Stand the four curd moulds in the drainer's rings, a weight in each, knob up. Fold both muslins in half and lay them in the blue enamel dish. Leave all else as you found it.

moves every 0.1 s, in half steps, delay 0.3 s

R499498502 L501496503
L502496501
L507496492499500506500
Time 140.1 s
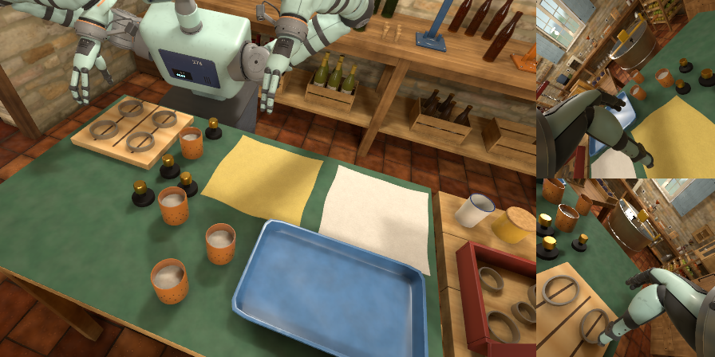C547 R409604411500600500475500403081t513490603i518589604m503590605e343565458 L513582389500600500525500597081t513510603i518411604m503410605e567557465

L518496476497500512500e521530471
R501496503 L527500458496500519500e532550452
L528510440499502522500e533566434
L518522425500506523500e526576414
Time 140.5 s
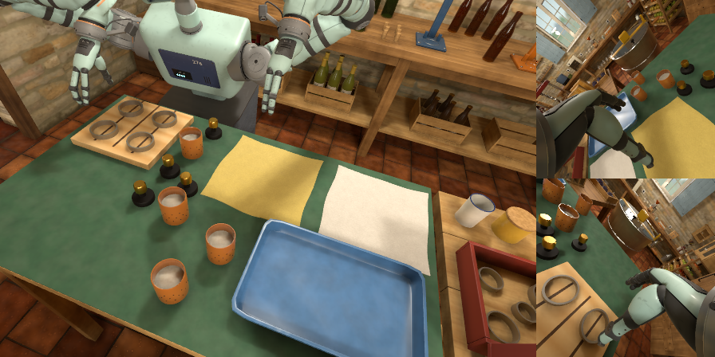C547 R409604411500600500475500403081t513490603i518589604m503590605e343565457 L514582387497600500525501597081t513510603i518411604m503410605e568558465

L496534410501508522500e512582391
L464544403503512515500e487576375
L429550404503518506500e459564366
L397550411500522496500e432542366
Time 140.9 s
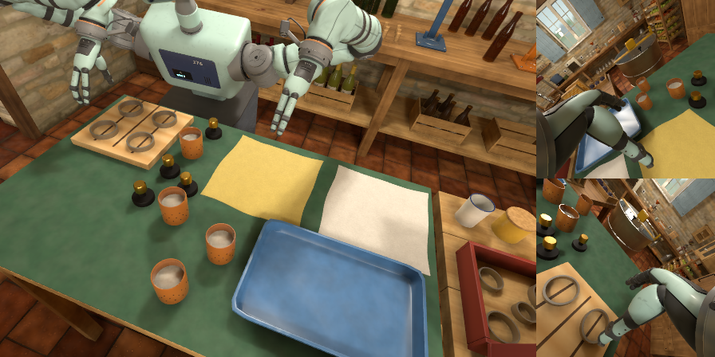C547 R409604411500600500475500403081t513490603i518589604m503590605e344565457 L518586372479598500528506596081t513510603i518411604m503410605e575571451

L373540425498522487500e412522380
L363526445495522481500e403502396
L370514462491520476500e396490415
L388506477488518477500e408480440
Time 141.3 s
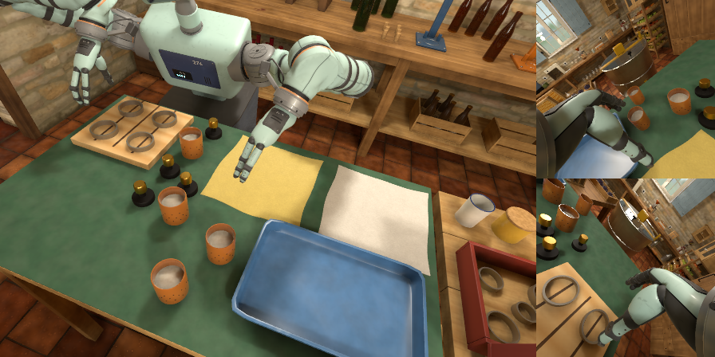C547 R409604411500600500475500403081t513490603i518589604m503590605e344565458 L497598349479598507543503590081t513510603i518411604m503410605e562585417

L412500489488514481500e423480458
L443494495490508485500e447486476
L473494498493504492500
L492494502
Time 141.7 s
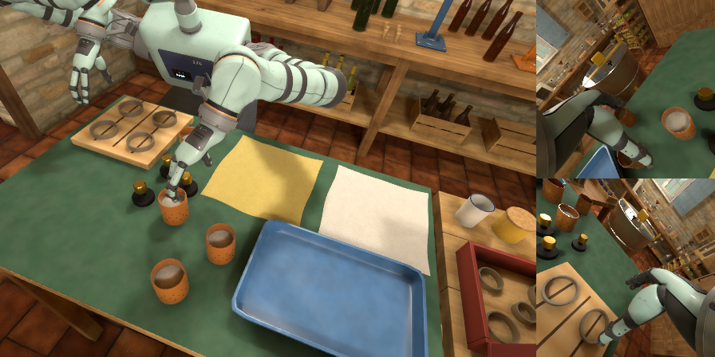C547 R409604411500600500475500403081t513490603i518589604m503590605e344565458 L475601342495600504555500584081t513510603i518411604m503410605e546582405

hold
hold
hold
hold
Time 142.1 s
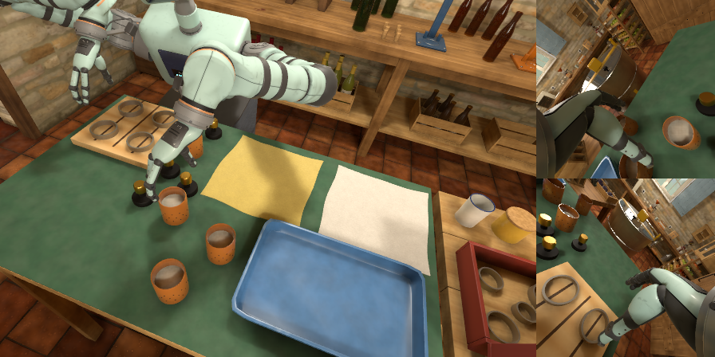C547 R409604411500600500475500403081t513490603i518589604m503590605e344565458 L470601341500600500557500582081t513510603i518411604m503410605e539580402

hold
L500494504
L500492504
L500494504
hold
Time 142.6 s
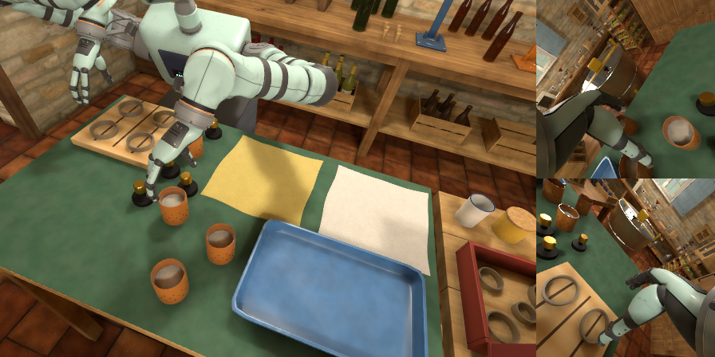C547 R409604411500600500475500403081t513490603i518589604m503590605e344565458 L470600341500600500557500582081t513510603i518411604m503410605e539580402

hold
hold
B500503498
B499511494
B498522488
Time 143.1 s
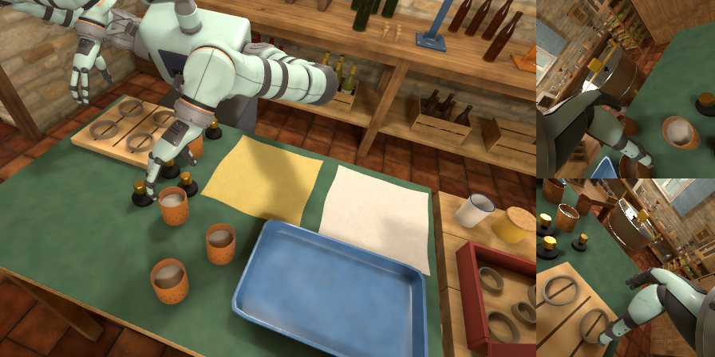C547 R409604411500600500475500403081t513490603i518589604m503590605e344565458 L470600342500600500557500582081t513510603i518411604m503410605e540580403

B498532482
B497541478
B496549474
B497555470
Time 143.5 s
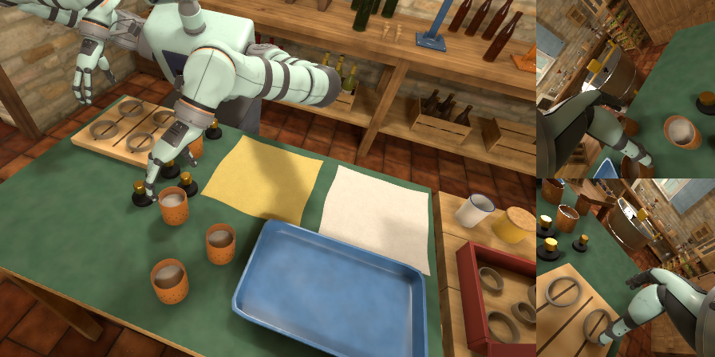C547 R413604412500600500472500404081t513490603i518589604m503590605e350565460 L471600340501600500560500580081t513510603i518411604m503410605e544580398

B497560466
B496563465
B496565464
L503496502 B497566464
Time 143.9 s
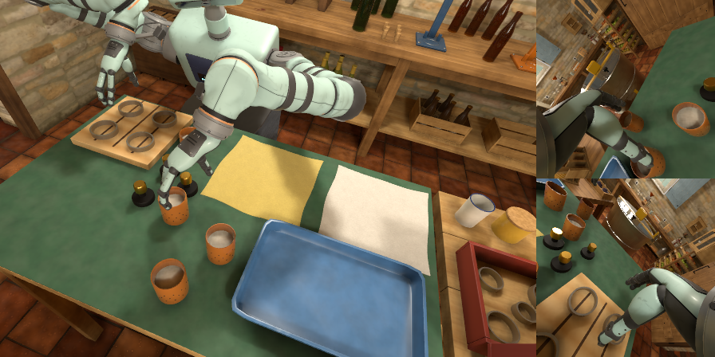C547 R427604411500600500463500407081t513490603i518589604m503590605e369565466 L479600335500600500567500574081t513510603i518411604m503410605e556580386

B497564465
B496560467
B496556469
B497549473
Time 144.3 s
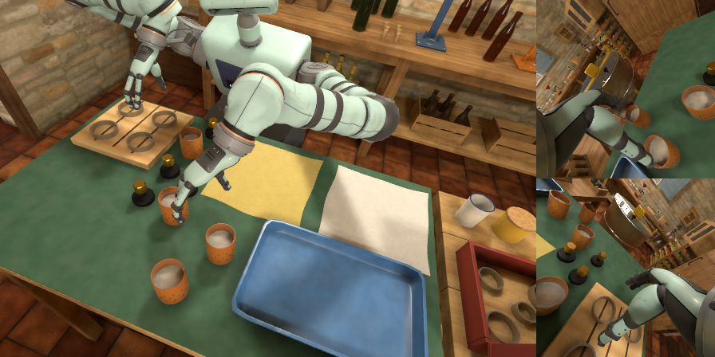C547 R444603409500600500453500412081t513490603i518589604m503590605e392565470 L487600327500600500575500566081t513510603i518411604m503410605e569580370

B497541477
B498533481
B498524487
B499513493
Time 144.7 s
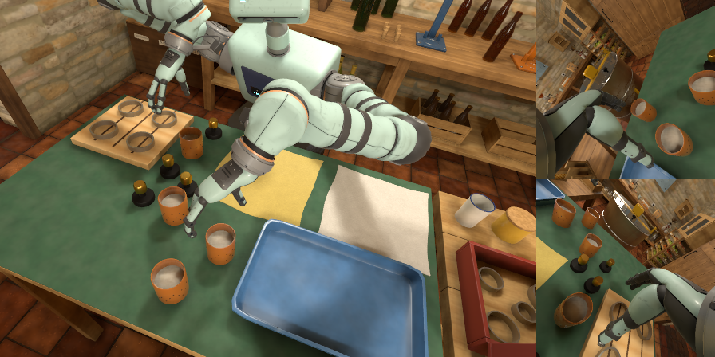C547 R457603406500600500445500416081t513490603i518589604m503590605e409565472 L493600321500600500580500560081t513510603i518411604m503410605e578580357

hold
hold
hold
hold
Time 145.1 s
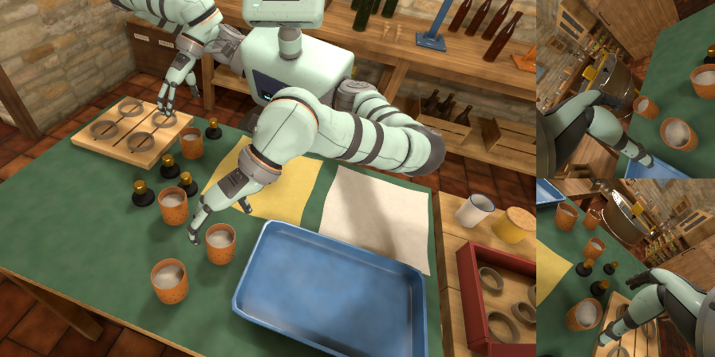C547 R461603405499600500443500418081t513490603i518589604m503590605e415565472 L494600319500600500582500558081t513510603i518411604m503410605e580580352

hold
hold
hold
hold
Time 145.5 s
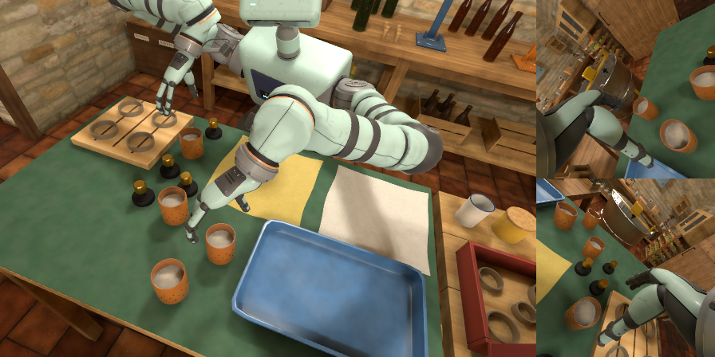C547 R460604405500600500443500418081t513490603i518589604m503590605e415565472 L494600319500600500582500558081t513510603i518411604m503410605e580580353

R502502480500494500500t500504501i500496501m500496500 L484508495500502500500t500496501i500504501m500504500
R504508454500488500500m500495500 L467520486500504500500m500505500
R503516426500484500500t500504501i500496501m500495500 L448536475500504500500t500496501i500504501m500505500
R504520408498480499500t500506501i500497501m500499500 L434544467500506500500t500494501i500503501m500501500
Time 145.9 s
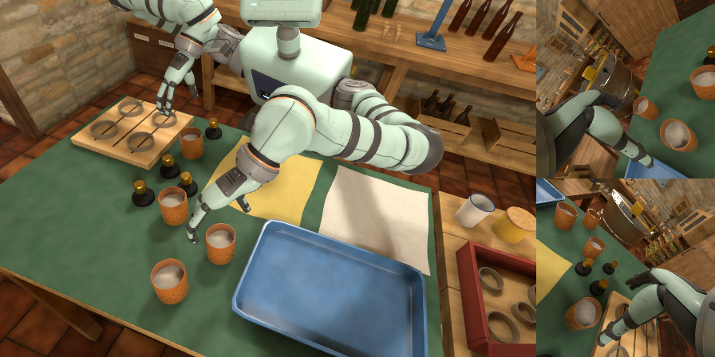C547 R460604405500600500444500417081t513490603i518589604m503589605e415565472 L493600319500600500582500557081t513510603i518411604m503411605e580580352

R507520403498478499500t500512502i500493502m500498501 L430550465499508502500t500488502i500507502m500502501
R507520403497476501500t500500499i500499500m500499500 L436550470497506501500t499500500i500501500m500501500
R507522403497476501500t500496499i500501499 L455542479497504501500t500503499i500499499
R508522401497476501500 L472532489
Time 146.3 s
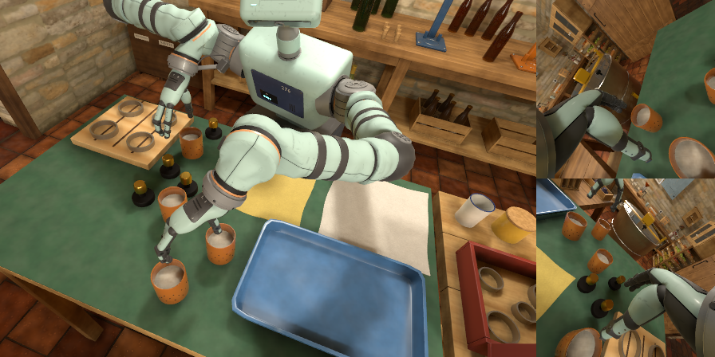C547 R461608387500600501455501411075t513496605i518583606m503585605e417568462 L480609312501600501584499554075t513504605i518417606m503415605e568584351

R507524403497476501500i500502499 L489516496499502502500
R506528409498478499500t500499500
R504526429497482498500 Lt500501500
R504524454496488500500 L500496504
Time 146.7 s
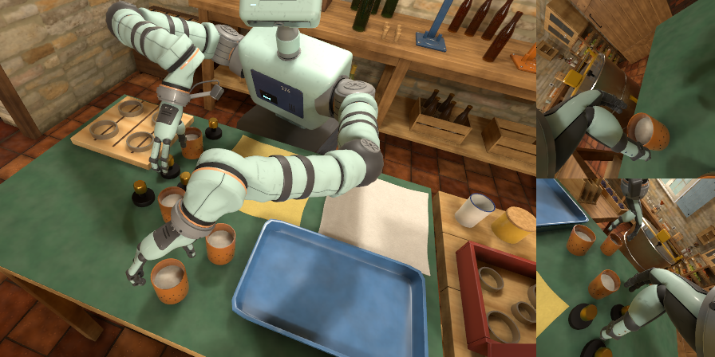C547 R463613365500600501472501404075t513495604i518583605m503584605e422575448 L471619308501600500586499551075t513504605i518417605m503417605e556590352

R501512478
R500502496
hold
hold
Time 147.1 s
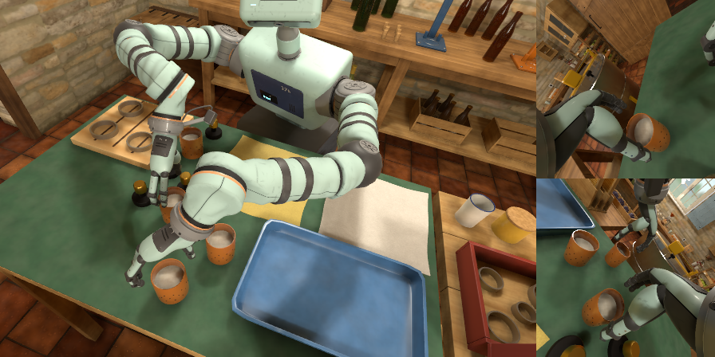C547 R463619351500600501483501401076t513495604i518584605m503584605e428581438 L471619307500600500586500551076t513505604i518417605m503417605e556591352

hold
hold
R501494503
R501492505
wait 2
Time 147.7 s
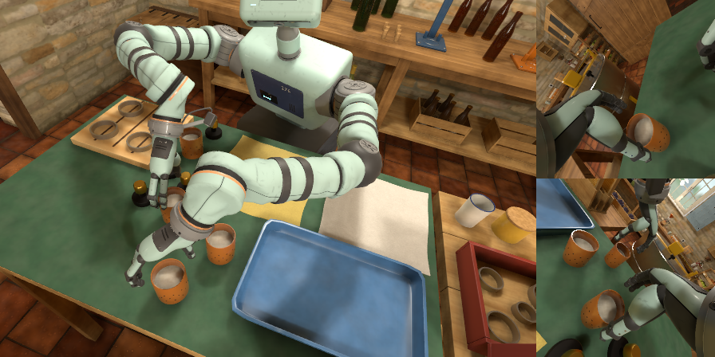C547 R463619350500600500483500401076t513495604i518584605m503584605e428582438 L471619308500600500586500551076t513505604i518417605m503417605e556591352

hold
R502516501 L503516502
R503534499 L504532500
R503536499 L503536499
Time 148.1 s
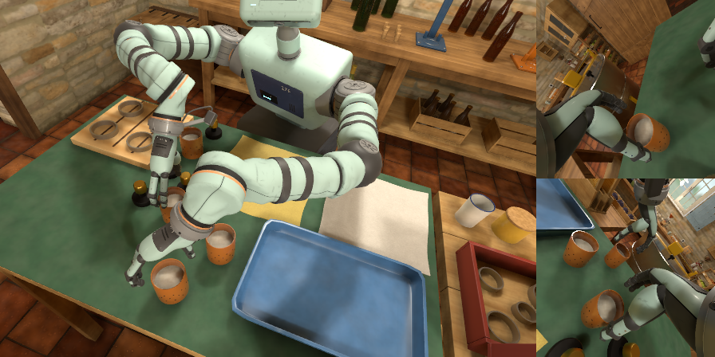C547 R464619351500600500483500401076t513495604i518584605m503584605e428582438 L471619308500600500586500551076t513505604i518417605m503417605e556591352

R499530502t500503500i500496500m500497500 L501530503t500497500i500503500m500503500
R498518503t500509500i500491500m500492500 L501518503t500491500i500509500m500508500
R500510504t500512500i500488500m500488500 L501508503t500488500i500512500m500512500
Rt500511500i500488500m500488500 L501502505t500489500i500511500m500512500
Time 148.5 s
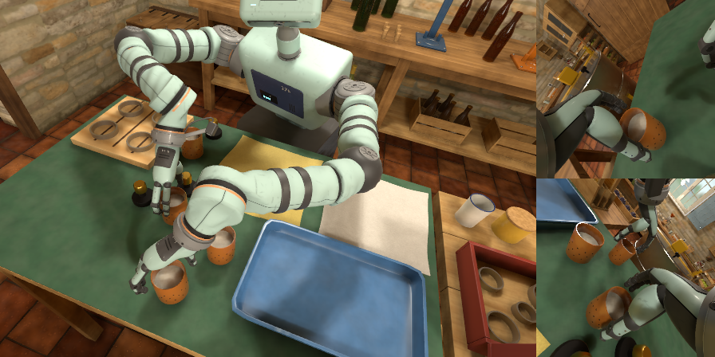C547 R464626350500600500483500401076t513495604i518583605m503583605e428585437 L471626307500600500586500551076t513505604i518417605m503417605e557594351

Rt500511500i500494500m500489500 Lt500489500i500506500m500511500
Rt500504500i500497500m500501500 L501498503t500496500i500503500m500499500
Rt501513500i500493500m500499500 Lt501487500i500508500m500500499
Rt501522498i499487499m500496499 Lt501478498i499513499m500503499
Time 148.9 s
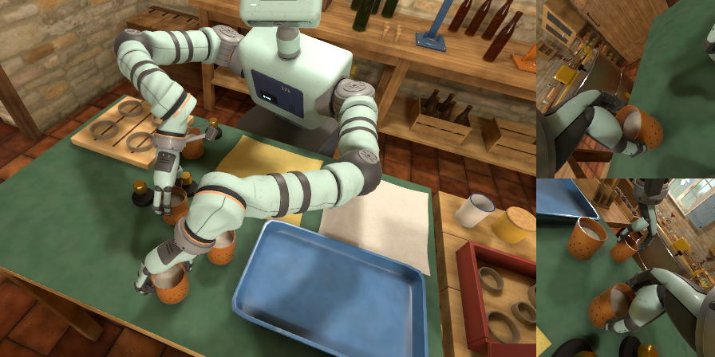C547 R464628350500600500483500401054t513505605i518572605m503571606e427587437 L471628307500600500586500551055t513495605i518427605m503429606e558595351

Rm500494499 Lt501478498m500505499
Rt502523497i499484499m500492499 Lt501477497i499516499m500507499
R502494501 L501494503m500508499
R501474503 L501474503
R497450505i500484498e504486500 L500450507i500516498
R485428519501504498500e498472511 L496424519500502500500
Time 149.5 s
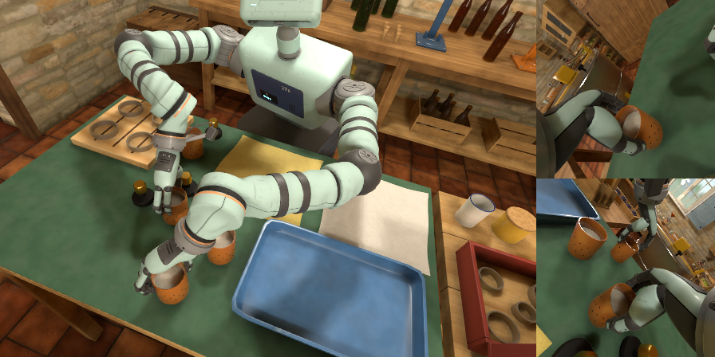C547 R464628351500600500483500401052t512507605i518572605m503572605e427587437 L471628307500600500586500551053t513493605i518428605m503428605e557596351

R470416536503506499500e489466524 L490410533499504497500
R454428552503508499500e475470539 L479416553499504497500
R439450562504510498500 L469432570501506498500
R431468569505512499500 L462452582502506497500
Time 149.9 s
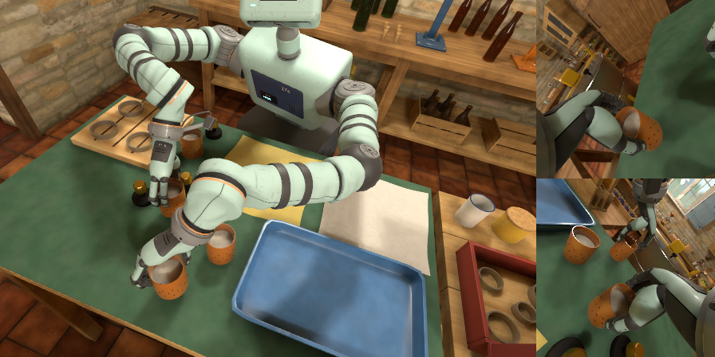C547 R461617353500600501482501402052t513507605i518571605m503571605e426580441 L471617309500600501587499550052t513493605i518429605m503428605e555588352

R429480572505512499500 L460468590502506497500e469472517
R428490574505510499500 L461484593502506497500
R428498574504510500500 L461494595502508497500
R428502574505512499500 L461502595502508497500
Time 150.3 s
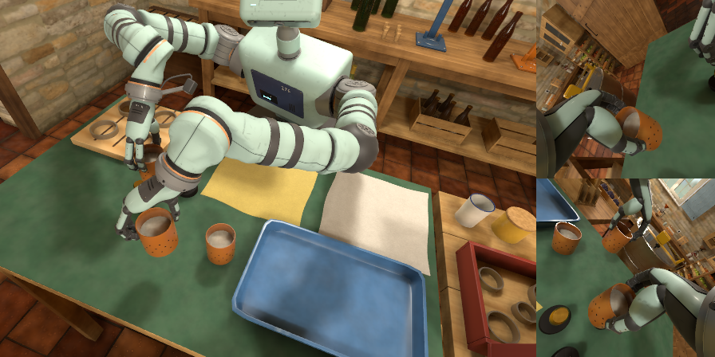C547 R450608364502600503475503403052t513507605i518571605m503571605e419576451 L465605322503600501588497547052t513493605i518429605m503428605e551583355

R429504572505512499500 L461504593502508497500
R430504573505510499500 L462506591502506497500
R430504573505510499500 L462506594501506498500
R430506573505512499500 L462506594501508498500
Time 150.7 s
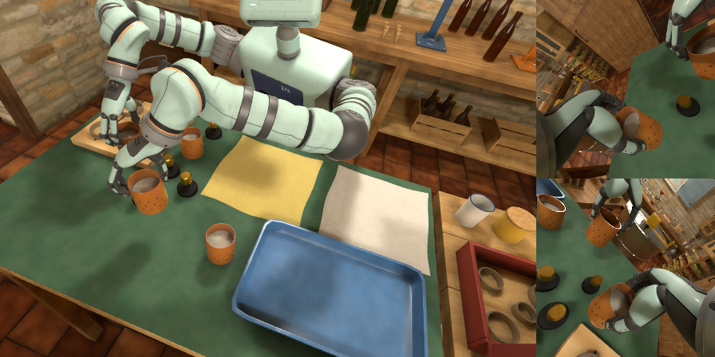C547 R431608382503600506466507406052t513507605i518571605m503571605e409577472 L454604345506600502591494541052t513493605i518429605m503428605e544578359

R431506571504512500500 L462506591502508497500
R432508570505510499500 L462506591504506498500
R437510565505510499500 L463508592504506498500
R452512551504508500500 L464508590501506498500
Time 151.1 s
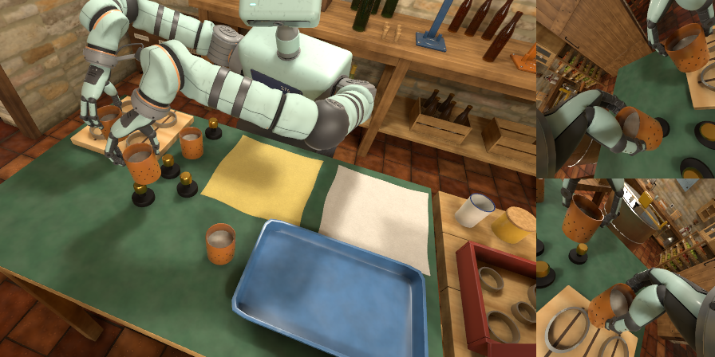C547 R415610398505599509458510410052t513507605i518571605m503571605e406578490 L445607366509600502593491536052t513493605i518429605m503428605e534577365

R469512533503506502500 L463510589501508498500
R486506517502504501500 L464512587502508497500
L467514582502506497500
L474514566501504498500
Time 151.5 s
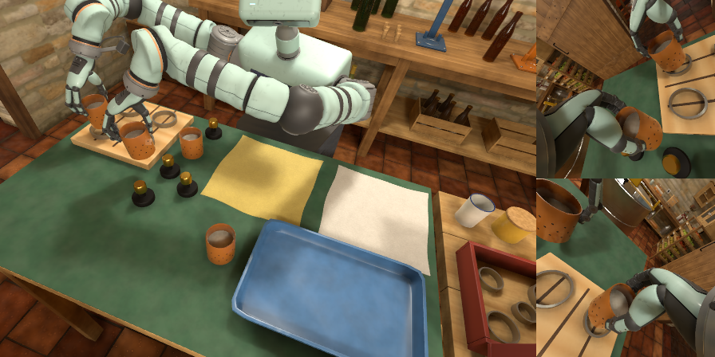C547 R403613410507599511453513413052t513507605i518571605m503571605e406580499 L437609384511599503594489533052t513493605i518429605m503428605e526576371

L486512545500504500500
L496506523
hold
L504496500502500501500
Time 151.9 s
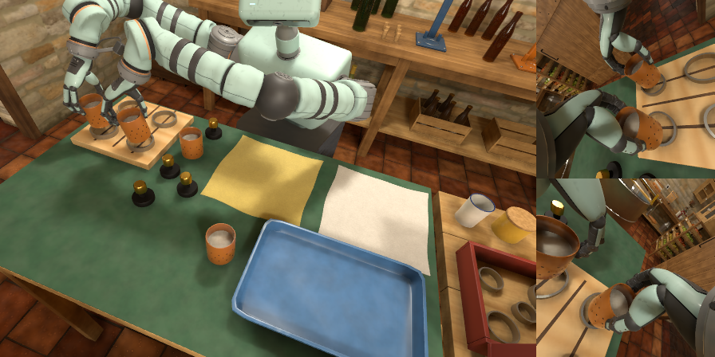C547 R401615413507599512452514414052t513507605i518571605m503571605e407580501 L428614402514599503595486527052t513493605i518429605m503428605e514578383

hold
hold
hold
R504494500 L505494499
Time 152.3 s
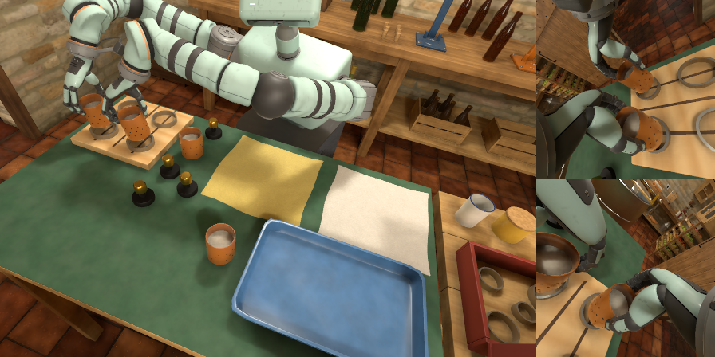C547 R401615412507599512452514414052t513507605i518571605m503571605e407580501 L428615404514599504595486527052t513493605i518429605m503428605e514578384

hold
hold
R504494500
hold
Li498514498m502507499
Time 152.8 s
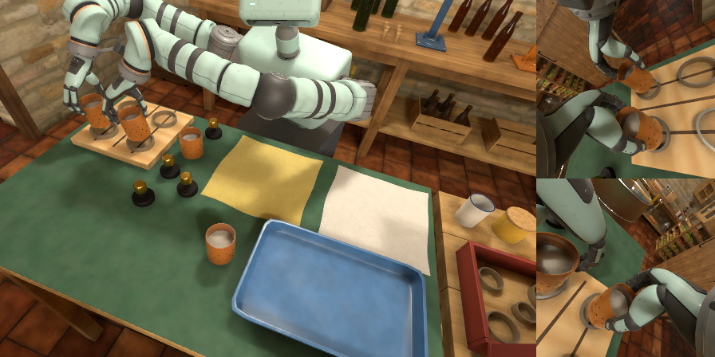C547 R401615412507599512451514414052t513507605i518571605m503571605e407580501 L428615404514599504595486527052t513493605i518429605m503428605e514578383

L503500502498500499500
L502510501494500499500
R502502501 L501516503494500499500
R503512499 L502514504
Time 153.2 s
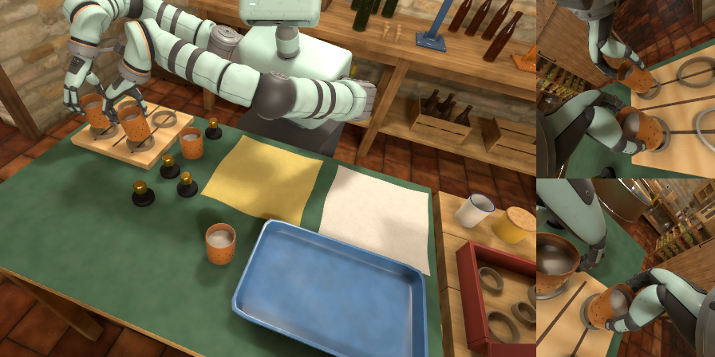C547 R401615412507599512451514414052t513507605i518571605m503571605e407580501 L428615404514599503595485527052t513493605i518429605m504428605e514578384

R504516498498500499500 L503512502499500502500e498506499
R503514499 L504510500499500506500
R503510502497500501500 L509506501497500510500
R505508503495500504500i498484498m502493498 L512504503496500514500
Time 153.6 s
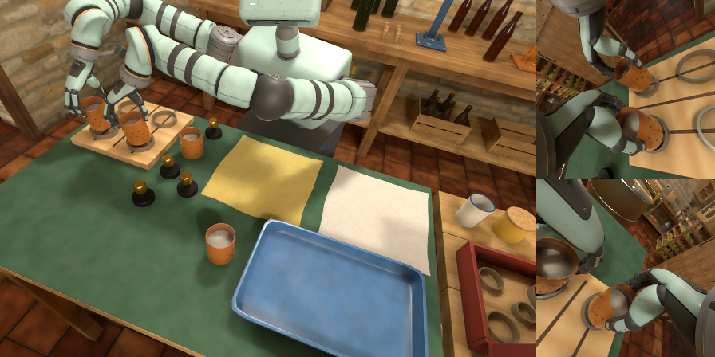C547 R401618412507599511452514414052t513507605i518571605m503571605e406581501 L427619404514599501595486527052t513493605i518429605m504428605e514579384

R504506505492500507500 L513506505496500514500t501488499i499507500m500504500
R507506508487500506500 L511506504497502512500t500499500i500500501m500501500
R508506509487500506500t501512499i499492500m500496500 L508502502498502508500t500501500i500499500m500499500
R507504508489500507500t499500500i501500500m499500500 L506498501t500501500i500499500m500498500
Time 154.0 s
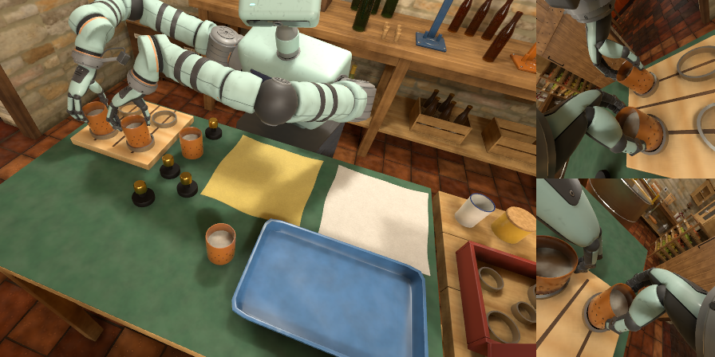C547 R401621412505600508451509413052t513507605i517571605m504571605e406582504 L429622404505600498596496527052t513493605i518429605m504428605e517579379

R504502505t500499500i501501500m500501500 L504490500t500501500i500498500m500498500
R503498502497500501500t500499500i500502500m500502500 L503474499t500502500i500497500m500497500
R504488500t500499500i500502500m500502500 L508458493500498500500t500508500i500492500m500493500
R504472500t500498500i500503500m500503500 L520446486500496500500t500508500m500493500
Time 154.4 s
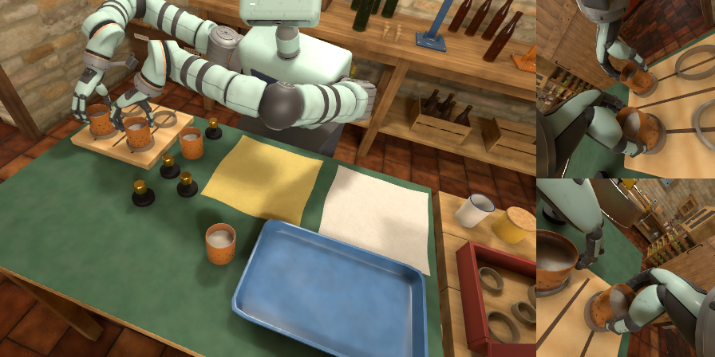C547 R402623413500600500451500413055t512505605i518573605m503572605e407582509 L429622405501600497596499527057t513496605i518427605m504426605e518579378

R512456500500502500500t500493500i500507500m500508500 L539454469502492501500t500505500
R527444497500508500500m500507500 L559476449502488501500t500501500
R553450491502514501500 L574496436502486501500t500499500
R580468489502518501500 L575506434502486501500
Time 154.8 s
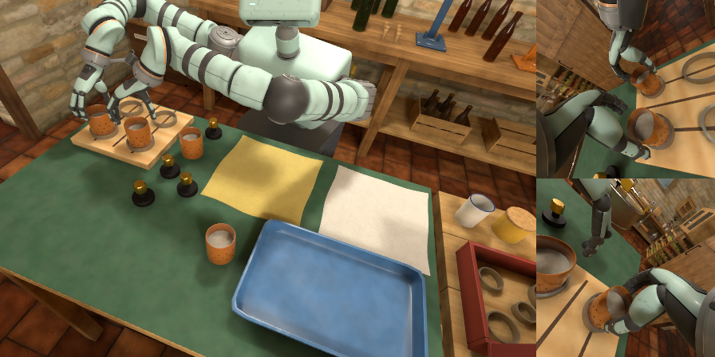C547 R403618413501600499451499413063t512502605i518577605m503577605e408581508 L433613401501600498595500530072t513504605i518419606m504419605e523574375

R598482487500522500500 L575510434501486498500
R600490486500524500500 L574514436501486498500
R599496488500522500500e505476420 L573516438502486501500
R602498487501522498500 L571520437502486501500
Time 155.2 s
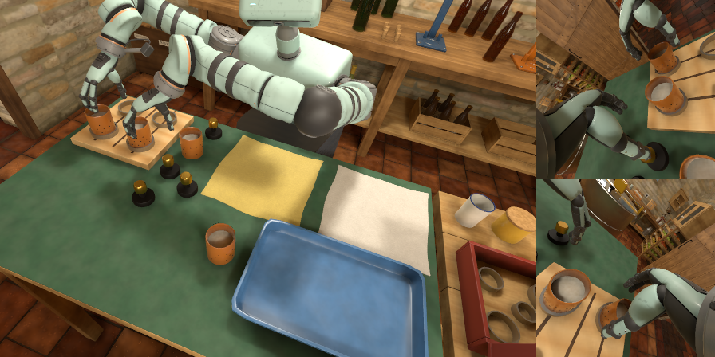C547 R419611411500600499439499421071t512497605i518581605m503581605e407579500 L449614386501600499592500540072t513503605i518419606m504419605e538574364

R602500487503522499500 L560520447501488498500t500495500i500505500m500506500
R600504486503522499500 L544520463501492498500t500489500i500510500m500511500
R598510487500524500500 L525516480500494500500t500489500i500511500m500512500
R595516488500524500500 L509504492t500490500i500511500m500512500
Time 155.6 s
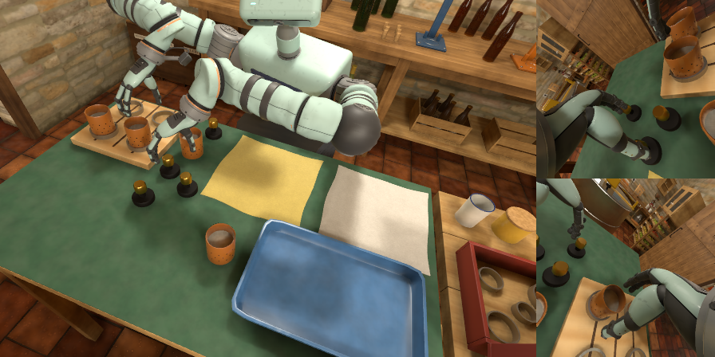C547 R441611408500600500426500433071t512497605i518581605m503581605e409572481 L464619373500600500587500549069t513502605i518420606m504420605e554576356

R578522492501518498500 Lt500491500i500504500m500505500
R550526497501512498500 L501496503t499497500i500505500m500505500
R526520499500506500500 Lt500497500i500504500
R509508501500502500500 Lt500500499i500502500m500501500
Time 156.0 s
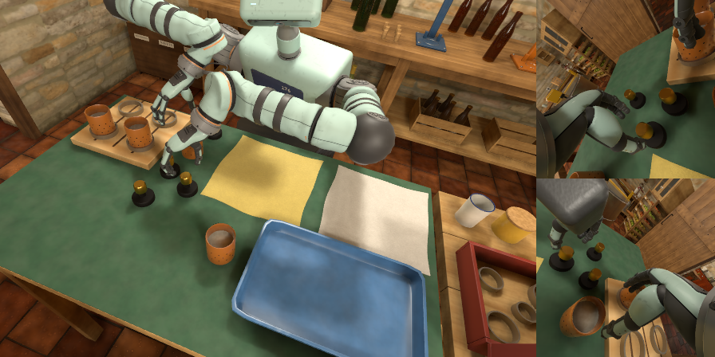C547 R461615405500600500416500446071t512497605i518581605m503581605e419567459 L467621370500600500586500551043t513489605i518433606m504434605e557577355

Lt500491499i500506499m500503499
R501498503 Lt500499500i500502500m500501500
Lt499500500i500499500m499500500
Lt500502500i500498500m500499500
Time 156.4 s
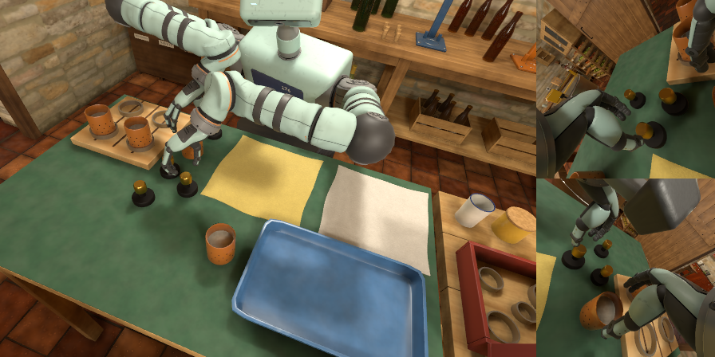C547 R464618405500600500414500449071t512497605i518581605m503581605e421567455 L467621370500600500586500551036t513485604i518437605m504437605e557577355

Lm500499500
L501498503
R499498502 L498498503
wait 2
R502496501
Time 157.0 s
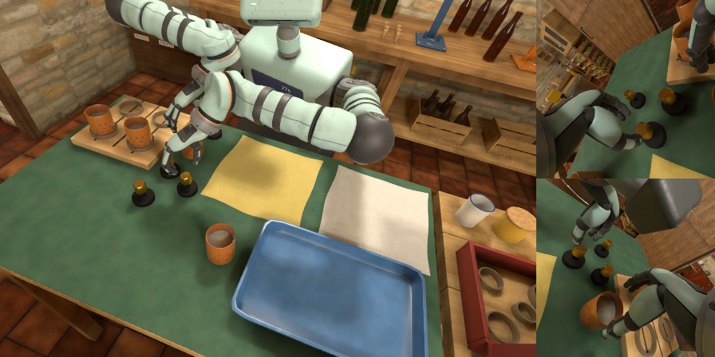C547 R464618405500600500414500449071t512497605i518581605m503581605e421568455 L467621370500600500586500551036t513485604i518437605m503437605e557577355

L503500502
L503514502
L502530501
L500534500
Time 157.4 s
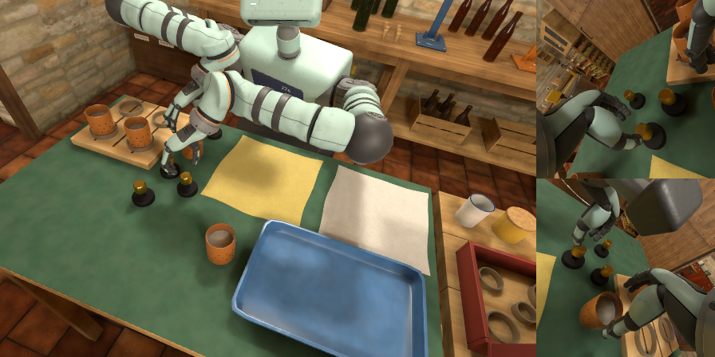C547 R464618405500600500414500449071t512497605i518581605m503581605e421568455 L466621370500600500586500551036t513485604i518437605m503436605e557577355

R501500503 L501530503t500497500i500503500m500503500
R501516503 L501520503t500495500i500505500m500505500
R502534501 L502510501
R502536501 L502504501t500496500i500505500m500505500
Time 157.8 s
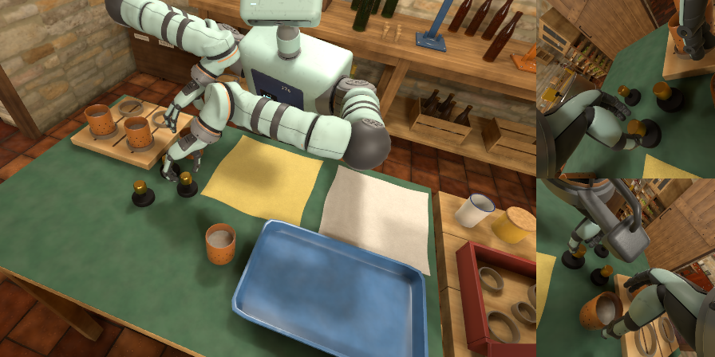C547 R464619405500600500414500449071t512497605i518581605m503581605e421568455 L466629370500600500586500551035t513484604i518437605m503437605e556582354

R502530501t500502500i500498500m500497500 Lt500497500i500505500m500505500
R502520501t500508500i500492500m500492500 Lt500499500i500505500m500505500
R501512503t500511500i500488500m500488500 Lt500502500i500501500m500505500
R501504503t500510500i500489500m500488500 Lt500496499i500503499m500501499
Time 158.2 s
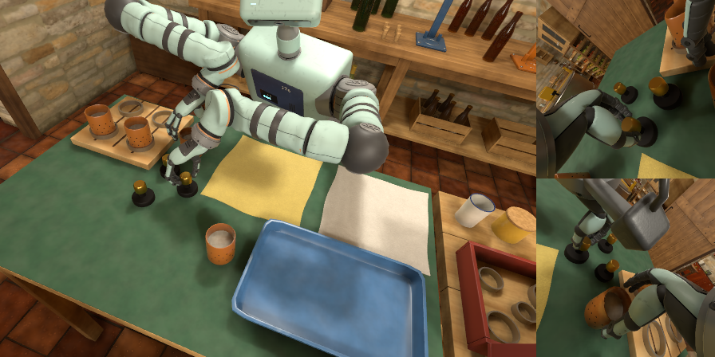C547 R464626404500600500414500449070t512498605i518580605m503581605e420572452 L466631370500600500586500551024t513480604i518443605m504443605e556583353

Rt500499500i500498500m500497500 Lt501487497i500507498m500502499
Rt500507500i499496500m500501500 Lt501483496i499509497m500503498
Rt501516499i499491499m500498499 L502492501t501485496m500504498
Rt501523498i499487499m500495499 L502476501501500498500t501485496i499510497m500505498e501488503
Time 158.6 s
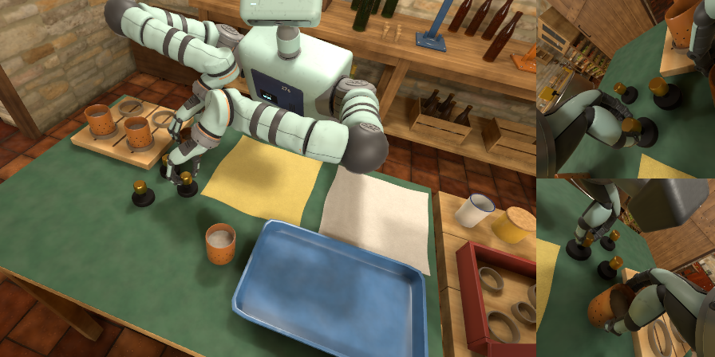C547 R464628405500600500414500449055t513504605i518572605m503571605e420573452 L466631370500600500586500551022t513479604i518445605m503445605e556583353

R502494501t501521498 L503454499t501485496e503474506
R501480503501500498500t501523497i500484498m501491499 L507428492503502495500t501483495i500512496m501506498
R502462501503500495500 L512410484506502490500t501480494i500513496m501507498
R499444497506502490500 L514404480507500488500i499514495
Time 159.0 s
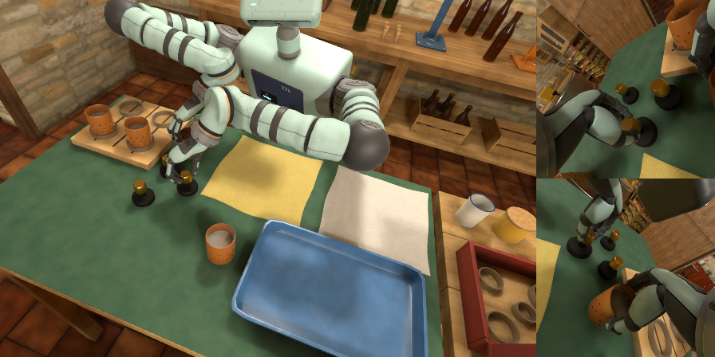C547 R464628404500600500414500449053t512506605i518572605m503571605e420573452 L467626370501600501586499551020t513478604i517445605m503445605e557579354

R498432496508502486500 L514408480506500490500t502480493
R498440496508500486500 L512430484505502491500m500508497
R499456497506500490500 L509452489502500492500
R501476498 L506474494
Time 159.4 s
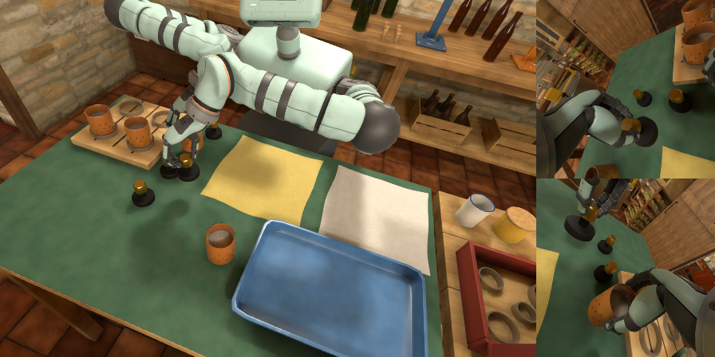C547 R463618404507600505414509450053t512506605i519571605m504571605e419569456 L469607365509599506586490550020t513478604i517446605m504445605e558570357

L503488499500500500500
R501496503
hold
hold
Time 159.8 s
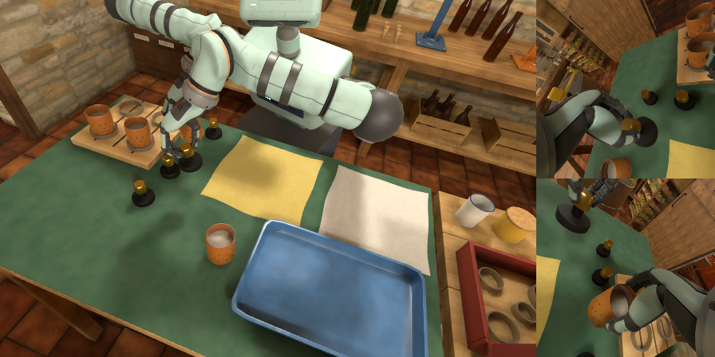C547 R463612403512599507414514450053t512506605i519571605m504571605e420567458 L471601363512599507586486550020t513478604i517445605m503445605e558568359

B499495502
B498486505
B497476509
B496467513
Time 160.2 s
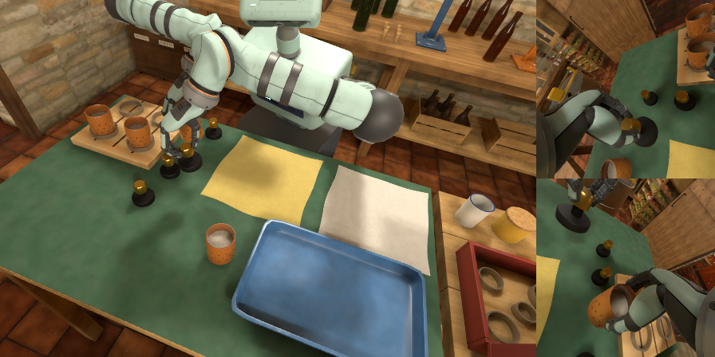C547 R463612403512599507415514450053t512506605i519571605m504571605e419567458 L471601363512599507586486550020t513478604i517445605m503445605e558568359

B495458516
B493451518
B493445521
Rt502523497i498485499 B493440523
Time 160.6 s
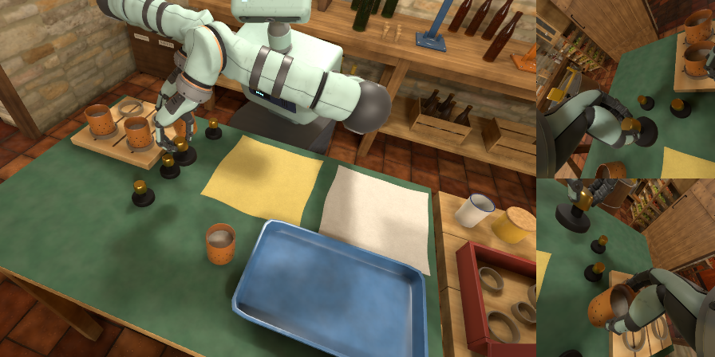C547 R456612410511599508416514447053t512506605i519571605m504571605e409567463 L465601370511599508584486553020t513478604i517445605m503445605e552568369

B492437524
B492435525
B492434525
B492435524
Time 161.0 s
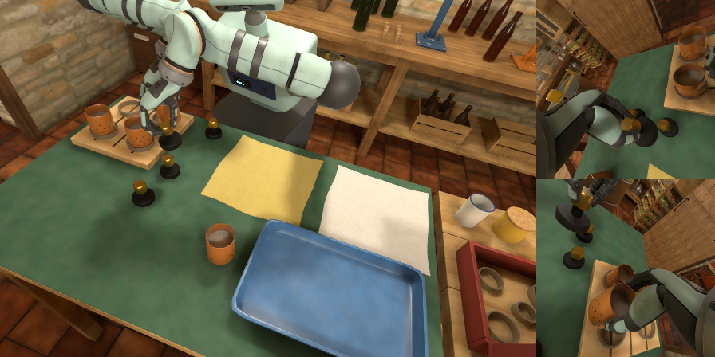C547 R441612421511599509420514441053t513506605i518572605m504571605e392567471 L453601382511599509580486559020t513478604i517445605m503445605e540568387

L501496503 B492438523
B493441522
B494447520
B494454518
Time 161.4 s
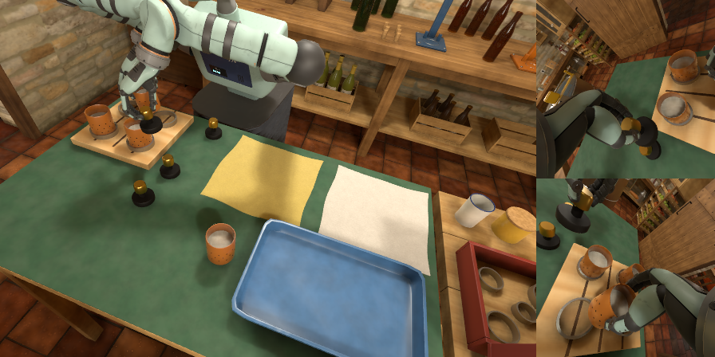C547 R427612431510599509425514436053t513506605i518572605m504571605e377567476 L441601393510599509576486564020t513478604i517445605m503445605e530568402

R505496499500500500500 B495462515
B496470511
B497479508
B499489504
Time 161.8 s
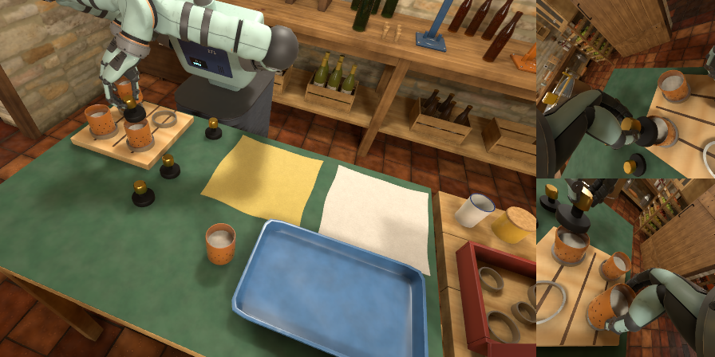C547 R413612439510599510429514431053t513506605i518572605m504571605e359567481 L429602402510599510571486569020t513478604i517445605m503445605e517568417

hold
Lt501480494i500513496
hold
hold
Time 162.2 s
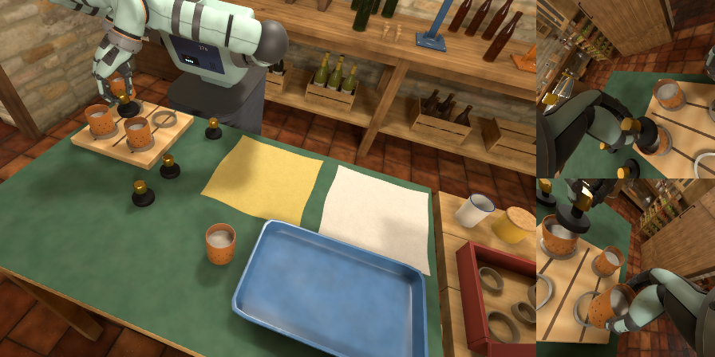C547 R408612442510599510430514430053t513506605i518572605m504571605e352567483 L425601405510599510570486570020t513478604i517445605m503445605e512568422

hold
hold
hold
hold
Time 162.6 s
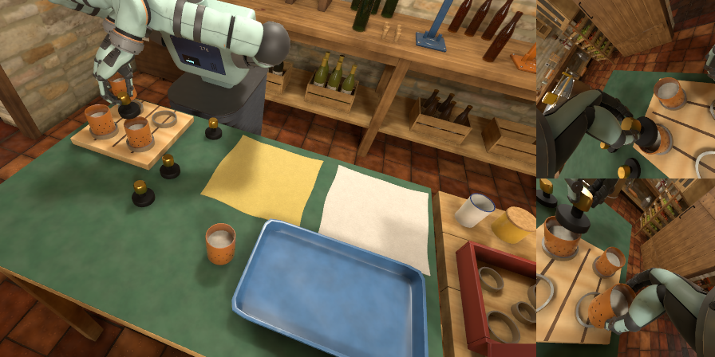C547 R408612441510599510430514430053t513506605i518572605m504571605e352567483 L426601405510599510570486570020t513478604i518446605m503445605e512568422

R509504496 L512498495501500498500
R515514490498500499500 L519504490503500495500
R512522491 L514512492
R504522498 L505520499
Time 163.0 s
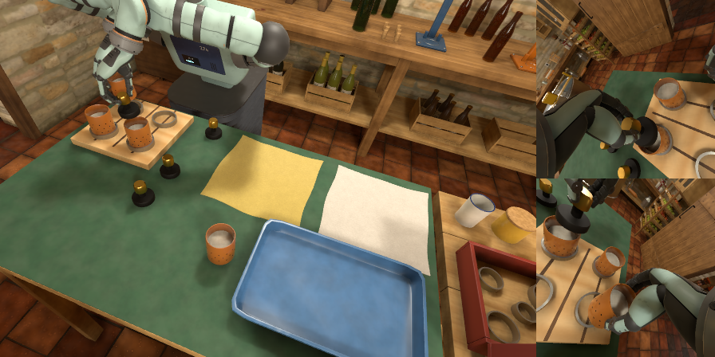C547 R409613441510599510430514430053t513506605i518572605m504571605e353567482 L427602404510599510570485570020t513478604i518446605m503445605e512568422

R499518502 L501520503
R500514504 L500516504499500502500
R502510504496500502500 L502514504494500506500
R504508505494500506500t500523497i500484498 L506514506490500510500
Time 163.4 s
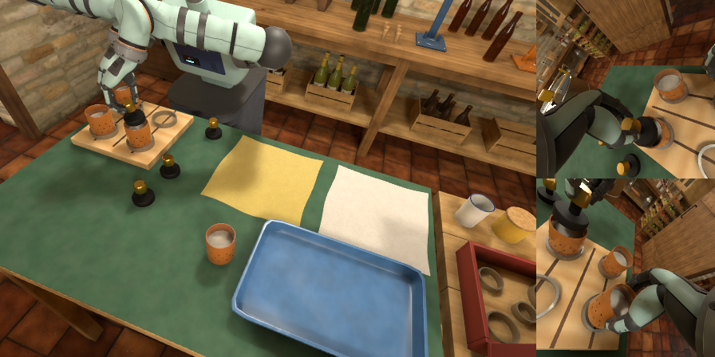C547 R410618439510599509430514430053t513506605i518572605m504571605e353570480 L428606403512599511570484570020t513478604i518446605m503445605e513570421

R505506507492500509500 L509514508487500511500
R507506508489500512500t500517498i500488499m500494499 L508514509487500511500t501485495i499510497m501506497
R507504508490500510500t500506500i499496500m500498500 L505512507493500508500t500495499i500503499m500502499
R506504506492500507500t501500500i499501500m500501500 L500508504498500503500t500501500i500499500m500499500
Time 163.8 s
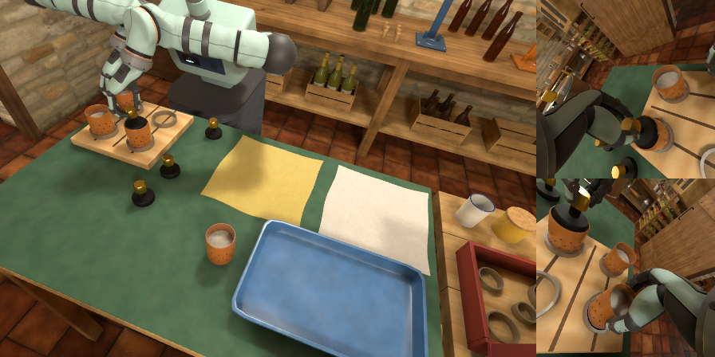C547 R411622440506600506430508429053t512506605i519571605m504571605e355571478 L429611403506600505571493570020t513478604i518446605m503445605e518573420

Rt501499500i499502500m500502500 Lt500501500i500499500m500499500
R500496504t501499500i500503500m500502500 L499494502t500501500i500498500m500498500
R499480502t500498500i500503500m500503500 L499478502t500501500i500497500m500497500
R500460500t500495500i500505500m500506500 L504460498t500501500
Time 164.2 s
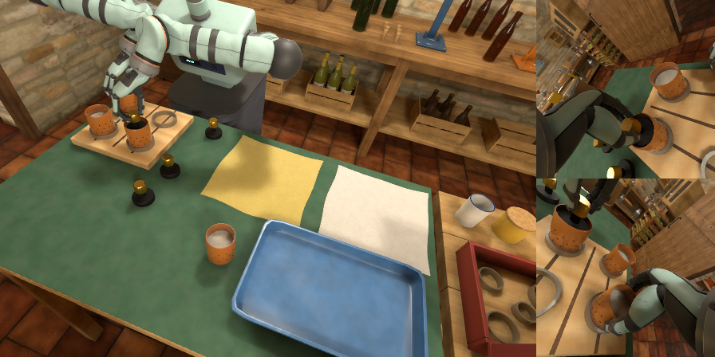C547 R412623441500600499429500429056t513504604i518573605m503572605e357569477 L429614404502600501571498571023t512480605i518444605m503444605e520575420

R508438493500494500500t500493500i500506500m500508500 L527456474500492500500t500507499i500492500m500492500
R518424480500486500500 L549462447500486500500t500512500i500488500m500488500
R535432455500476500500t500498500e526484492 L561480429500482500500t500515500i500484500m500484500
R552450433499468502500t500501500e538500471 L569496420500480500500t500516500i500483500m500483500
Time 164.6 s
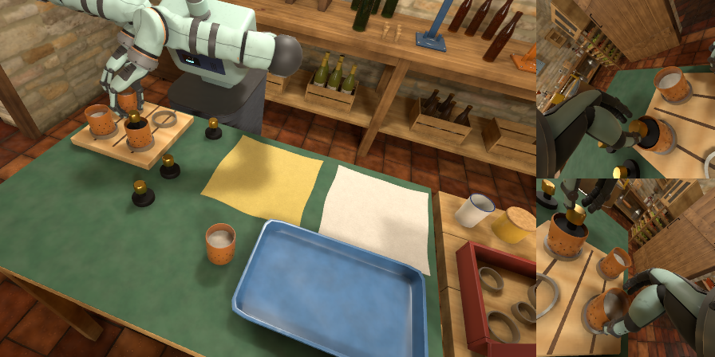C547 R412615440501600499431500428067t513499604i518579605m503578605e358565479 L432607401502600501569498572030t512483605i518440605m503440605e521573421

R559468421499466502500 L571506416497482501500
R562480416500464500500 L569508420497482501500
R565488415498464499500 L568508422498480499500
R564496417497464498500t500503500i500497500m500497500 L568510422498480499500
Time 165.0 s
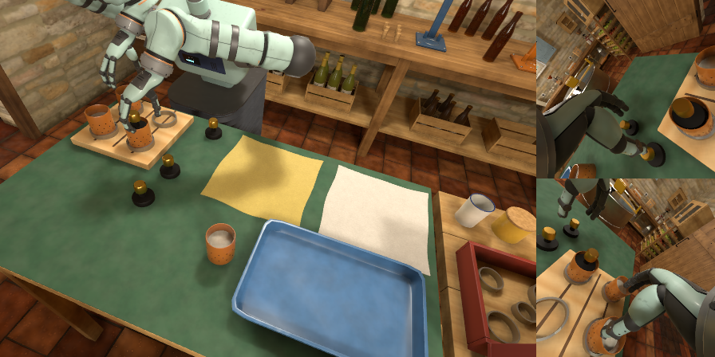C547 R421605429500600500445500416071t513497604i518581605m503581605e363562477 L444606386501600502560498580064t512499605i518422606m503422606e528574422

R562502416498464499500t500508500i500492500m500492500 L565510422497480501500
R562508416498464499500t500512500i500488500m500488500 L566510421497480501500
R563518419497464498500t500512500i500489500m500488500e561552459 L568512422498480499500
R559530421497464498500t500507500i500494500m500493500e561560461 L565512422498480499500e492512493
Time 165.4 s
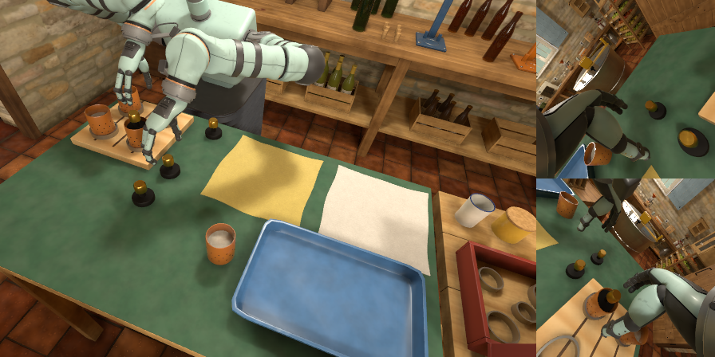C547 R437603407499600501473501404064t513501605i518577605m503578605e378567466 L461609365500600501545499589072t512503604i518419605m503419605e535579423

R552548430498466499500t500505500i500497500m500498500e558562467 L564510421498482499500
R542560443497470498500t499500500i500498500m500498500e548564472 L565508422497482501500
R526564467497480498500t500503500i500497500m500496500 L564516424497480501500
R511554485498488499500t500506499i500495499m500497499 L561516426497480498500
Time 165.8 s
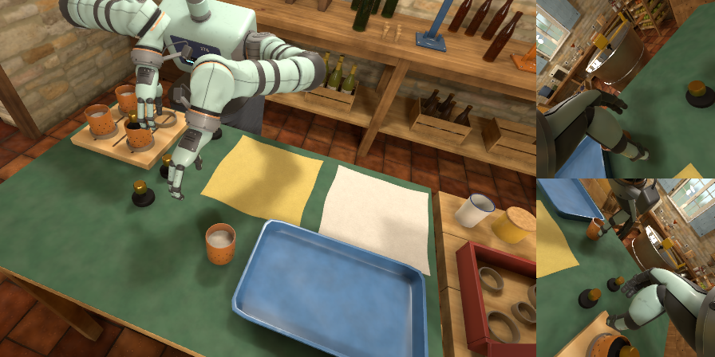C547 R450610389499600502499502400043t513512605i518567605m503567605e392577459 L477612346500600502532498595072t512503604i518419605m503419605e535582422

R504528498t500501500i500498500m500498500 L546516444497484498500
R501506503t500504500i500497500m500498500 L531516462497490501500
Rt500499500i500501500m500500501 L516508484
L503500499498498499500
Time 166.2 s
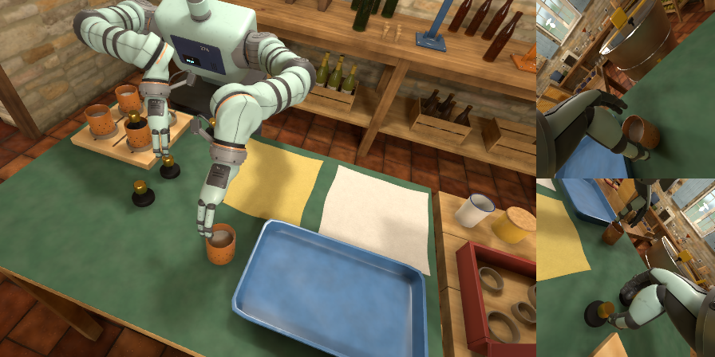C547 R454621384500600501510501400035t513515604i518563605m504564605e395585456 L490617330500600501518499598072t512503604i518419605m503419605e528586418

Rt500499500m500501500
hold
R498498503
hold
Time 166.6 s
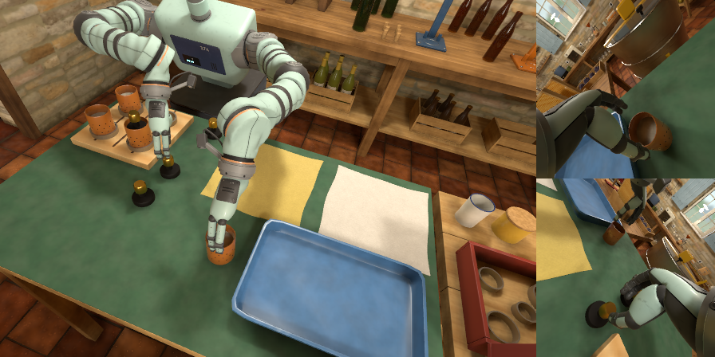C547 R454621384500600501510501400036t513515604i518564605m504564606e395585456 L493619327500600501516500599072t512503604i518419605m503419605e526587418

L496494507
L495494509
hold
hold
R498514503 L500516504
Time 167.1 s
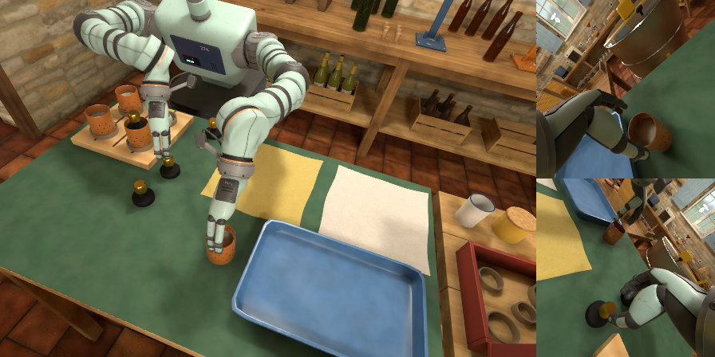C547 R454621384500600501510501400036t513515604i518564605m504564605e395586456 L492619328500600500516500599072t512503604i518419605m503419605e526587418

R498532503 L500534504
R499536502 L500536504
R501528503t500503500i500498500m500497500 L498530503t501497500i500503500m500502500
R500518504t500505500i500496500m500495500 L497520505t501491500i500508500m500508500
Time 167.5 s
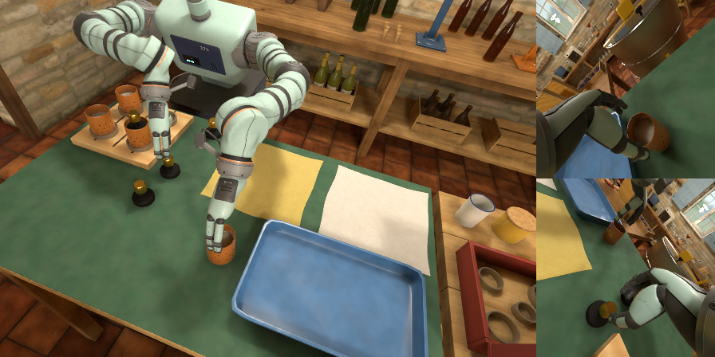C547 R454624384500600501510501400036t513515604i518564605m504564605e394588456 L492621328500600500516500599072t512503604i518419605m503419605e528589418

R498510503i500496500m500495500 L499510506t500488500i500512500m500512500
Rt500504500i500496500m500495500 Lt500488500i500512500m500512500
Rt500504500i500496500m500495500 Lt500499500i499500500m500499500
Rt500499500i500496500m500495500 Lt500491500i499504500m500500499
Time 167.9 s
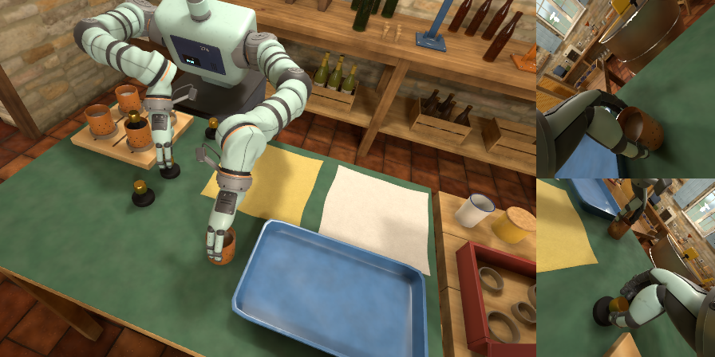C547 R454630384500600501510501400032t513517604i518562605m504562605e394590455 L492628328500600500516500599065t513499604i518422605m503421605e529591418

Ri500496500m500495500 Lt501482499i499510500m500503499
Ri500496501m500499500 Lt501477498i500514499m501506499
Ri500496500m500500499 L498492503
Rt500505499i500498499m500497499 L498472508500502500500t502478497i499516498m500508499
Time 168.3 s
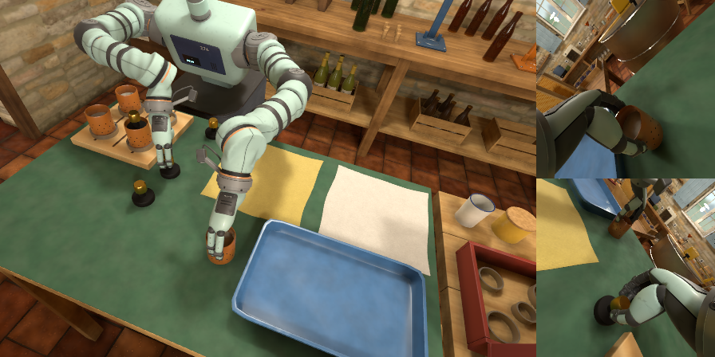C547 R454631384500600501510501400024t513520605i518557605m504556606e394591455 L492628328500600500516500599055t513495604i518427605m503427605e529591418

R497494505t501513497i499494497m500494498 L494450515500504500500i499516498
R499472506t501517496i499492497m500493498 L481434537501510498500
R497448505 L468428564501516498500e521468512
R496422507t501516495i500491497m500493497 L459440583501520498500e531466518
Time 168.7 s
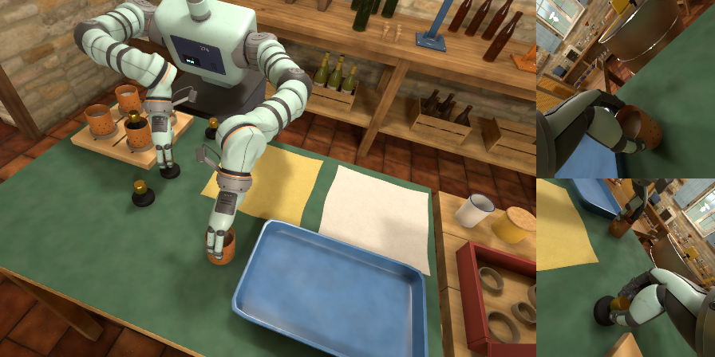C547 R454631383500600501510501400022t513519604i518554605m503554605e393590455 L492625328500600501517499599052t513493605i518428605m503428605e529589418

R490404510t501518495i500489497m501492497 L454458591504522498500
R480400514502500501500t501520494i499488496 L451470594505522499500
R469404517504500500500i499488496m501491497e497462512 L448478595505522499500
R457412526504500500500e480466514 L450484596504522498500
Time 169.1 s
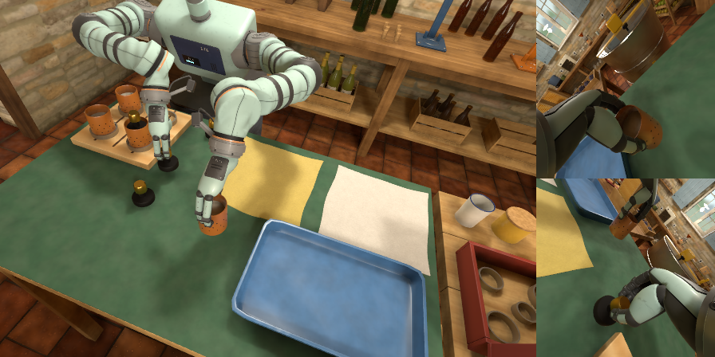C547 R453619384500600501510501400020t513522604i518554605m503554606e394582457 L485613342502600501529499596052t513493605i518428605m503428605e537582422

R443424534504500500500m500491496e462466518 L449486597504522498500
R430442541504500500500e441474522 L449488597505522499500
R420462546506500501500e430482525 L447486596505522499500
R414482550506500501500e421492529 L447488596505522499500e491492499
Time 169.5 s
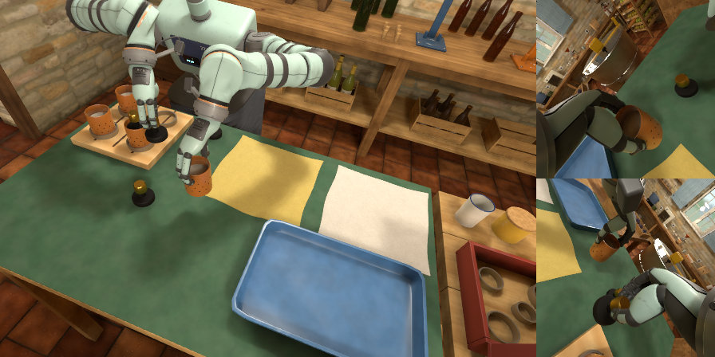C547 R445599388500600503510503401020t513522604i518553605m504554606e389573461 L474610362504600503545496589052t513493605i518428605m503428605e542579426

R413494551506500501500 L449488597505524499500e489490498
R412508549508500502500 L450492596505522499500e484492495
R414508550506500501500 L449484597504522498500t500477496m501507499
R416518551507500500500 L449490597504522498500
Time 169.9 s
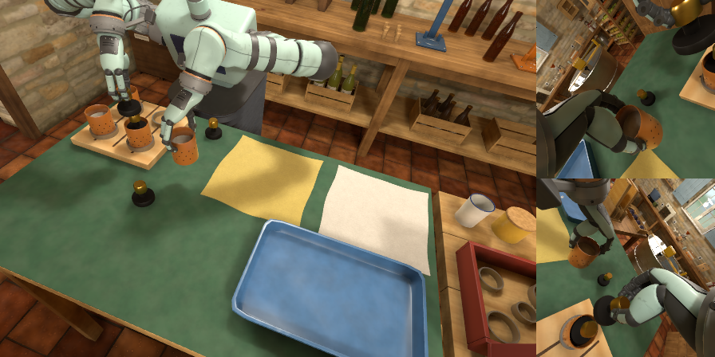C547 R428593398499600507510507401020t513521604i518553605m503554605e371570468 L463608383506600505559493581052t513493605i518428605m503428605e542576427

R421522545507500500500 L447490596505522499500
R444528533506500501500 L449494597505522499500
R467528521 L450500596504522498500
R487516511 L452512592504522498500
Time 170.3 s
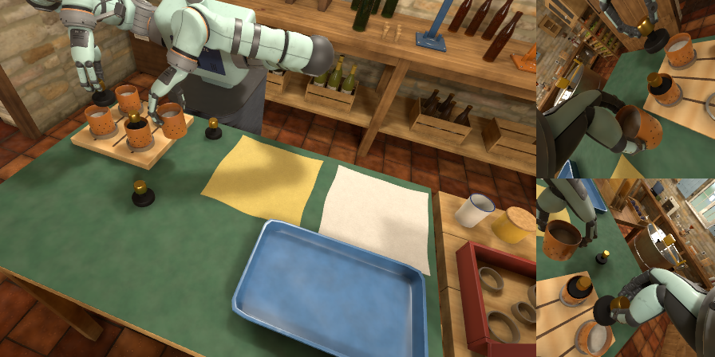C547 R409597408499599511510511401020t513521604i518553605m503554605e354573478 L452606404509599506571490569052t512493604i518428605m503428605e537572426

L456522585504522500500
R501496503502500501500 L469528563504516500500
L484532537503510499500
L493520517t502477497
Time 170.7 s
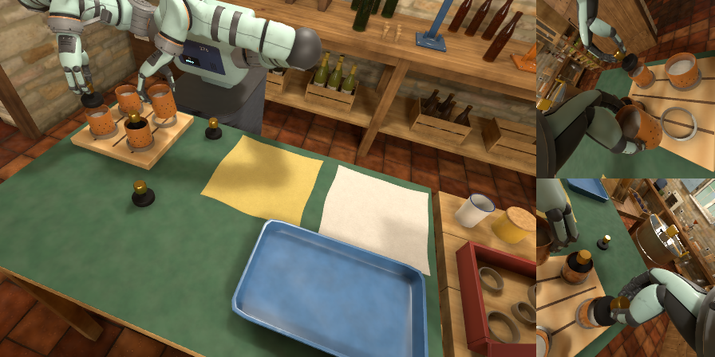C547 R402602412499599513510513401020t513521604i518553605m503554605e350575481 L441609424512599506582487556052t512493604i518428605m503428605e527570424

hold
Rt500520493i499489496
hold
hold
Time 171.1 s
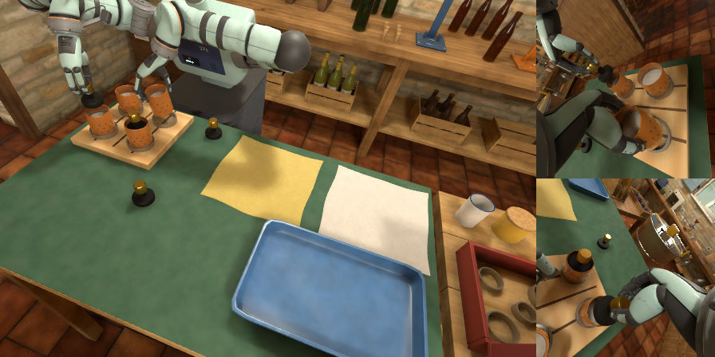C547 R402602412498599514510514402020t513521604i518553605m503554605e350575481 L437614431512599507585486551052t512493604i518428605m503428605e524571422

hold
R502496501 L502496501
L504498500
hold
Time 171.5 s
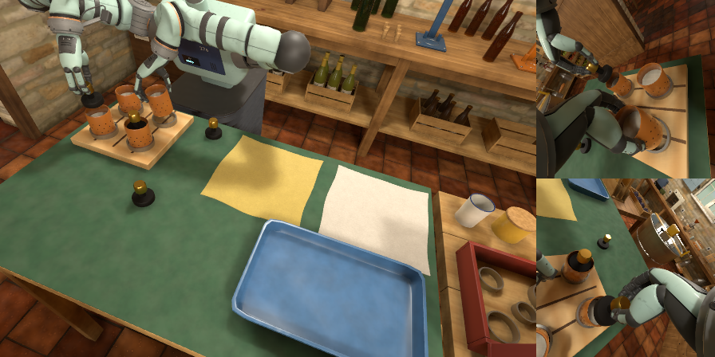C547 R402602412498599514510514401020t513522604i517553605m503554606e350575481 L437614431512599507585486551052t512493604i518428605m503428605e524571422

hold
Lt503477497m500507499
hold
L501500503
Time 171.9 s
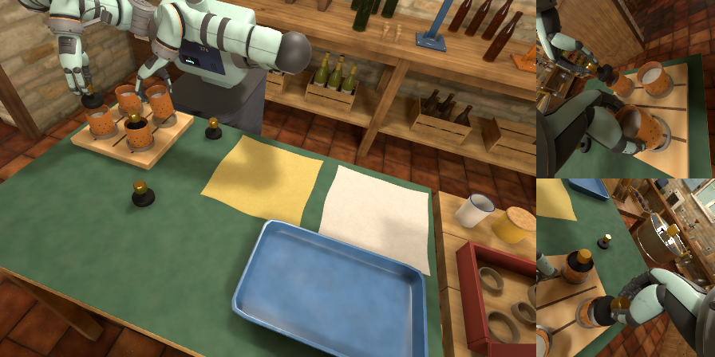C547 R403602412498599514510514402020t513522604i517553605m503554606e350575480 L438615430512599507585486551052t512493604i518428605m503428605e525572422

L501512503502500501500
L502518501
L502516501
L501512503499500502500
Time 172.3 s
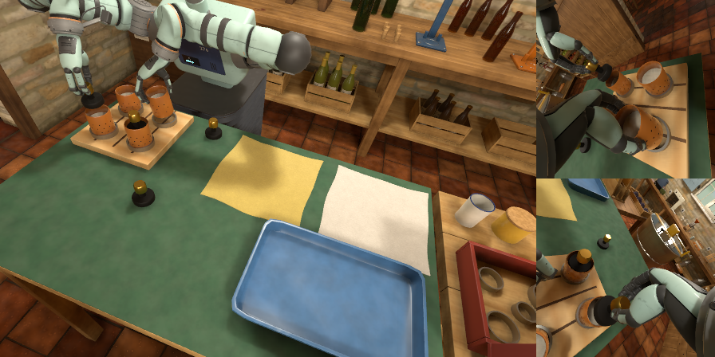C547 R403602412498599514510514401020t513522604i517553605m503554606e350575480 L438616430512599507585486551052t513493605i518428605m503428605e525572422

L502510504497500505500
R501502503 L506508506495500509500
R503514499502500501500m501490496 L508506507492500514500
R504520498503500502500 L508506507492500514500t501488499i500508500m500503500
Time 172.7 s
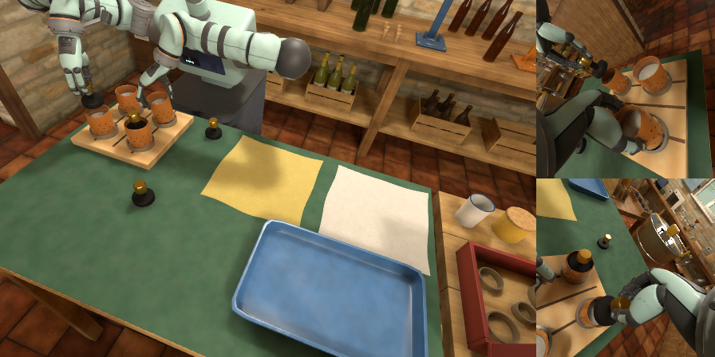C547 R402602412498599514510514402020t513522604i517553605m503554606e350575480 L438620430510599507585488551052t513493605i518428605m503428605e526575421

R504520500 L508506507494500510500t500499500i500500501m500500501
R500518504496500500500 L504502505496500507500t500501500i500499500m500499500
R498516508489500498500 Lt500502500i500499500m500499500
R499514509485500498500 L501488503t500502500i500498500m500498500
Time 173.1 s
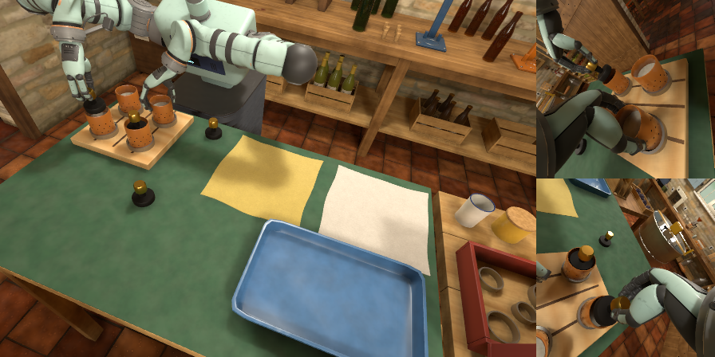C547 R403607411498599516510516402020t513522604i517553605m503554606e350577479 L439623431501600502586499551054t514493605i518427606m503428606e531578421

R498514511482500499500 L501472503t500502500i500497500m500497500
R501512510485500498500t500510498i500495499m500495498 L500450500t500508500i500492500m500492500
R500508507t500501500i500500501m500499500 L501428494498498499500i500494500
R502504504t500499500i500501500m500501500 L502420476498494499500t499505500
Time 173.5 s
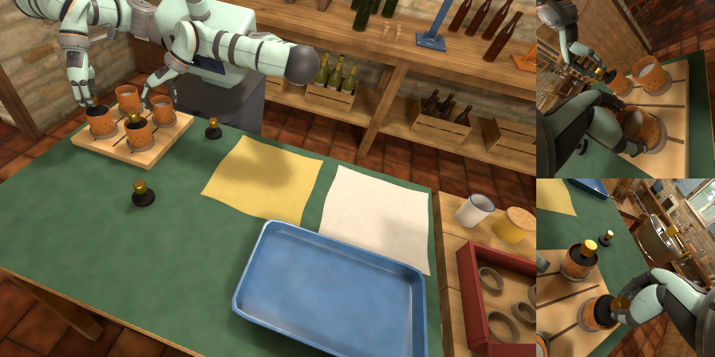C547 R403611412498600507510507401020t513522604i517553605m503554606e347580481 L439621431499600501586500551058t513496605i518425606m503426606e531578422

Rt500499500i500501500m500502500 L503430446500492500500t499501500
R500488500t500499499i500502499m500502499 L505454420500492500500m501500500
R500472500t500498500i500503500m500503500 L506480405500490500500i499500500
R514458504t500494500i500507500m500508500 L507502400500490500500
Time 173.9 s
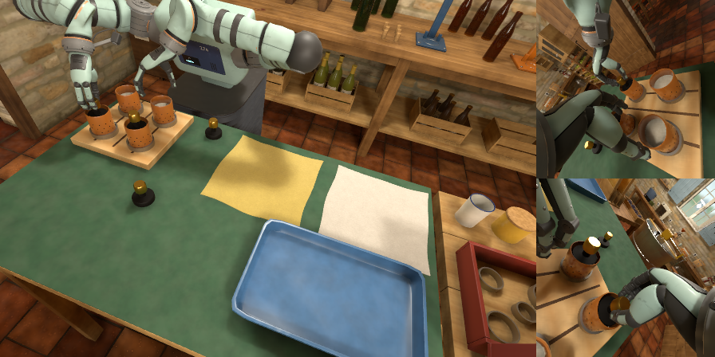C547 R403614413499600502510502400024t512519604i518555605m503556606e345582483 L439605425500600501584500554072t513503605i518419606m503419606e532571425

R540448511500498500500t500495500i500507500e525482480 L505516399497490501500
R565456515t500498500i500505500m501505500 L506524402497490501500
R584480518498496499500 L505528404497488501500
R595502520 L505532404497488501500t500495500i500504500m500505500
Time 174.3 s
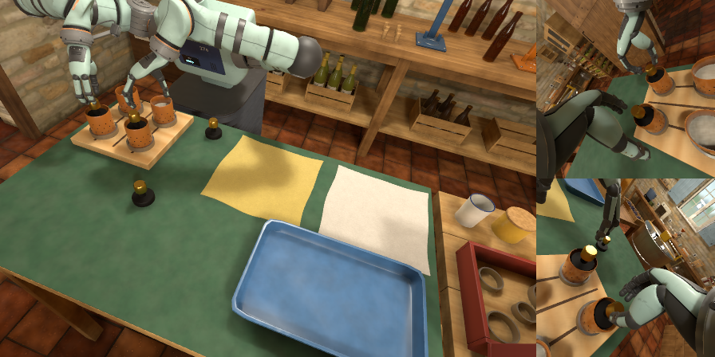C547 R407606413499600502510502401035t512514604i518561605m503562606e348578481 L440605402500600501580499560072t513503605i517419606m504419606e532576423

R595512520500498500500 L505534404498490499500t500489500i500510500m500510500
R595516520500496500500 L505536404498490499500t500489500i500510500m500511500e468530484
R595518520498496499500 L503536407497488501500t500489500i500510500m500512500e462524485
R594520522498496499500 L504534421496490500500t500491500i500509500m500505500e466528487
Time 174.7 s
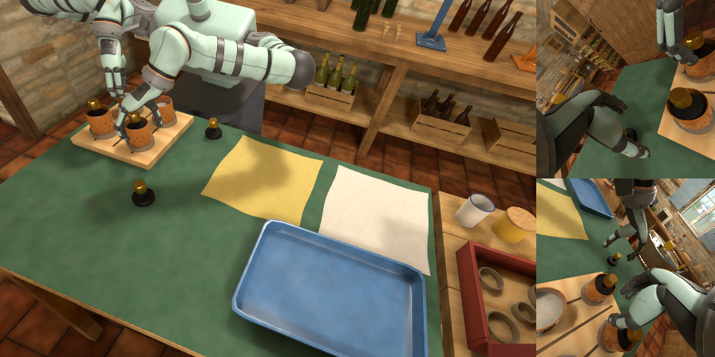C547 R427605417499600502512502401037t512514604i518563605m504564606e358575473 L442612380500600501575499566062t513498605i517423606m504424606e528582419

R594522522 L502530444496494500500t500497500i500503500m500505500
R592522521498496499500 L502522469497496501500t500497500i500504500
R592524521 L502508489t500499499i500503499m500502499
R590524520499496497500e576518472 L499500502t501491499i500508499m500504499
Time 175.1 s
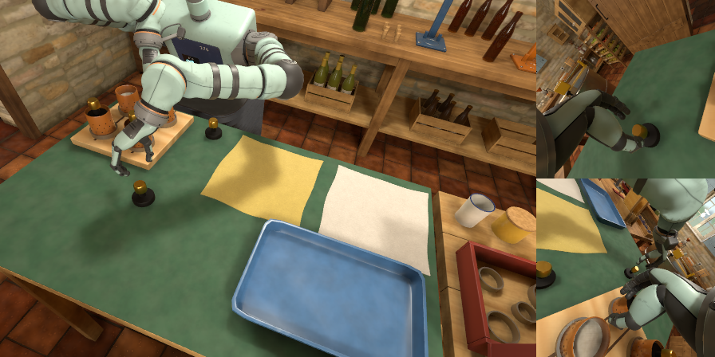C547 R448610421499600501515501401037t512514604i518563605m504564606e373574465 L442620362500600501571499571041t513487605i517434606m504434606e521587417

R589526519499496497500e574524476 Lt500499500i500501500m500501500
R573526517e566522482 Li500498500
R552524514498498499500
R529516510
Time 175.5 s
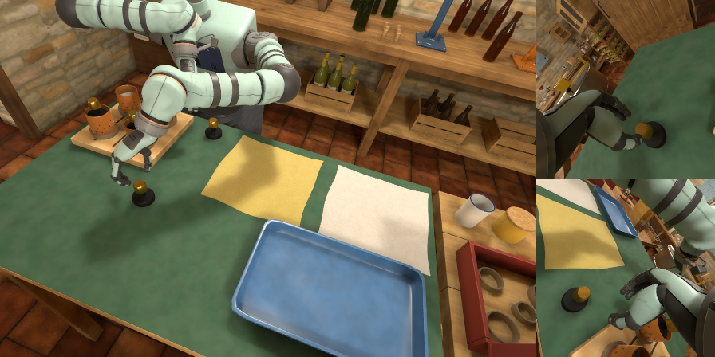C547 R466616424499600501517501402037t512514604i518563605m504564606e386575460 L443621361500600500570500571032t513483604i517439605m504437605e521588416

R510504503
R501498503
hold
hold
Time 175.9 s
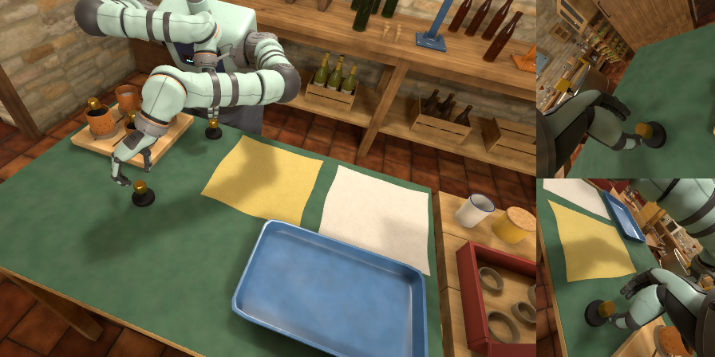C547 R477621426500600500518500402037t512514604i518563605m504564606e398578458 L443621361500600500570500571036t513485605i517436605m504437605e521588416

hold
L498496503
R496496502
L498494503
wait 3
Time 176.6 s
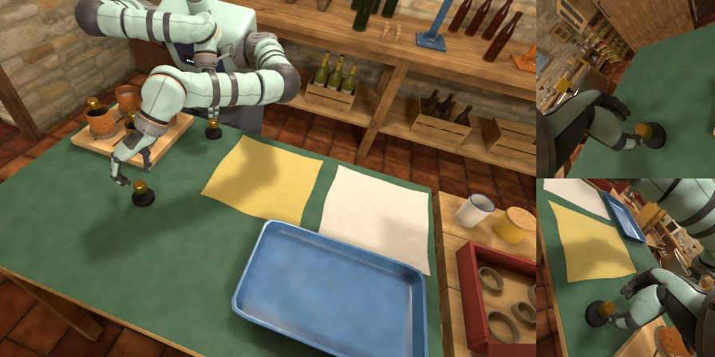C547 R476621426500600500518500402037t512514604i518563605m504564606e397578458 L442621361500600500570500572036t513485605i517436605m504437605e521588416

R498516503
R498532503 L498500503
R501534503 L498516503
R501530503t500503500i500498500m500496499 L498530503
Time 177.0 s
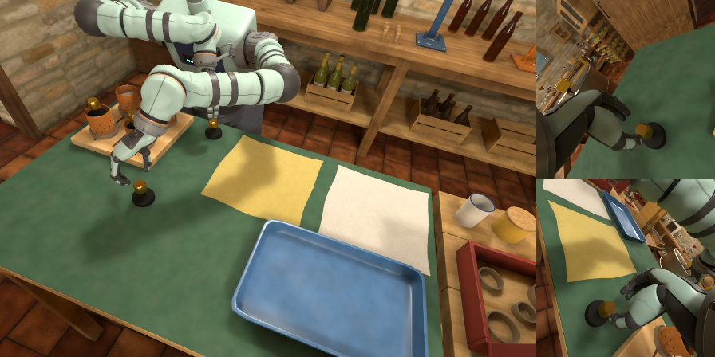C547 R476621426500600500518500402037t512514604i518563605m504564606e397578458 L442621361500600500570500571036t513485605i517436605m504437605e521588416

R499520502t500505500i500496500m500494499 L500532504
R499510502t500505500i500496500m500495500 L500530504t500497500i500502500m500503500
R498502503t500504500i500496500m500496500 L499518502t500495500i500505500m500505500
R498498503t500504500i500496500m500496500 L499510502t500495500m500505500
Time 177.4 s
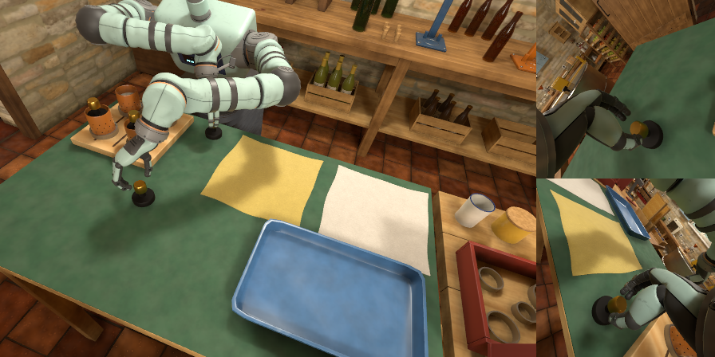C547 R476630426500600500518500402032t512517604i518561605m504561605e397583457 L442627361500600500570500571036t513485605i517436605m504437605e522591416

Rt500504500i500496500m500495500 Lt500495500i500504500m500505500
Rt500504500i500501500m500498500 L500498504t500496500i500504500m500505500
Ri500498499 Lt499500500i500504500m500505500
Rt501511497i500492498m500497498 Lt500501500i500504500m500501500
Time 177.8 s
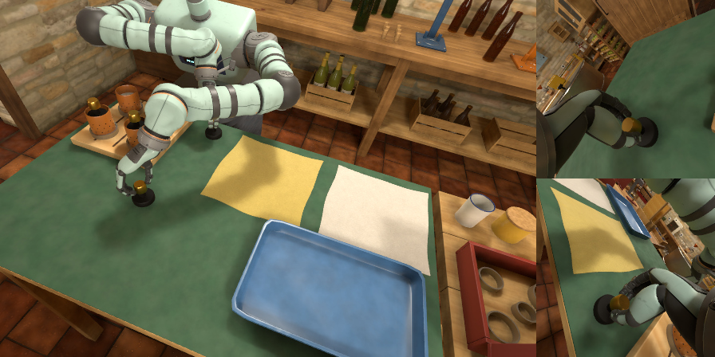C547 R476631426500600500518500402024t513521604i518558605m504557605e397583457 L442631361500600500570500572027t513481605i517441605m504442605e522593416

Rt502519494i500487496m500494497 Lt500495499i500502500m500502499
R499494502t502520493i499486496m500493497 Lt501487497i500507498m500505498
R499472502t502520493i499486496m500492498 Lt502480494i500511496m500507497
R496444502500498500500 L498492503t501485496i500509497
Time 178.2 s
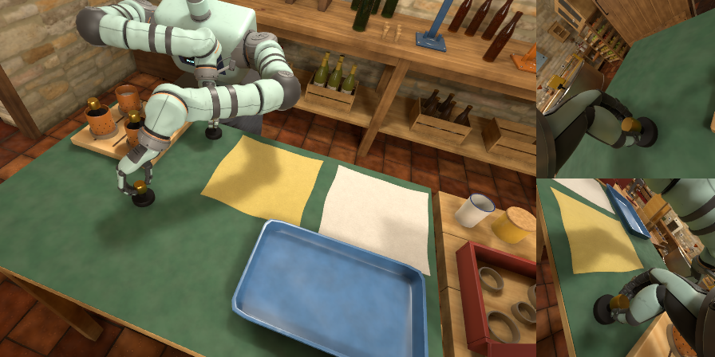C547 R476631426500600500518500402021t513523604i518556605m504556605e397583456 L442631361500600500570500571023t513480605i517444606m504444606e522593416

R484420507e484464512 L500470504t501485496
R469402510502496501500e468460516 L498444508t501484496i499509498m500507498
R448404514504494500500 L498418520501500498500t501481495i499510497
R429418519504494500500 L497400533502500497500t501480493i499512496m500508497
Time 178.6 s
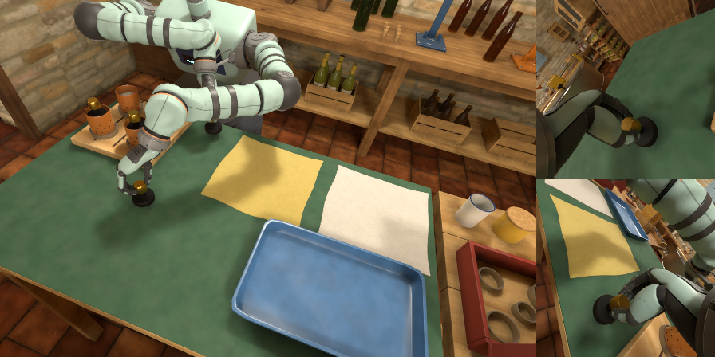C547 R476623426500600500519500402020t513523604i518556605m503555605e397580457 L442630361500600500570500571020t513478604i518445605m504445605e522593416

R412440521506494501500 L493402552502500497500t501479493i500513496m501509497
R402458522506492501500 L493412568502500497500
R397474522505492503500e408510532 L494428582504500498500m501509496e507452516
R397482524507492504500 L495440594505500496500
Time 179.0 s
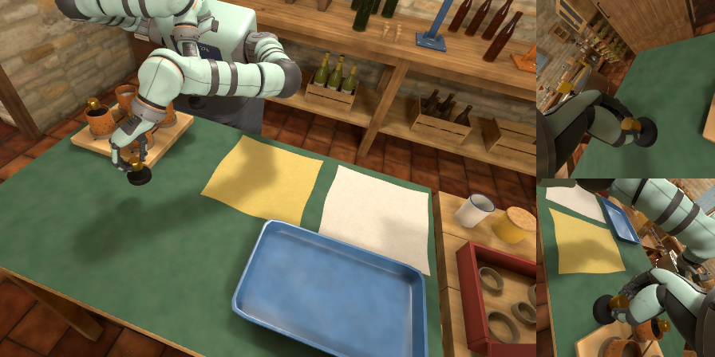C547 R460604430499600504524504403020t513523604i518556605m503555605e382569464 L442610367501600501570498571020t513477604i518445605m503445606e521582418

R394490524508492502500 L493450600505500496500
R394494524508494502500 L490462605505500496500
R395496523507494504500 L491470608505500496500
R400500521505494503500 L493476609506500494500
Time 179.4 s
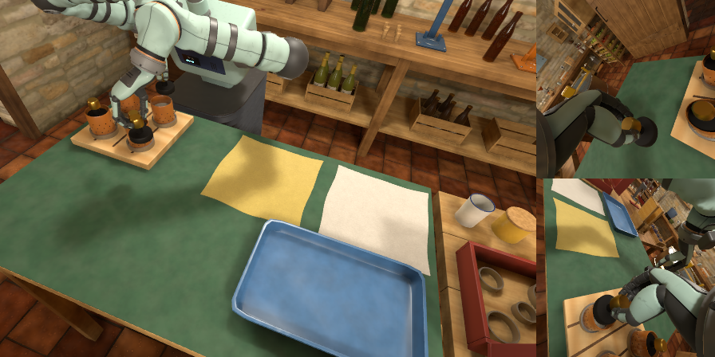C547 R437600435498600508530508405020t513523604i518556605m503555605e361571473 L441597387504600504570495571020t513477605i519445605m504445606e524572422

R420506519505494503500 L493484609506500494500
R445510515505496503500 L493492609506500497500
R473504507 L493508604506500497500
L495526594505500496500
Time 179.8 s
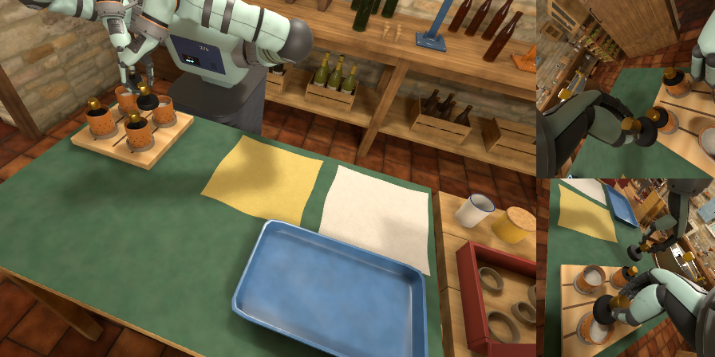C547 R418600438496599511534512407020t513523604i518556605m503555605e348574483 L439593407507600506569491571020t513477605i519445605m504445606e525566425

L498536564
L499538534
L499524513503500499500
Lt503479493
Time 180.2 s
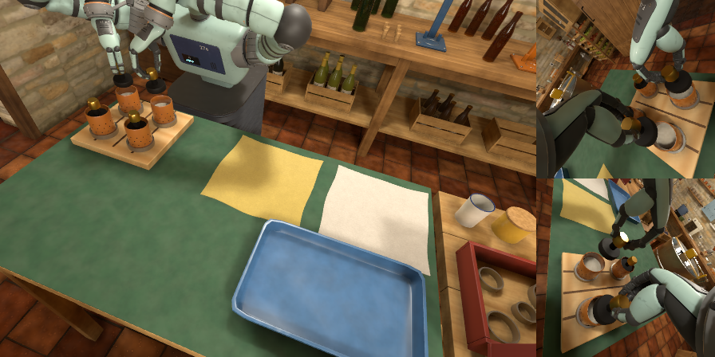C547 R412602440495599513535514407020t513523604i518556605m503555605e343576489 L438597428509599509569487571020t513477605i519445605m504445606e523560428

hold
Rt501520493m501492496
hold
hold
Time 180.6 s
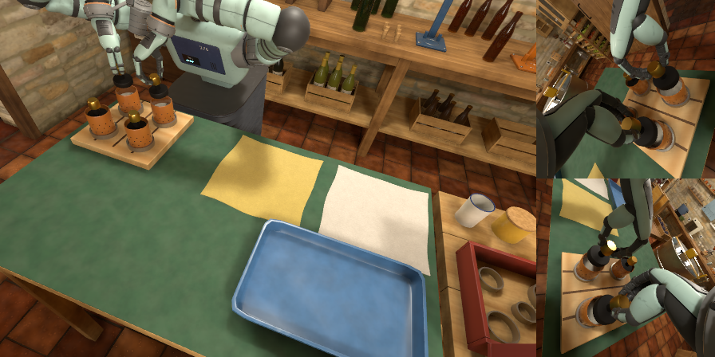C547 R412602440495599513535514407020t513523604i518556605m503555605e343576489 L437602431510599510569486571020t513477605i519445605m504445605e522561427

R502496501 L502496501
R503496502 L503498502
R503496502 L503496502
hold
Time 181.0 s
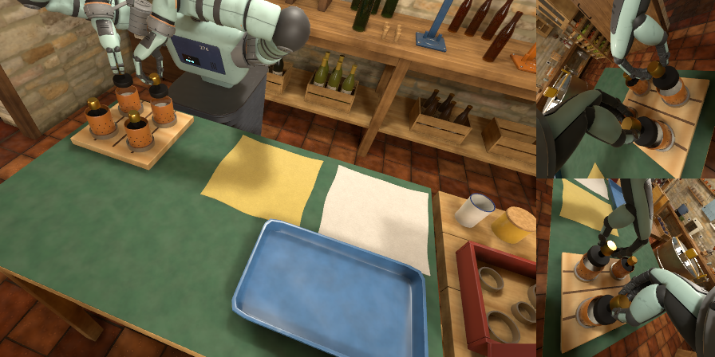C547 R412602440495599513535514407020t513523604i518556605m504555605e343576488 L437602431510599510569486571020t513477605i519445605m504445605e523561427

hold
hold
L502506501502500501500
L502518501
L502522501
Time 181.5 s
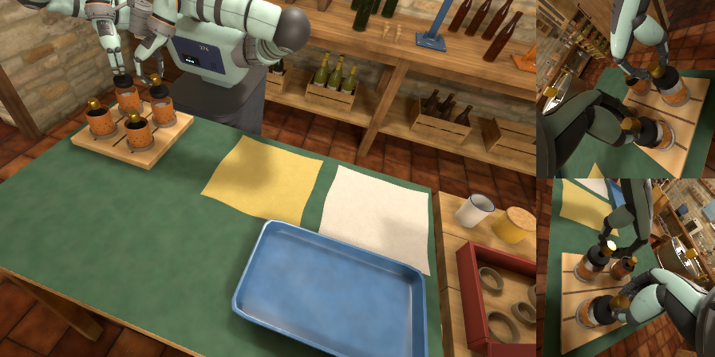C547 R413602439495599513535514407020t512523604i518556605m504555605e343576488 L438602431510599510569486571020t513477605i519445605m504445605e523561427

R501496503 L502518501
R500506504499500497500 L504516505495500504500
R500516504499500495500 L505514507490500510500
R501518503 L507514508488500514500
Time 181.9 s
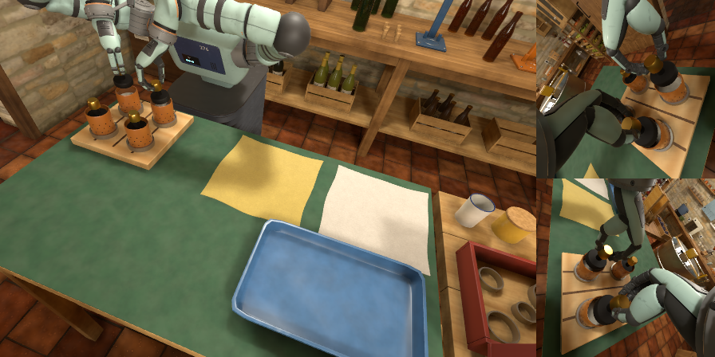C547 R413602439495599513535514407020t512523604i518556605m504555605e343576488 L438607430509599511569486571020t513477605i519445605m504445605e523564426

R501518503498500499500 L507516508489500512500t501484495i498510497m500507498
R500516504492500498500e486528504 L505512507492500507500t500494499i499503499m500502499
R499514506487500495500 L501506505t500501500i500499500m500499500
R497514510485500494500 L501502503t500501500i501499500m500499500
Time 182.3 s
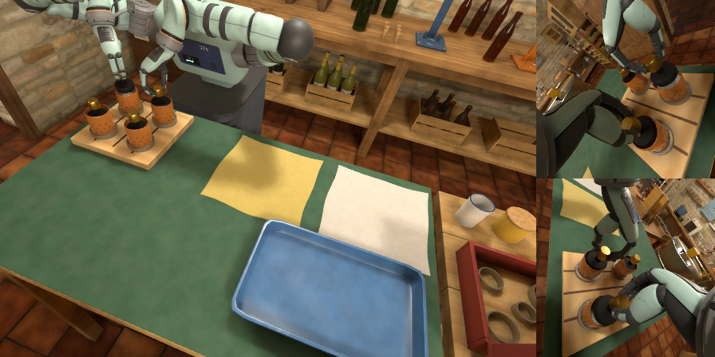C547 R412607440498599512535512407020t512523604i518556605m504555605e341579489 L439612431501600502570498572020t513477605i518445605m504445606e527566425

R496516511485500494500t501515496i499489497m500494498 L501494503t500501500i501498500m500498500
R499514509490500497500t500505499i500496499m500498499 L501478503t500502500i500498500m500497500
R501508503t500499500i500501500m500501500 L504462500i500498500
R502500501i500502500 L523454483500496500500t500507500i500493500m500493500
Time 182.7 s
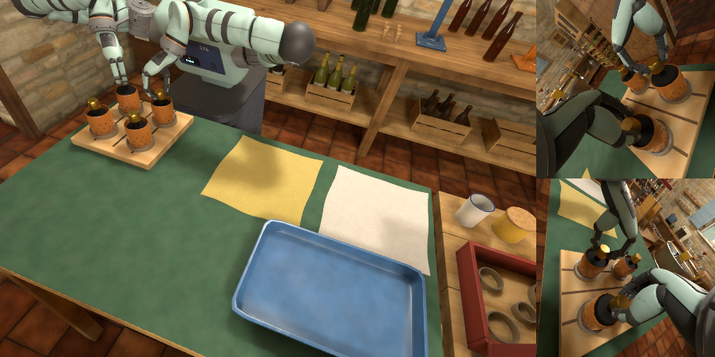C547 R412611440501600503535502406020t512523604i518556605m504555605e338584491 L439613431500600501570500572024t513480605i519443605m504443606e527567425

R503494502500500500500t500499500i500502500m500502500 L547452467500490500500t500511500i500488500m500489500
R503478502t500498500i500502500m500503500 L565462452500486500500t500515500i499484500m500485500
R505460499500502500500i500502500 L574474443500484500500
R521450480500512500500t500492500i500507500m500507500 L578482441500484500500
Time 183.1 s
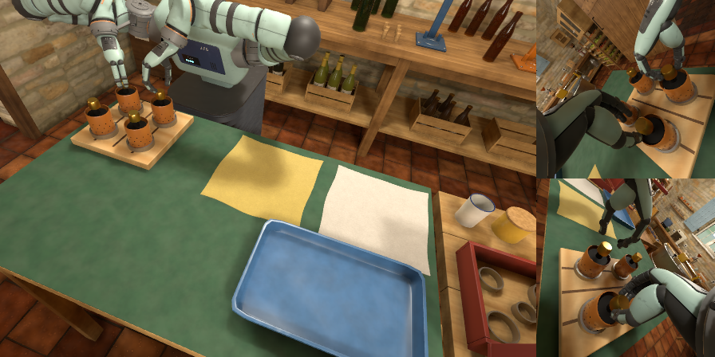C547 R412613441502600500535499406024t512521605i518558605m504557605e337586493 L442606429500600501568499573033t513484605i519438605m504438606e530565427

R539450460500522500500t500488500i500512500m500512500 L578486441498484499500
R553460443501528503500t500485500i500515500m500515500 L579490439498484499500
R563474435501532503500 L579492439498484499500
R567482432499534502500 L578492441498484499500
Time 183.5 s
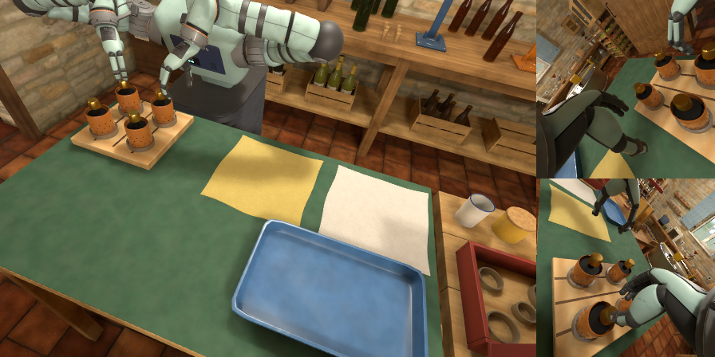C547 R416604436503600500527499404039t512514605i518565605m504565605e343580487 L460600414499600501558500582059t513497605i518425605m503425606e548569434

R568488430497536501500 L577492443498484499500
R568490430497536501500 L577492443499484497500
R566492429497534501500 L578494441499484497500
R565496431497534501500 L575496442498484499500
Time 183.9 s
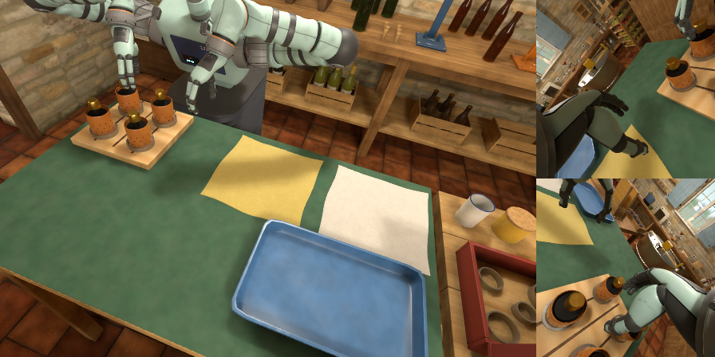C547 R431600421501600501501501400060t512503605i518576605m504575605e362571473 L478599400499600501547500588060t513497605i518424605m503425606e559574441

R563500435497532501500e611502463 L570500446498484499500
R548504449497526501500 L553504459498488499500e512504511
R532510465497518501500 L535506472498492499500
R513504485 L516500488
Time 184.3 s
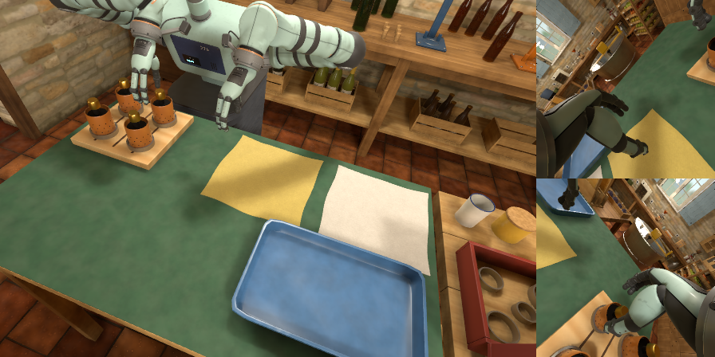C547 R444599407500600501479501402060t512503605i518576605m504575605e380567466 L493599388500600501538499593060t513497605i518424605m503425606e564576444

R501502498498502499500 L503500502498498499500
hold
hold
hold
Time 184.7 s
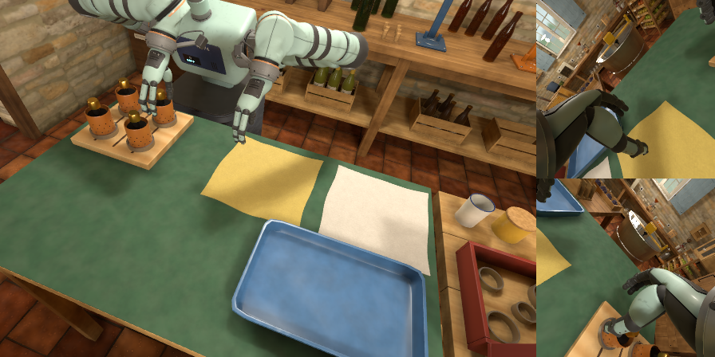C547 R450601400500600500468500405060t512503605i518576605m504575605e394568462 L501601382500600500533500595060t513497605i518424605m503425606e566577447

hold
R498496503 L496494502
hold
R498496503 L495494504
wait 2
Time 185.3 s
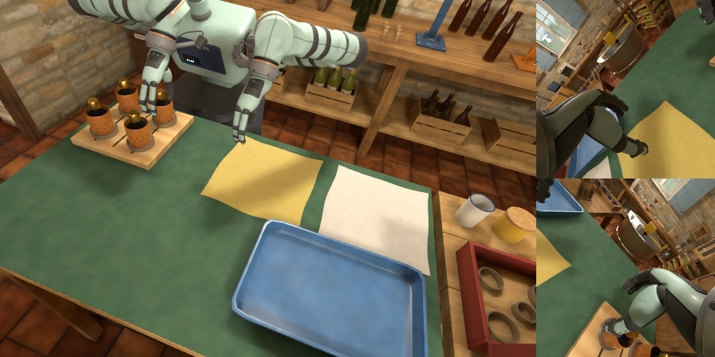C547 R450601400500600500468500405060t512503605i518576605m504575605e394568462 L500601382500600500533500595060t513497605i518424605m503425606e566577447

L501496503
B500502500
B501509502
B501519505
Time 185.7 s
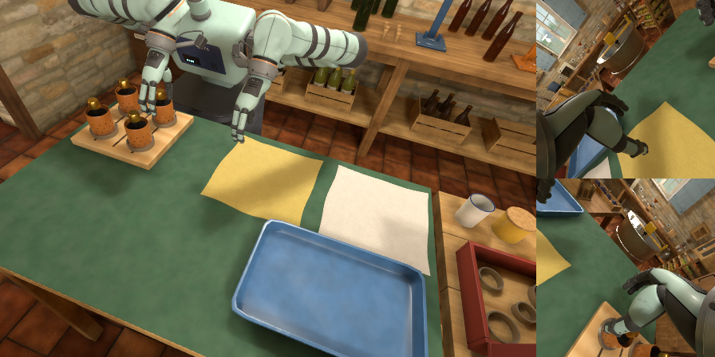C547 R450601400500600500468500405060t512503605i518576605m504575605e394568462 L500601383500600500533500595060t513497605i518424605m503425606e566577447

B502530508
B502539511
B503546513
B503553515
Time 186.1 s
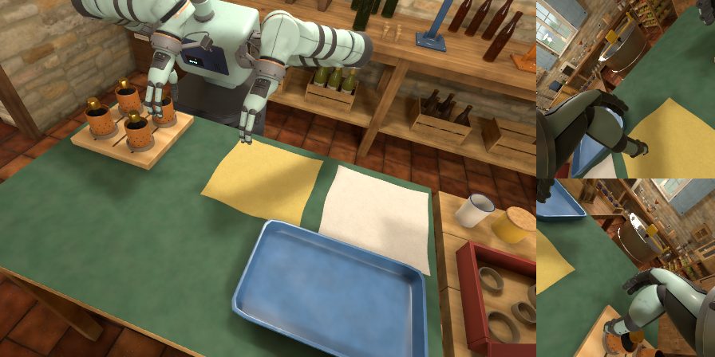C547 R458601397500600500469500405060t512503605i518576605m504575605e403568458 L509600380501600500531500595060t513497605i518424605m503425606e575577445

B503559516
R501496503 B503562517
B503565518
B504566518
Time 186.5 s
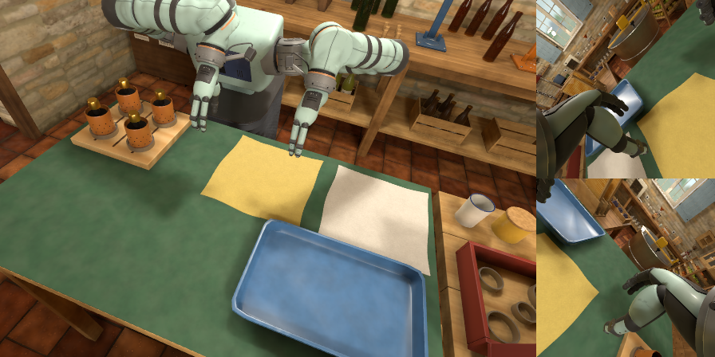C547 R487601387500600500473500404060t512503605i518576605m504575605e428568446 L538601373500600500527500596060t513497605i518424605m503425606e601577441

B504565518
B503562517
L495494504500500500500 B503558516
B503553515
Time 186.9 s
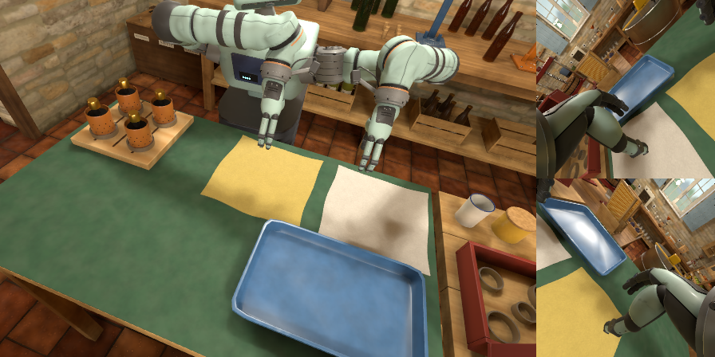C547 R523601377500600500479500402060t512503605i518576605m504575605e461568433 L575601366500600500521500598060t513497605i518424605m503425606e634577437

B503547513
B502539510
B502530508
B501520506
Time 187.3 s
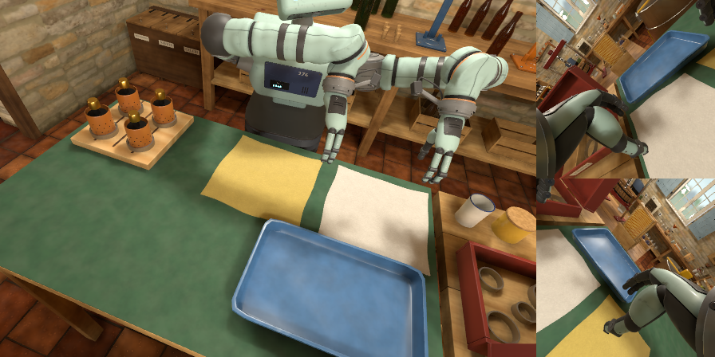C547 R553601371500600500483500401060t512503605i518576605m504575605e487568423 L606601362500600500517500599060t513497605i518424605m503425606e660577435

B500510503
hold
hold
hold
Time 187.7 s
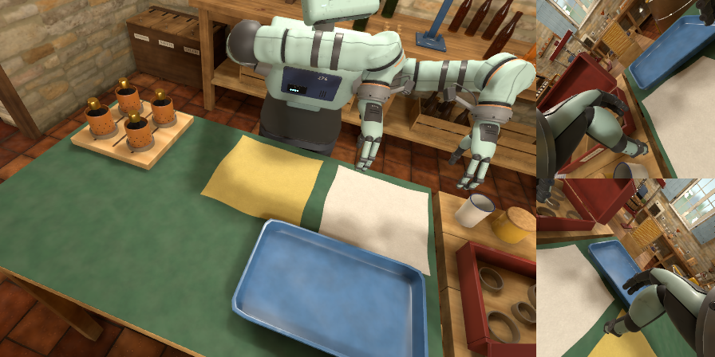C547 R565601368500600500485500401060t512503605i518576605m504575605e497568420 L618601360500600500515500599060t513497605i518424605m503425606e670577435

hold
hold
hold
hold
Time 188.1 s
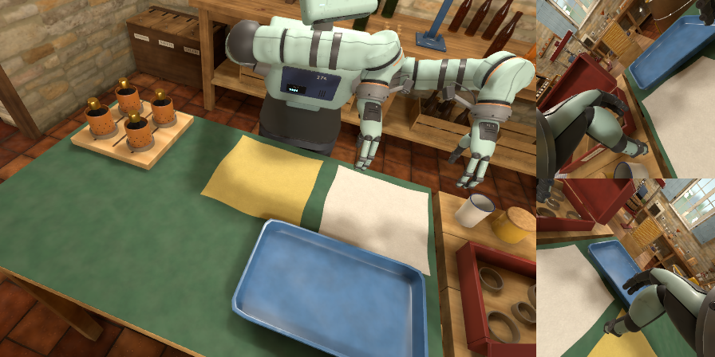C547 R565601368500600500485500401060t512503605i518576605m504575605e499568420 L617601361500600500515500599060t513497605i518424605m503425606e671577435

R496500502 L496498502
R498516503500502500500 L497516498500502500500
R499536506499506502500 L494538494498506499500
R497560505499510502500 L491560488498510499500
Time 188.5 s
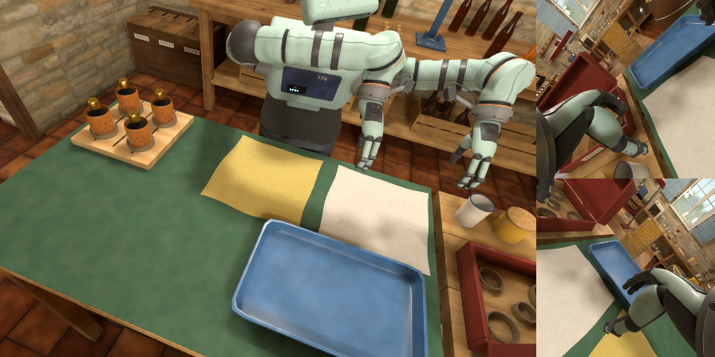C547 R565601368500600500485500401060t512503605i518576605m504575605e499568420 L617601360500600500515500599060t513497605i518424605m503425606e671577435

R495578504499514502500 L487576483498514499500
R496586507499514502500 L485584482498514499500
R496588507499514502500e511536488 L485586482498514499500
R496586507499514502500 L487586483498514499500
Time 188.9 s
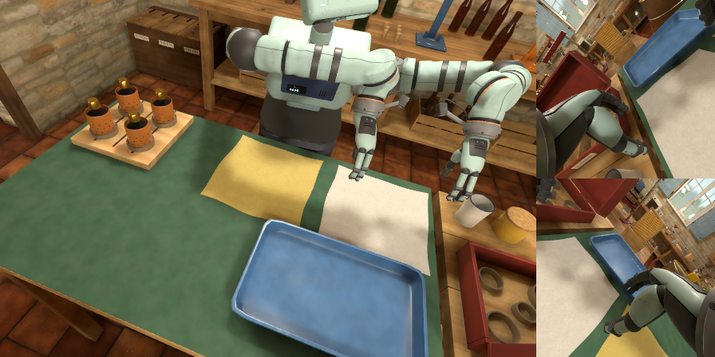C547 R565612369499600500479499402060t512503605i518576605m504575605e499571418 L616612358500600499521500598060t513497605i518424605m503425606e672578435

R496580507499514502500e516530493 L487580486498512499500
R497564505500510500500 L490564490498510499500
R497540505500506500500 L494542494498506499500
R497518505 L496518500
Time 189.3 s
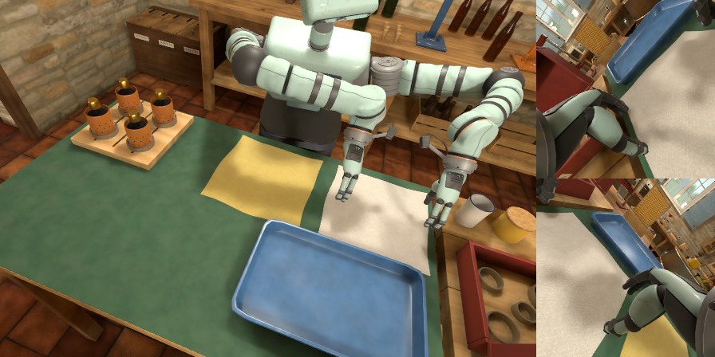C547 R564634370497600499468498405060t512503605i518576605m504575605e501580415 L613634353502600499532501595060t513497605i518424605m503425606e671583430

R498502503500502500500 L498502503
Rt501500500 L498498503500502500500i500501500m500501500
Lt500494500i500505500m500503499
Lt500488500i500509500m500505499
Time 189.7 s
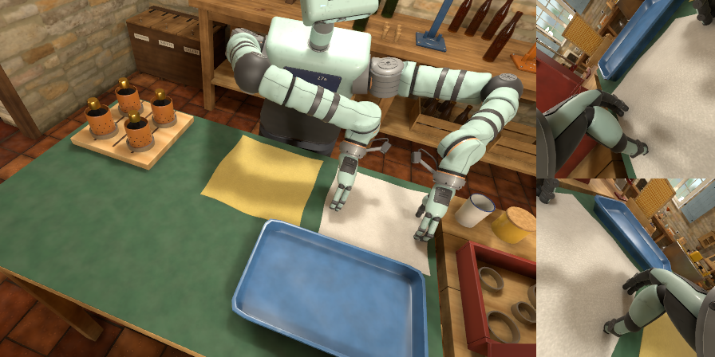C547 R564640370497600499464498407060t512503605i518576605m504575605e502583415 L612640352502600498535501594060t513497605i518424605m503425606e670585429

R499498502 Lt500487500i500508500m500505500
R499500502 L499500502t500491500m500504500
R497502501 L500502500m500504500
Lt500507499i500491500m500494500
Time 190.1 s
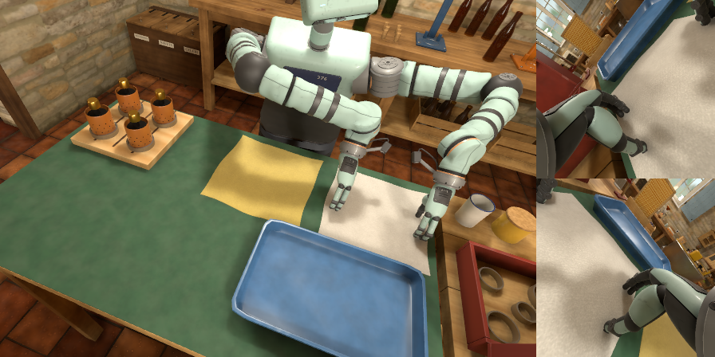C547 R564640370497600500464499407060t512503605i518576605m504575605e502583415 L612640352502600498536501593051t513493605i518431605m503428605e670585429

L498502499t500508499
Lt500509499
R499502502 Lt500508499
R499498502500500500500 L499496502t500508499m500498500
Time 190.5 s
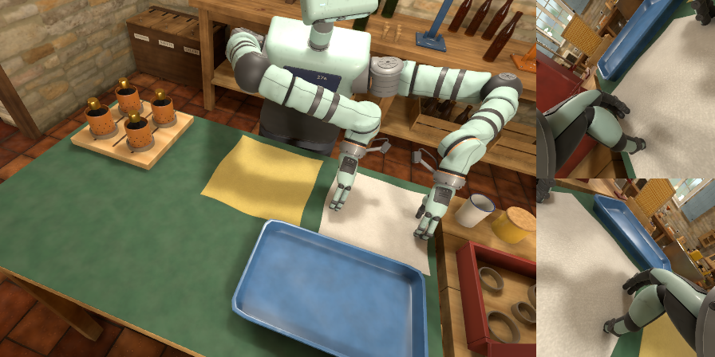C547 R564640370497600500464499407060t513503605i518576605m504575605e502583415 L612640352502600498536501593051t513492605i518429606m503428605e670585428

Lt500508500
Rm500501501 Lt500504500m500498500
Rt501500500 Lt500498501
Lt500496501
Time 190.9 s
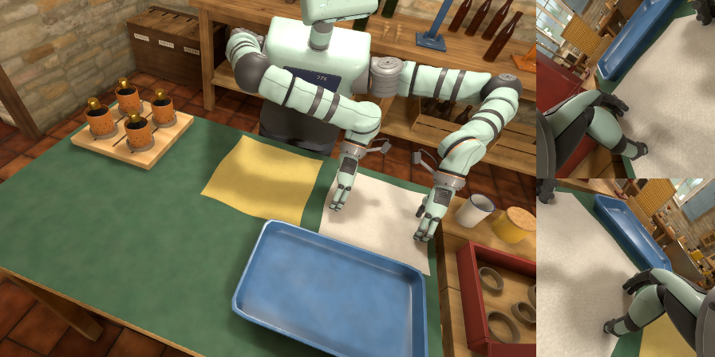C547 R564640370497600500464499407060t512503604i518576605m503575605e502583415 L612640352502600498536501593064t513501604i518425605m503425605e670585428

Rt501500500m500502500
L499498502t500497500
R499502502 L499500502m500501500
L499502502t500497500
Rm500502500
Lt500497500
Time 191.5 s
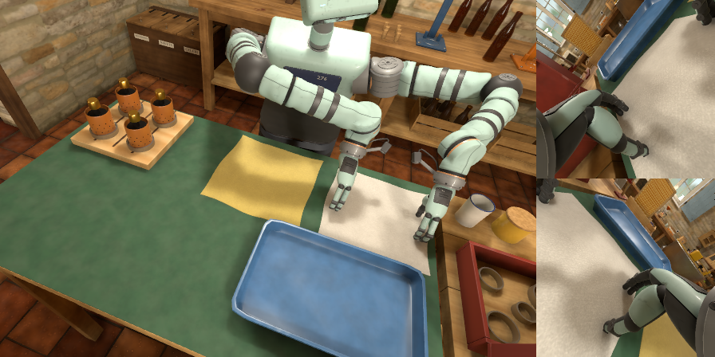C547 R564640370497600500464499407060t513503604i518576605m503575605e502583415 L612640352502600498536501593062t513499605i518425605m503424605e670585428

Lt500496500
hold
R497500501 L499500502
Rt500501500i500499500m500500501 L497498501t501495500i500501500m500502501
R498498499t500505500i500495500m500495500 L497498498t500493500i500505500m500505500
R498498496 L498498496m500505500
R496500495t500505500i500495500m500495500 L496498495t500494500i500505500m500505500
R496500495t500505500i500495500m500495500 L496498495t500494500i500505500m500505500
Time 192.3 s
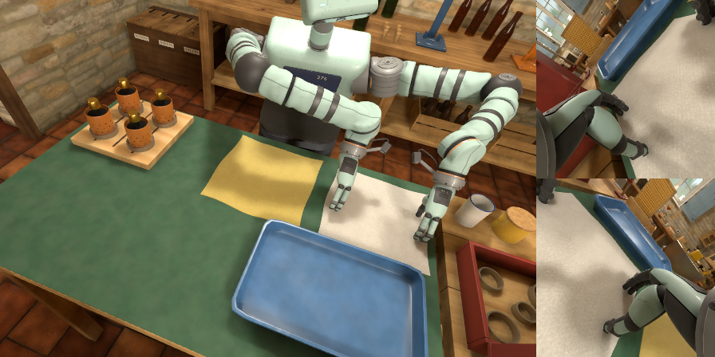C547 R564640370497600500464499407060t513503604i518575605m503575605e502583415 L612640352502600498536501593060t513497604i518425605m503424605e670585428

R494498494i500495500m500495500 L496498495t500494500i500505500m500505500
R494498494t500505500i500495500m500495500 L497498494t500494500i500505500m500505500
R496500495t500505500i500495500m500495500 L497498494i500505500m500505500
R496500495t500505500i500495500m500495500 L496498495t500495500i500505500m500505500
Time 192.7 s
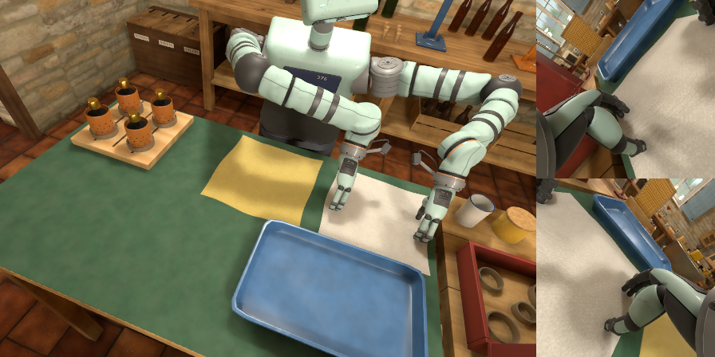C547 R563640369497600500464499407052t513506604i518570605m503570605e502583415 L611640351502600498536501593051t513493604i518430605m503429605e669586427

R494500494t500505500i500495500m500495500 L496498495t500495500i500505500m500505500
R494500494t500505500i500495500m500495500 L497498494t500495500i500505500m500505500
R496500495t500505500i500495500m500495500 L497498494i500505500m500505500
R496500495t500505500i500495500m500495500 L496498495t500495500i500505500m500505500
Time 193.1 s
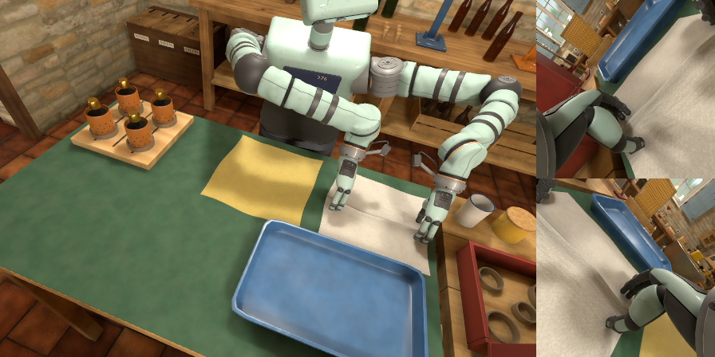C547 R563640368497600500464499407042t513509604i518564605m503564605e502584415 L611640349502600498536501593041t513489604i518436605m503435605e669586426

R494500494t500506500i500495500m500495500 L496498495t500495500i500505500m500505500
R494500494i500495500m500495500 L497498494t500495500i500506500m500505500
R496500495t500506500i499495500m500495500 L496498495t500495500i500506500m500505500
Rt500507500i499495500m500495500 Lt500495500i500506500m500505500
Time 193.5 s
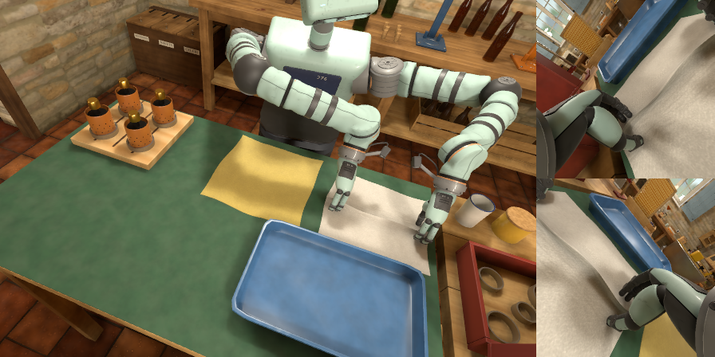C547 R562640366498600500464499407034t513511605i518558605m503558605e502584415 L610640348502600498536501593032t513486604i518442605m503441605e668586425

Ri500495500m500495500 Lt500494500i500506500m500505500
Rt500504500i500498500m500499500 Lt500494500i500506499m500505500
Rt500511498i500493498m500497499 Lt500494500i500509499m500505500
Rt501517496i499489496m500495498 Lt500494500i500509499m500505500
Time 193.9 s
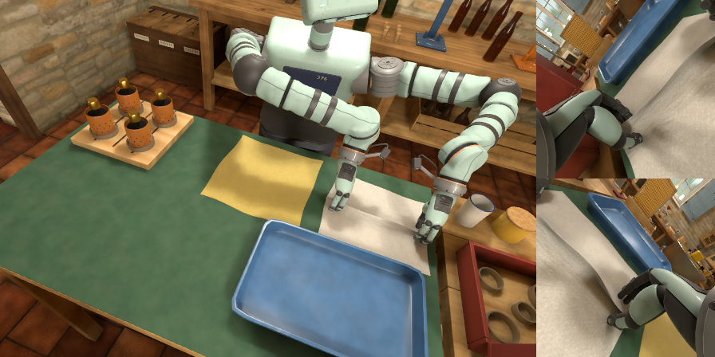C547 R562640365498600500464499407027t513513605i518552606m503552605e502584414 L610640346502600498536501593023t513482605i518448606m503447605e667586424

Rt501520495i499487495m500494498 Lt500494500i500503499m500506500
Lt500494500m500506500
Ri500495499m500496499 Lt500494500i499500499m500506500
Rt500506498m501496499 L500500504t500493499m500503499
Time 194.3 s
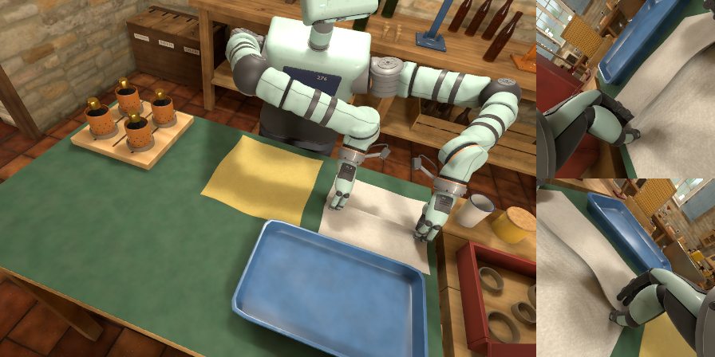C547 R561640365498600500464499407008t513525603i517543603m503547604e502584414 L610640346502600498536502593009t513474605i518453607m503454606e667586424

Rt501506498i500496499m501496499 Lt499493500m500502499
Rt501508498i499494498m500495499 Lt499493499
Lt499492499
Ri499494498m500495499 Li500502499m501504498
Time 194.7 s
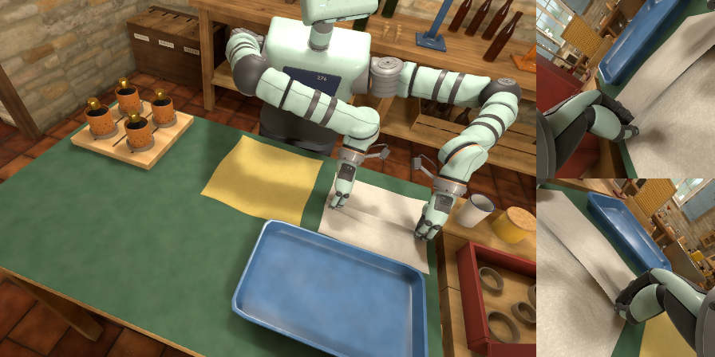C547 R561641365497600500464499407000t513532602i518540603m504545604e502584414 L610640346502600498536502593003t513470605i518453606m503456607e667586424

Rt501509497i500493498m501495498 Lt500489496i500506498m501506497
Rm501494498 Lt501483493i499511496m501508496
Rt501510497i499492497 Lt501481492i499512496m500508496
hold
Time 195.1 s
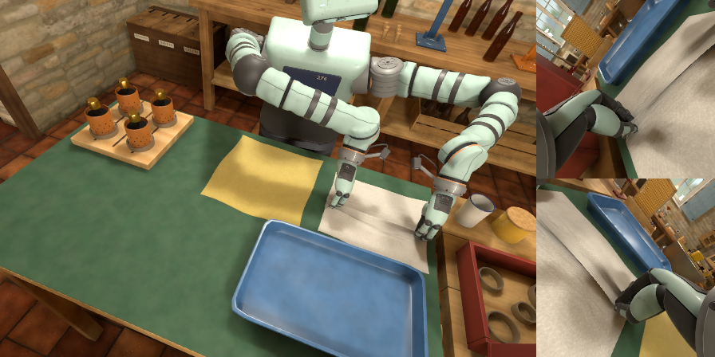C547 R562640365497600500464499407000t513532602i517539603m503543605e502584414 L610640346502600498536502593000t513466606i518453606m503455606e667586424

Rt501510497m500494498
Rt502511496i501491496 Lm501507497
hold
Rt503511496m500496498
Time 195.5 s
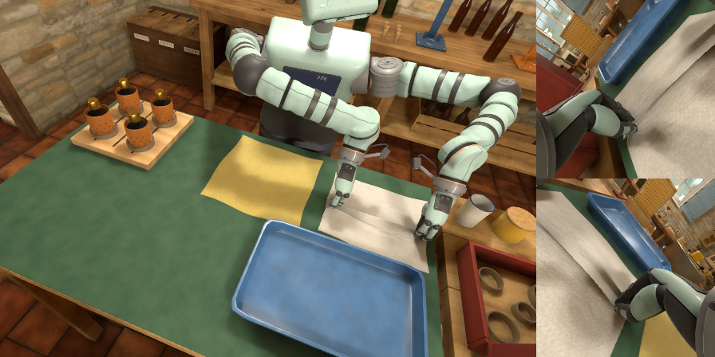C547 R561640365497600500464499407000t512532603i515539604m504541605e502584414 L610640346502600498536501593000t513466605i517455605m503457605e667586424

Lt501480492
R498494503 L499496502
R499482502499500497500 L500484500503500502500
R497466501500500496500 L498466499504500505500
R494448499500500496500 L496446500
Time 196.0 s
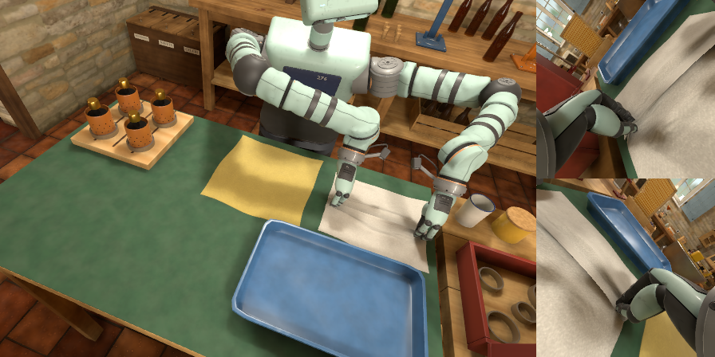C547 R561640365497600500464499407000t511533602i515539604m504538604e502584414 L610640346502600498536501593000t513466605i517455605m503458606e667586424

R492440498 L493438500m501507496
R495460501 L493460500
hold
Rt503511496i502492496
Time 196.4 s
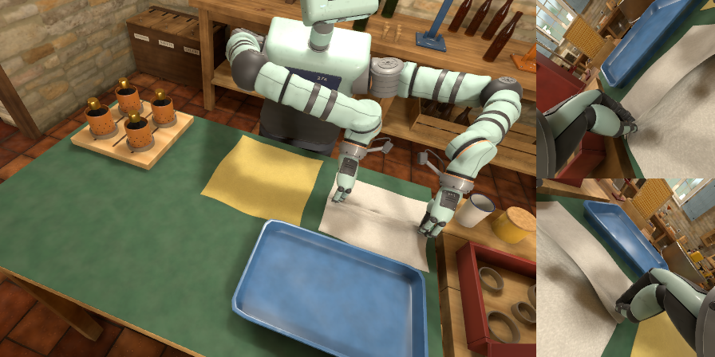C547 R561634364500600500464500407000t511533603i515539604m504538604e500580415 L610634346500600500536500593000t513466605i517455606m503458606e667585424

R499498502t503509497i502493497m500499499 L499496502
Rt502500500i501500500m500502501
Rt501497501i500501501
hold
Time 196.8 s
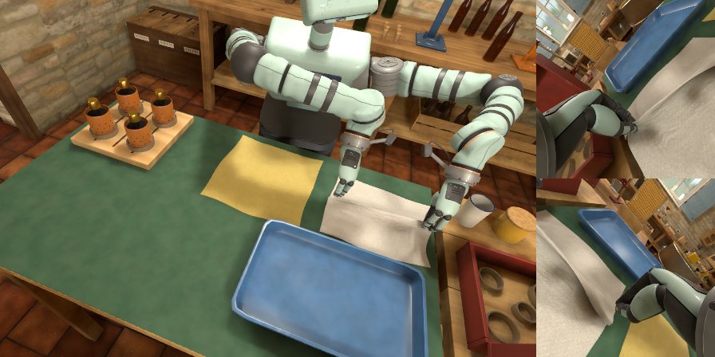C547 R561629364500600500464500407000t511533602i516539604m504538604e500578416 L609629345500600500536500593000t513466605i517455606m503458606e666584424

hold
R507500508499502502500t500499500i500502500m500502500
R514504515498504503500t500489502i502515504m499515503
R518506517500504504500t501477502i501531503m499526503
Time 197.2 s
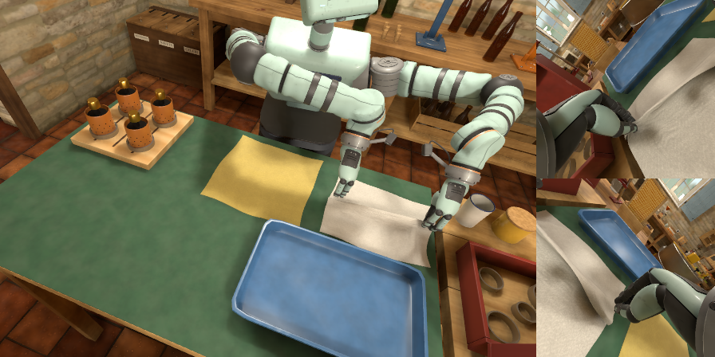C547 R561629364500600500464500407000t512530603i518539605m504540605e500578416 L609629346500600500536500593000t513466605i517455606m503458606e666584424

R514504515501504503500t501472501i500533501m500532500
R507500511i499526497
Rt500489499i499516497m500515498
hold
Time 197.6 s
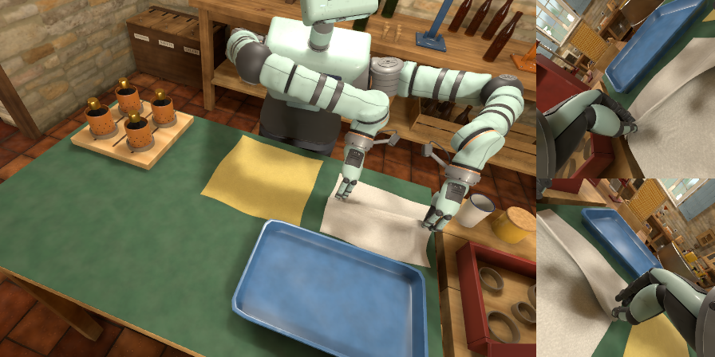C547 R564631367497600500462499407031t513515606i519558609m503559607e505577417 L609629346500600500536500593000t513466605i517455606m503458606e666584424

hold
Rm500501500
hold
hold
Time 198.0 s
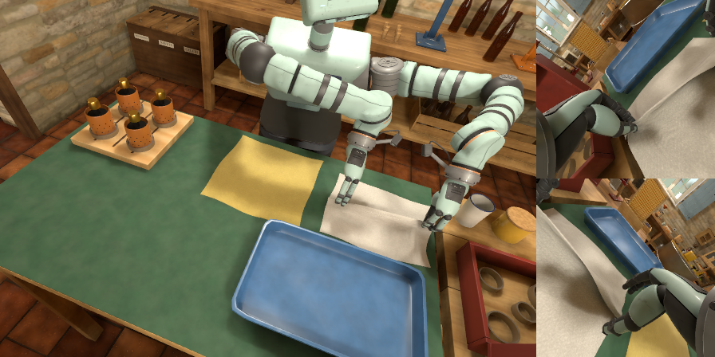C547 R565631367497600500462499408065t513501605i518578606m503578605e505577417 L609629346500600500536500593000t513466605i517455606m503458606e666584424

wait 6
R499500502
R499510502
R498520503
R498526503
R499528502
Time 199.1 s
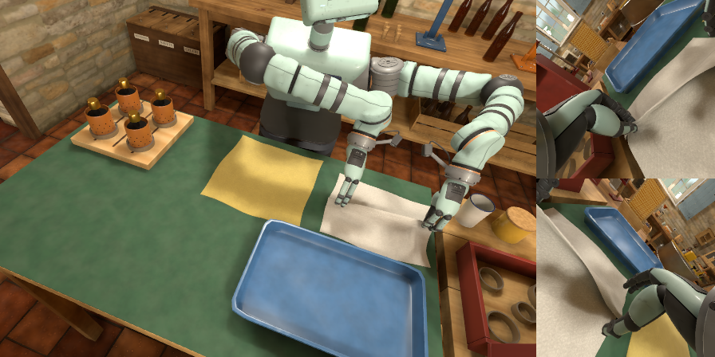C547 R565632367497600500461499408067t513500605i518579606m503579605e505578417 L609629346500600500536500593000t513466605i517455606m503458606e666584424

R499528502
R498524503
R498512503
hold
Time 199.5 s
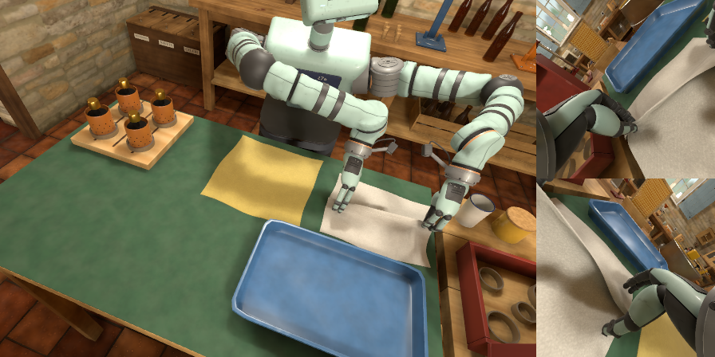C547 R565639367497600500461499408067t513500605i518579606m503579605e505582416 L609629346500600500536500593000t513466605i517455606m503458606e666584424

Rt500504500i500499500m500498500
Rt500510501i500495501m500496500
Rt501516501i499491501m500494500
Rt501514500i500493500
Rt501514500i500493500m500496500
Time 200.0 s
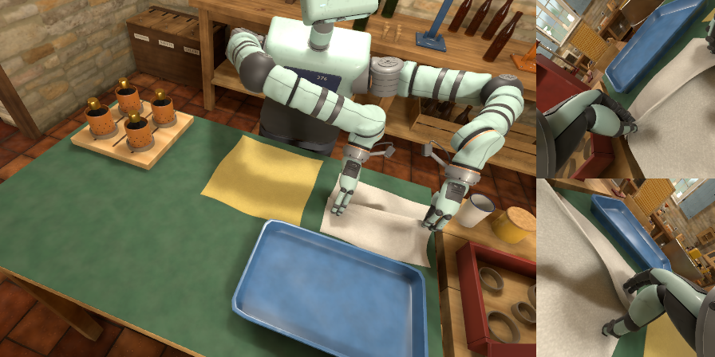C547 R565640368497600500462499408066t513500605i518578606m503579605e505583415 L609629346500600500536500593000t513466605i517455606m503458606e666584424

R495500497t501514499i500494500m500496500
R495500493t501515498i500493499m500495499
R495500493t501514498i500492499m500494499
R494500494t501515497i500489498m500491499
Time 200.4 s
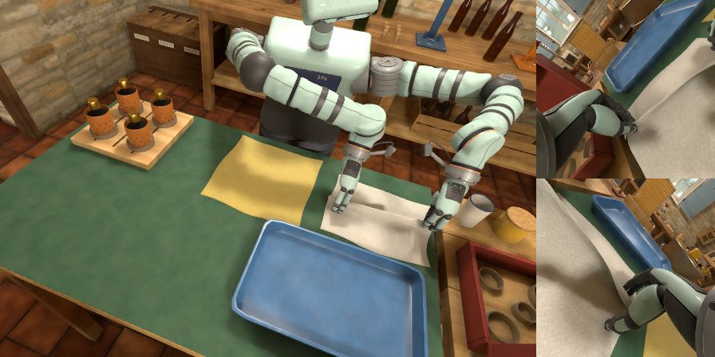C547 R565640368498600500462499408053t513507605i518572606m503573605e505583415 L609629346500600500536500593000t513466605i517455606m503458606e666584424

R496500495t501513497i500489498m500491499
R495500497t500511497i500490498m500491499
R495498497t500508498i500491498m500493499
R495498497t500506499i500492499m500494500
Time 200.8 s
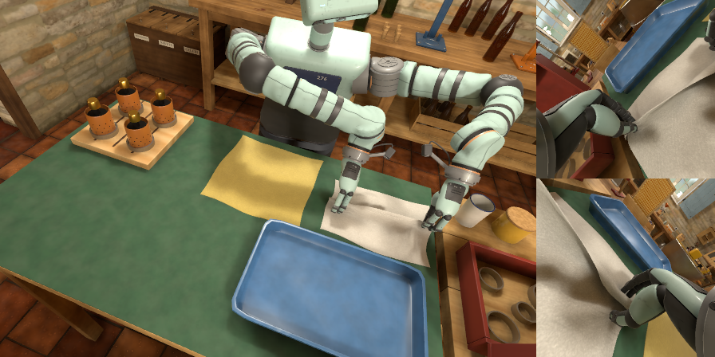C547 R564640366497600500461499408028t514523603i518562605m503565604e505583415 L609629346500600500536500593000t513466605i517455606m503458606e666584424

R495498497m500495500
R496498495t500504500i500495500m500495500
R496498495t500504499i500495499m500495499
R496496495t500504499i500496499m500496500
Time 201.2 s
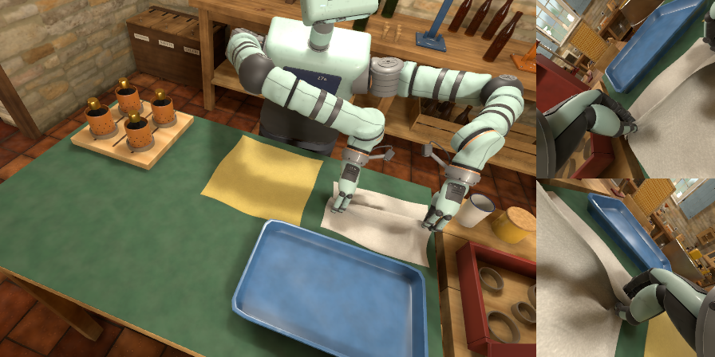C547 R563641364497600500462499408009t514533601i518553603m503556604e505583415 L609629346500600500536500593000t513466605i517455606m503458606e666584424

R496496495t500505499i500496499m500496500
R495498497
Rt500506498i500496499m500497499
R497498501t500507498i500495499m500496499
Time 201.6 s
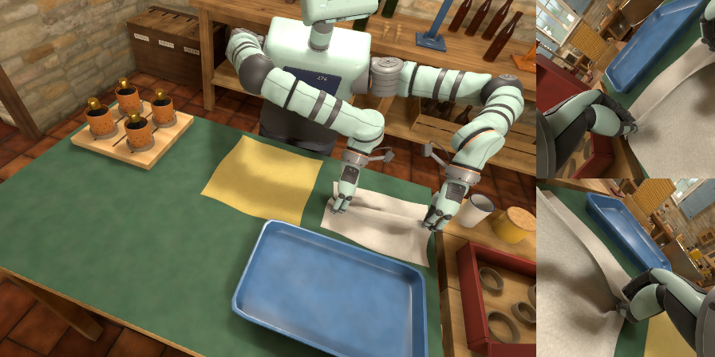C547 R563641363497600500462499408003t514535601i518549603m503551604e505584415 L609629346500600500536500593000t513466605i517455606m503458606e666584424

hold
Ri499494498
Rt500508497m501496499
hold
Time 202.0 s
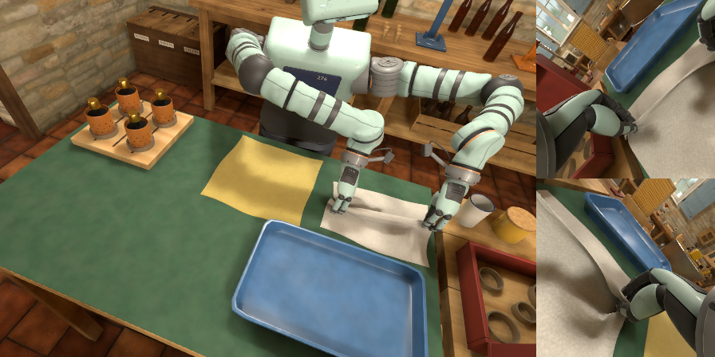C547 R563641362497600500462499408001t514535602i517548604m503549604e505584415 L609629346500600500536500593000t513466605i517455606m503458606e666584424

hold
R496488502i500494498
R496476502
R498470503m500496499
R498470503t500508497i500494498
R498470503
R496470502t500509497
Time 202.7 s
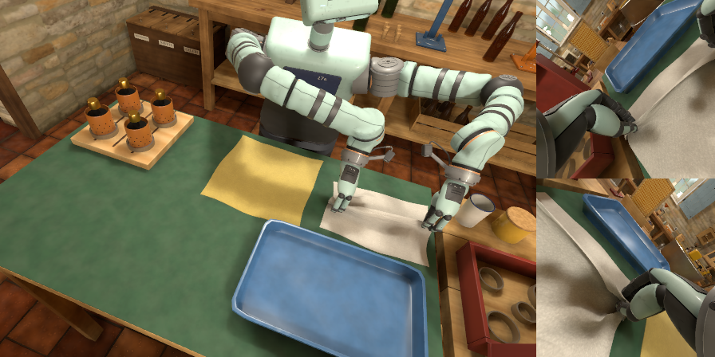C547 R562638362497600500461499408000t514535602i517548604m504549604e504581415 L609629345500600500536500593000t513466605i517455606m503458606e666584424

R496470502m500496498
R496474502i500493498e503500499
R498484503
R498492503t500509496
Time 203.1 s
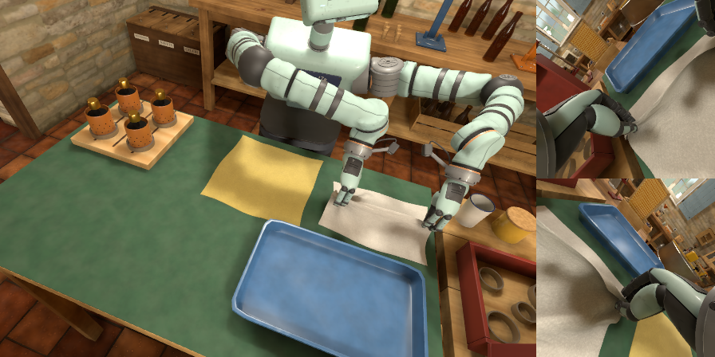C547 R562632362497600500462499408000t514535602i517548604m504548605e504578416 L609629346500600500536500593000t513466605i517455606m503458606e666584424

Rt500510496
Rm500495498
R497500501
R497510498
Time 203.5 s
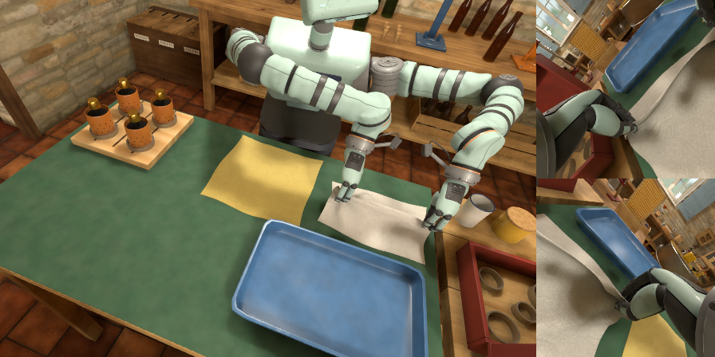C547 R562629362497600500462499408000t514535602i518547604m504548604e504578417 L609629346500600500536500593000t513466605i517455606m503458606e666584424

R497522494
R498526492
R498528492
R497528494
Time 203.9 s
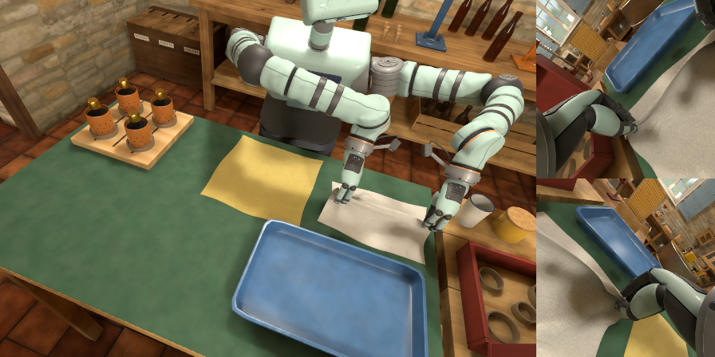C547 R562632361497600500461499408000t514535602i518548604m503548604e504580416 L609629346500600500536500593000t513466605i517455606m503458606e666584424

R497522494
R497510498
R497502501
hold
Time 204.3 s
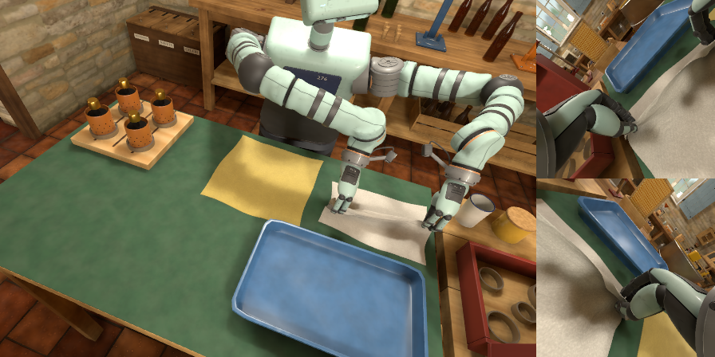C547 R561638359497600500462499408000t514535602i518547604m503548604e505583415 L609629346500600500536500593000t513466605i517455606m503458606e666584424

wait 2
R498498503t500504498i499497498m500500499
Rt499493501i500505500m500506501
Rt499486502i500511501m500510501
Rt499485502i500511501m500510501
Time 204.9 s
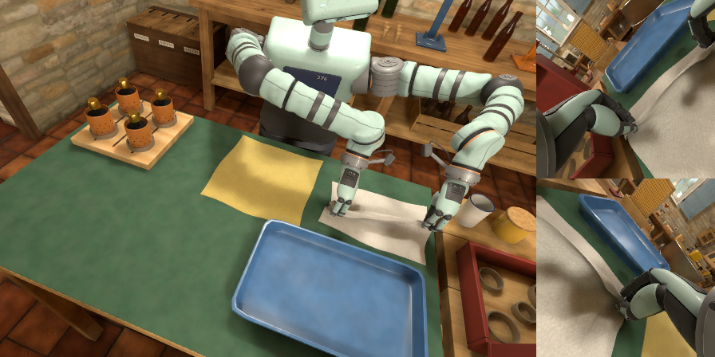C547 R561639359497600500462499408000t514535602i518547604m503548604e505584415 L609629346500600500536500593000t513466605i517455606m503458606e666584424

Rt499490501i500507501
hold
hold
R497496501t500498500i500502500m500502500
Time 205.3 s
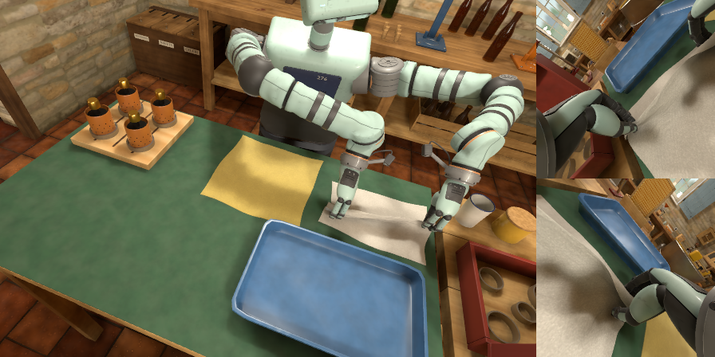C547 R561639359497600500462499408024t513521604i518558605m503558605e505584415 L609629346500600500536500593000t513466605i517455606m503458606e666584424

R494490490t500493500i500507500m500507500
R490480481t500488500i500512500m500512500
R492466482t500485500i500514500m500514500
R495454493i500510500
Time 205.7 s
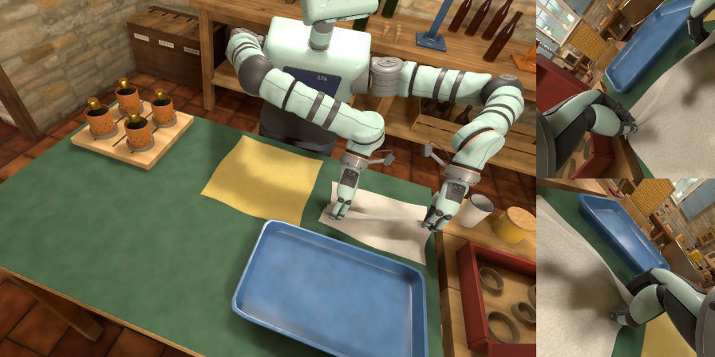C547 R561639358497600500461499408031t513518604i518561605m503561605e505584415 L609629346500600500536500593000t513466605i517455606m503458606e666584424

R505450524503500499500
R517454554505500499500
R524472571508500498500
R525490577509500496500e502494501
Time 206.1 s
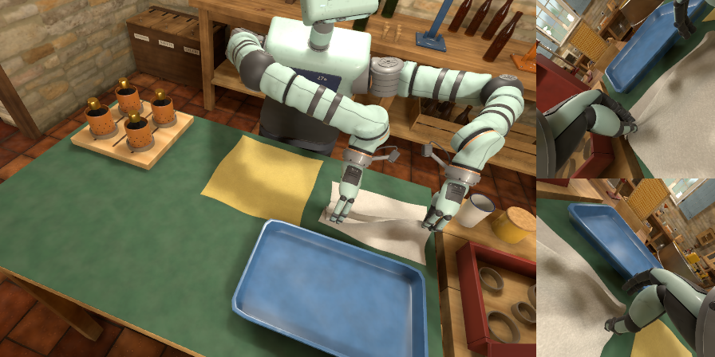C547 R560632356497600500461499408057t512505604i518574606m503574605e505581416 L609629346500600500536500593000t513466605i517455606m503458606e666584424

R527506578509500496500
R524520574508500498500
R520536562505500499500
R514548545504500498500
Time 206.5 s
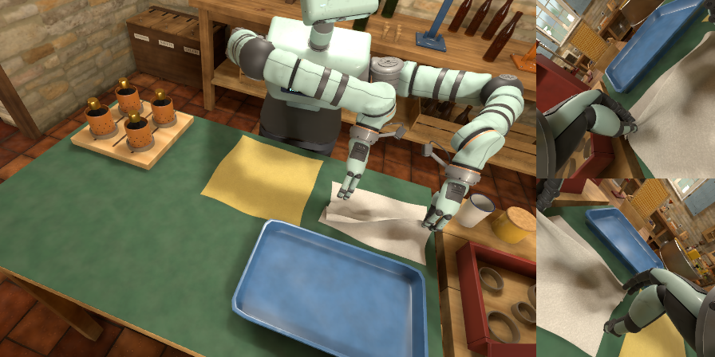C547 R567628373500600506462506408060t513503604i518575605m503575605e505575417 L609629346500600500536500593000t513466605i517455606m503458606e666584424

R507544525
R502534508
R498518503
hold
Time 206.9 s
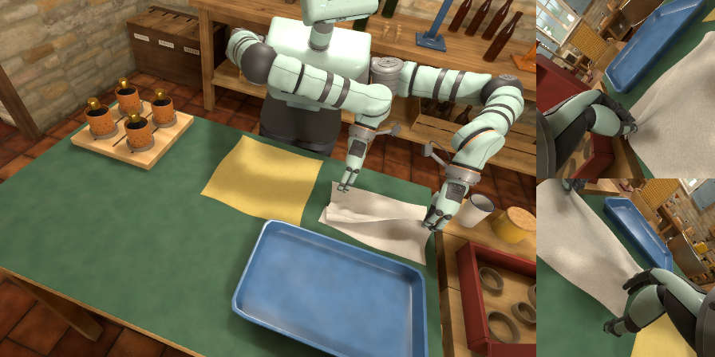C547 R570636383501600509462509408060t513503604i518575605m503575605e506578417 L609629346500600500536500593000t513466605i517455606m503458606e666584424

hold
hold
Re502512497
Re494538490
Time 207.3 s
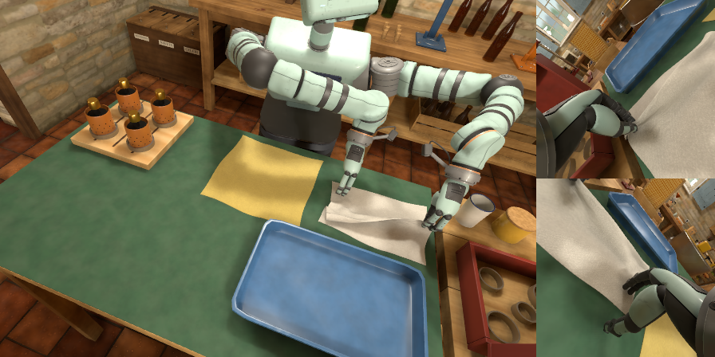C547 R570640383501600509462509408060t513503604i518576605m503576605e506580416 L609629346500600500536500593000t513466605i517455606m503458606e666584424

Rm500501500e495558485
Re496562486
Re499562490
R499500506i499500500m500501501e503552495
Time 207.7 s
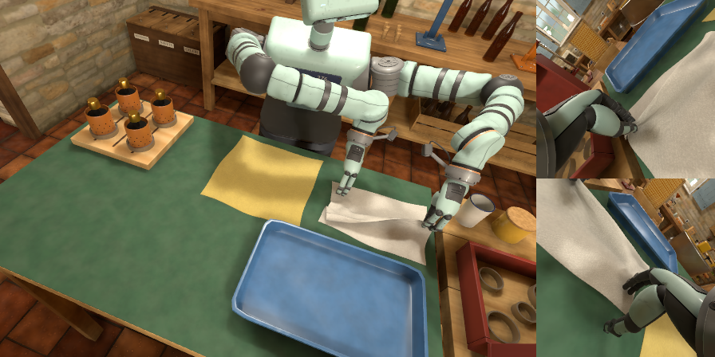C547 R570640383501600509462509408060t513503604i518576605m503575605e505586414 L609629346500600500536500593000t513466605i517455606m503458606e666584424

R503500518e507522500
R507500532e509498501
R510502538m500496500e511488502
R512502539m500493500e514484504
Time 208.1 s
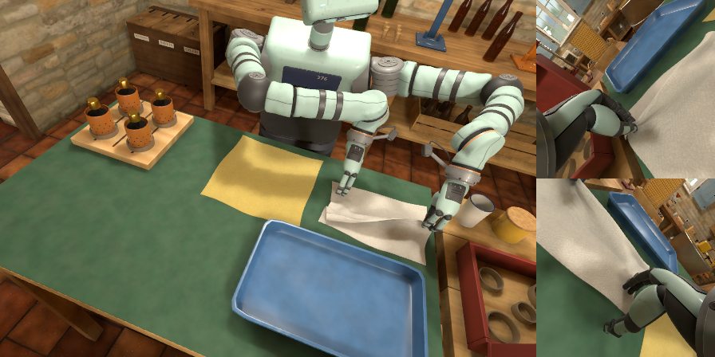C547 R571639384501600509462509408062t512503604i518576605m504580605e505594413 L609629346500600500536500593000t513466605i517455606m503458606e666584424

R513500542m500489500e513484505
R513500542m500488501e513486505
R511500541m500489500e516486505
R511500541m500490500e516488505
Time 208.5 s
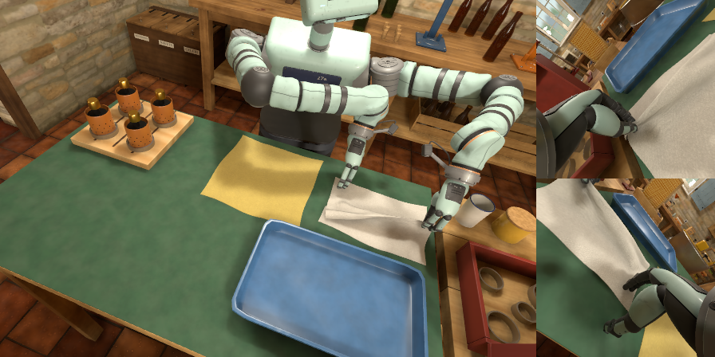C547 R573640392501600508462508408063t512503604i517576605m504581605e507590414 L609629346500600500536500593000t513466605i517455606m503458606e666584424

R512500539
R512500539i501500500
R510500538
R509500533i501498500
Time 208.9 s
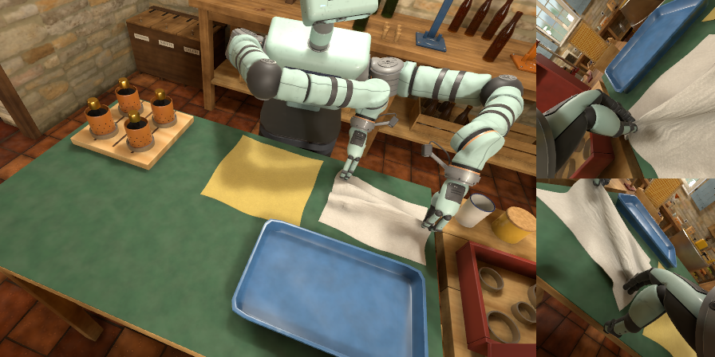C547 R576640400501600508462508408060t512503604i517577605m504574605e511586416 L609629346500600500536500593000t513466605i517455606m503458606e666584424

R504500521
Ri500496500m499498500
Rm499499500
Ri499496500
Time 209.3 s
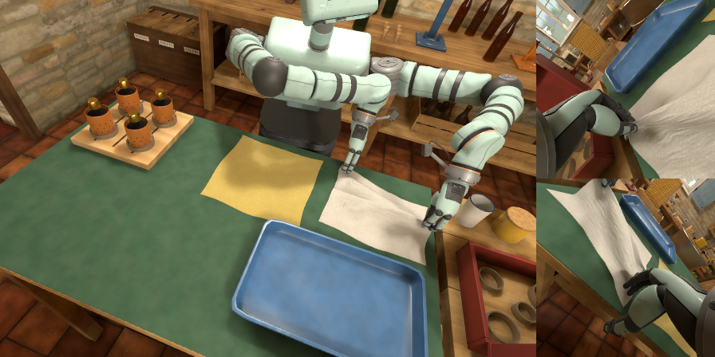C547 R578640406501600508462508408060t512503604i518578605m504572605e513585416 L609629346500600500536500593000t513466605i517455605m503458606e666584424

Rm499500501
Rm499501501
R498500503i499497501
Ri500499501m500501501
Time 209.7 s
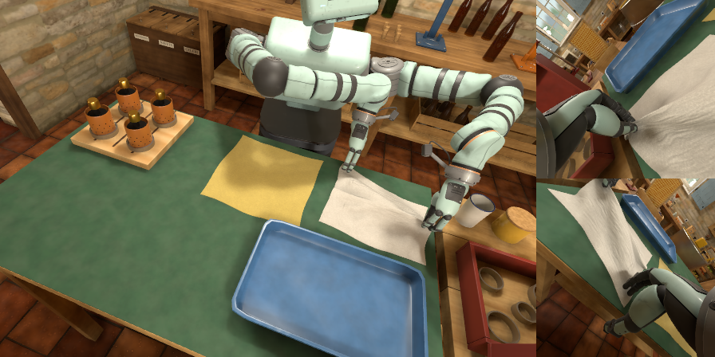C547 R578640406501600509462508408059t512503604i518575605m503573605e513585416 L609629346500600500536500593000t514466605i517455605m503458606e666584424

R496496502i500501500m500502500
R496484500
R494470490i500502500
R487458470499502502500m500501500e490468506
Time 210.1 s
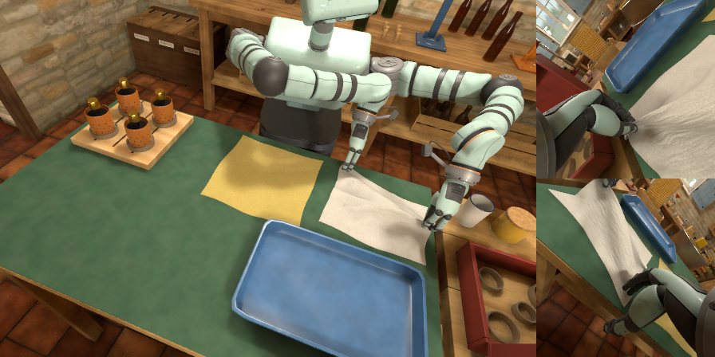C547 R578639406501600509462509408058t512503604i518574606m504574606e513585416 L609629346500600500536500593000t513466605i517455605m503458606e666584424

R480458451496502502500e483456509
R474468437495502501500e483466506
R469480425492504502500e479488500
R468492419491504504500e487506495
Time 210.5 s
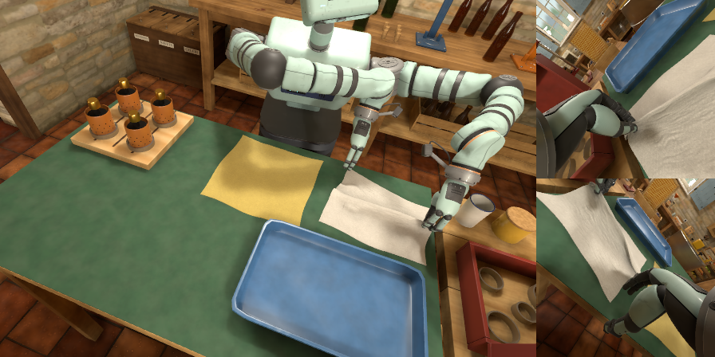C547 R576633401500600509461508408060t512503604i518576606m503575605e512581417 L609629346500600500536500593000t513466605i517455606m503458606e666584424

R472508428491502504500e492514493
R480532454492502502500e497518494
R490546478493502500500e504524493
R495540493e502528492
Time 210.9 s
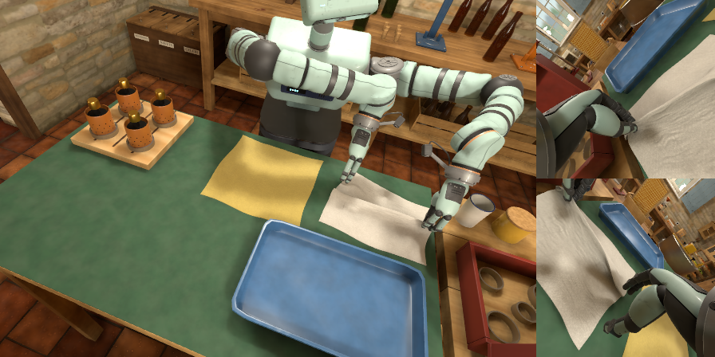C547 R570631382498600503459502409060t512503604i518576606m503576605e507577417 L609629345500600500536500593000t513466605i517455606m503458606e666584424

R497528501497500501500
R498516503
hold
hold
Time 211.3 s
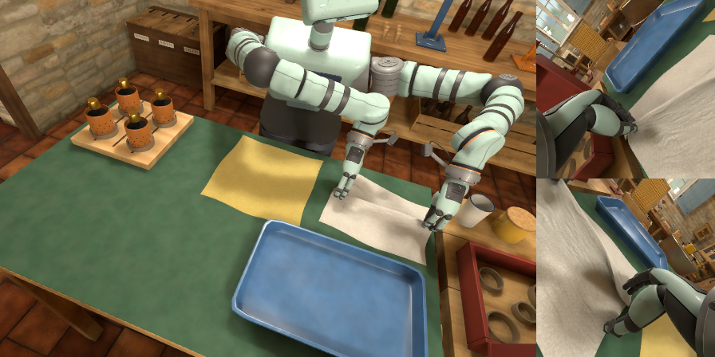C547 R568640379497600500458499409060t512503604i518576606m503576605e507580416 L609629346500600500536500593000t513466605i517455606m503458606e666584424

hold
R497502501t500496501i500503500m500504500
R497502498t500489500i500509500m500511500
R497502498t501484497i500512499m500518499
R497502501t501483495i500509498m500517498
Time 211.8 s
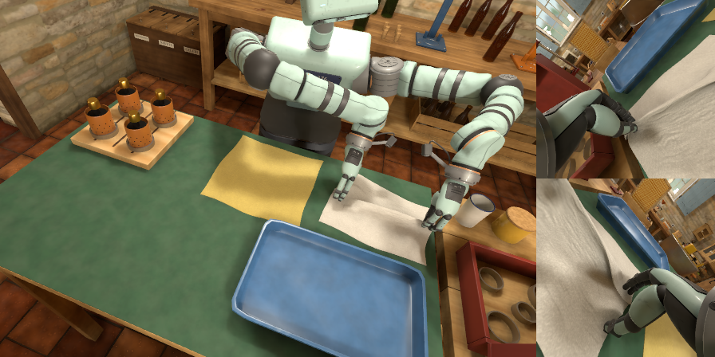C547 R568640379497600500458498409061t513503604i518576606m503576605e507581416 L609629346500600500536500593000t513466605i517455606m503458606e666584424

R497502501t501484494m500512498
R498500499
R497498498t500497499
R495498497t500504502m500501500
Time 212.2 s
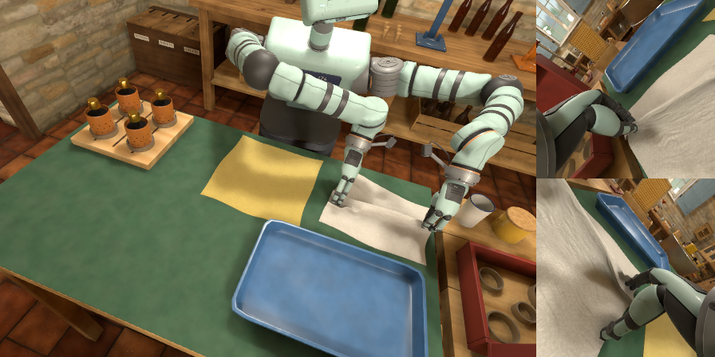C547 R568641377497600500458499409081t513489602i518588605m503592604e507581416 L609629346500600500536500593000t513466605i517455606m503458606e666584424

R495498497t499506503i501503499m500499500
R497498498t499505503i501504499m500498501
R497500498m500497501
R497498498t500504502m500497501
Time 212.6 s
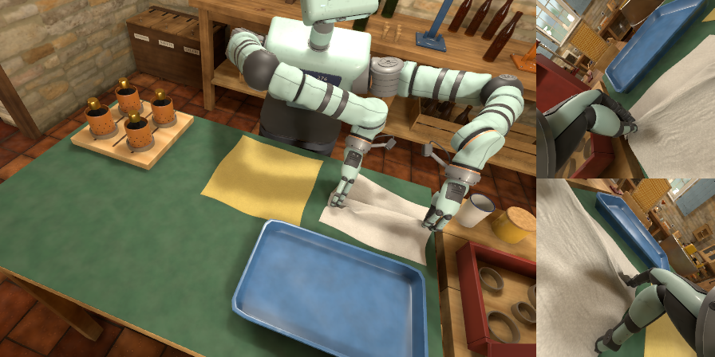C547 R567641377497600499458498409081t513484601i517587605m504596604e507581416 L609629346500600500536500593000t513466605i517455606m503458606e666584424

R497492498i499500500m500497501
R497482501t500506502i500494502m500494501
R499476502500504500500t500509501i500488501m500489500
R502476501500506500500t500512501i500488501m500487500
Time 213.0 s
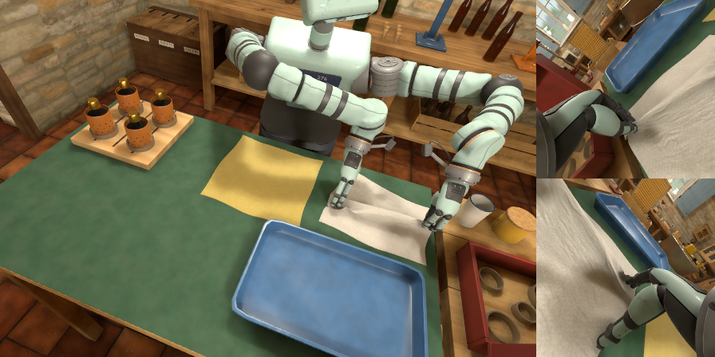C547 R567641376497600499458498409081t513488603i518590604m504593605e507581416 L609629346500600500536500593000t513466605i517455606m503458606e666584424

R504478500500506500500t500506500i500496500m500489500
R506482497500508500500t500504500i500497500m500495500
R508486493500508500500t500503500i500497500m499500500
R508490493500506500500t500510501i500492500m500499500
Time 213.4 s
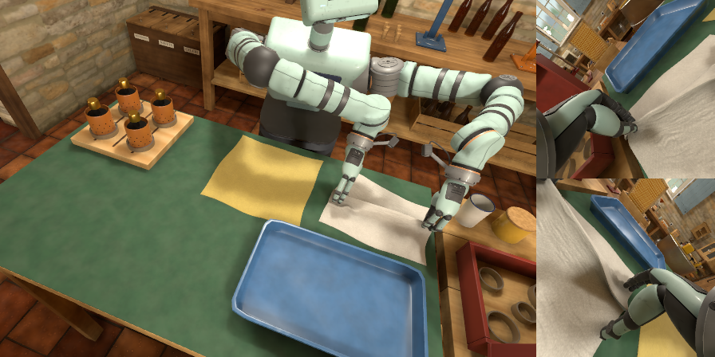C547 R567636375497600500455498411067t513500605i518578605m504580605e508578417 L609629346500600500536500593000t513466605i517455606m503458606e666584424

R504492498498504499500t500501500i500501500m500499500
R500494500t500506500i500497500m500496500
R499496502t500497500i500502500m500499500
Rt500497500
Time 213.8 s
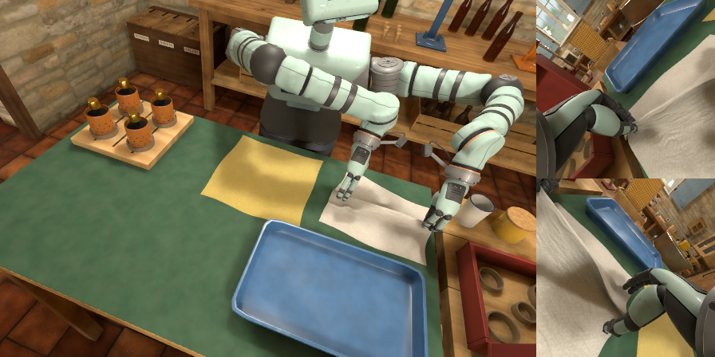C547 R569634374496600500451499413057t513506605i518573606m503577605e512578418 L609629346500600500536500593000t513466605i517455606m503458606e666584424

hold
hold
R500504507
R502512513
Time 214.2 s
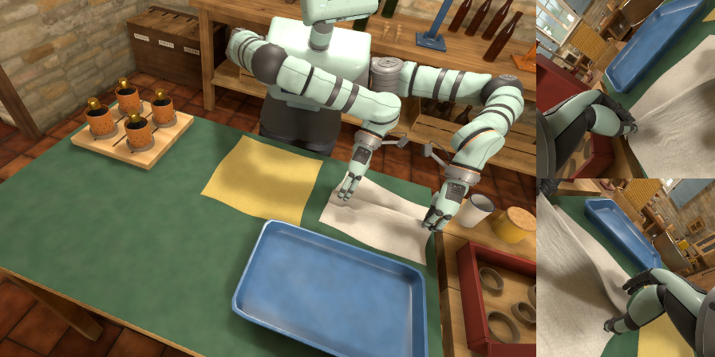C547 R569634373497600500450498413059t513504605i518575606m503575605e512578418 L609629346500600500536500593000t513466605i517455606m503458606e666584424

R502516513e504524493
R501518510e502528492
R501520505
R500518504
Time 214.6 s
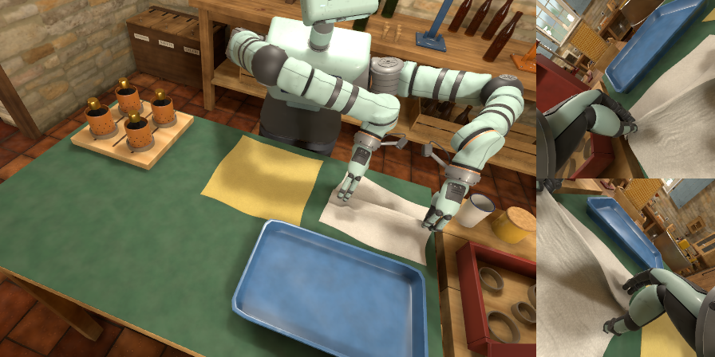C547 R570636375497600499450498413060t513503605i518575606m503575605e512579418 L609629346500600500536500593000t513466605i517455606m503458606e666584424

R498508503
hold
hold
Rt500499499
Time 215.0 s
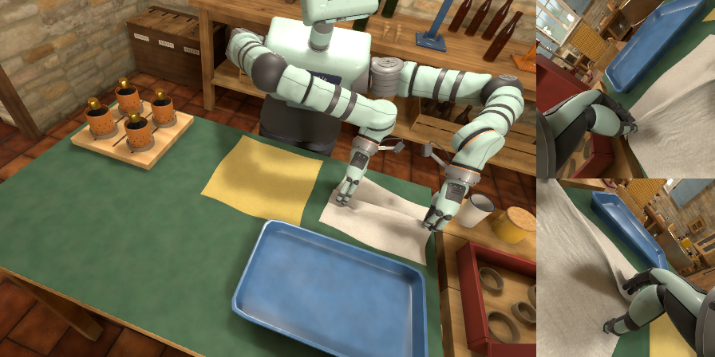C547 R570640376497600500450498413060t513503605i518575606m503575605e512583417 L609629346500600500536500593000t513466605i517455606m503458606e666584424

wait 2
R499498502t500503500i500499500m500497500
R496498500t500507500i500496500m500495500
R495498497500500500500
R494498494i500496500m500495500
R494498494t500506501i500496500m500495500
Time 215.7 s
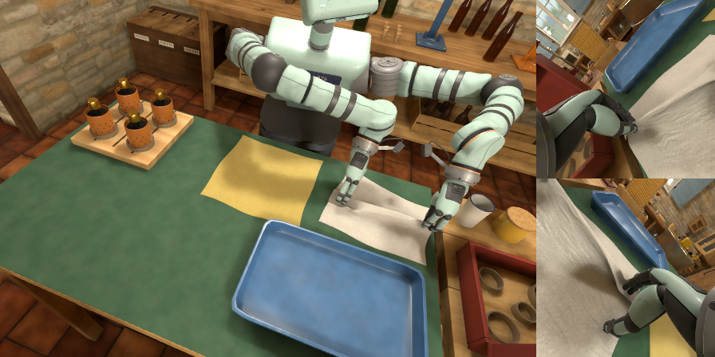C547 R570640376497600500450498413060t513503604i518575606m503575605e512583417 L609629346500600500536500593000t513466605i517455606m503458606e666584424

R494498494t500506501i500496500m500495500e503496502
R494498494t500505500i500496500m500495500e503494502
R493498496t500504500i500495500m500495500
R493498496t500499500i500495500m500495500
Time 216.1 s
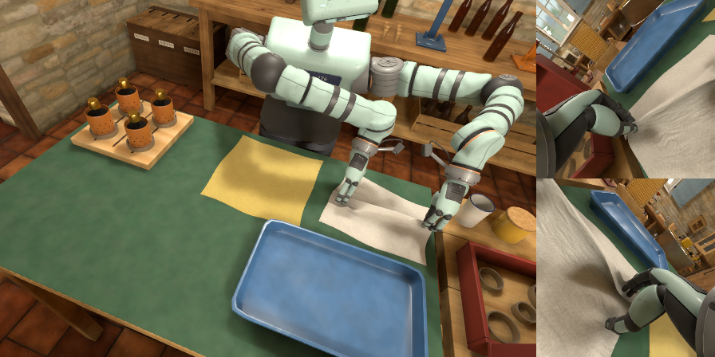C547 R570640374497600500450499413049t513507605i518569606m503568605e512582417 L609629346500600500536500593000t513466605i517455606m503458606e666584424

R494498494i500495500m500495500
R494498494i500494500m500495500
R495498497t501500500i500494500m500495500
R495498497i500494500m500495500
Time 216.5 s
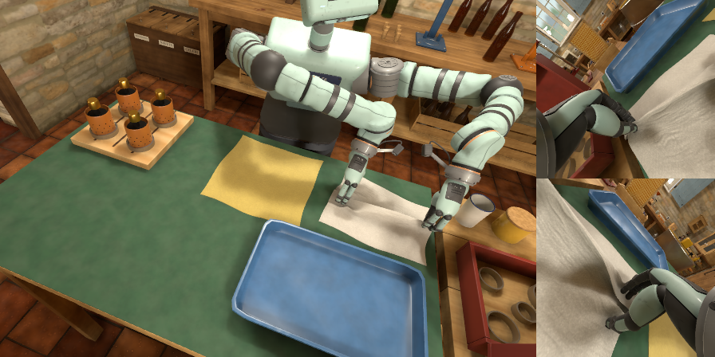C547 R569640373497600500450499413043t512507605i518564606m504562605e511581417 L609629346500600500536500593000t513466605i517455606m503458606e666584424

R494498494i500493500m500495500
R494500494i500493500m500495500
Rt500501500i500493500m500495500
Ri500494500m500495500
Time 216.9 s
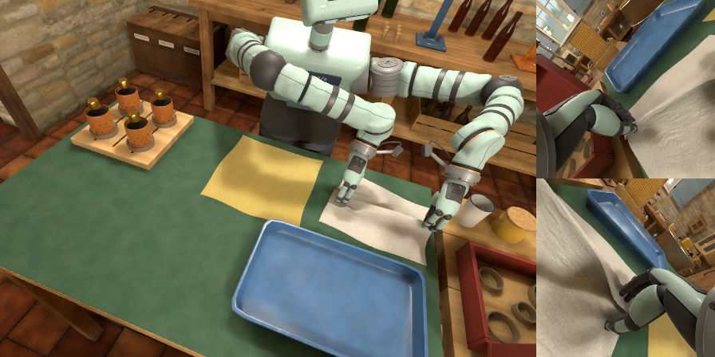C547 R568640371497600500450498413038t513506605i518557606m504556605e511582417 L609629346500600500536500593000t513466605i517455606m503458606e666584424

Rt500505500i500495499m500499500
R500500504t500513499i500491497m500497499
Rt501520498i499486495m500494498
Rt501519497i499486495m500493497
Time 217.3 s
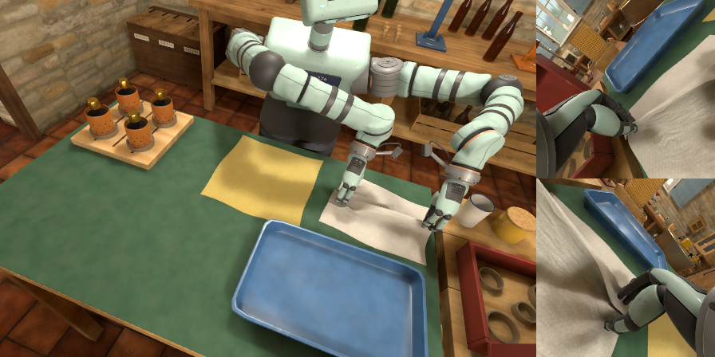C547 R567640370497600500450498413033t513506605i518552606m504550605e511582417 L609629346500600500536500593000t513466605i517455606m503458606e666584424

Rt501516497i499490497m500493498
Rt500511498i500493499m500494499
Rt500509498i500493499m500495500
Rt500511497i499492497m500495499
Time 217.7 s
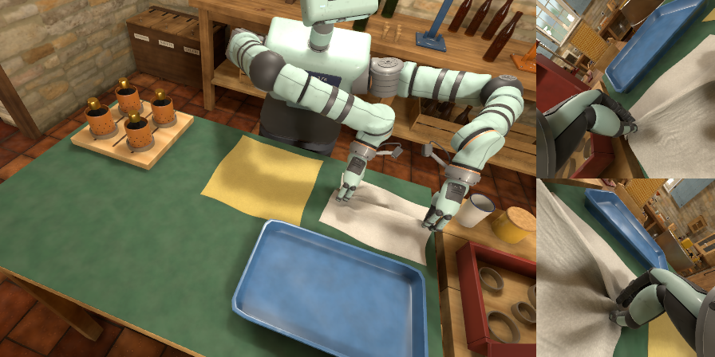C547 R568640371497600500450498413006t514523603i517539602m504544603e511582417 L609629346500600500536500593000t513466605i517455606m503458606e666584424

Rt500512497i498491496m501494499
Rt501514497m501493499
Rt501515496m501493498
Ri499492496
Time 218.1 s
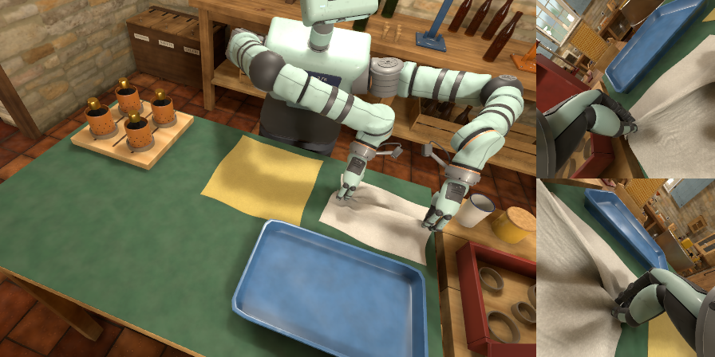C547 R567640370497600500450498413002t513524604i519536603m503540604e511582417 L609629346500600500536500593000t513466605i517455606m503458606e666584424

L499498502
hold
R499494502500498500500
R499482502500496500500t501516495
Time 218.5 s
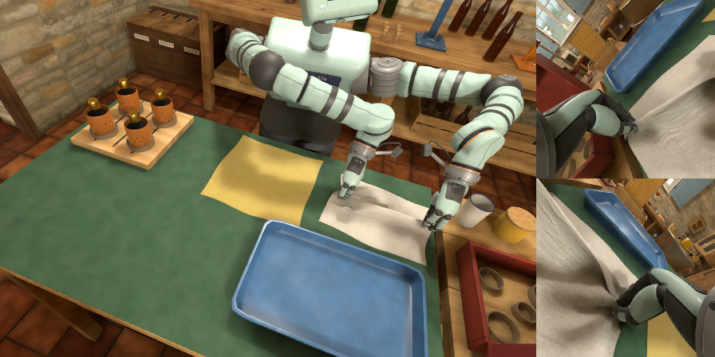C547 R567640370497600500450498413001t514524604i517536603m506538605e511582417 L609629346500600500536500593000t513466605i517455606m503458606e666584424

R496474500500496500500
R492470498500496500500
R491468495500496500500
R491470492500496500500
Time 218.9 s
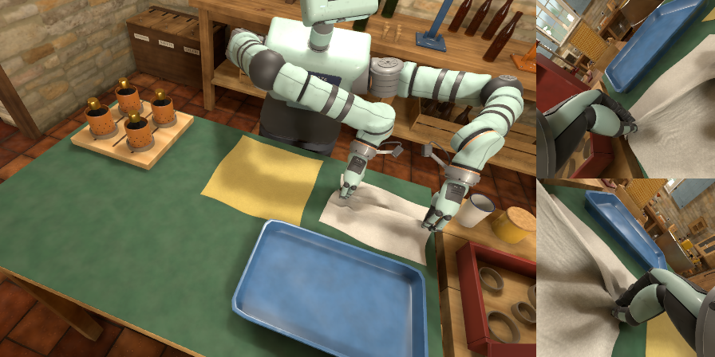C547 R567638370497600500452498412000t513524604i517536603m505536604e510580417 L609629346500600500536500593000t513466605i517455606m503458606e666584424

R488472489498496499500
R487476490498496499500
R490482494500496500500
hold
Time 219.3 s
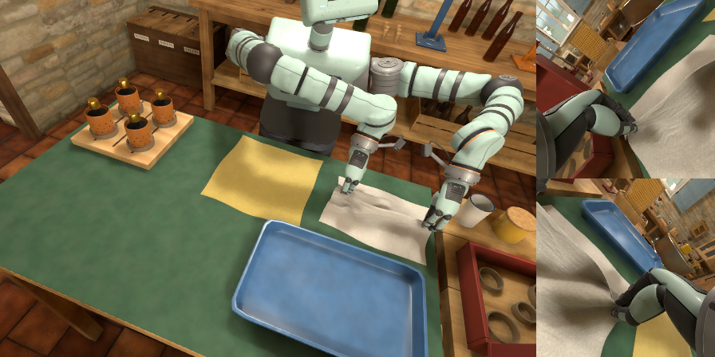C547 R566632368497600500455498411000t513524604i517536603m505536604e508577418 L609629346500600500536500593000t513466605i517455606m503458606e666584424

R499494502
hold
hold
R496484500500500496500 L497482501
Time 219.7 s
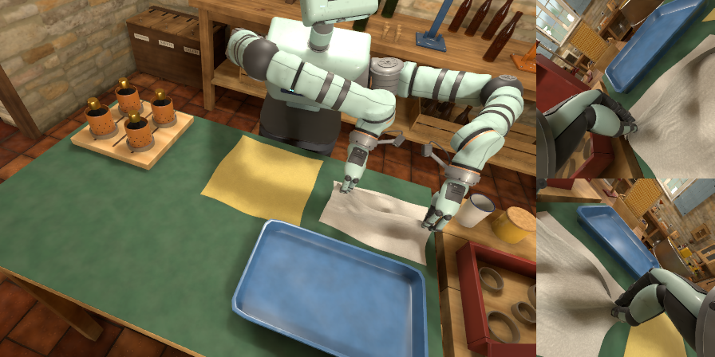C547 R564629367497600500457498410000t513524604i517536603m505536604e507576418 L609629346500600500536500593000t513466605i517455606m503458606e666584424

R492466498500500493500 L494464499
R489450496500500496500 L489450496
R480438491501498498500 L483438493
R470426485 L473426487
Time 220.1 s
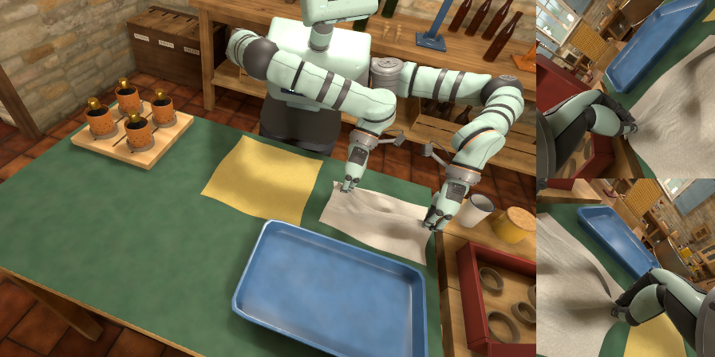C547 R564628366498600500457499410000t513524604i517536603m505536604e506575418 L609628345500600500536500593000t513466605i517455606m503458606e666584424

R457418475500496500500 L462418483
R446420469 L448418477500498500500
R437428466498494499500e468486503 L441426475498498499500
R427444458495492501500e457500498 L435442469495498501500
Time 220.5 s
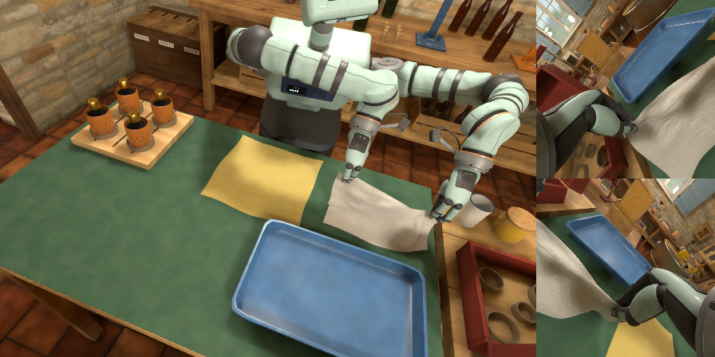C547 R559613363500600500458500409000t513524604i517536603m505536604e501567421 L604613342500600500536500593000t513466605i517455606m503458606e660580418

R422462451491488504500e455504497 L431460463489498503500
R427486442485482505500e455518490 L433486452484498504500
R436504435481480505500 L441506443483498506500
R454522439481482505500 L457522443483498506500
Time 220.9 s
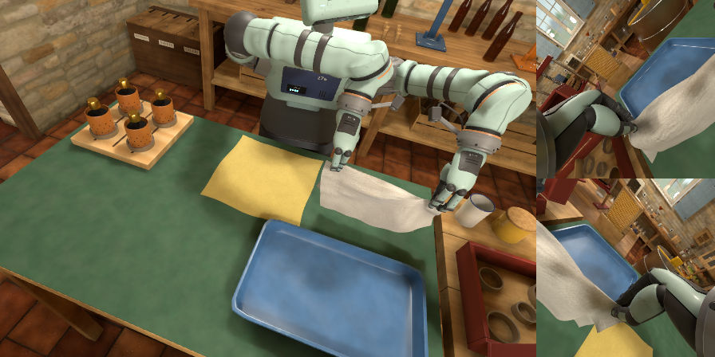C547 R544599353499600498463498407000t513524604i517536603m505536604e492564422 L591599335499600498534502594000t513466605i517455606m503458606e647575409

R472534449484486504500 L472534449484498504500
R482542462489492503500 L485544462486500504500
R488550472492494502500 L491552472489500503500e491528488
R488554477490494501500 L492554474491500504500
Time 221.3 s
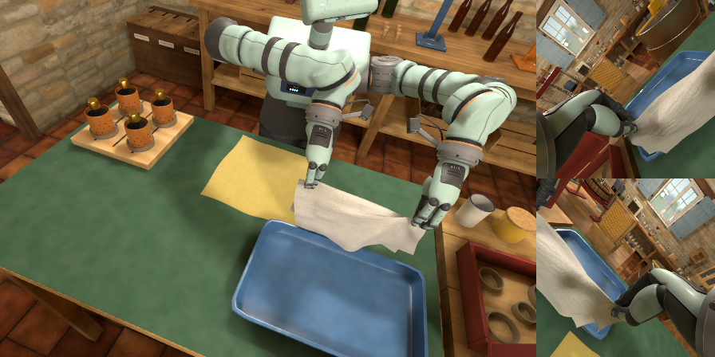C547 R533601341497599487475487404000t513524604i517536603m505536604e485569420 L580600324496599488533512594000t513466605i517455606m503458606e640578404

R486552476490496501500 L489552475491500504500
R486550471493494500500 L488552472492500502500
R488548468490494501500 L487550470492500502500
R485544466488494500500 L486544464489500503500
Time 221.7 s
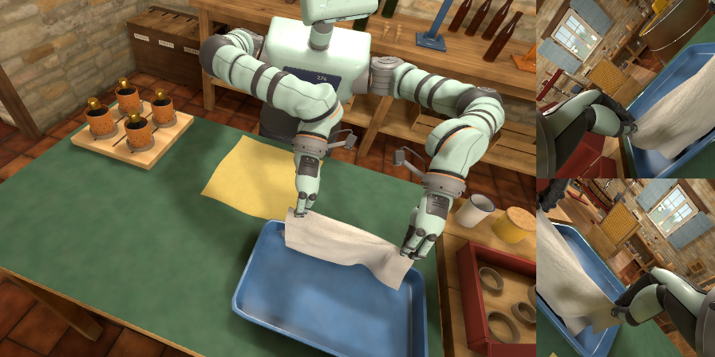C547 R529614332496598478482478404000t513524604i517536603m505536604e481579416 L577613315493598480532522592000t513466605i517455606m503458606e637585400

R482542462488492500500 L483540461486500504500
R482538460487492502500 L482538460488500505500
R481536457487492502500 L483536458488500505500
R482534455486492501500 L484532456486500504500
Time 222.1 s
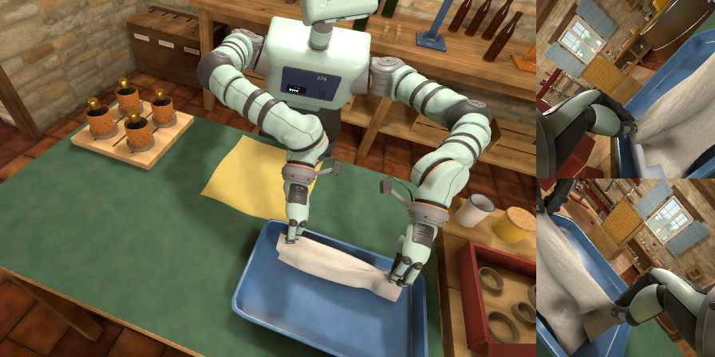C547 R526625323496596472487471405000t513524604i517536603m505536604e481588414 L574625306490596473532529590000t513466605i517455606m503458606e632593397

R481530457486492501500 L484530456486500504500t501481492
R482524462491494499500t500511497i500499499m498503500 L485524462t500488495i500505497m501502498
R486516471496498500500t500502499i501512502m499513501 L486516471495498501500t500503498i500494499m500491499
R492506486t500496501i501520503m499520502 L492506486t499513499i500487500m500486500
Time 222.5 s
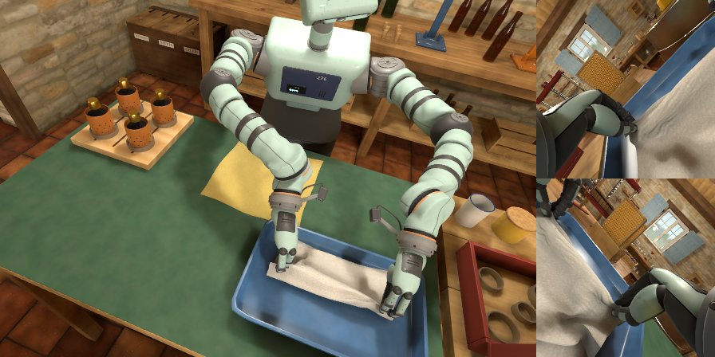C547 R523633312497593462493462408000t513524604i517536603m505536604e484597413 L570633295487593465531537587000t514466605i517455605m503458606e622600394

R497496501t500494501i501522501m499515501 L497496501t499515500i500487500m500486500
R500480507i500514500m499512501 L498478508m500491500
R499462509t500501500i500502500m500502500 L498462511t500502500i500499500m500499500
R495444518t500497500i500503500m500505500 L496446519501500498500t500504500i500497500m500496500
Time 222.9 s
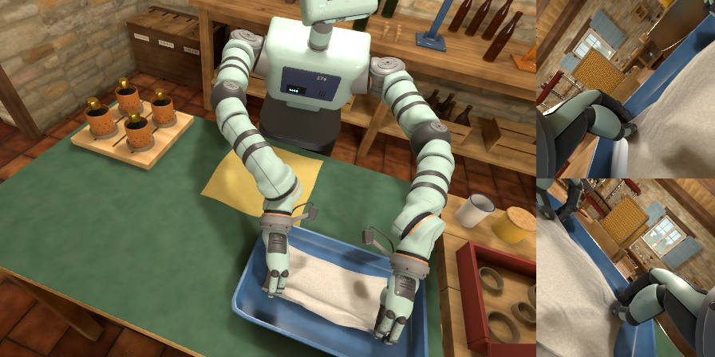C547 R520637306497592460495460409013t513524604i518549606m504551605e489601412 L568637289486591462530540586012t513472604i517447605m503447605e615603392

R490434533503502499500t500492500i500508500m500509500 L492436530504502498500t500509500i500492500m500491500e511464502
R481446561508506498500t500486500i500514500m500515500 L481444558506502497500t500515500i500486500m500485500
R473466588513510498500t500484500i500515500m500516500 L474464586509500496500t500515500i500485500m500485500
R467482601513510498500e420466528 L470482600512502495500i500490500
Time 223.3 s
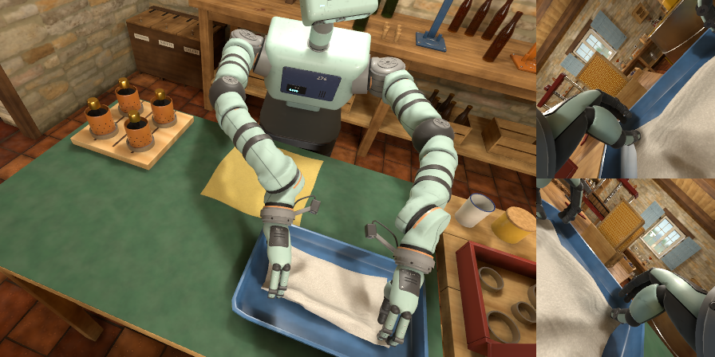C547 R520628308497592460494460409025t513520604i518558605m503558605e484594413 L567628291487592462530540587027t513480604i518441605m503441605e618597393

R466494603513510498500m500505500e425478531 L469494602512502495500
R467502601515510497500i500502500 L468500599513502494500
R467508601515510497500 L469506598515502495500
R470506600514510499500 L468506599514502496500
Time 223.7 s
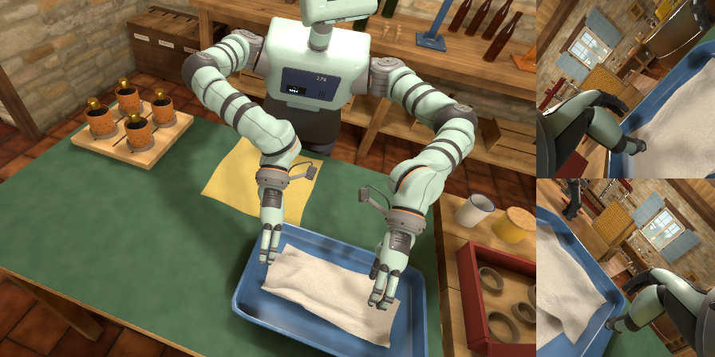C547 R515622324496594466488466407056t513505605i518573606m503574605e469586418 L563622306489594468532534588057t513495605i518426605m503426605e627591395

R470508600514510499500 L468508599512502495500
R469508602515510497500 L469508598513502494500e492480502
R467508601515510497500 L467508598515502495500
R468510599514510499500 L467510598515500495500
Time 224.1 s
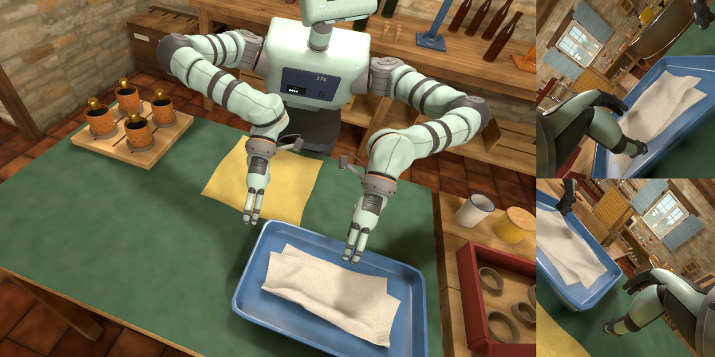C547 R507624349496597476480476405060t513503605i518575606m503575605e452579428 L555624331493597477534524591060t513497604i518424605m503424605e633586398

R468516599514512499500 L468514597513502494500
R471518599514510499500 L470518596513502494500
R472522597515510497500 L470524596512502495500
R472532592515510497500 L471534591512502495500
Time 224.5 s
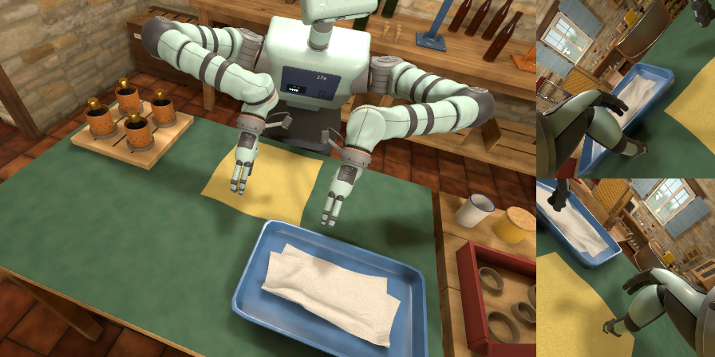C547 R500627371496599485473485405060t513503605i518575606m503575605e442576438 L548627352497599486536514592060t513497604i518424605m503424605e631581399

R474542582514510499500 L473542579512500495500
R483544557512508500500 L483542555509500496500
R492542530 L493538528
R499524513 L498524511503502499500
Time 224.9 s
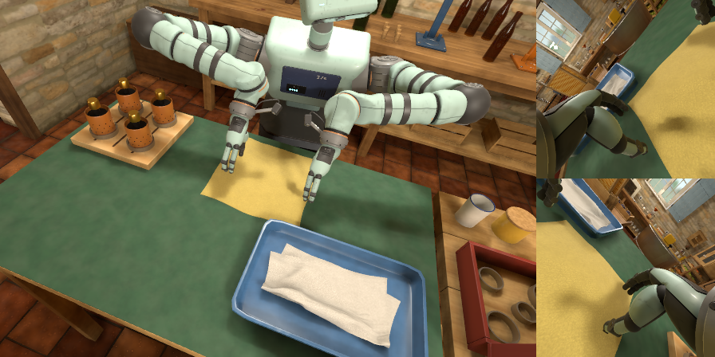C547 R494633392497600495465494406060t513503605i518575606m503575605e435576447 L542634373500600494537506593060t513497604i518424605m503424605e624580397

R501504505
hold
hold
R500484500 L502482501
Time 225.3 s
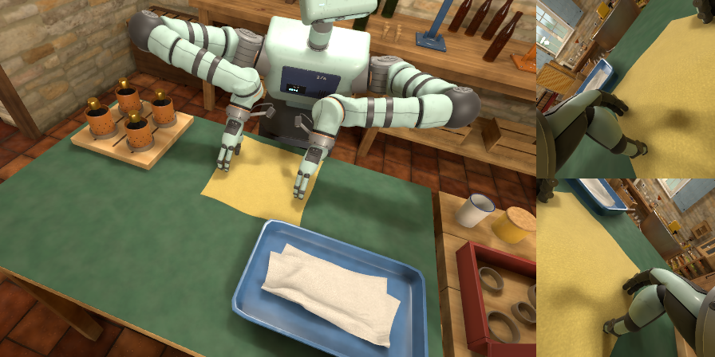C547 R492640398497600499463498407059t513504605i518575606m503575605e434579447 L540640378502600497538502593060t512496604i518424605m503424605e622582396

R501468498 L503464499t501502500
R505448491 L510444487t500501500
R511438476497500501500 L518438469496498502500
R521450447496500502500 L531450442494498503500
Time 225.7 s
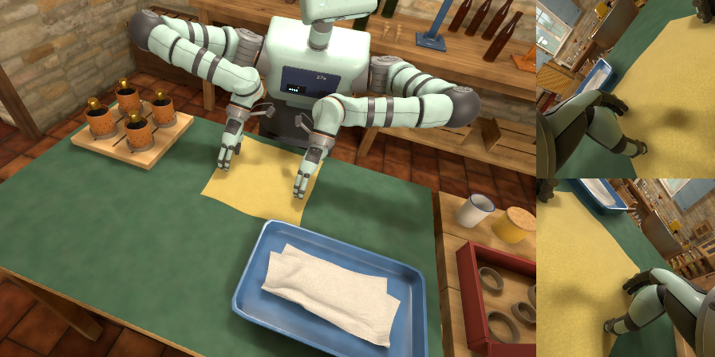C547 R492638397497600499463498407060t513503605i518575606m503575605e434577448 L540638378502600498538501593060t512497604i518424605m503424605e623580397

R529468422494498503500 L544468419492498502500
R531480410492498502500 L550480409492498502500e535514507
R530484407492498502500 L548486408491498504500
R529488409491498504500 L547488410491498504500
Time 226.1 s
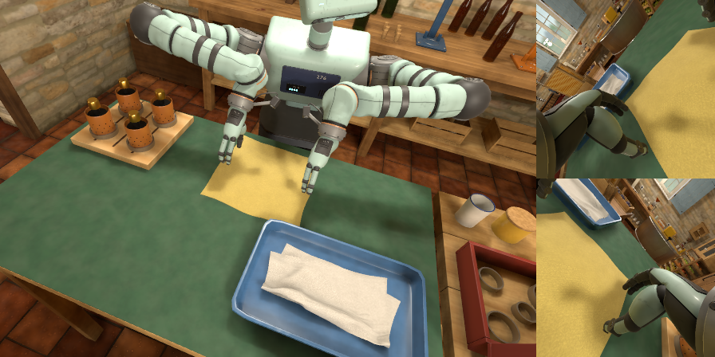C547 R494628391497600498463497407060t513503605i518575606m503575605e437574446 L544628371501600495537504593061t513497604i518424605m503424605e627578399

R530490411491498504500 L548490412491498504500
R531494410489498503500 L548494412491498504500
R532496408490498501500 L547496410492498502500
R529500409492498502500 L547500410490498501500
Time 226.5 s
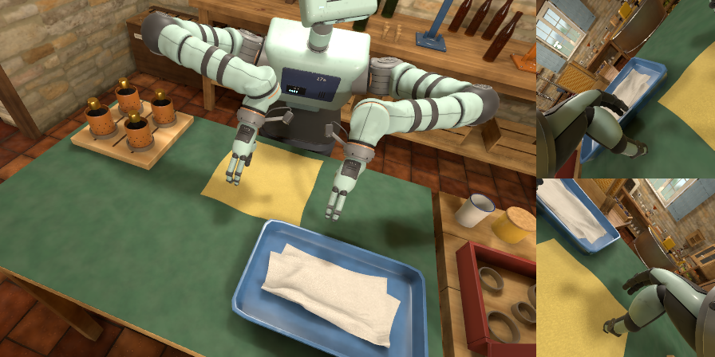C547 R501625368494600493464491407060t513503605i518575606m503575605e450575432 L556625347498599489535511593061t513497604i518424605m503424605e636583400

R529500409491498504500 L546504411489498503500
R529502409489498503500 L546508411491498504500e484526488
R530506411490498501500 L543512416491498504500e476526486
R530510411490498501500 L531520437492498502500
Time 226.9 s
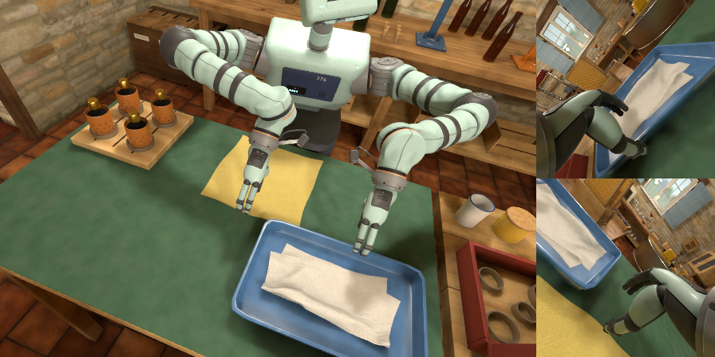C547 R507625349492599488466486407060t513503605i518575606m503575605e460578424 L565625328497599484534516593061t513497604i518424605m503424605e637587400

R527514416489498503500 L520524461495498501500
R518522437 L508514482
R511522460493498500500
R505514484
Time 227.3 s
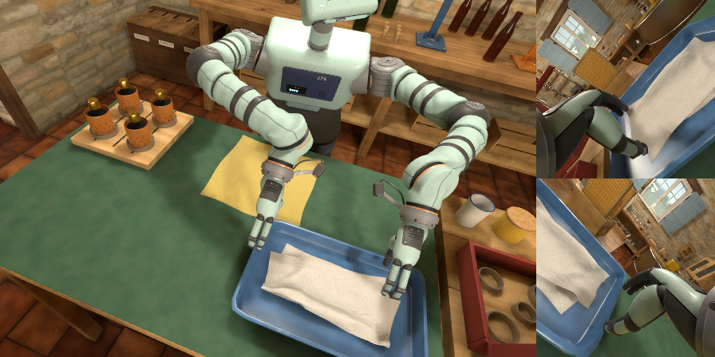C547 R514626328491598483467481408060t513503605i518575606m503575605e477584416 L575628310495598478532522592061t513497604i518424605m503424605e634592398

R500504500497500501500 L497496505498500499500
R498498503
L498498503
hold
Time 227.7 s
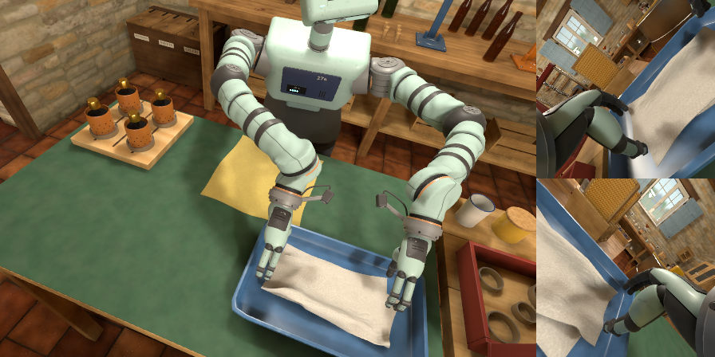C547 R518631318490597479468477408060t513503605i518575606m503575605e489591413 L576631307494597477532523592061t513497604i518424605m503424605e633593397

hold
hold
R497496505
R496496507
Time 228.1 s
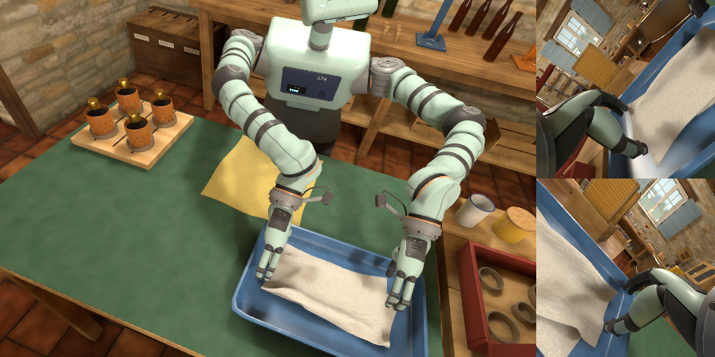C547 R518631318490597479468477408060t513503605i518575606m503575605e489591413 L576631307495597477532524592061t513497604i518424605m503424605e633594397

hold
hold
hold
R500506504 L498504503
R499514506 L495514504
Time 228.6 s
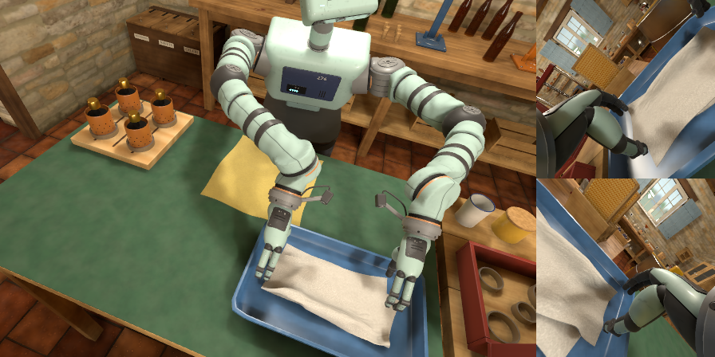C547 R517631318490597479468477408060t513503605i518575606m503575605e488591413 L576631307495597477532524592061t513497604i518424605m503424605e633594397

R499518506 L495518504
R499518506 L498518503
R499518506 L498516503
R497514505 L498514503
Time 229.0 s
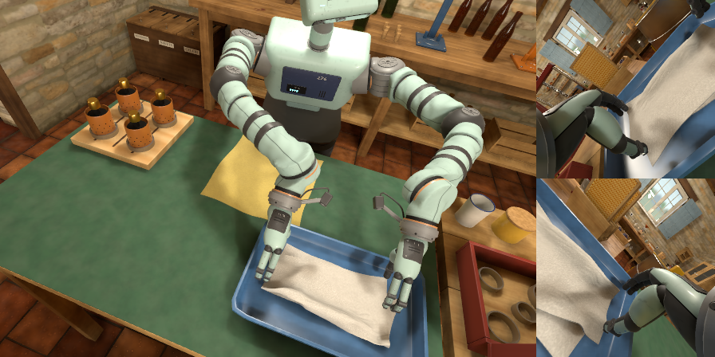C547 R518634318490597479468477408060t513503605i518575606m503575605e488592413 L576634307495597477532523592061t513497604i518424605m503424605e633595397

R497506505 L498508503
hold
R498502503
hold
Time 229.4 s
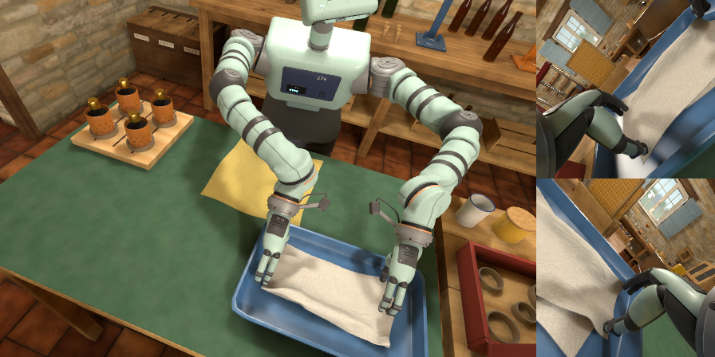C547 R518637319490597479468477408060t513503605i518575606m503575605e488594413 L575637307495597477532524592060t512497604i518424605m503424605e633597397

Rt499499500 Lt501500500
R500500504 L501500498
R505500507 L504498493
R508500509 L504498489t501500500
R514500512t500497500 L506498485
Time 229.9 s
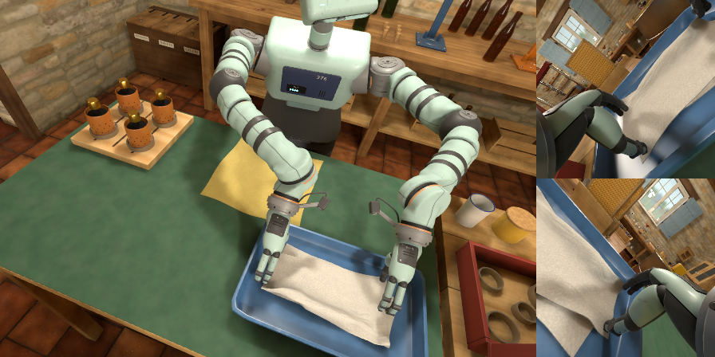C547 R518637319490597479468477408059t513504605i518575606m503575605e488594413 L575637307495597477532523592060t512497604i518424605m503424605e633597397

R514498515e507494500 L509498484
R516498516t501496500 L509498484
R514500515t502497500 L507498483t499500500
R514500512 L506498485
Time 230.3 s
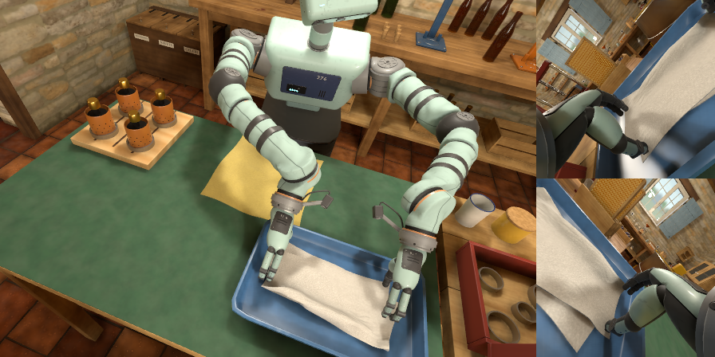C547 R520637321490597479468477408059t511504605i518575606m503575605e488592413 L577637304495597477532523592060t514497604i518424605m503424605e630598396

R510500510 L505498491
R507500508 L503498495
R501496505t502497500 L501494498t498501500
R500488504 L499486502
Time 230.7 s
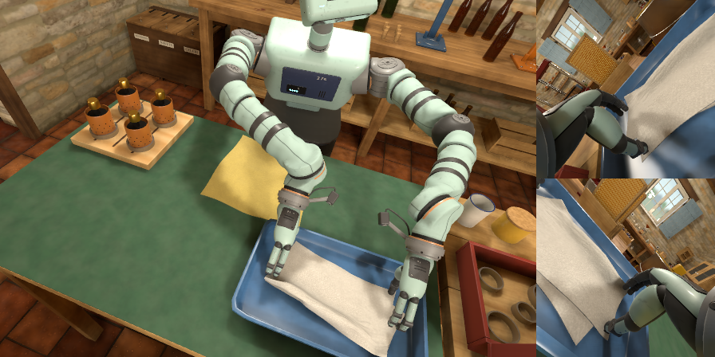C547 R523637323490597479468477408060t512503605i518575606m503575605e488591413 L579637300495597477532523592060t514497604i518424605m503424605e628599395

R498474503 L498474503t499500500
R500462504t500501500 L499462506
R500456504t499502500 L499454506
R498458503 L497456505
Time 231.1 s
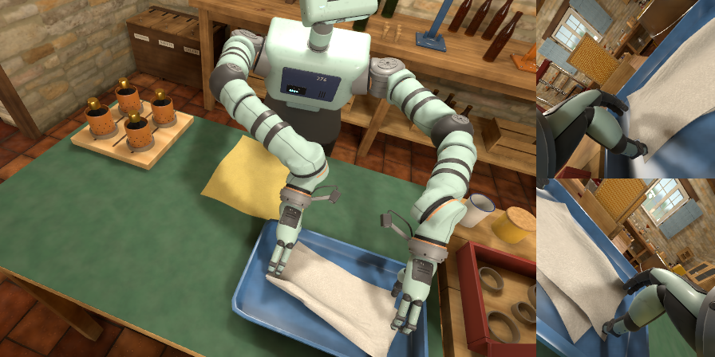C547 R524636324490597479468477408062t514501605i518575606m503575605e488590413 L579636299495597477532523592061t512498604i518424605m503424605e628599395

R498474503 L498474503
hold
hold
hold
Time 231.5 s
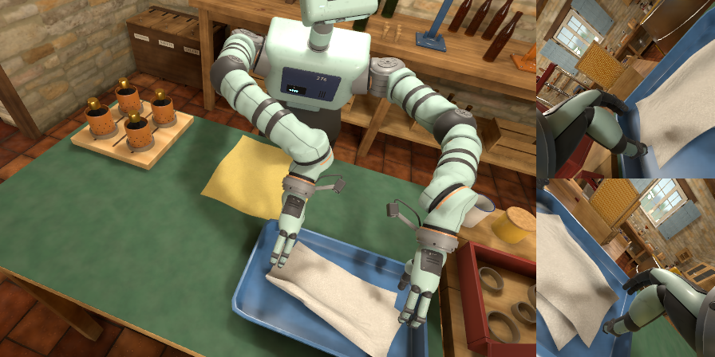C547 R524627324490597479468477408061t513502605i518575606m503575605e488585414 L579627300495597477532524592061t512497604i518424605m503424605e627595395

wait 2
L499496506
hold
L500498504
hold
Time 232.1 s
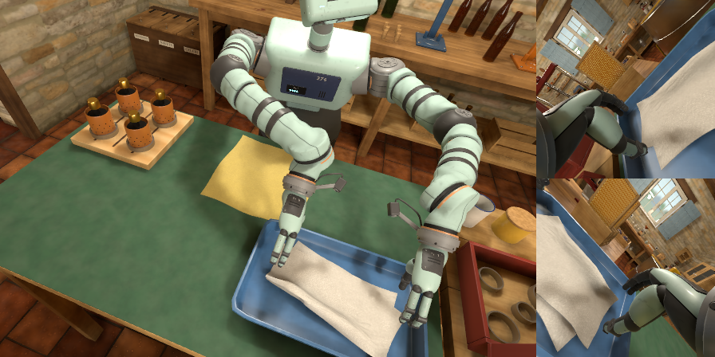C547 R524627324490597479468477408060t513503605i518575606m503575605e488585414 L579627300495597477532524592061t512497604i518424605m503424605e627595395

hold
hold
R515502506 L497512505e489506498
R532506509 L495528504e489512496
R536514509 L496530502
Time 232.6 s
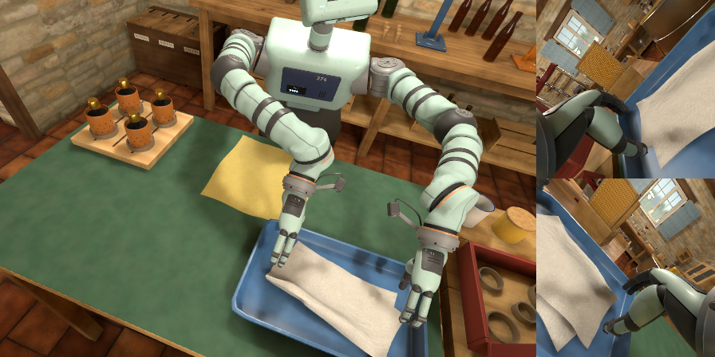C547 R524627324490597479468477408060t513503605i518575606m503575605e488585414 L579628300495597477532523592061t512497604i518424605m503424605e627595395

R532522509 L496528502
R521524507 L497522505
R510524506 L497518505
R504522505 L497508505
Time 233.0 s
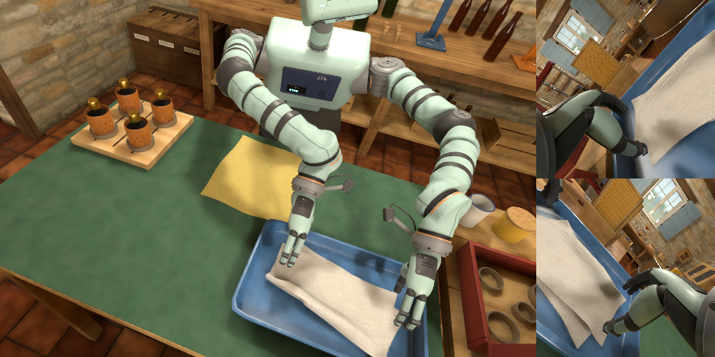C547 R530630325490597479468477408060t513503605i518575606m503575605e493586414 L579633300495597477532523592061t512497604i518424605m503424605e627596395

R500520504
R498512503 Lt501500500
hold
hold
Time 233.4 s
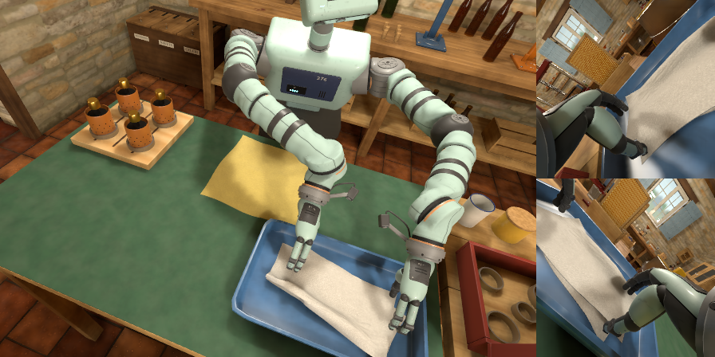C547 R533636325490597479468477408060t513503605i518575606m503575605e495590413 L578637300495597477532524592060t512497604i518424605m503424605e627598395

Lt501500500
Lt502500500
R495500501 L501500503
R492500502 L503500502t502501500
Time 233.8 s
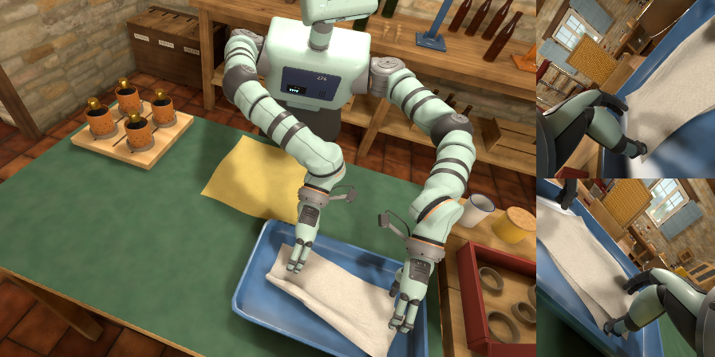C547 R533637325490597479468477408060t513503605i518575606m503575605e496590413 L578637300495597477532523592060t512497604i518424605m503424605e627598395

R488500505 L505500503
R485500505 L505500503
R485500505 L507500504
R484500504 L509500505t499502500
R485500505 L507500504
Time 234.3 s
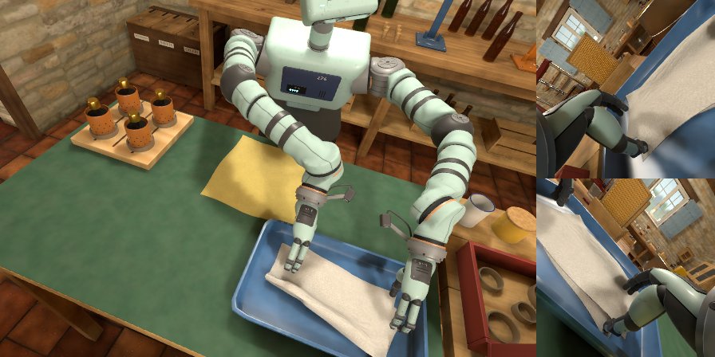C547 R532637326490597479468477408060t513503605i518575606m503575605e494590413 L579637300495597477532523592059t514496604i518424605m503424605e628598395

R488500505t499499499 L506498501t498502500
R492496502 L503494502
R496488502 L501488503
R498474503t498499500 L501474503t498502500
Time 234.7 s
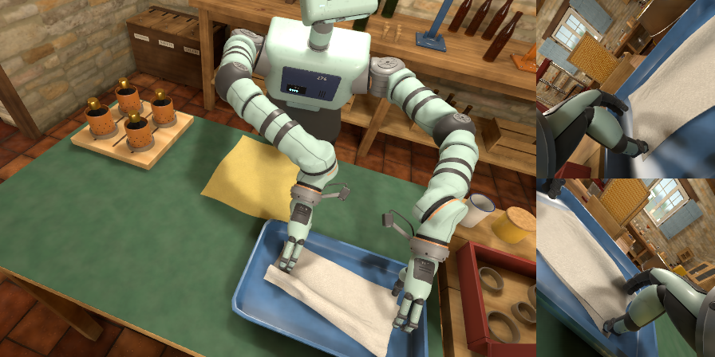C547 R529637326490597479468477408059t514503605i518575606m503575605e491589413 L581637300495597477532523592060t514497604i518424605m503424605e629598395

R498460503t499500501 L500460504t499500500
R497454505t500501501 L499452506t500499500
R497456505 L499454506
R498472503 L500474504
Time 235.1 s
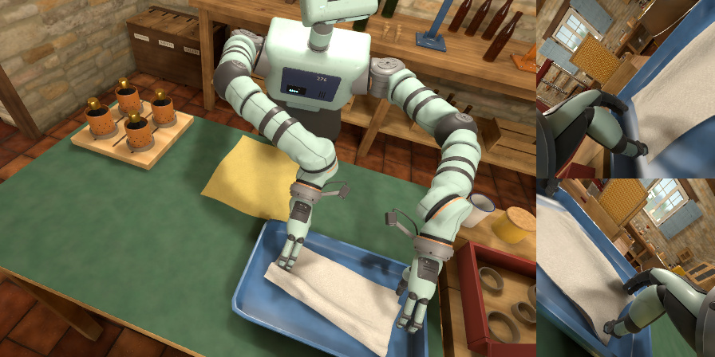C547 R529633326490597479468477408061t512502604i518575606m503575605e490587414 L581633300495597477532523592062t512498604i518424605m503424605e629596395

L498490503
hold
hold
R493482517 L492480518
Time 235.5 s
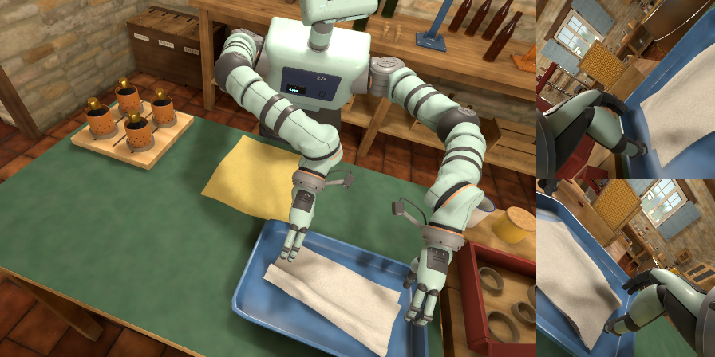C547 R529627326490597479468477408060t512503605i518575606m503575605e491584414 L581627300495597477532523592061t512497604i518424605m503424605e629594396

R485470530501500498500 L482466536503500499500
R470472556504500498500e443482511 L468470564505502499500
R459484580506502497500e425476519 L455484587506502497500
R454496589508502498500e423474525 L451496597506500497500e521478512
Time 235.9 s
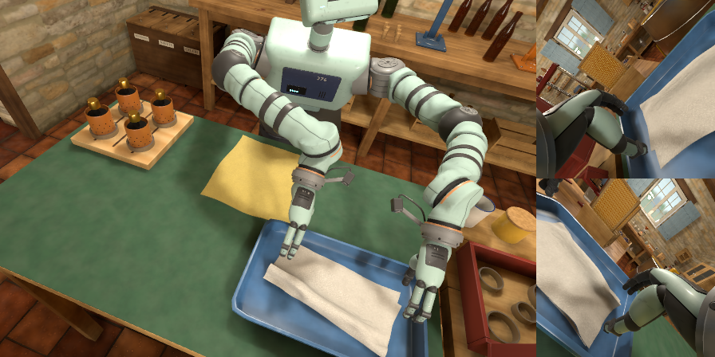C547 R527624329490597479468477408060t512503605i518575606m503575605e487580415 L579624303495597478532523592061t512497604i518424605m503424605e631592396

R451504589510502499500 L450504598508500498500e513478510
R454504589509502496500 L450506598510502499500
R454506591509502496500 L450508598509502496500
R453508590510502499500 L449510597509502496500
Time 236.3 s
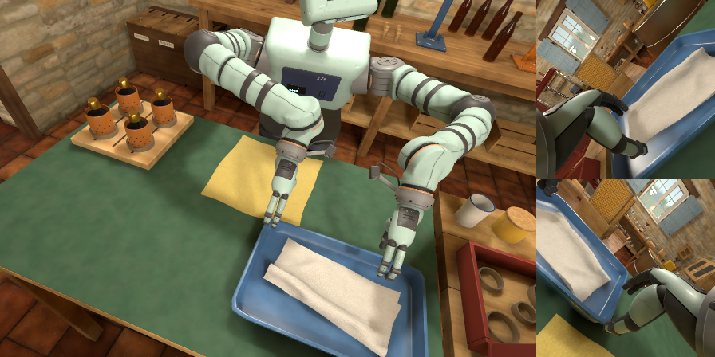C547 R519623345491598483467481408060t512503605i518575606m503575605e473575420 L571623321497598481533519593061t512497604i518424605m503424605e636587399

R453510590510502499500 L449510597508502498500
R454514589511502497500 L450512598508502498500
R454516589511500497500 L449512597511502497500
R454518589508500498500 L450518596511500497500
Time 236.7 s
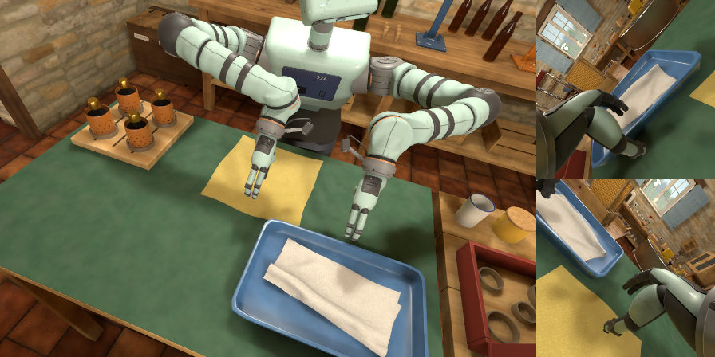C547 R508625367494599489465487407060t512503605i518575606m503575605e454571431 L558625345499599487534513593061t512497604i518424605m503424605e637583401

R455524587508502498500 L452524595508500498500e459484490
R459534580510502499500 L455532590508502498500
R464542571510502499500 L460540581508502498500
R477546549508502498500 L473546556506502497500
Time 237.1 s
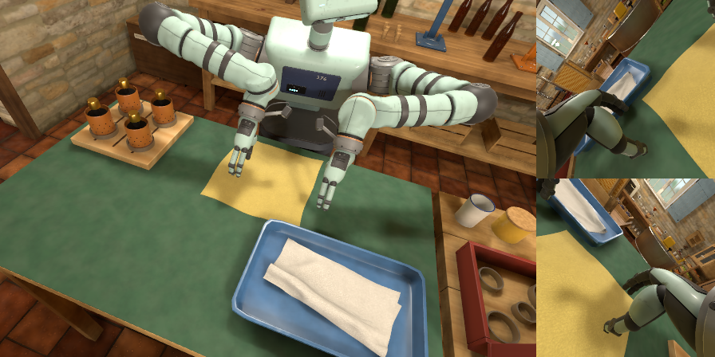C547 R498630387496600494465493407060t512503605i518575606m503575605e441571442 L548630366500600493535506593061t512497604i518424605m503424605e630579399

R490540526 L485542530
R497522510 L495524513
R500504504
hold
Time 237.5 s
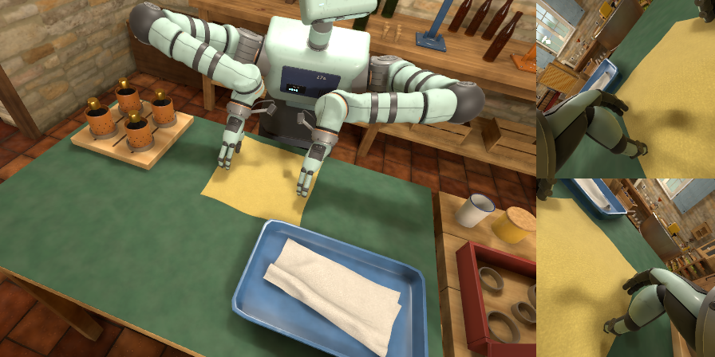C547 R492640398497600499464498407060t512503605i518575606m503575605e435575448 L541640379502600497536502593061t512497604i518424605m503424605e622580397

Lt501501500
Rt500498500
Rt500498499
R500498500t500500499i500498500m500497500 L502498501t501497500i500504500m500503500
R499498497t500503500i500496500m500495500 L501498498t501495500i500506500m500505500
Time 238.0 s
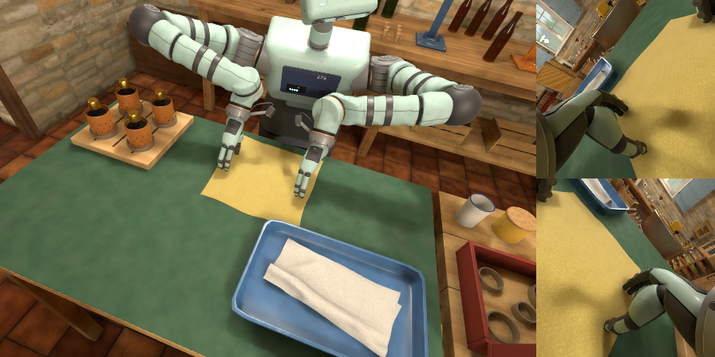C547 R492640398497600500464499407059t513504605i518575606m503576605e435575448 L541640379502600498536501593060t512496604i518424605m503424605e622581397

R499498495t500506500 L499498495t501494500i500506500m500505500
R499498495i500496500m500495500 L498498492i500506500m500505500
R499498495i500496500m500495500 L500498493t501494500i500505500m500505500
R497498494t500505500i500496500m500495500 L500498493t500494500i500505500m500505500
R497498494t500505500i500495500m500495500 L498498492i500505500m500505500
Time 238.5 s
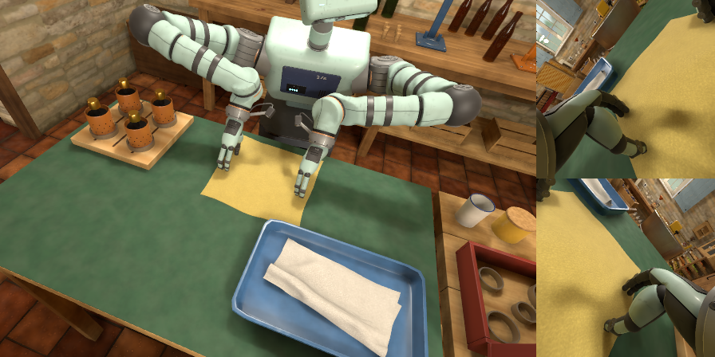C547 R492640397497600500464499407054t513506604i518572606m503572605e435576448 L540640378502600498536501593053t512494604i518430605m503428605e621581396

R499498495t500505500i500495500m500495500 L497498494t500494500i500505500m500505500
R499498495t500505500i500495500m500495500 L499498495i500505500m500505500
R499498495t500505500i500494500m500495500 L499500495t500495500i500504500m500505500
R497498494t500505500i500494500m500495500 L499500495t500495500i500504500m500505500
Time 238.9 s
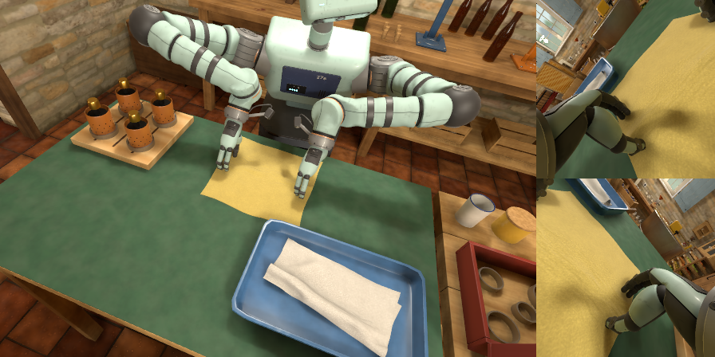C547 R491640396497600500464499407045t513509604i518566606m504566605e435576448 L540640377502600498536501593043t512491604i518437605m503435605e621581396

R497500494t500505500i500494500m500495500 L500500493t500499500i500504500m500505500
R499500495t500505500i500494500m500495500 L498500492i500504500m500505500
R500500493i500494500m500495500 L497500494i500504500m500505500
R497500494t500506500i500493500m500494500 L497500494i500504500m500505500
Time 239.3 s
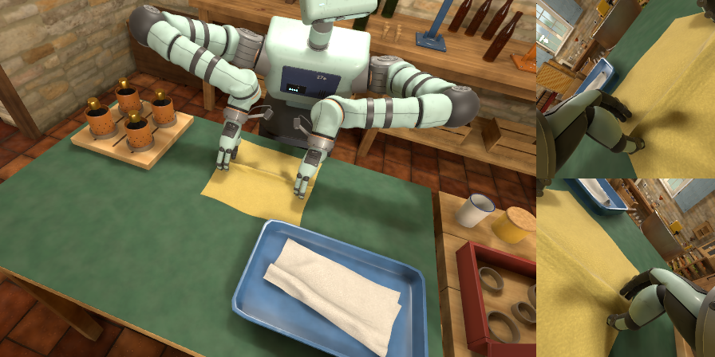C547 R490640394497600500464498407035t513512604i518560606m504560605e435576448 L539640375502600498536501593036t512490604i518442605m503441605e621582396

Rt500506500i500493500m500495500 Li500504500m500505500
R500500500t500506500i500494500m500494500 Li500504500m500505500
Rt500507500i500492499m500494500 Li500504500m500505500
Rt499506500i500491499m500494500 Li500504500m500505500
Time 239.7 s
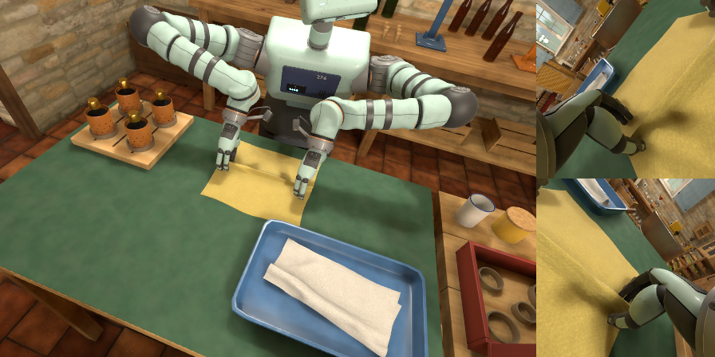C547 R490640393497600500464498407028t513514605i518554606m504554606e435576447 L539640374502600498536501593034t512493604i517447605m503446605e620582396

Rt499507500i500496499m500494500 Li500505500m500505500
Rt499507499m500494499 Lt500498500i500505500m500506500
Rt500507499m500494499 L502500504i500506500m500501499
Rt500507500m500494500 Li500506499
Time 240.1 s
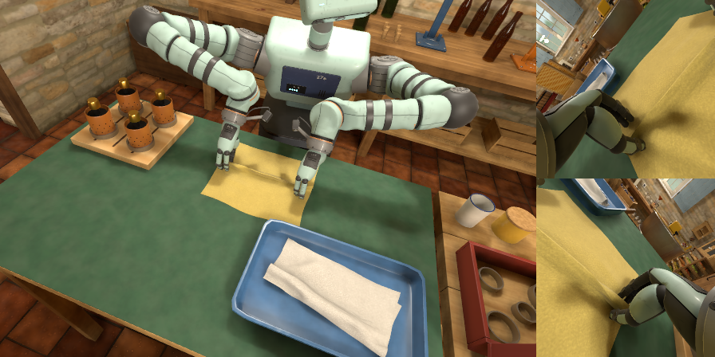C547 R490640392497600499464498407015t513521605i518550607m504547606e435576447 L539640373502600497536502593028t512491604i517451606m503451606e620582396

Rt500506500m500495500 Li500507498
Rt500506499m500499499 Lt500493500i500504499m500502500
Rt500508499 Lt501487499i499507497m500504499
Rt500508499 Lt501481497i499509496m501506498
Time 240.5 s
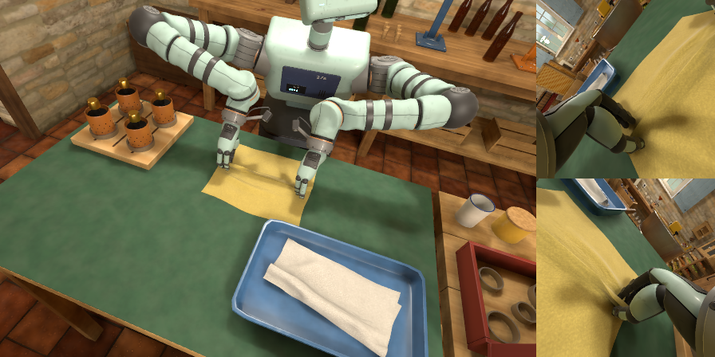C547 R490640392497600499464498407007t513526605i518548606m504542606e435576447 L539640373502600497536502593024t513490604i518455606m503452605e620582396

Rt500506499 Lt501480496i499510495m501507497
Rt501508497i500494498m500495498 Lm500506498
Rt501515495i499489497m500493497 Lt501488497i499506497m500504499
Rt502519492i499487495m501491496 Lm500503500
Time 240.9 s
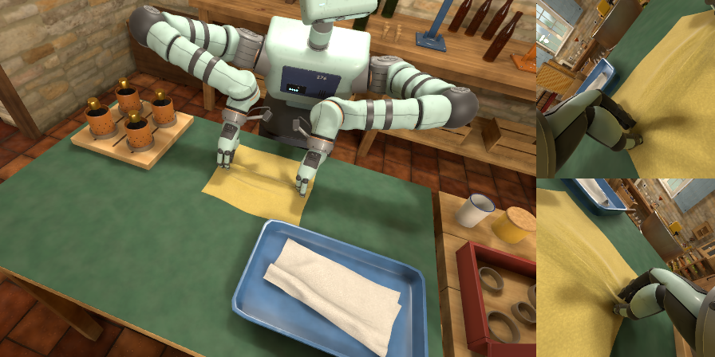C547 R490640393497600499464498407004t513530605i518548606m503544606e435576447 L539640374502600498536501593004t513478603i517465602m504457604e620582396

Rt502518493 Lt501487497m500503500
Lt501486497m500504500
Lt501486496
Lt501485496m500503500
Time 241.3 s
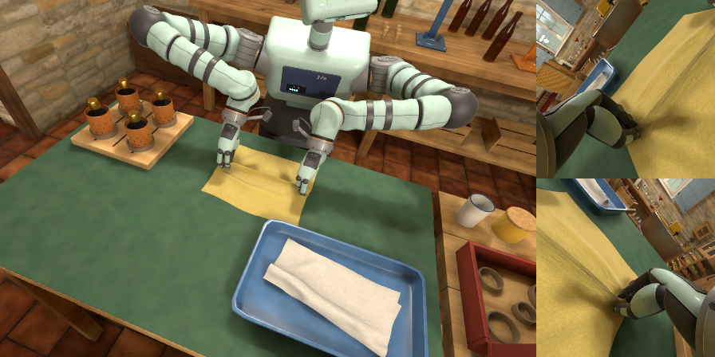C547 R490640393497600499464498407000t513531605i518544605m503543606e435576447 L539641374502600497536502593000t514476603i518465603m504462603e620582396

Lm500503499
R502498501 L500496500
R502488501 L500486500t500484495
R500476500 L500474500
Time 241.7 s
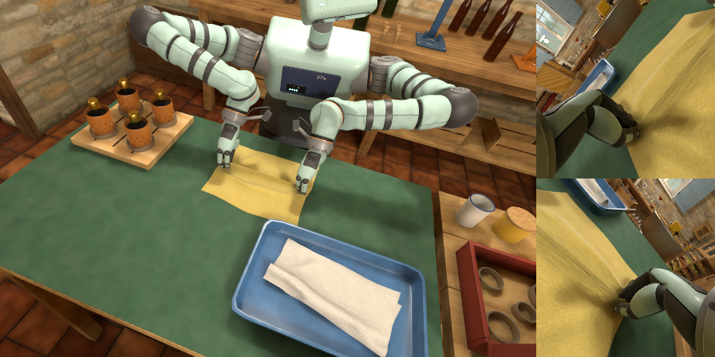C547 R490640393497600499464498407000t513532605i518545605m504543606e435576447 L539640374502600497536502593000t514475604i518465603m504465603e620582396

R500468500 L502466501
R502464501 L501464503
R501466503 L501466503
R502472501 L500472500
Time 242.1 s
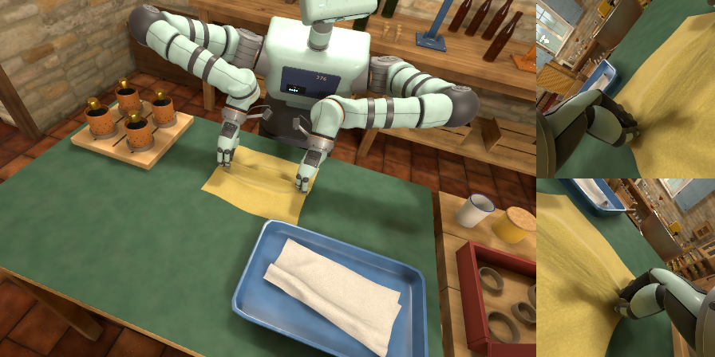C547 R490637392497600499464498407000t513532605i518545605m504542606e435574449 L539637373502600497536502593000t514475604i518464603m503466603e621580397

R502482501 L500482500
hold
hold
hold
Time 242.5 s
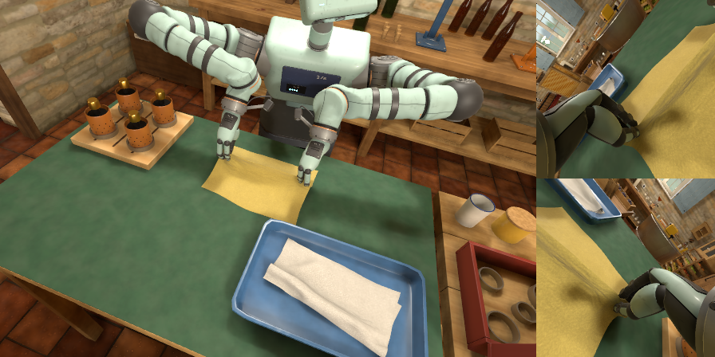C547 R490631392497600499464498407000t513532605i518545605m504542606e435572450 L538631373502600497536502593000t514475604i518464603m503466603e621577398

hold
R502498501 L502498501
R503498499 L504500500
R504498498
hold
L502496501
hold
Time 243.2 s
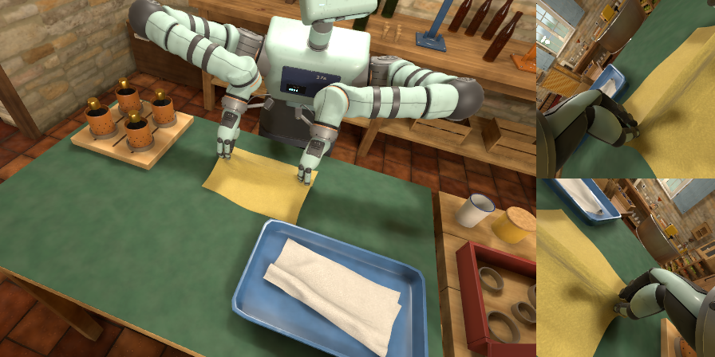C547 R490631392497600499464498407000t513532605i518545605m504542606e435572450 L539631373502600497536502593000t514475604i518464603m503466603e621577398

hold
R500482500500500496500 L503482499503500502500
R502466497501500494500 L505466496504500505500
R510454490 L510454490502500504500
R520444481 L519444483
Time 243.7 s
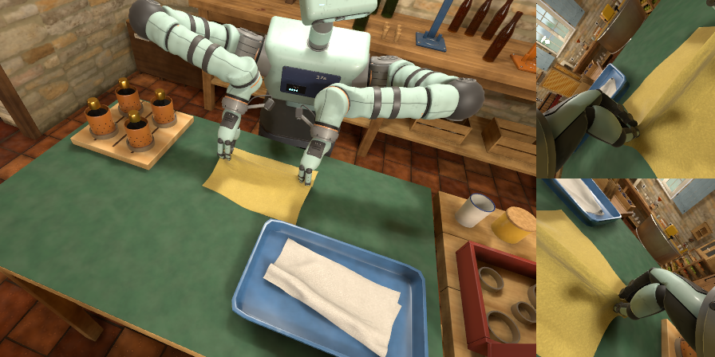C547 R490631392497600499464498407000t513532605i518545605m504542606e435572450 L539631373502600497536502593000t514475604i518464603m503466603e621577398

R533434471 L533434471500498500500
R543430460500498500500 L545432461
R554434450 L555434453
R561440445 L562438448
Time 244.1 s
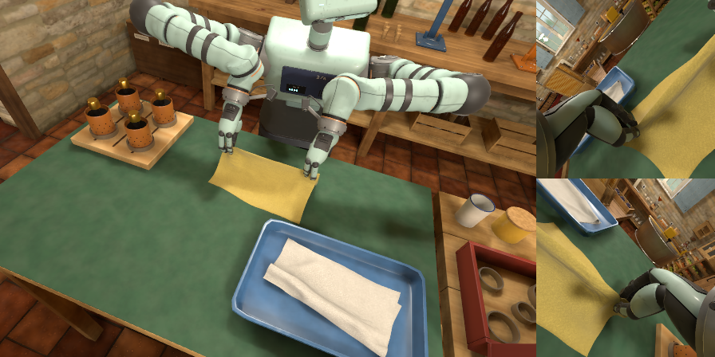C547 R493620388500600500464500407000t513532605i518545605m504542606e439568448 L542620369500600500536500593000t514475604i518464603m503466603e626573400

R565446443 L567446444
R567452439 L568454442500498500500
R568462438498498499500 L570462439
R570470434496496500500 L571468437497498501500
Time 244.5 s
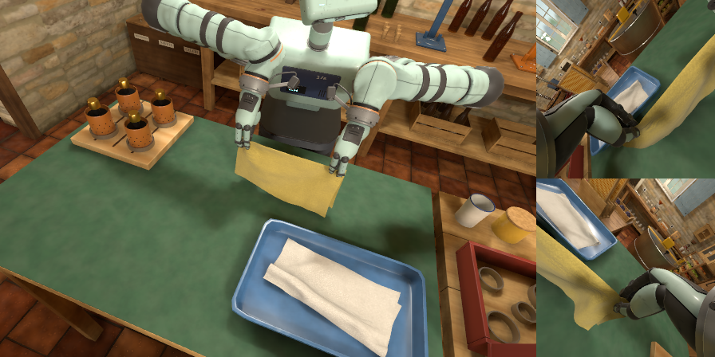C547 R505606376500600501464501407000t513532605i518545605m504542606e452561438 L554606358500600500536500593000t514475604i518464603m503466603e635571404

R569480431492494502500 L569478436493498500500
R564490428487492502500 L568488430489498503500
R555500421484490504500 L555500423485498505500
R539510416481488505500 L540510422484498504500
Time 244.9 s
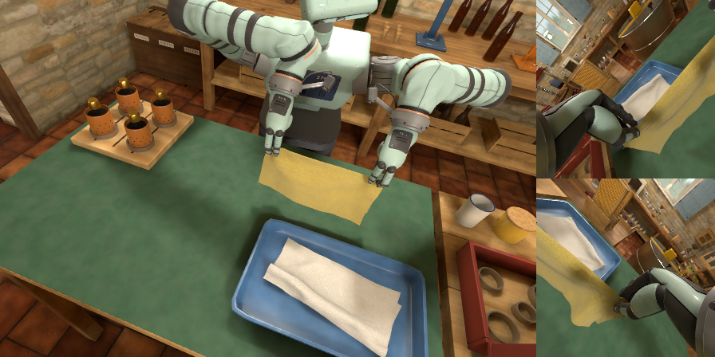C547 R519599363500600501466501406000t513532605i518545605m504542606e466559431 L568599346499600500535500594000t514475604i518464603m503466603e639573405

R514522427482486503500 L515520430484498504500
R493534440483488502500 L493530443484498504500
R484542456485492503500 L484540459486500504500e482526483
R486550469487494502500 L485548470489500503500
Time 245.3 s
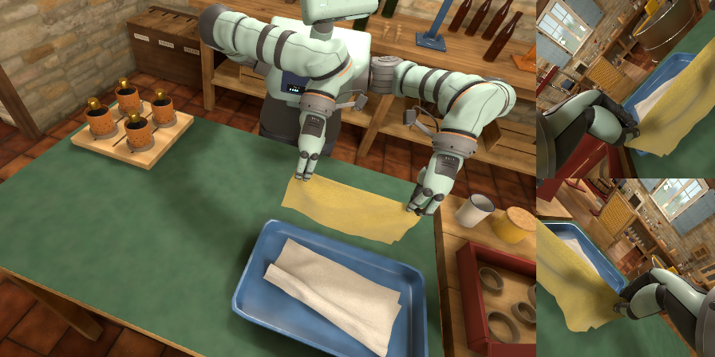C547 R531599346497600491473491404000t513532605i518545605m504542606e483564423 L581599328496600491533510594000t514475604i518464603m503466603e641578404

R487554474490494501500 L487552474490500501500
R487554474492494502500 L487550474492500502500
R485552470490494501500 L486550471491500504500
R484548468490494501500 L486548469491500504500
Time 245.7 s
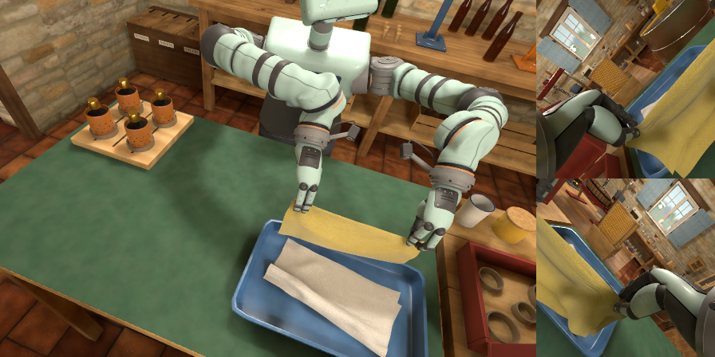C547 R529610333496598480480480404000t513532605i518545605m504542606e482574418 L579610316493598481532520592000t514475604i518464603m503466603e638585401

R483544465490494501500 L485544466489500503500
R481540461488492500500 L485540462489500503500
R482538460486492501500 L482536460488500505500
R481536457486492501500 L481534457486500504500
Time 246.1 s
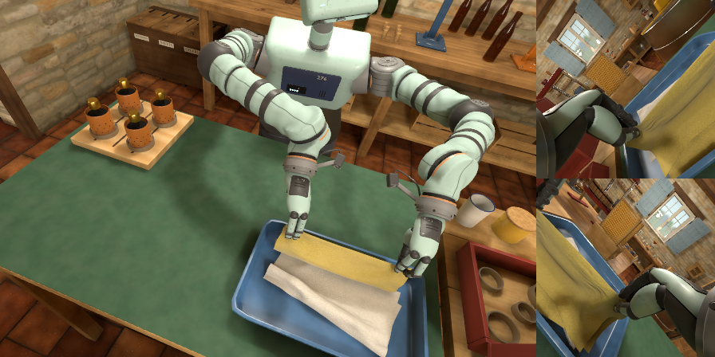C547 R527622326495596474485473405000t513532605i518545605m504542606e481583415 L576622308491596475532527591000t514475604i518464603m503466603e634593398

R479534456486492501500 L484532456486500504500
R481530457487492499500 L483530458486500504500
R483522461491494499500t501510496i499495498m499499498 L484524463t500490497i499501499m500496501
R486516471t500498499i499506500m499509500 L486516471t499499499i500489502m500485502
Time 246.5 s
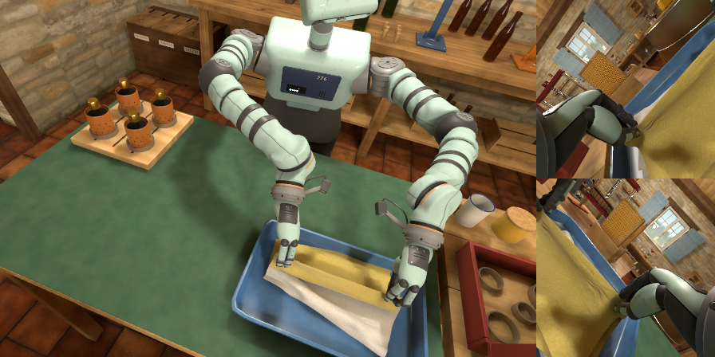C547 R523630316496594466491466407000t513532605i518545605m504542606e482590414 L573630299488594468531534589000t514474604i518464603m503466603e628598395

R491508488497500501500t499489500i499513500m499516500 L492506486497498501500t499505501i500482503m499478503
R497496501t499487501i500513500m500515500 L497496501t499507501i500482501m500485501
R499480506i500509500 L500480507i499486500m501489500
R500464507t500499500i500501500m501500500 L499464509t500498500i499497499m501499499
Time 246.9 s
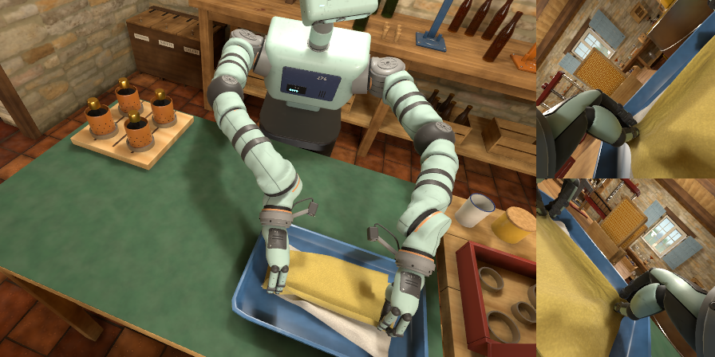C547 R520636306498592460495460408003t513532604i518548605m503547605e488599412 L569636289487592463531540587003t513473603i518458604m503457605e615604392

R501444510503500499500t500496500i500503500m500503500 L500444512503500499500t500502500i500496500m500495500
R503430515505500499500t500491500i500508500m500509500 L502428517505500499500t500508500i500492500m500491500
R509420533514500499500t500485500i500514500m500515500 L509420533512500495500t500515500i500486500m500485500e505454503
R515418550522500499500t500485500i500515500m500515500 L515418550520500493500t500517500i500484500m500484500
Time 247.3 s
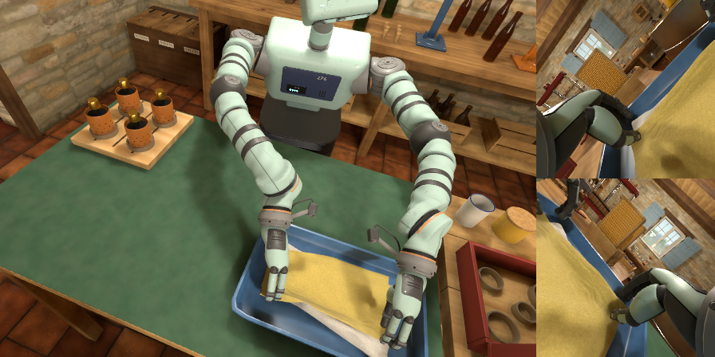C547 R520633306497591460495459409025t512521605i518558605m504558605e488597412 L569633289487591462530540586023t513479604i518443605m504444605e615602392

R519422559524500498500i500510500 L520422562524500491500t500512500
R520432562526500499500 L519430564526500492500
R516458553523500500500 L516456553522500494500
R510482538517500498500 L512482539515502495500
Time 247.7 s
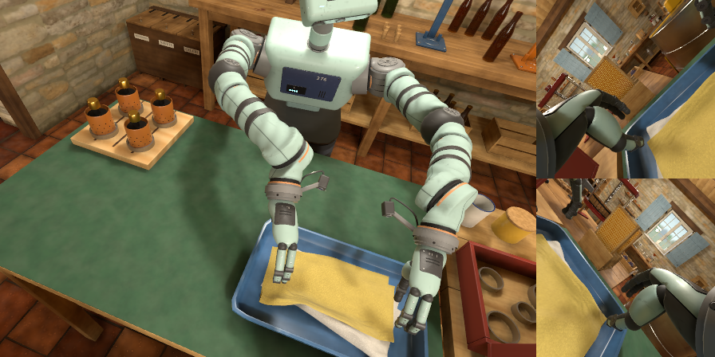C547 R523615314498596471494471404054t512506605i518573606m504573606e487582415 L572615296490596473531529591053t513493605i518428605m503428605e620589394

R504494521 L504494521509502496500
hold
hold
hold
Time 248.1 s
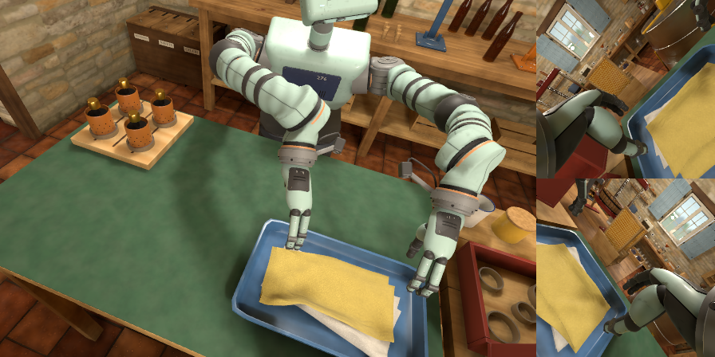C547 R526607323499599485494485401060t512503605i518576605m504576605e488577416 L575607306495599485533516593060t513497605i518425605m503424605e623585396

hold
hold
R497498505
R496498507 L499496506
hold
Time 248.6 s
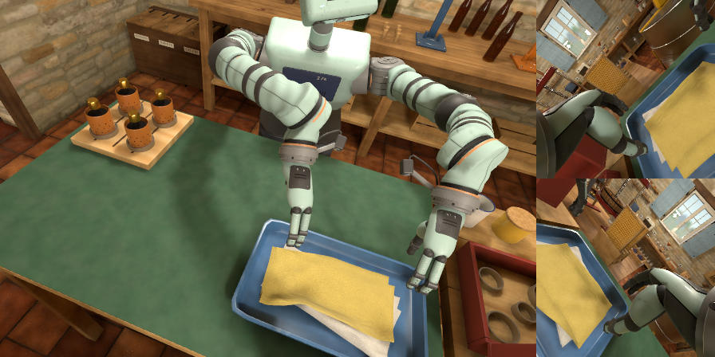C547 R526607324499599486494486401060t512503605i518576605m504576605e487577416 L576607307495599487533514593061t513497605i518425605m503424605e623585396

hold
hold
hold
hold
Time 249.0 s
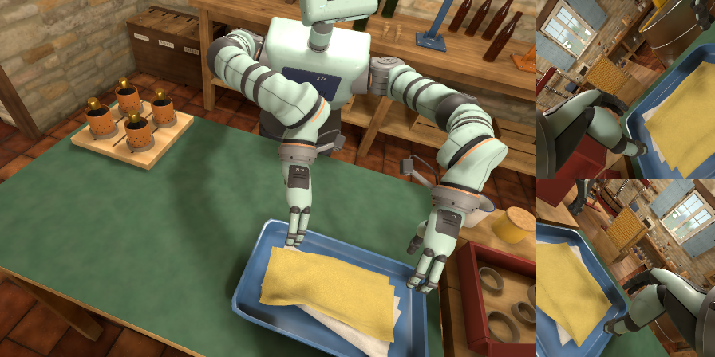C547 R526607324499599486494486401060t512503605i518576605m504576605e487576417 L575607307495599487533514593061t513497605i518425605m503424605e623585396

hold
hold
hold
hold
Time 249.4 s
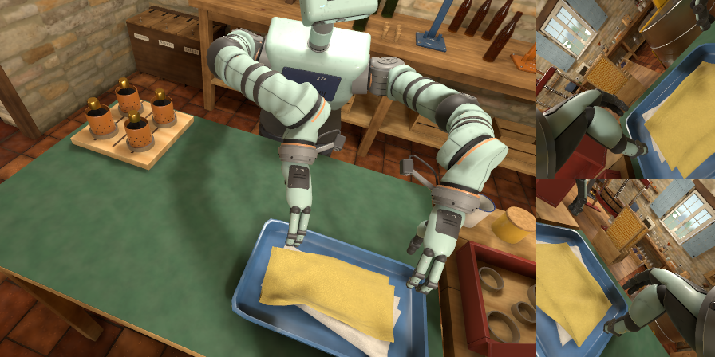C547 R526607324499599486494486401060t512503605i518576605m504576605e487576417 L575607307495599487533514593061t513497605i518425605m503424605e623585396

hold
hold
hold
hold
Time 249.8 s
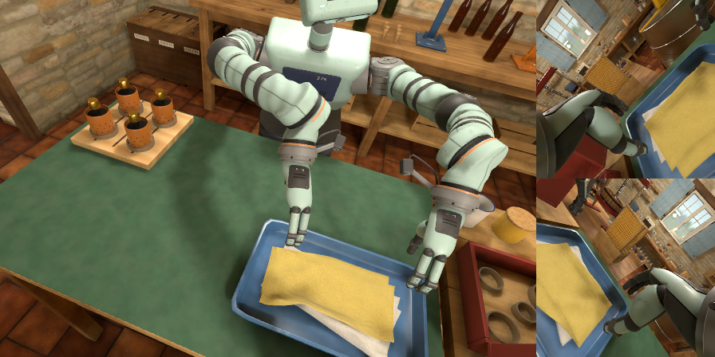C547 R526607324499599486494486401060t512503605i518576605m504576605e487576417 L575607307495599487533514593061t513497605i518425605m503424605e623585396

done
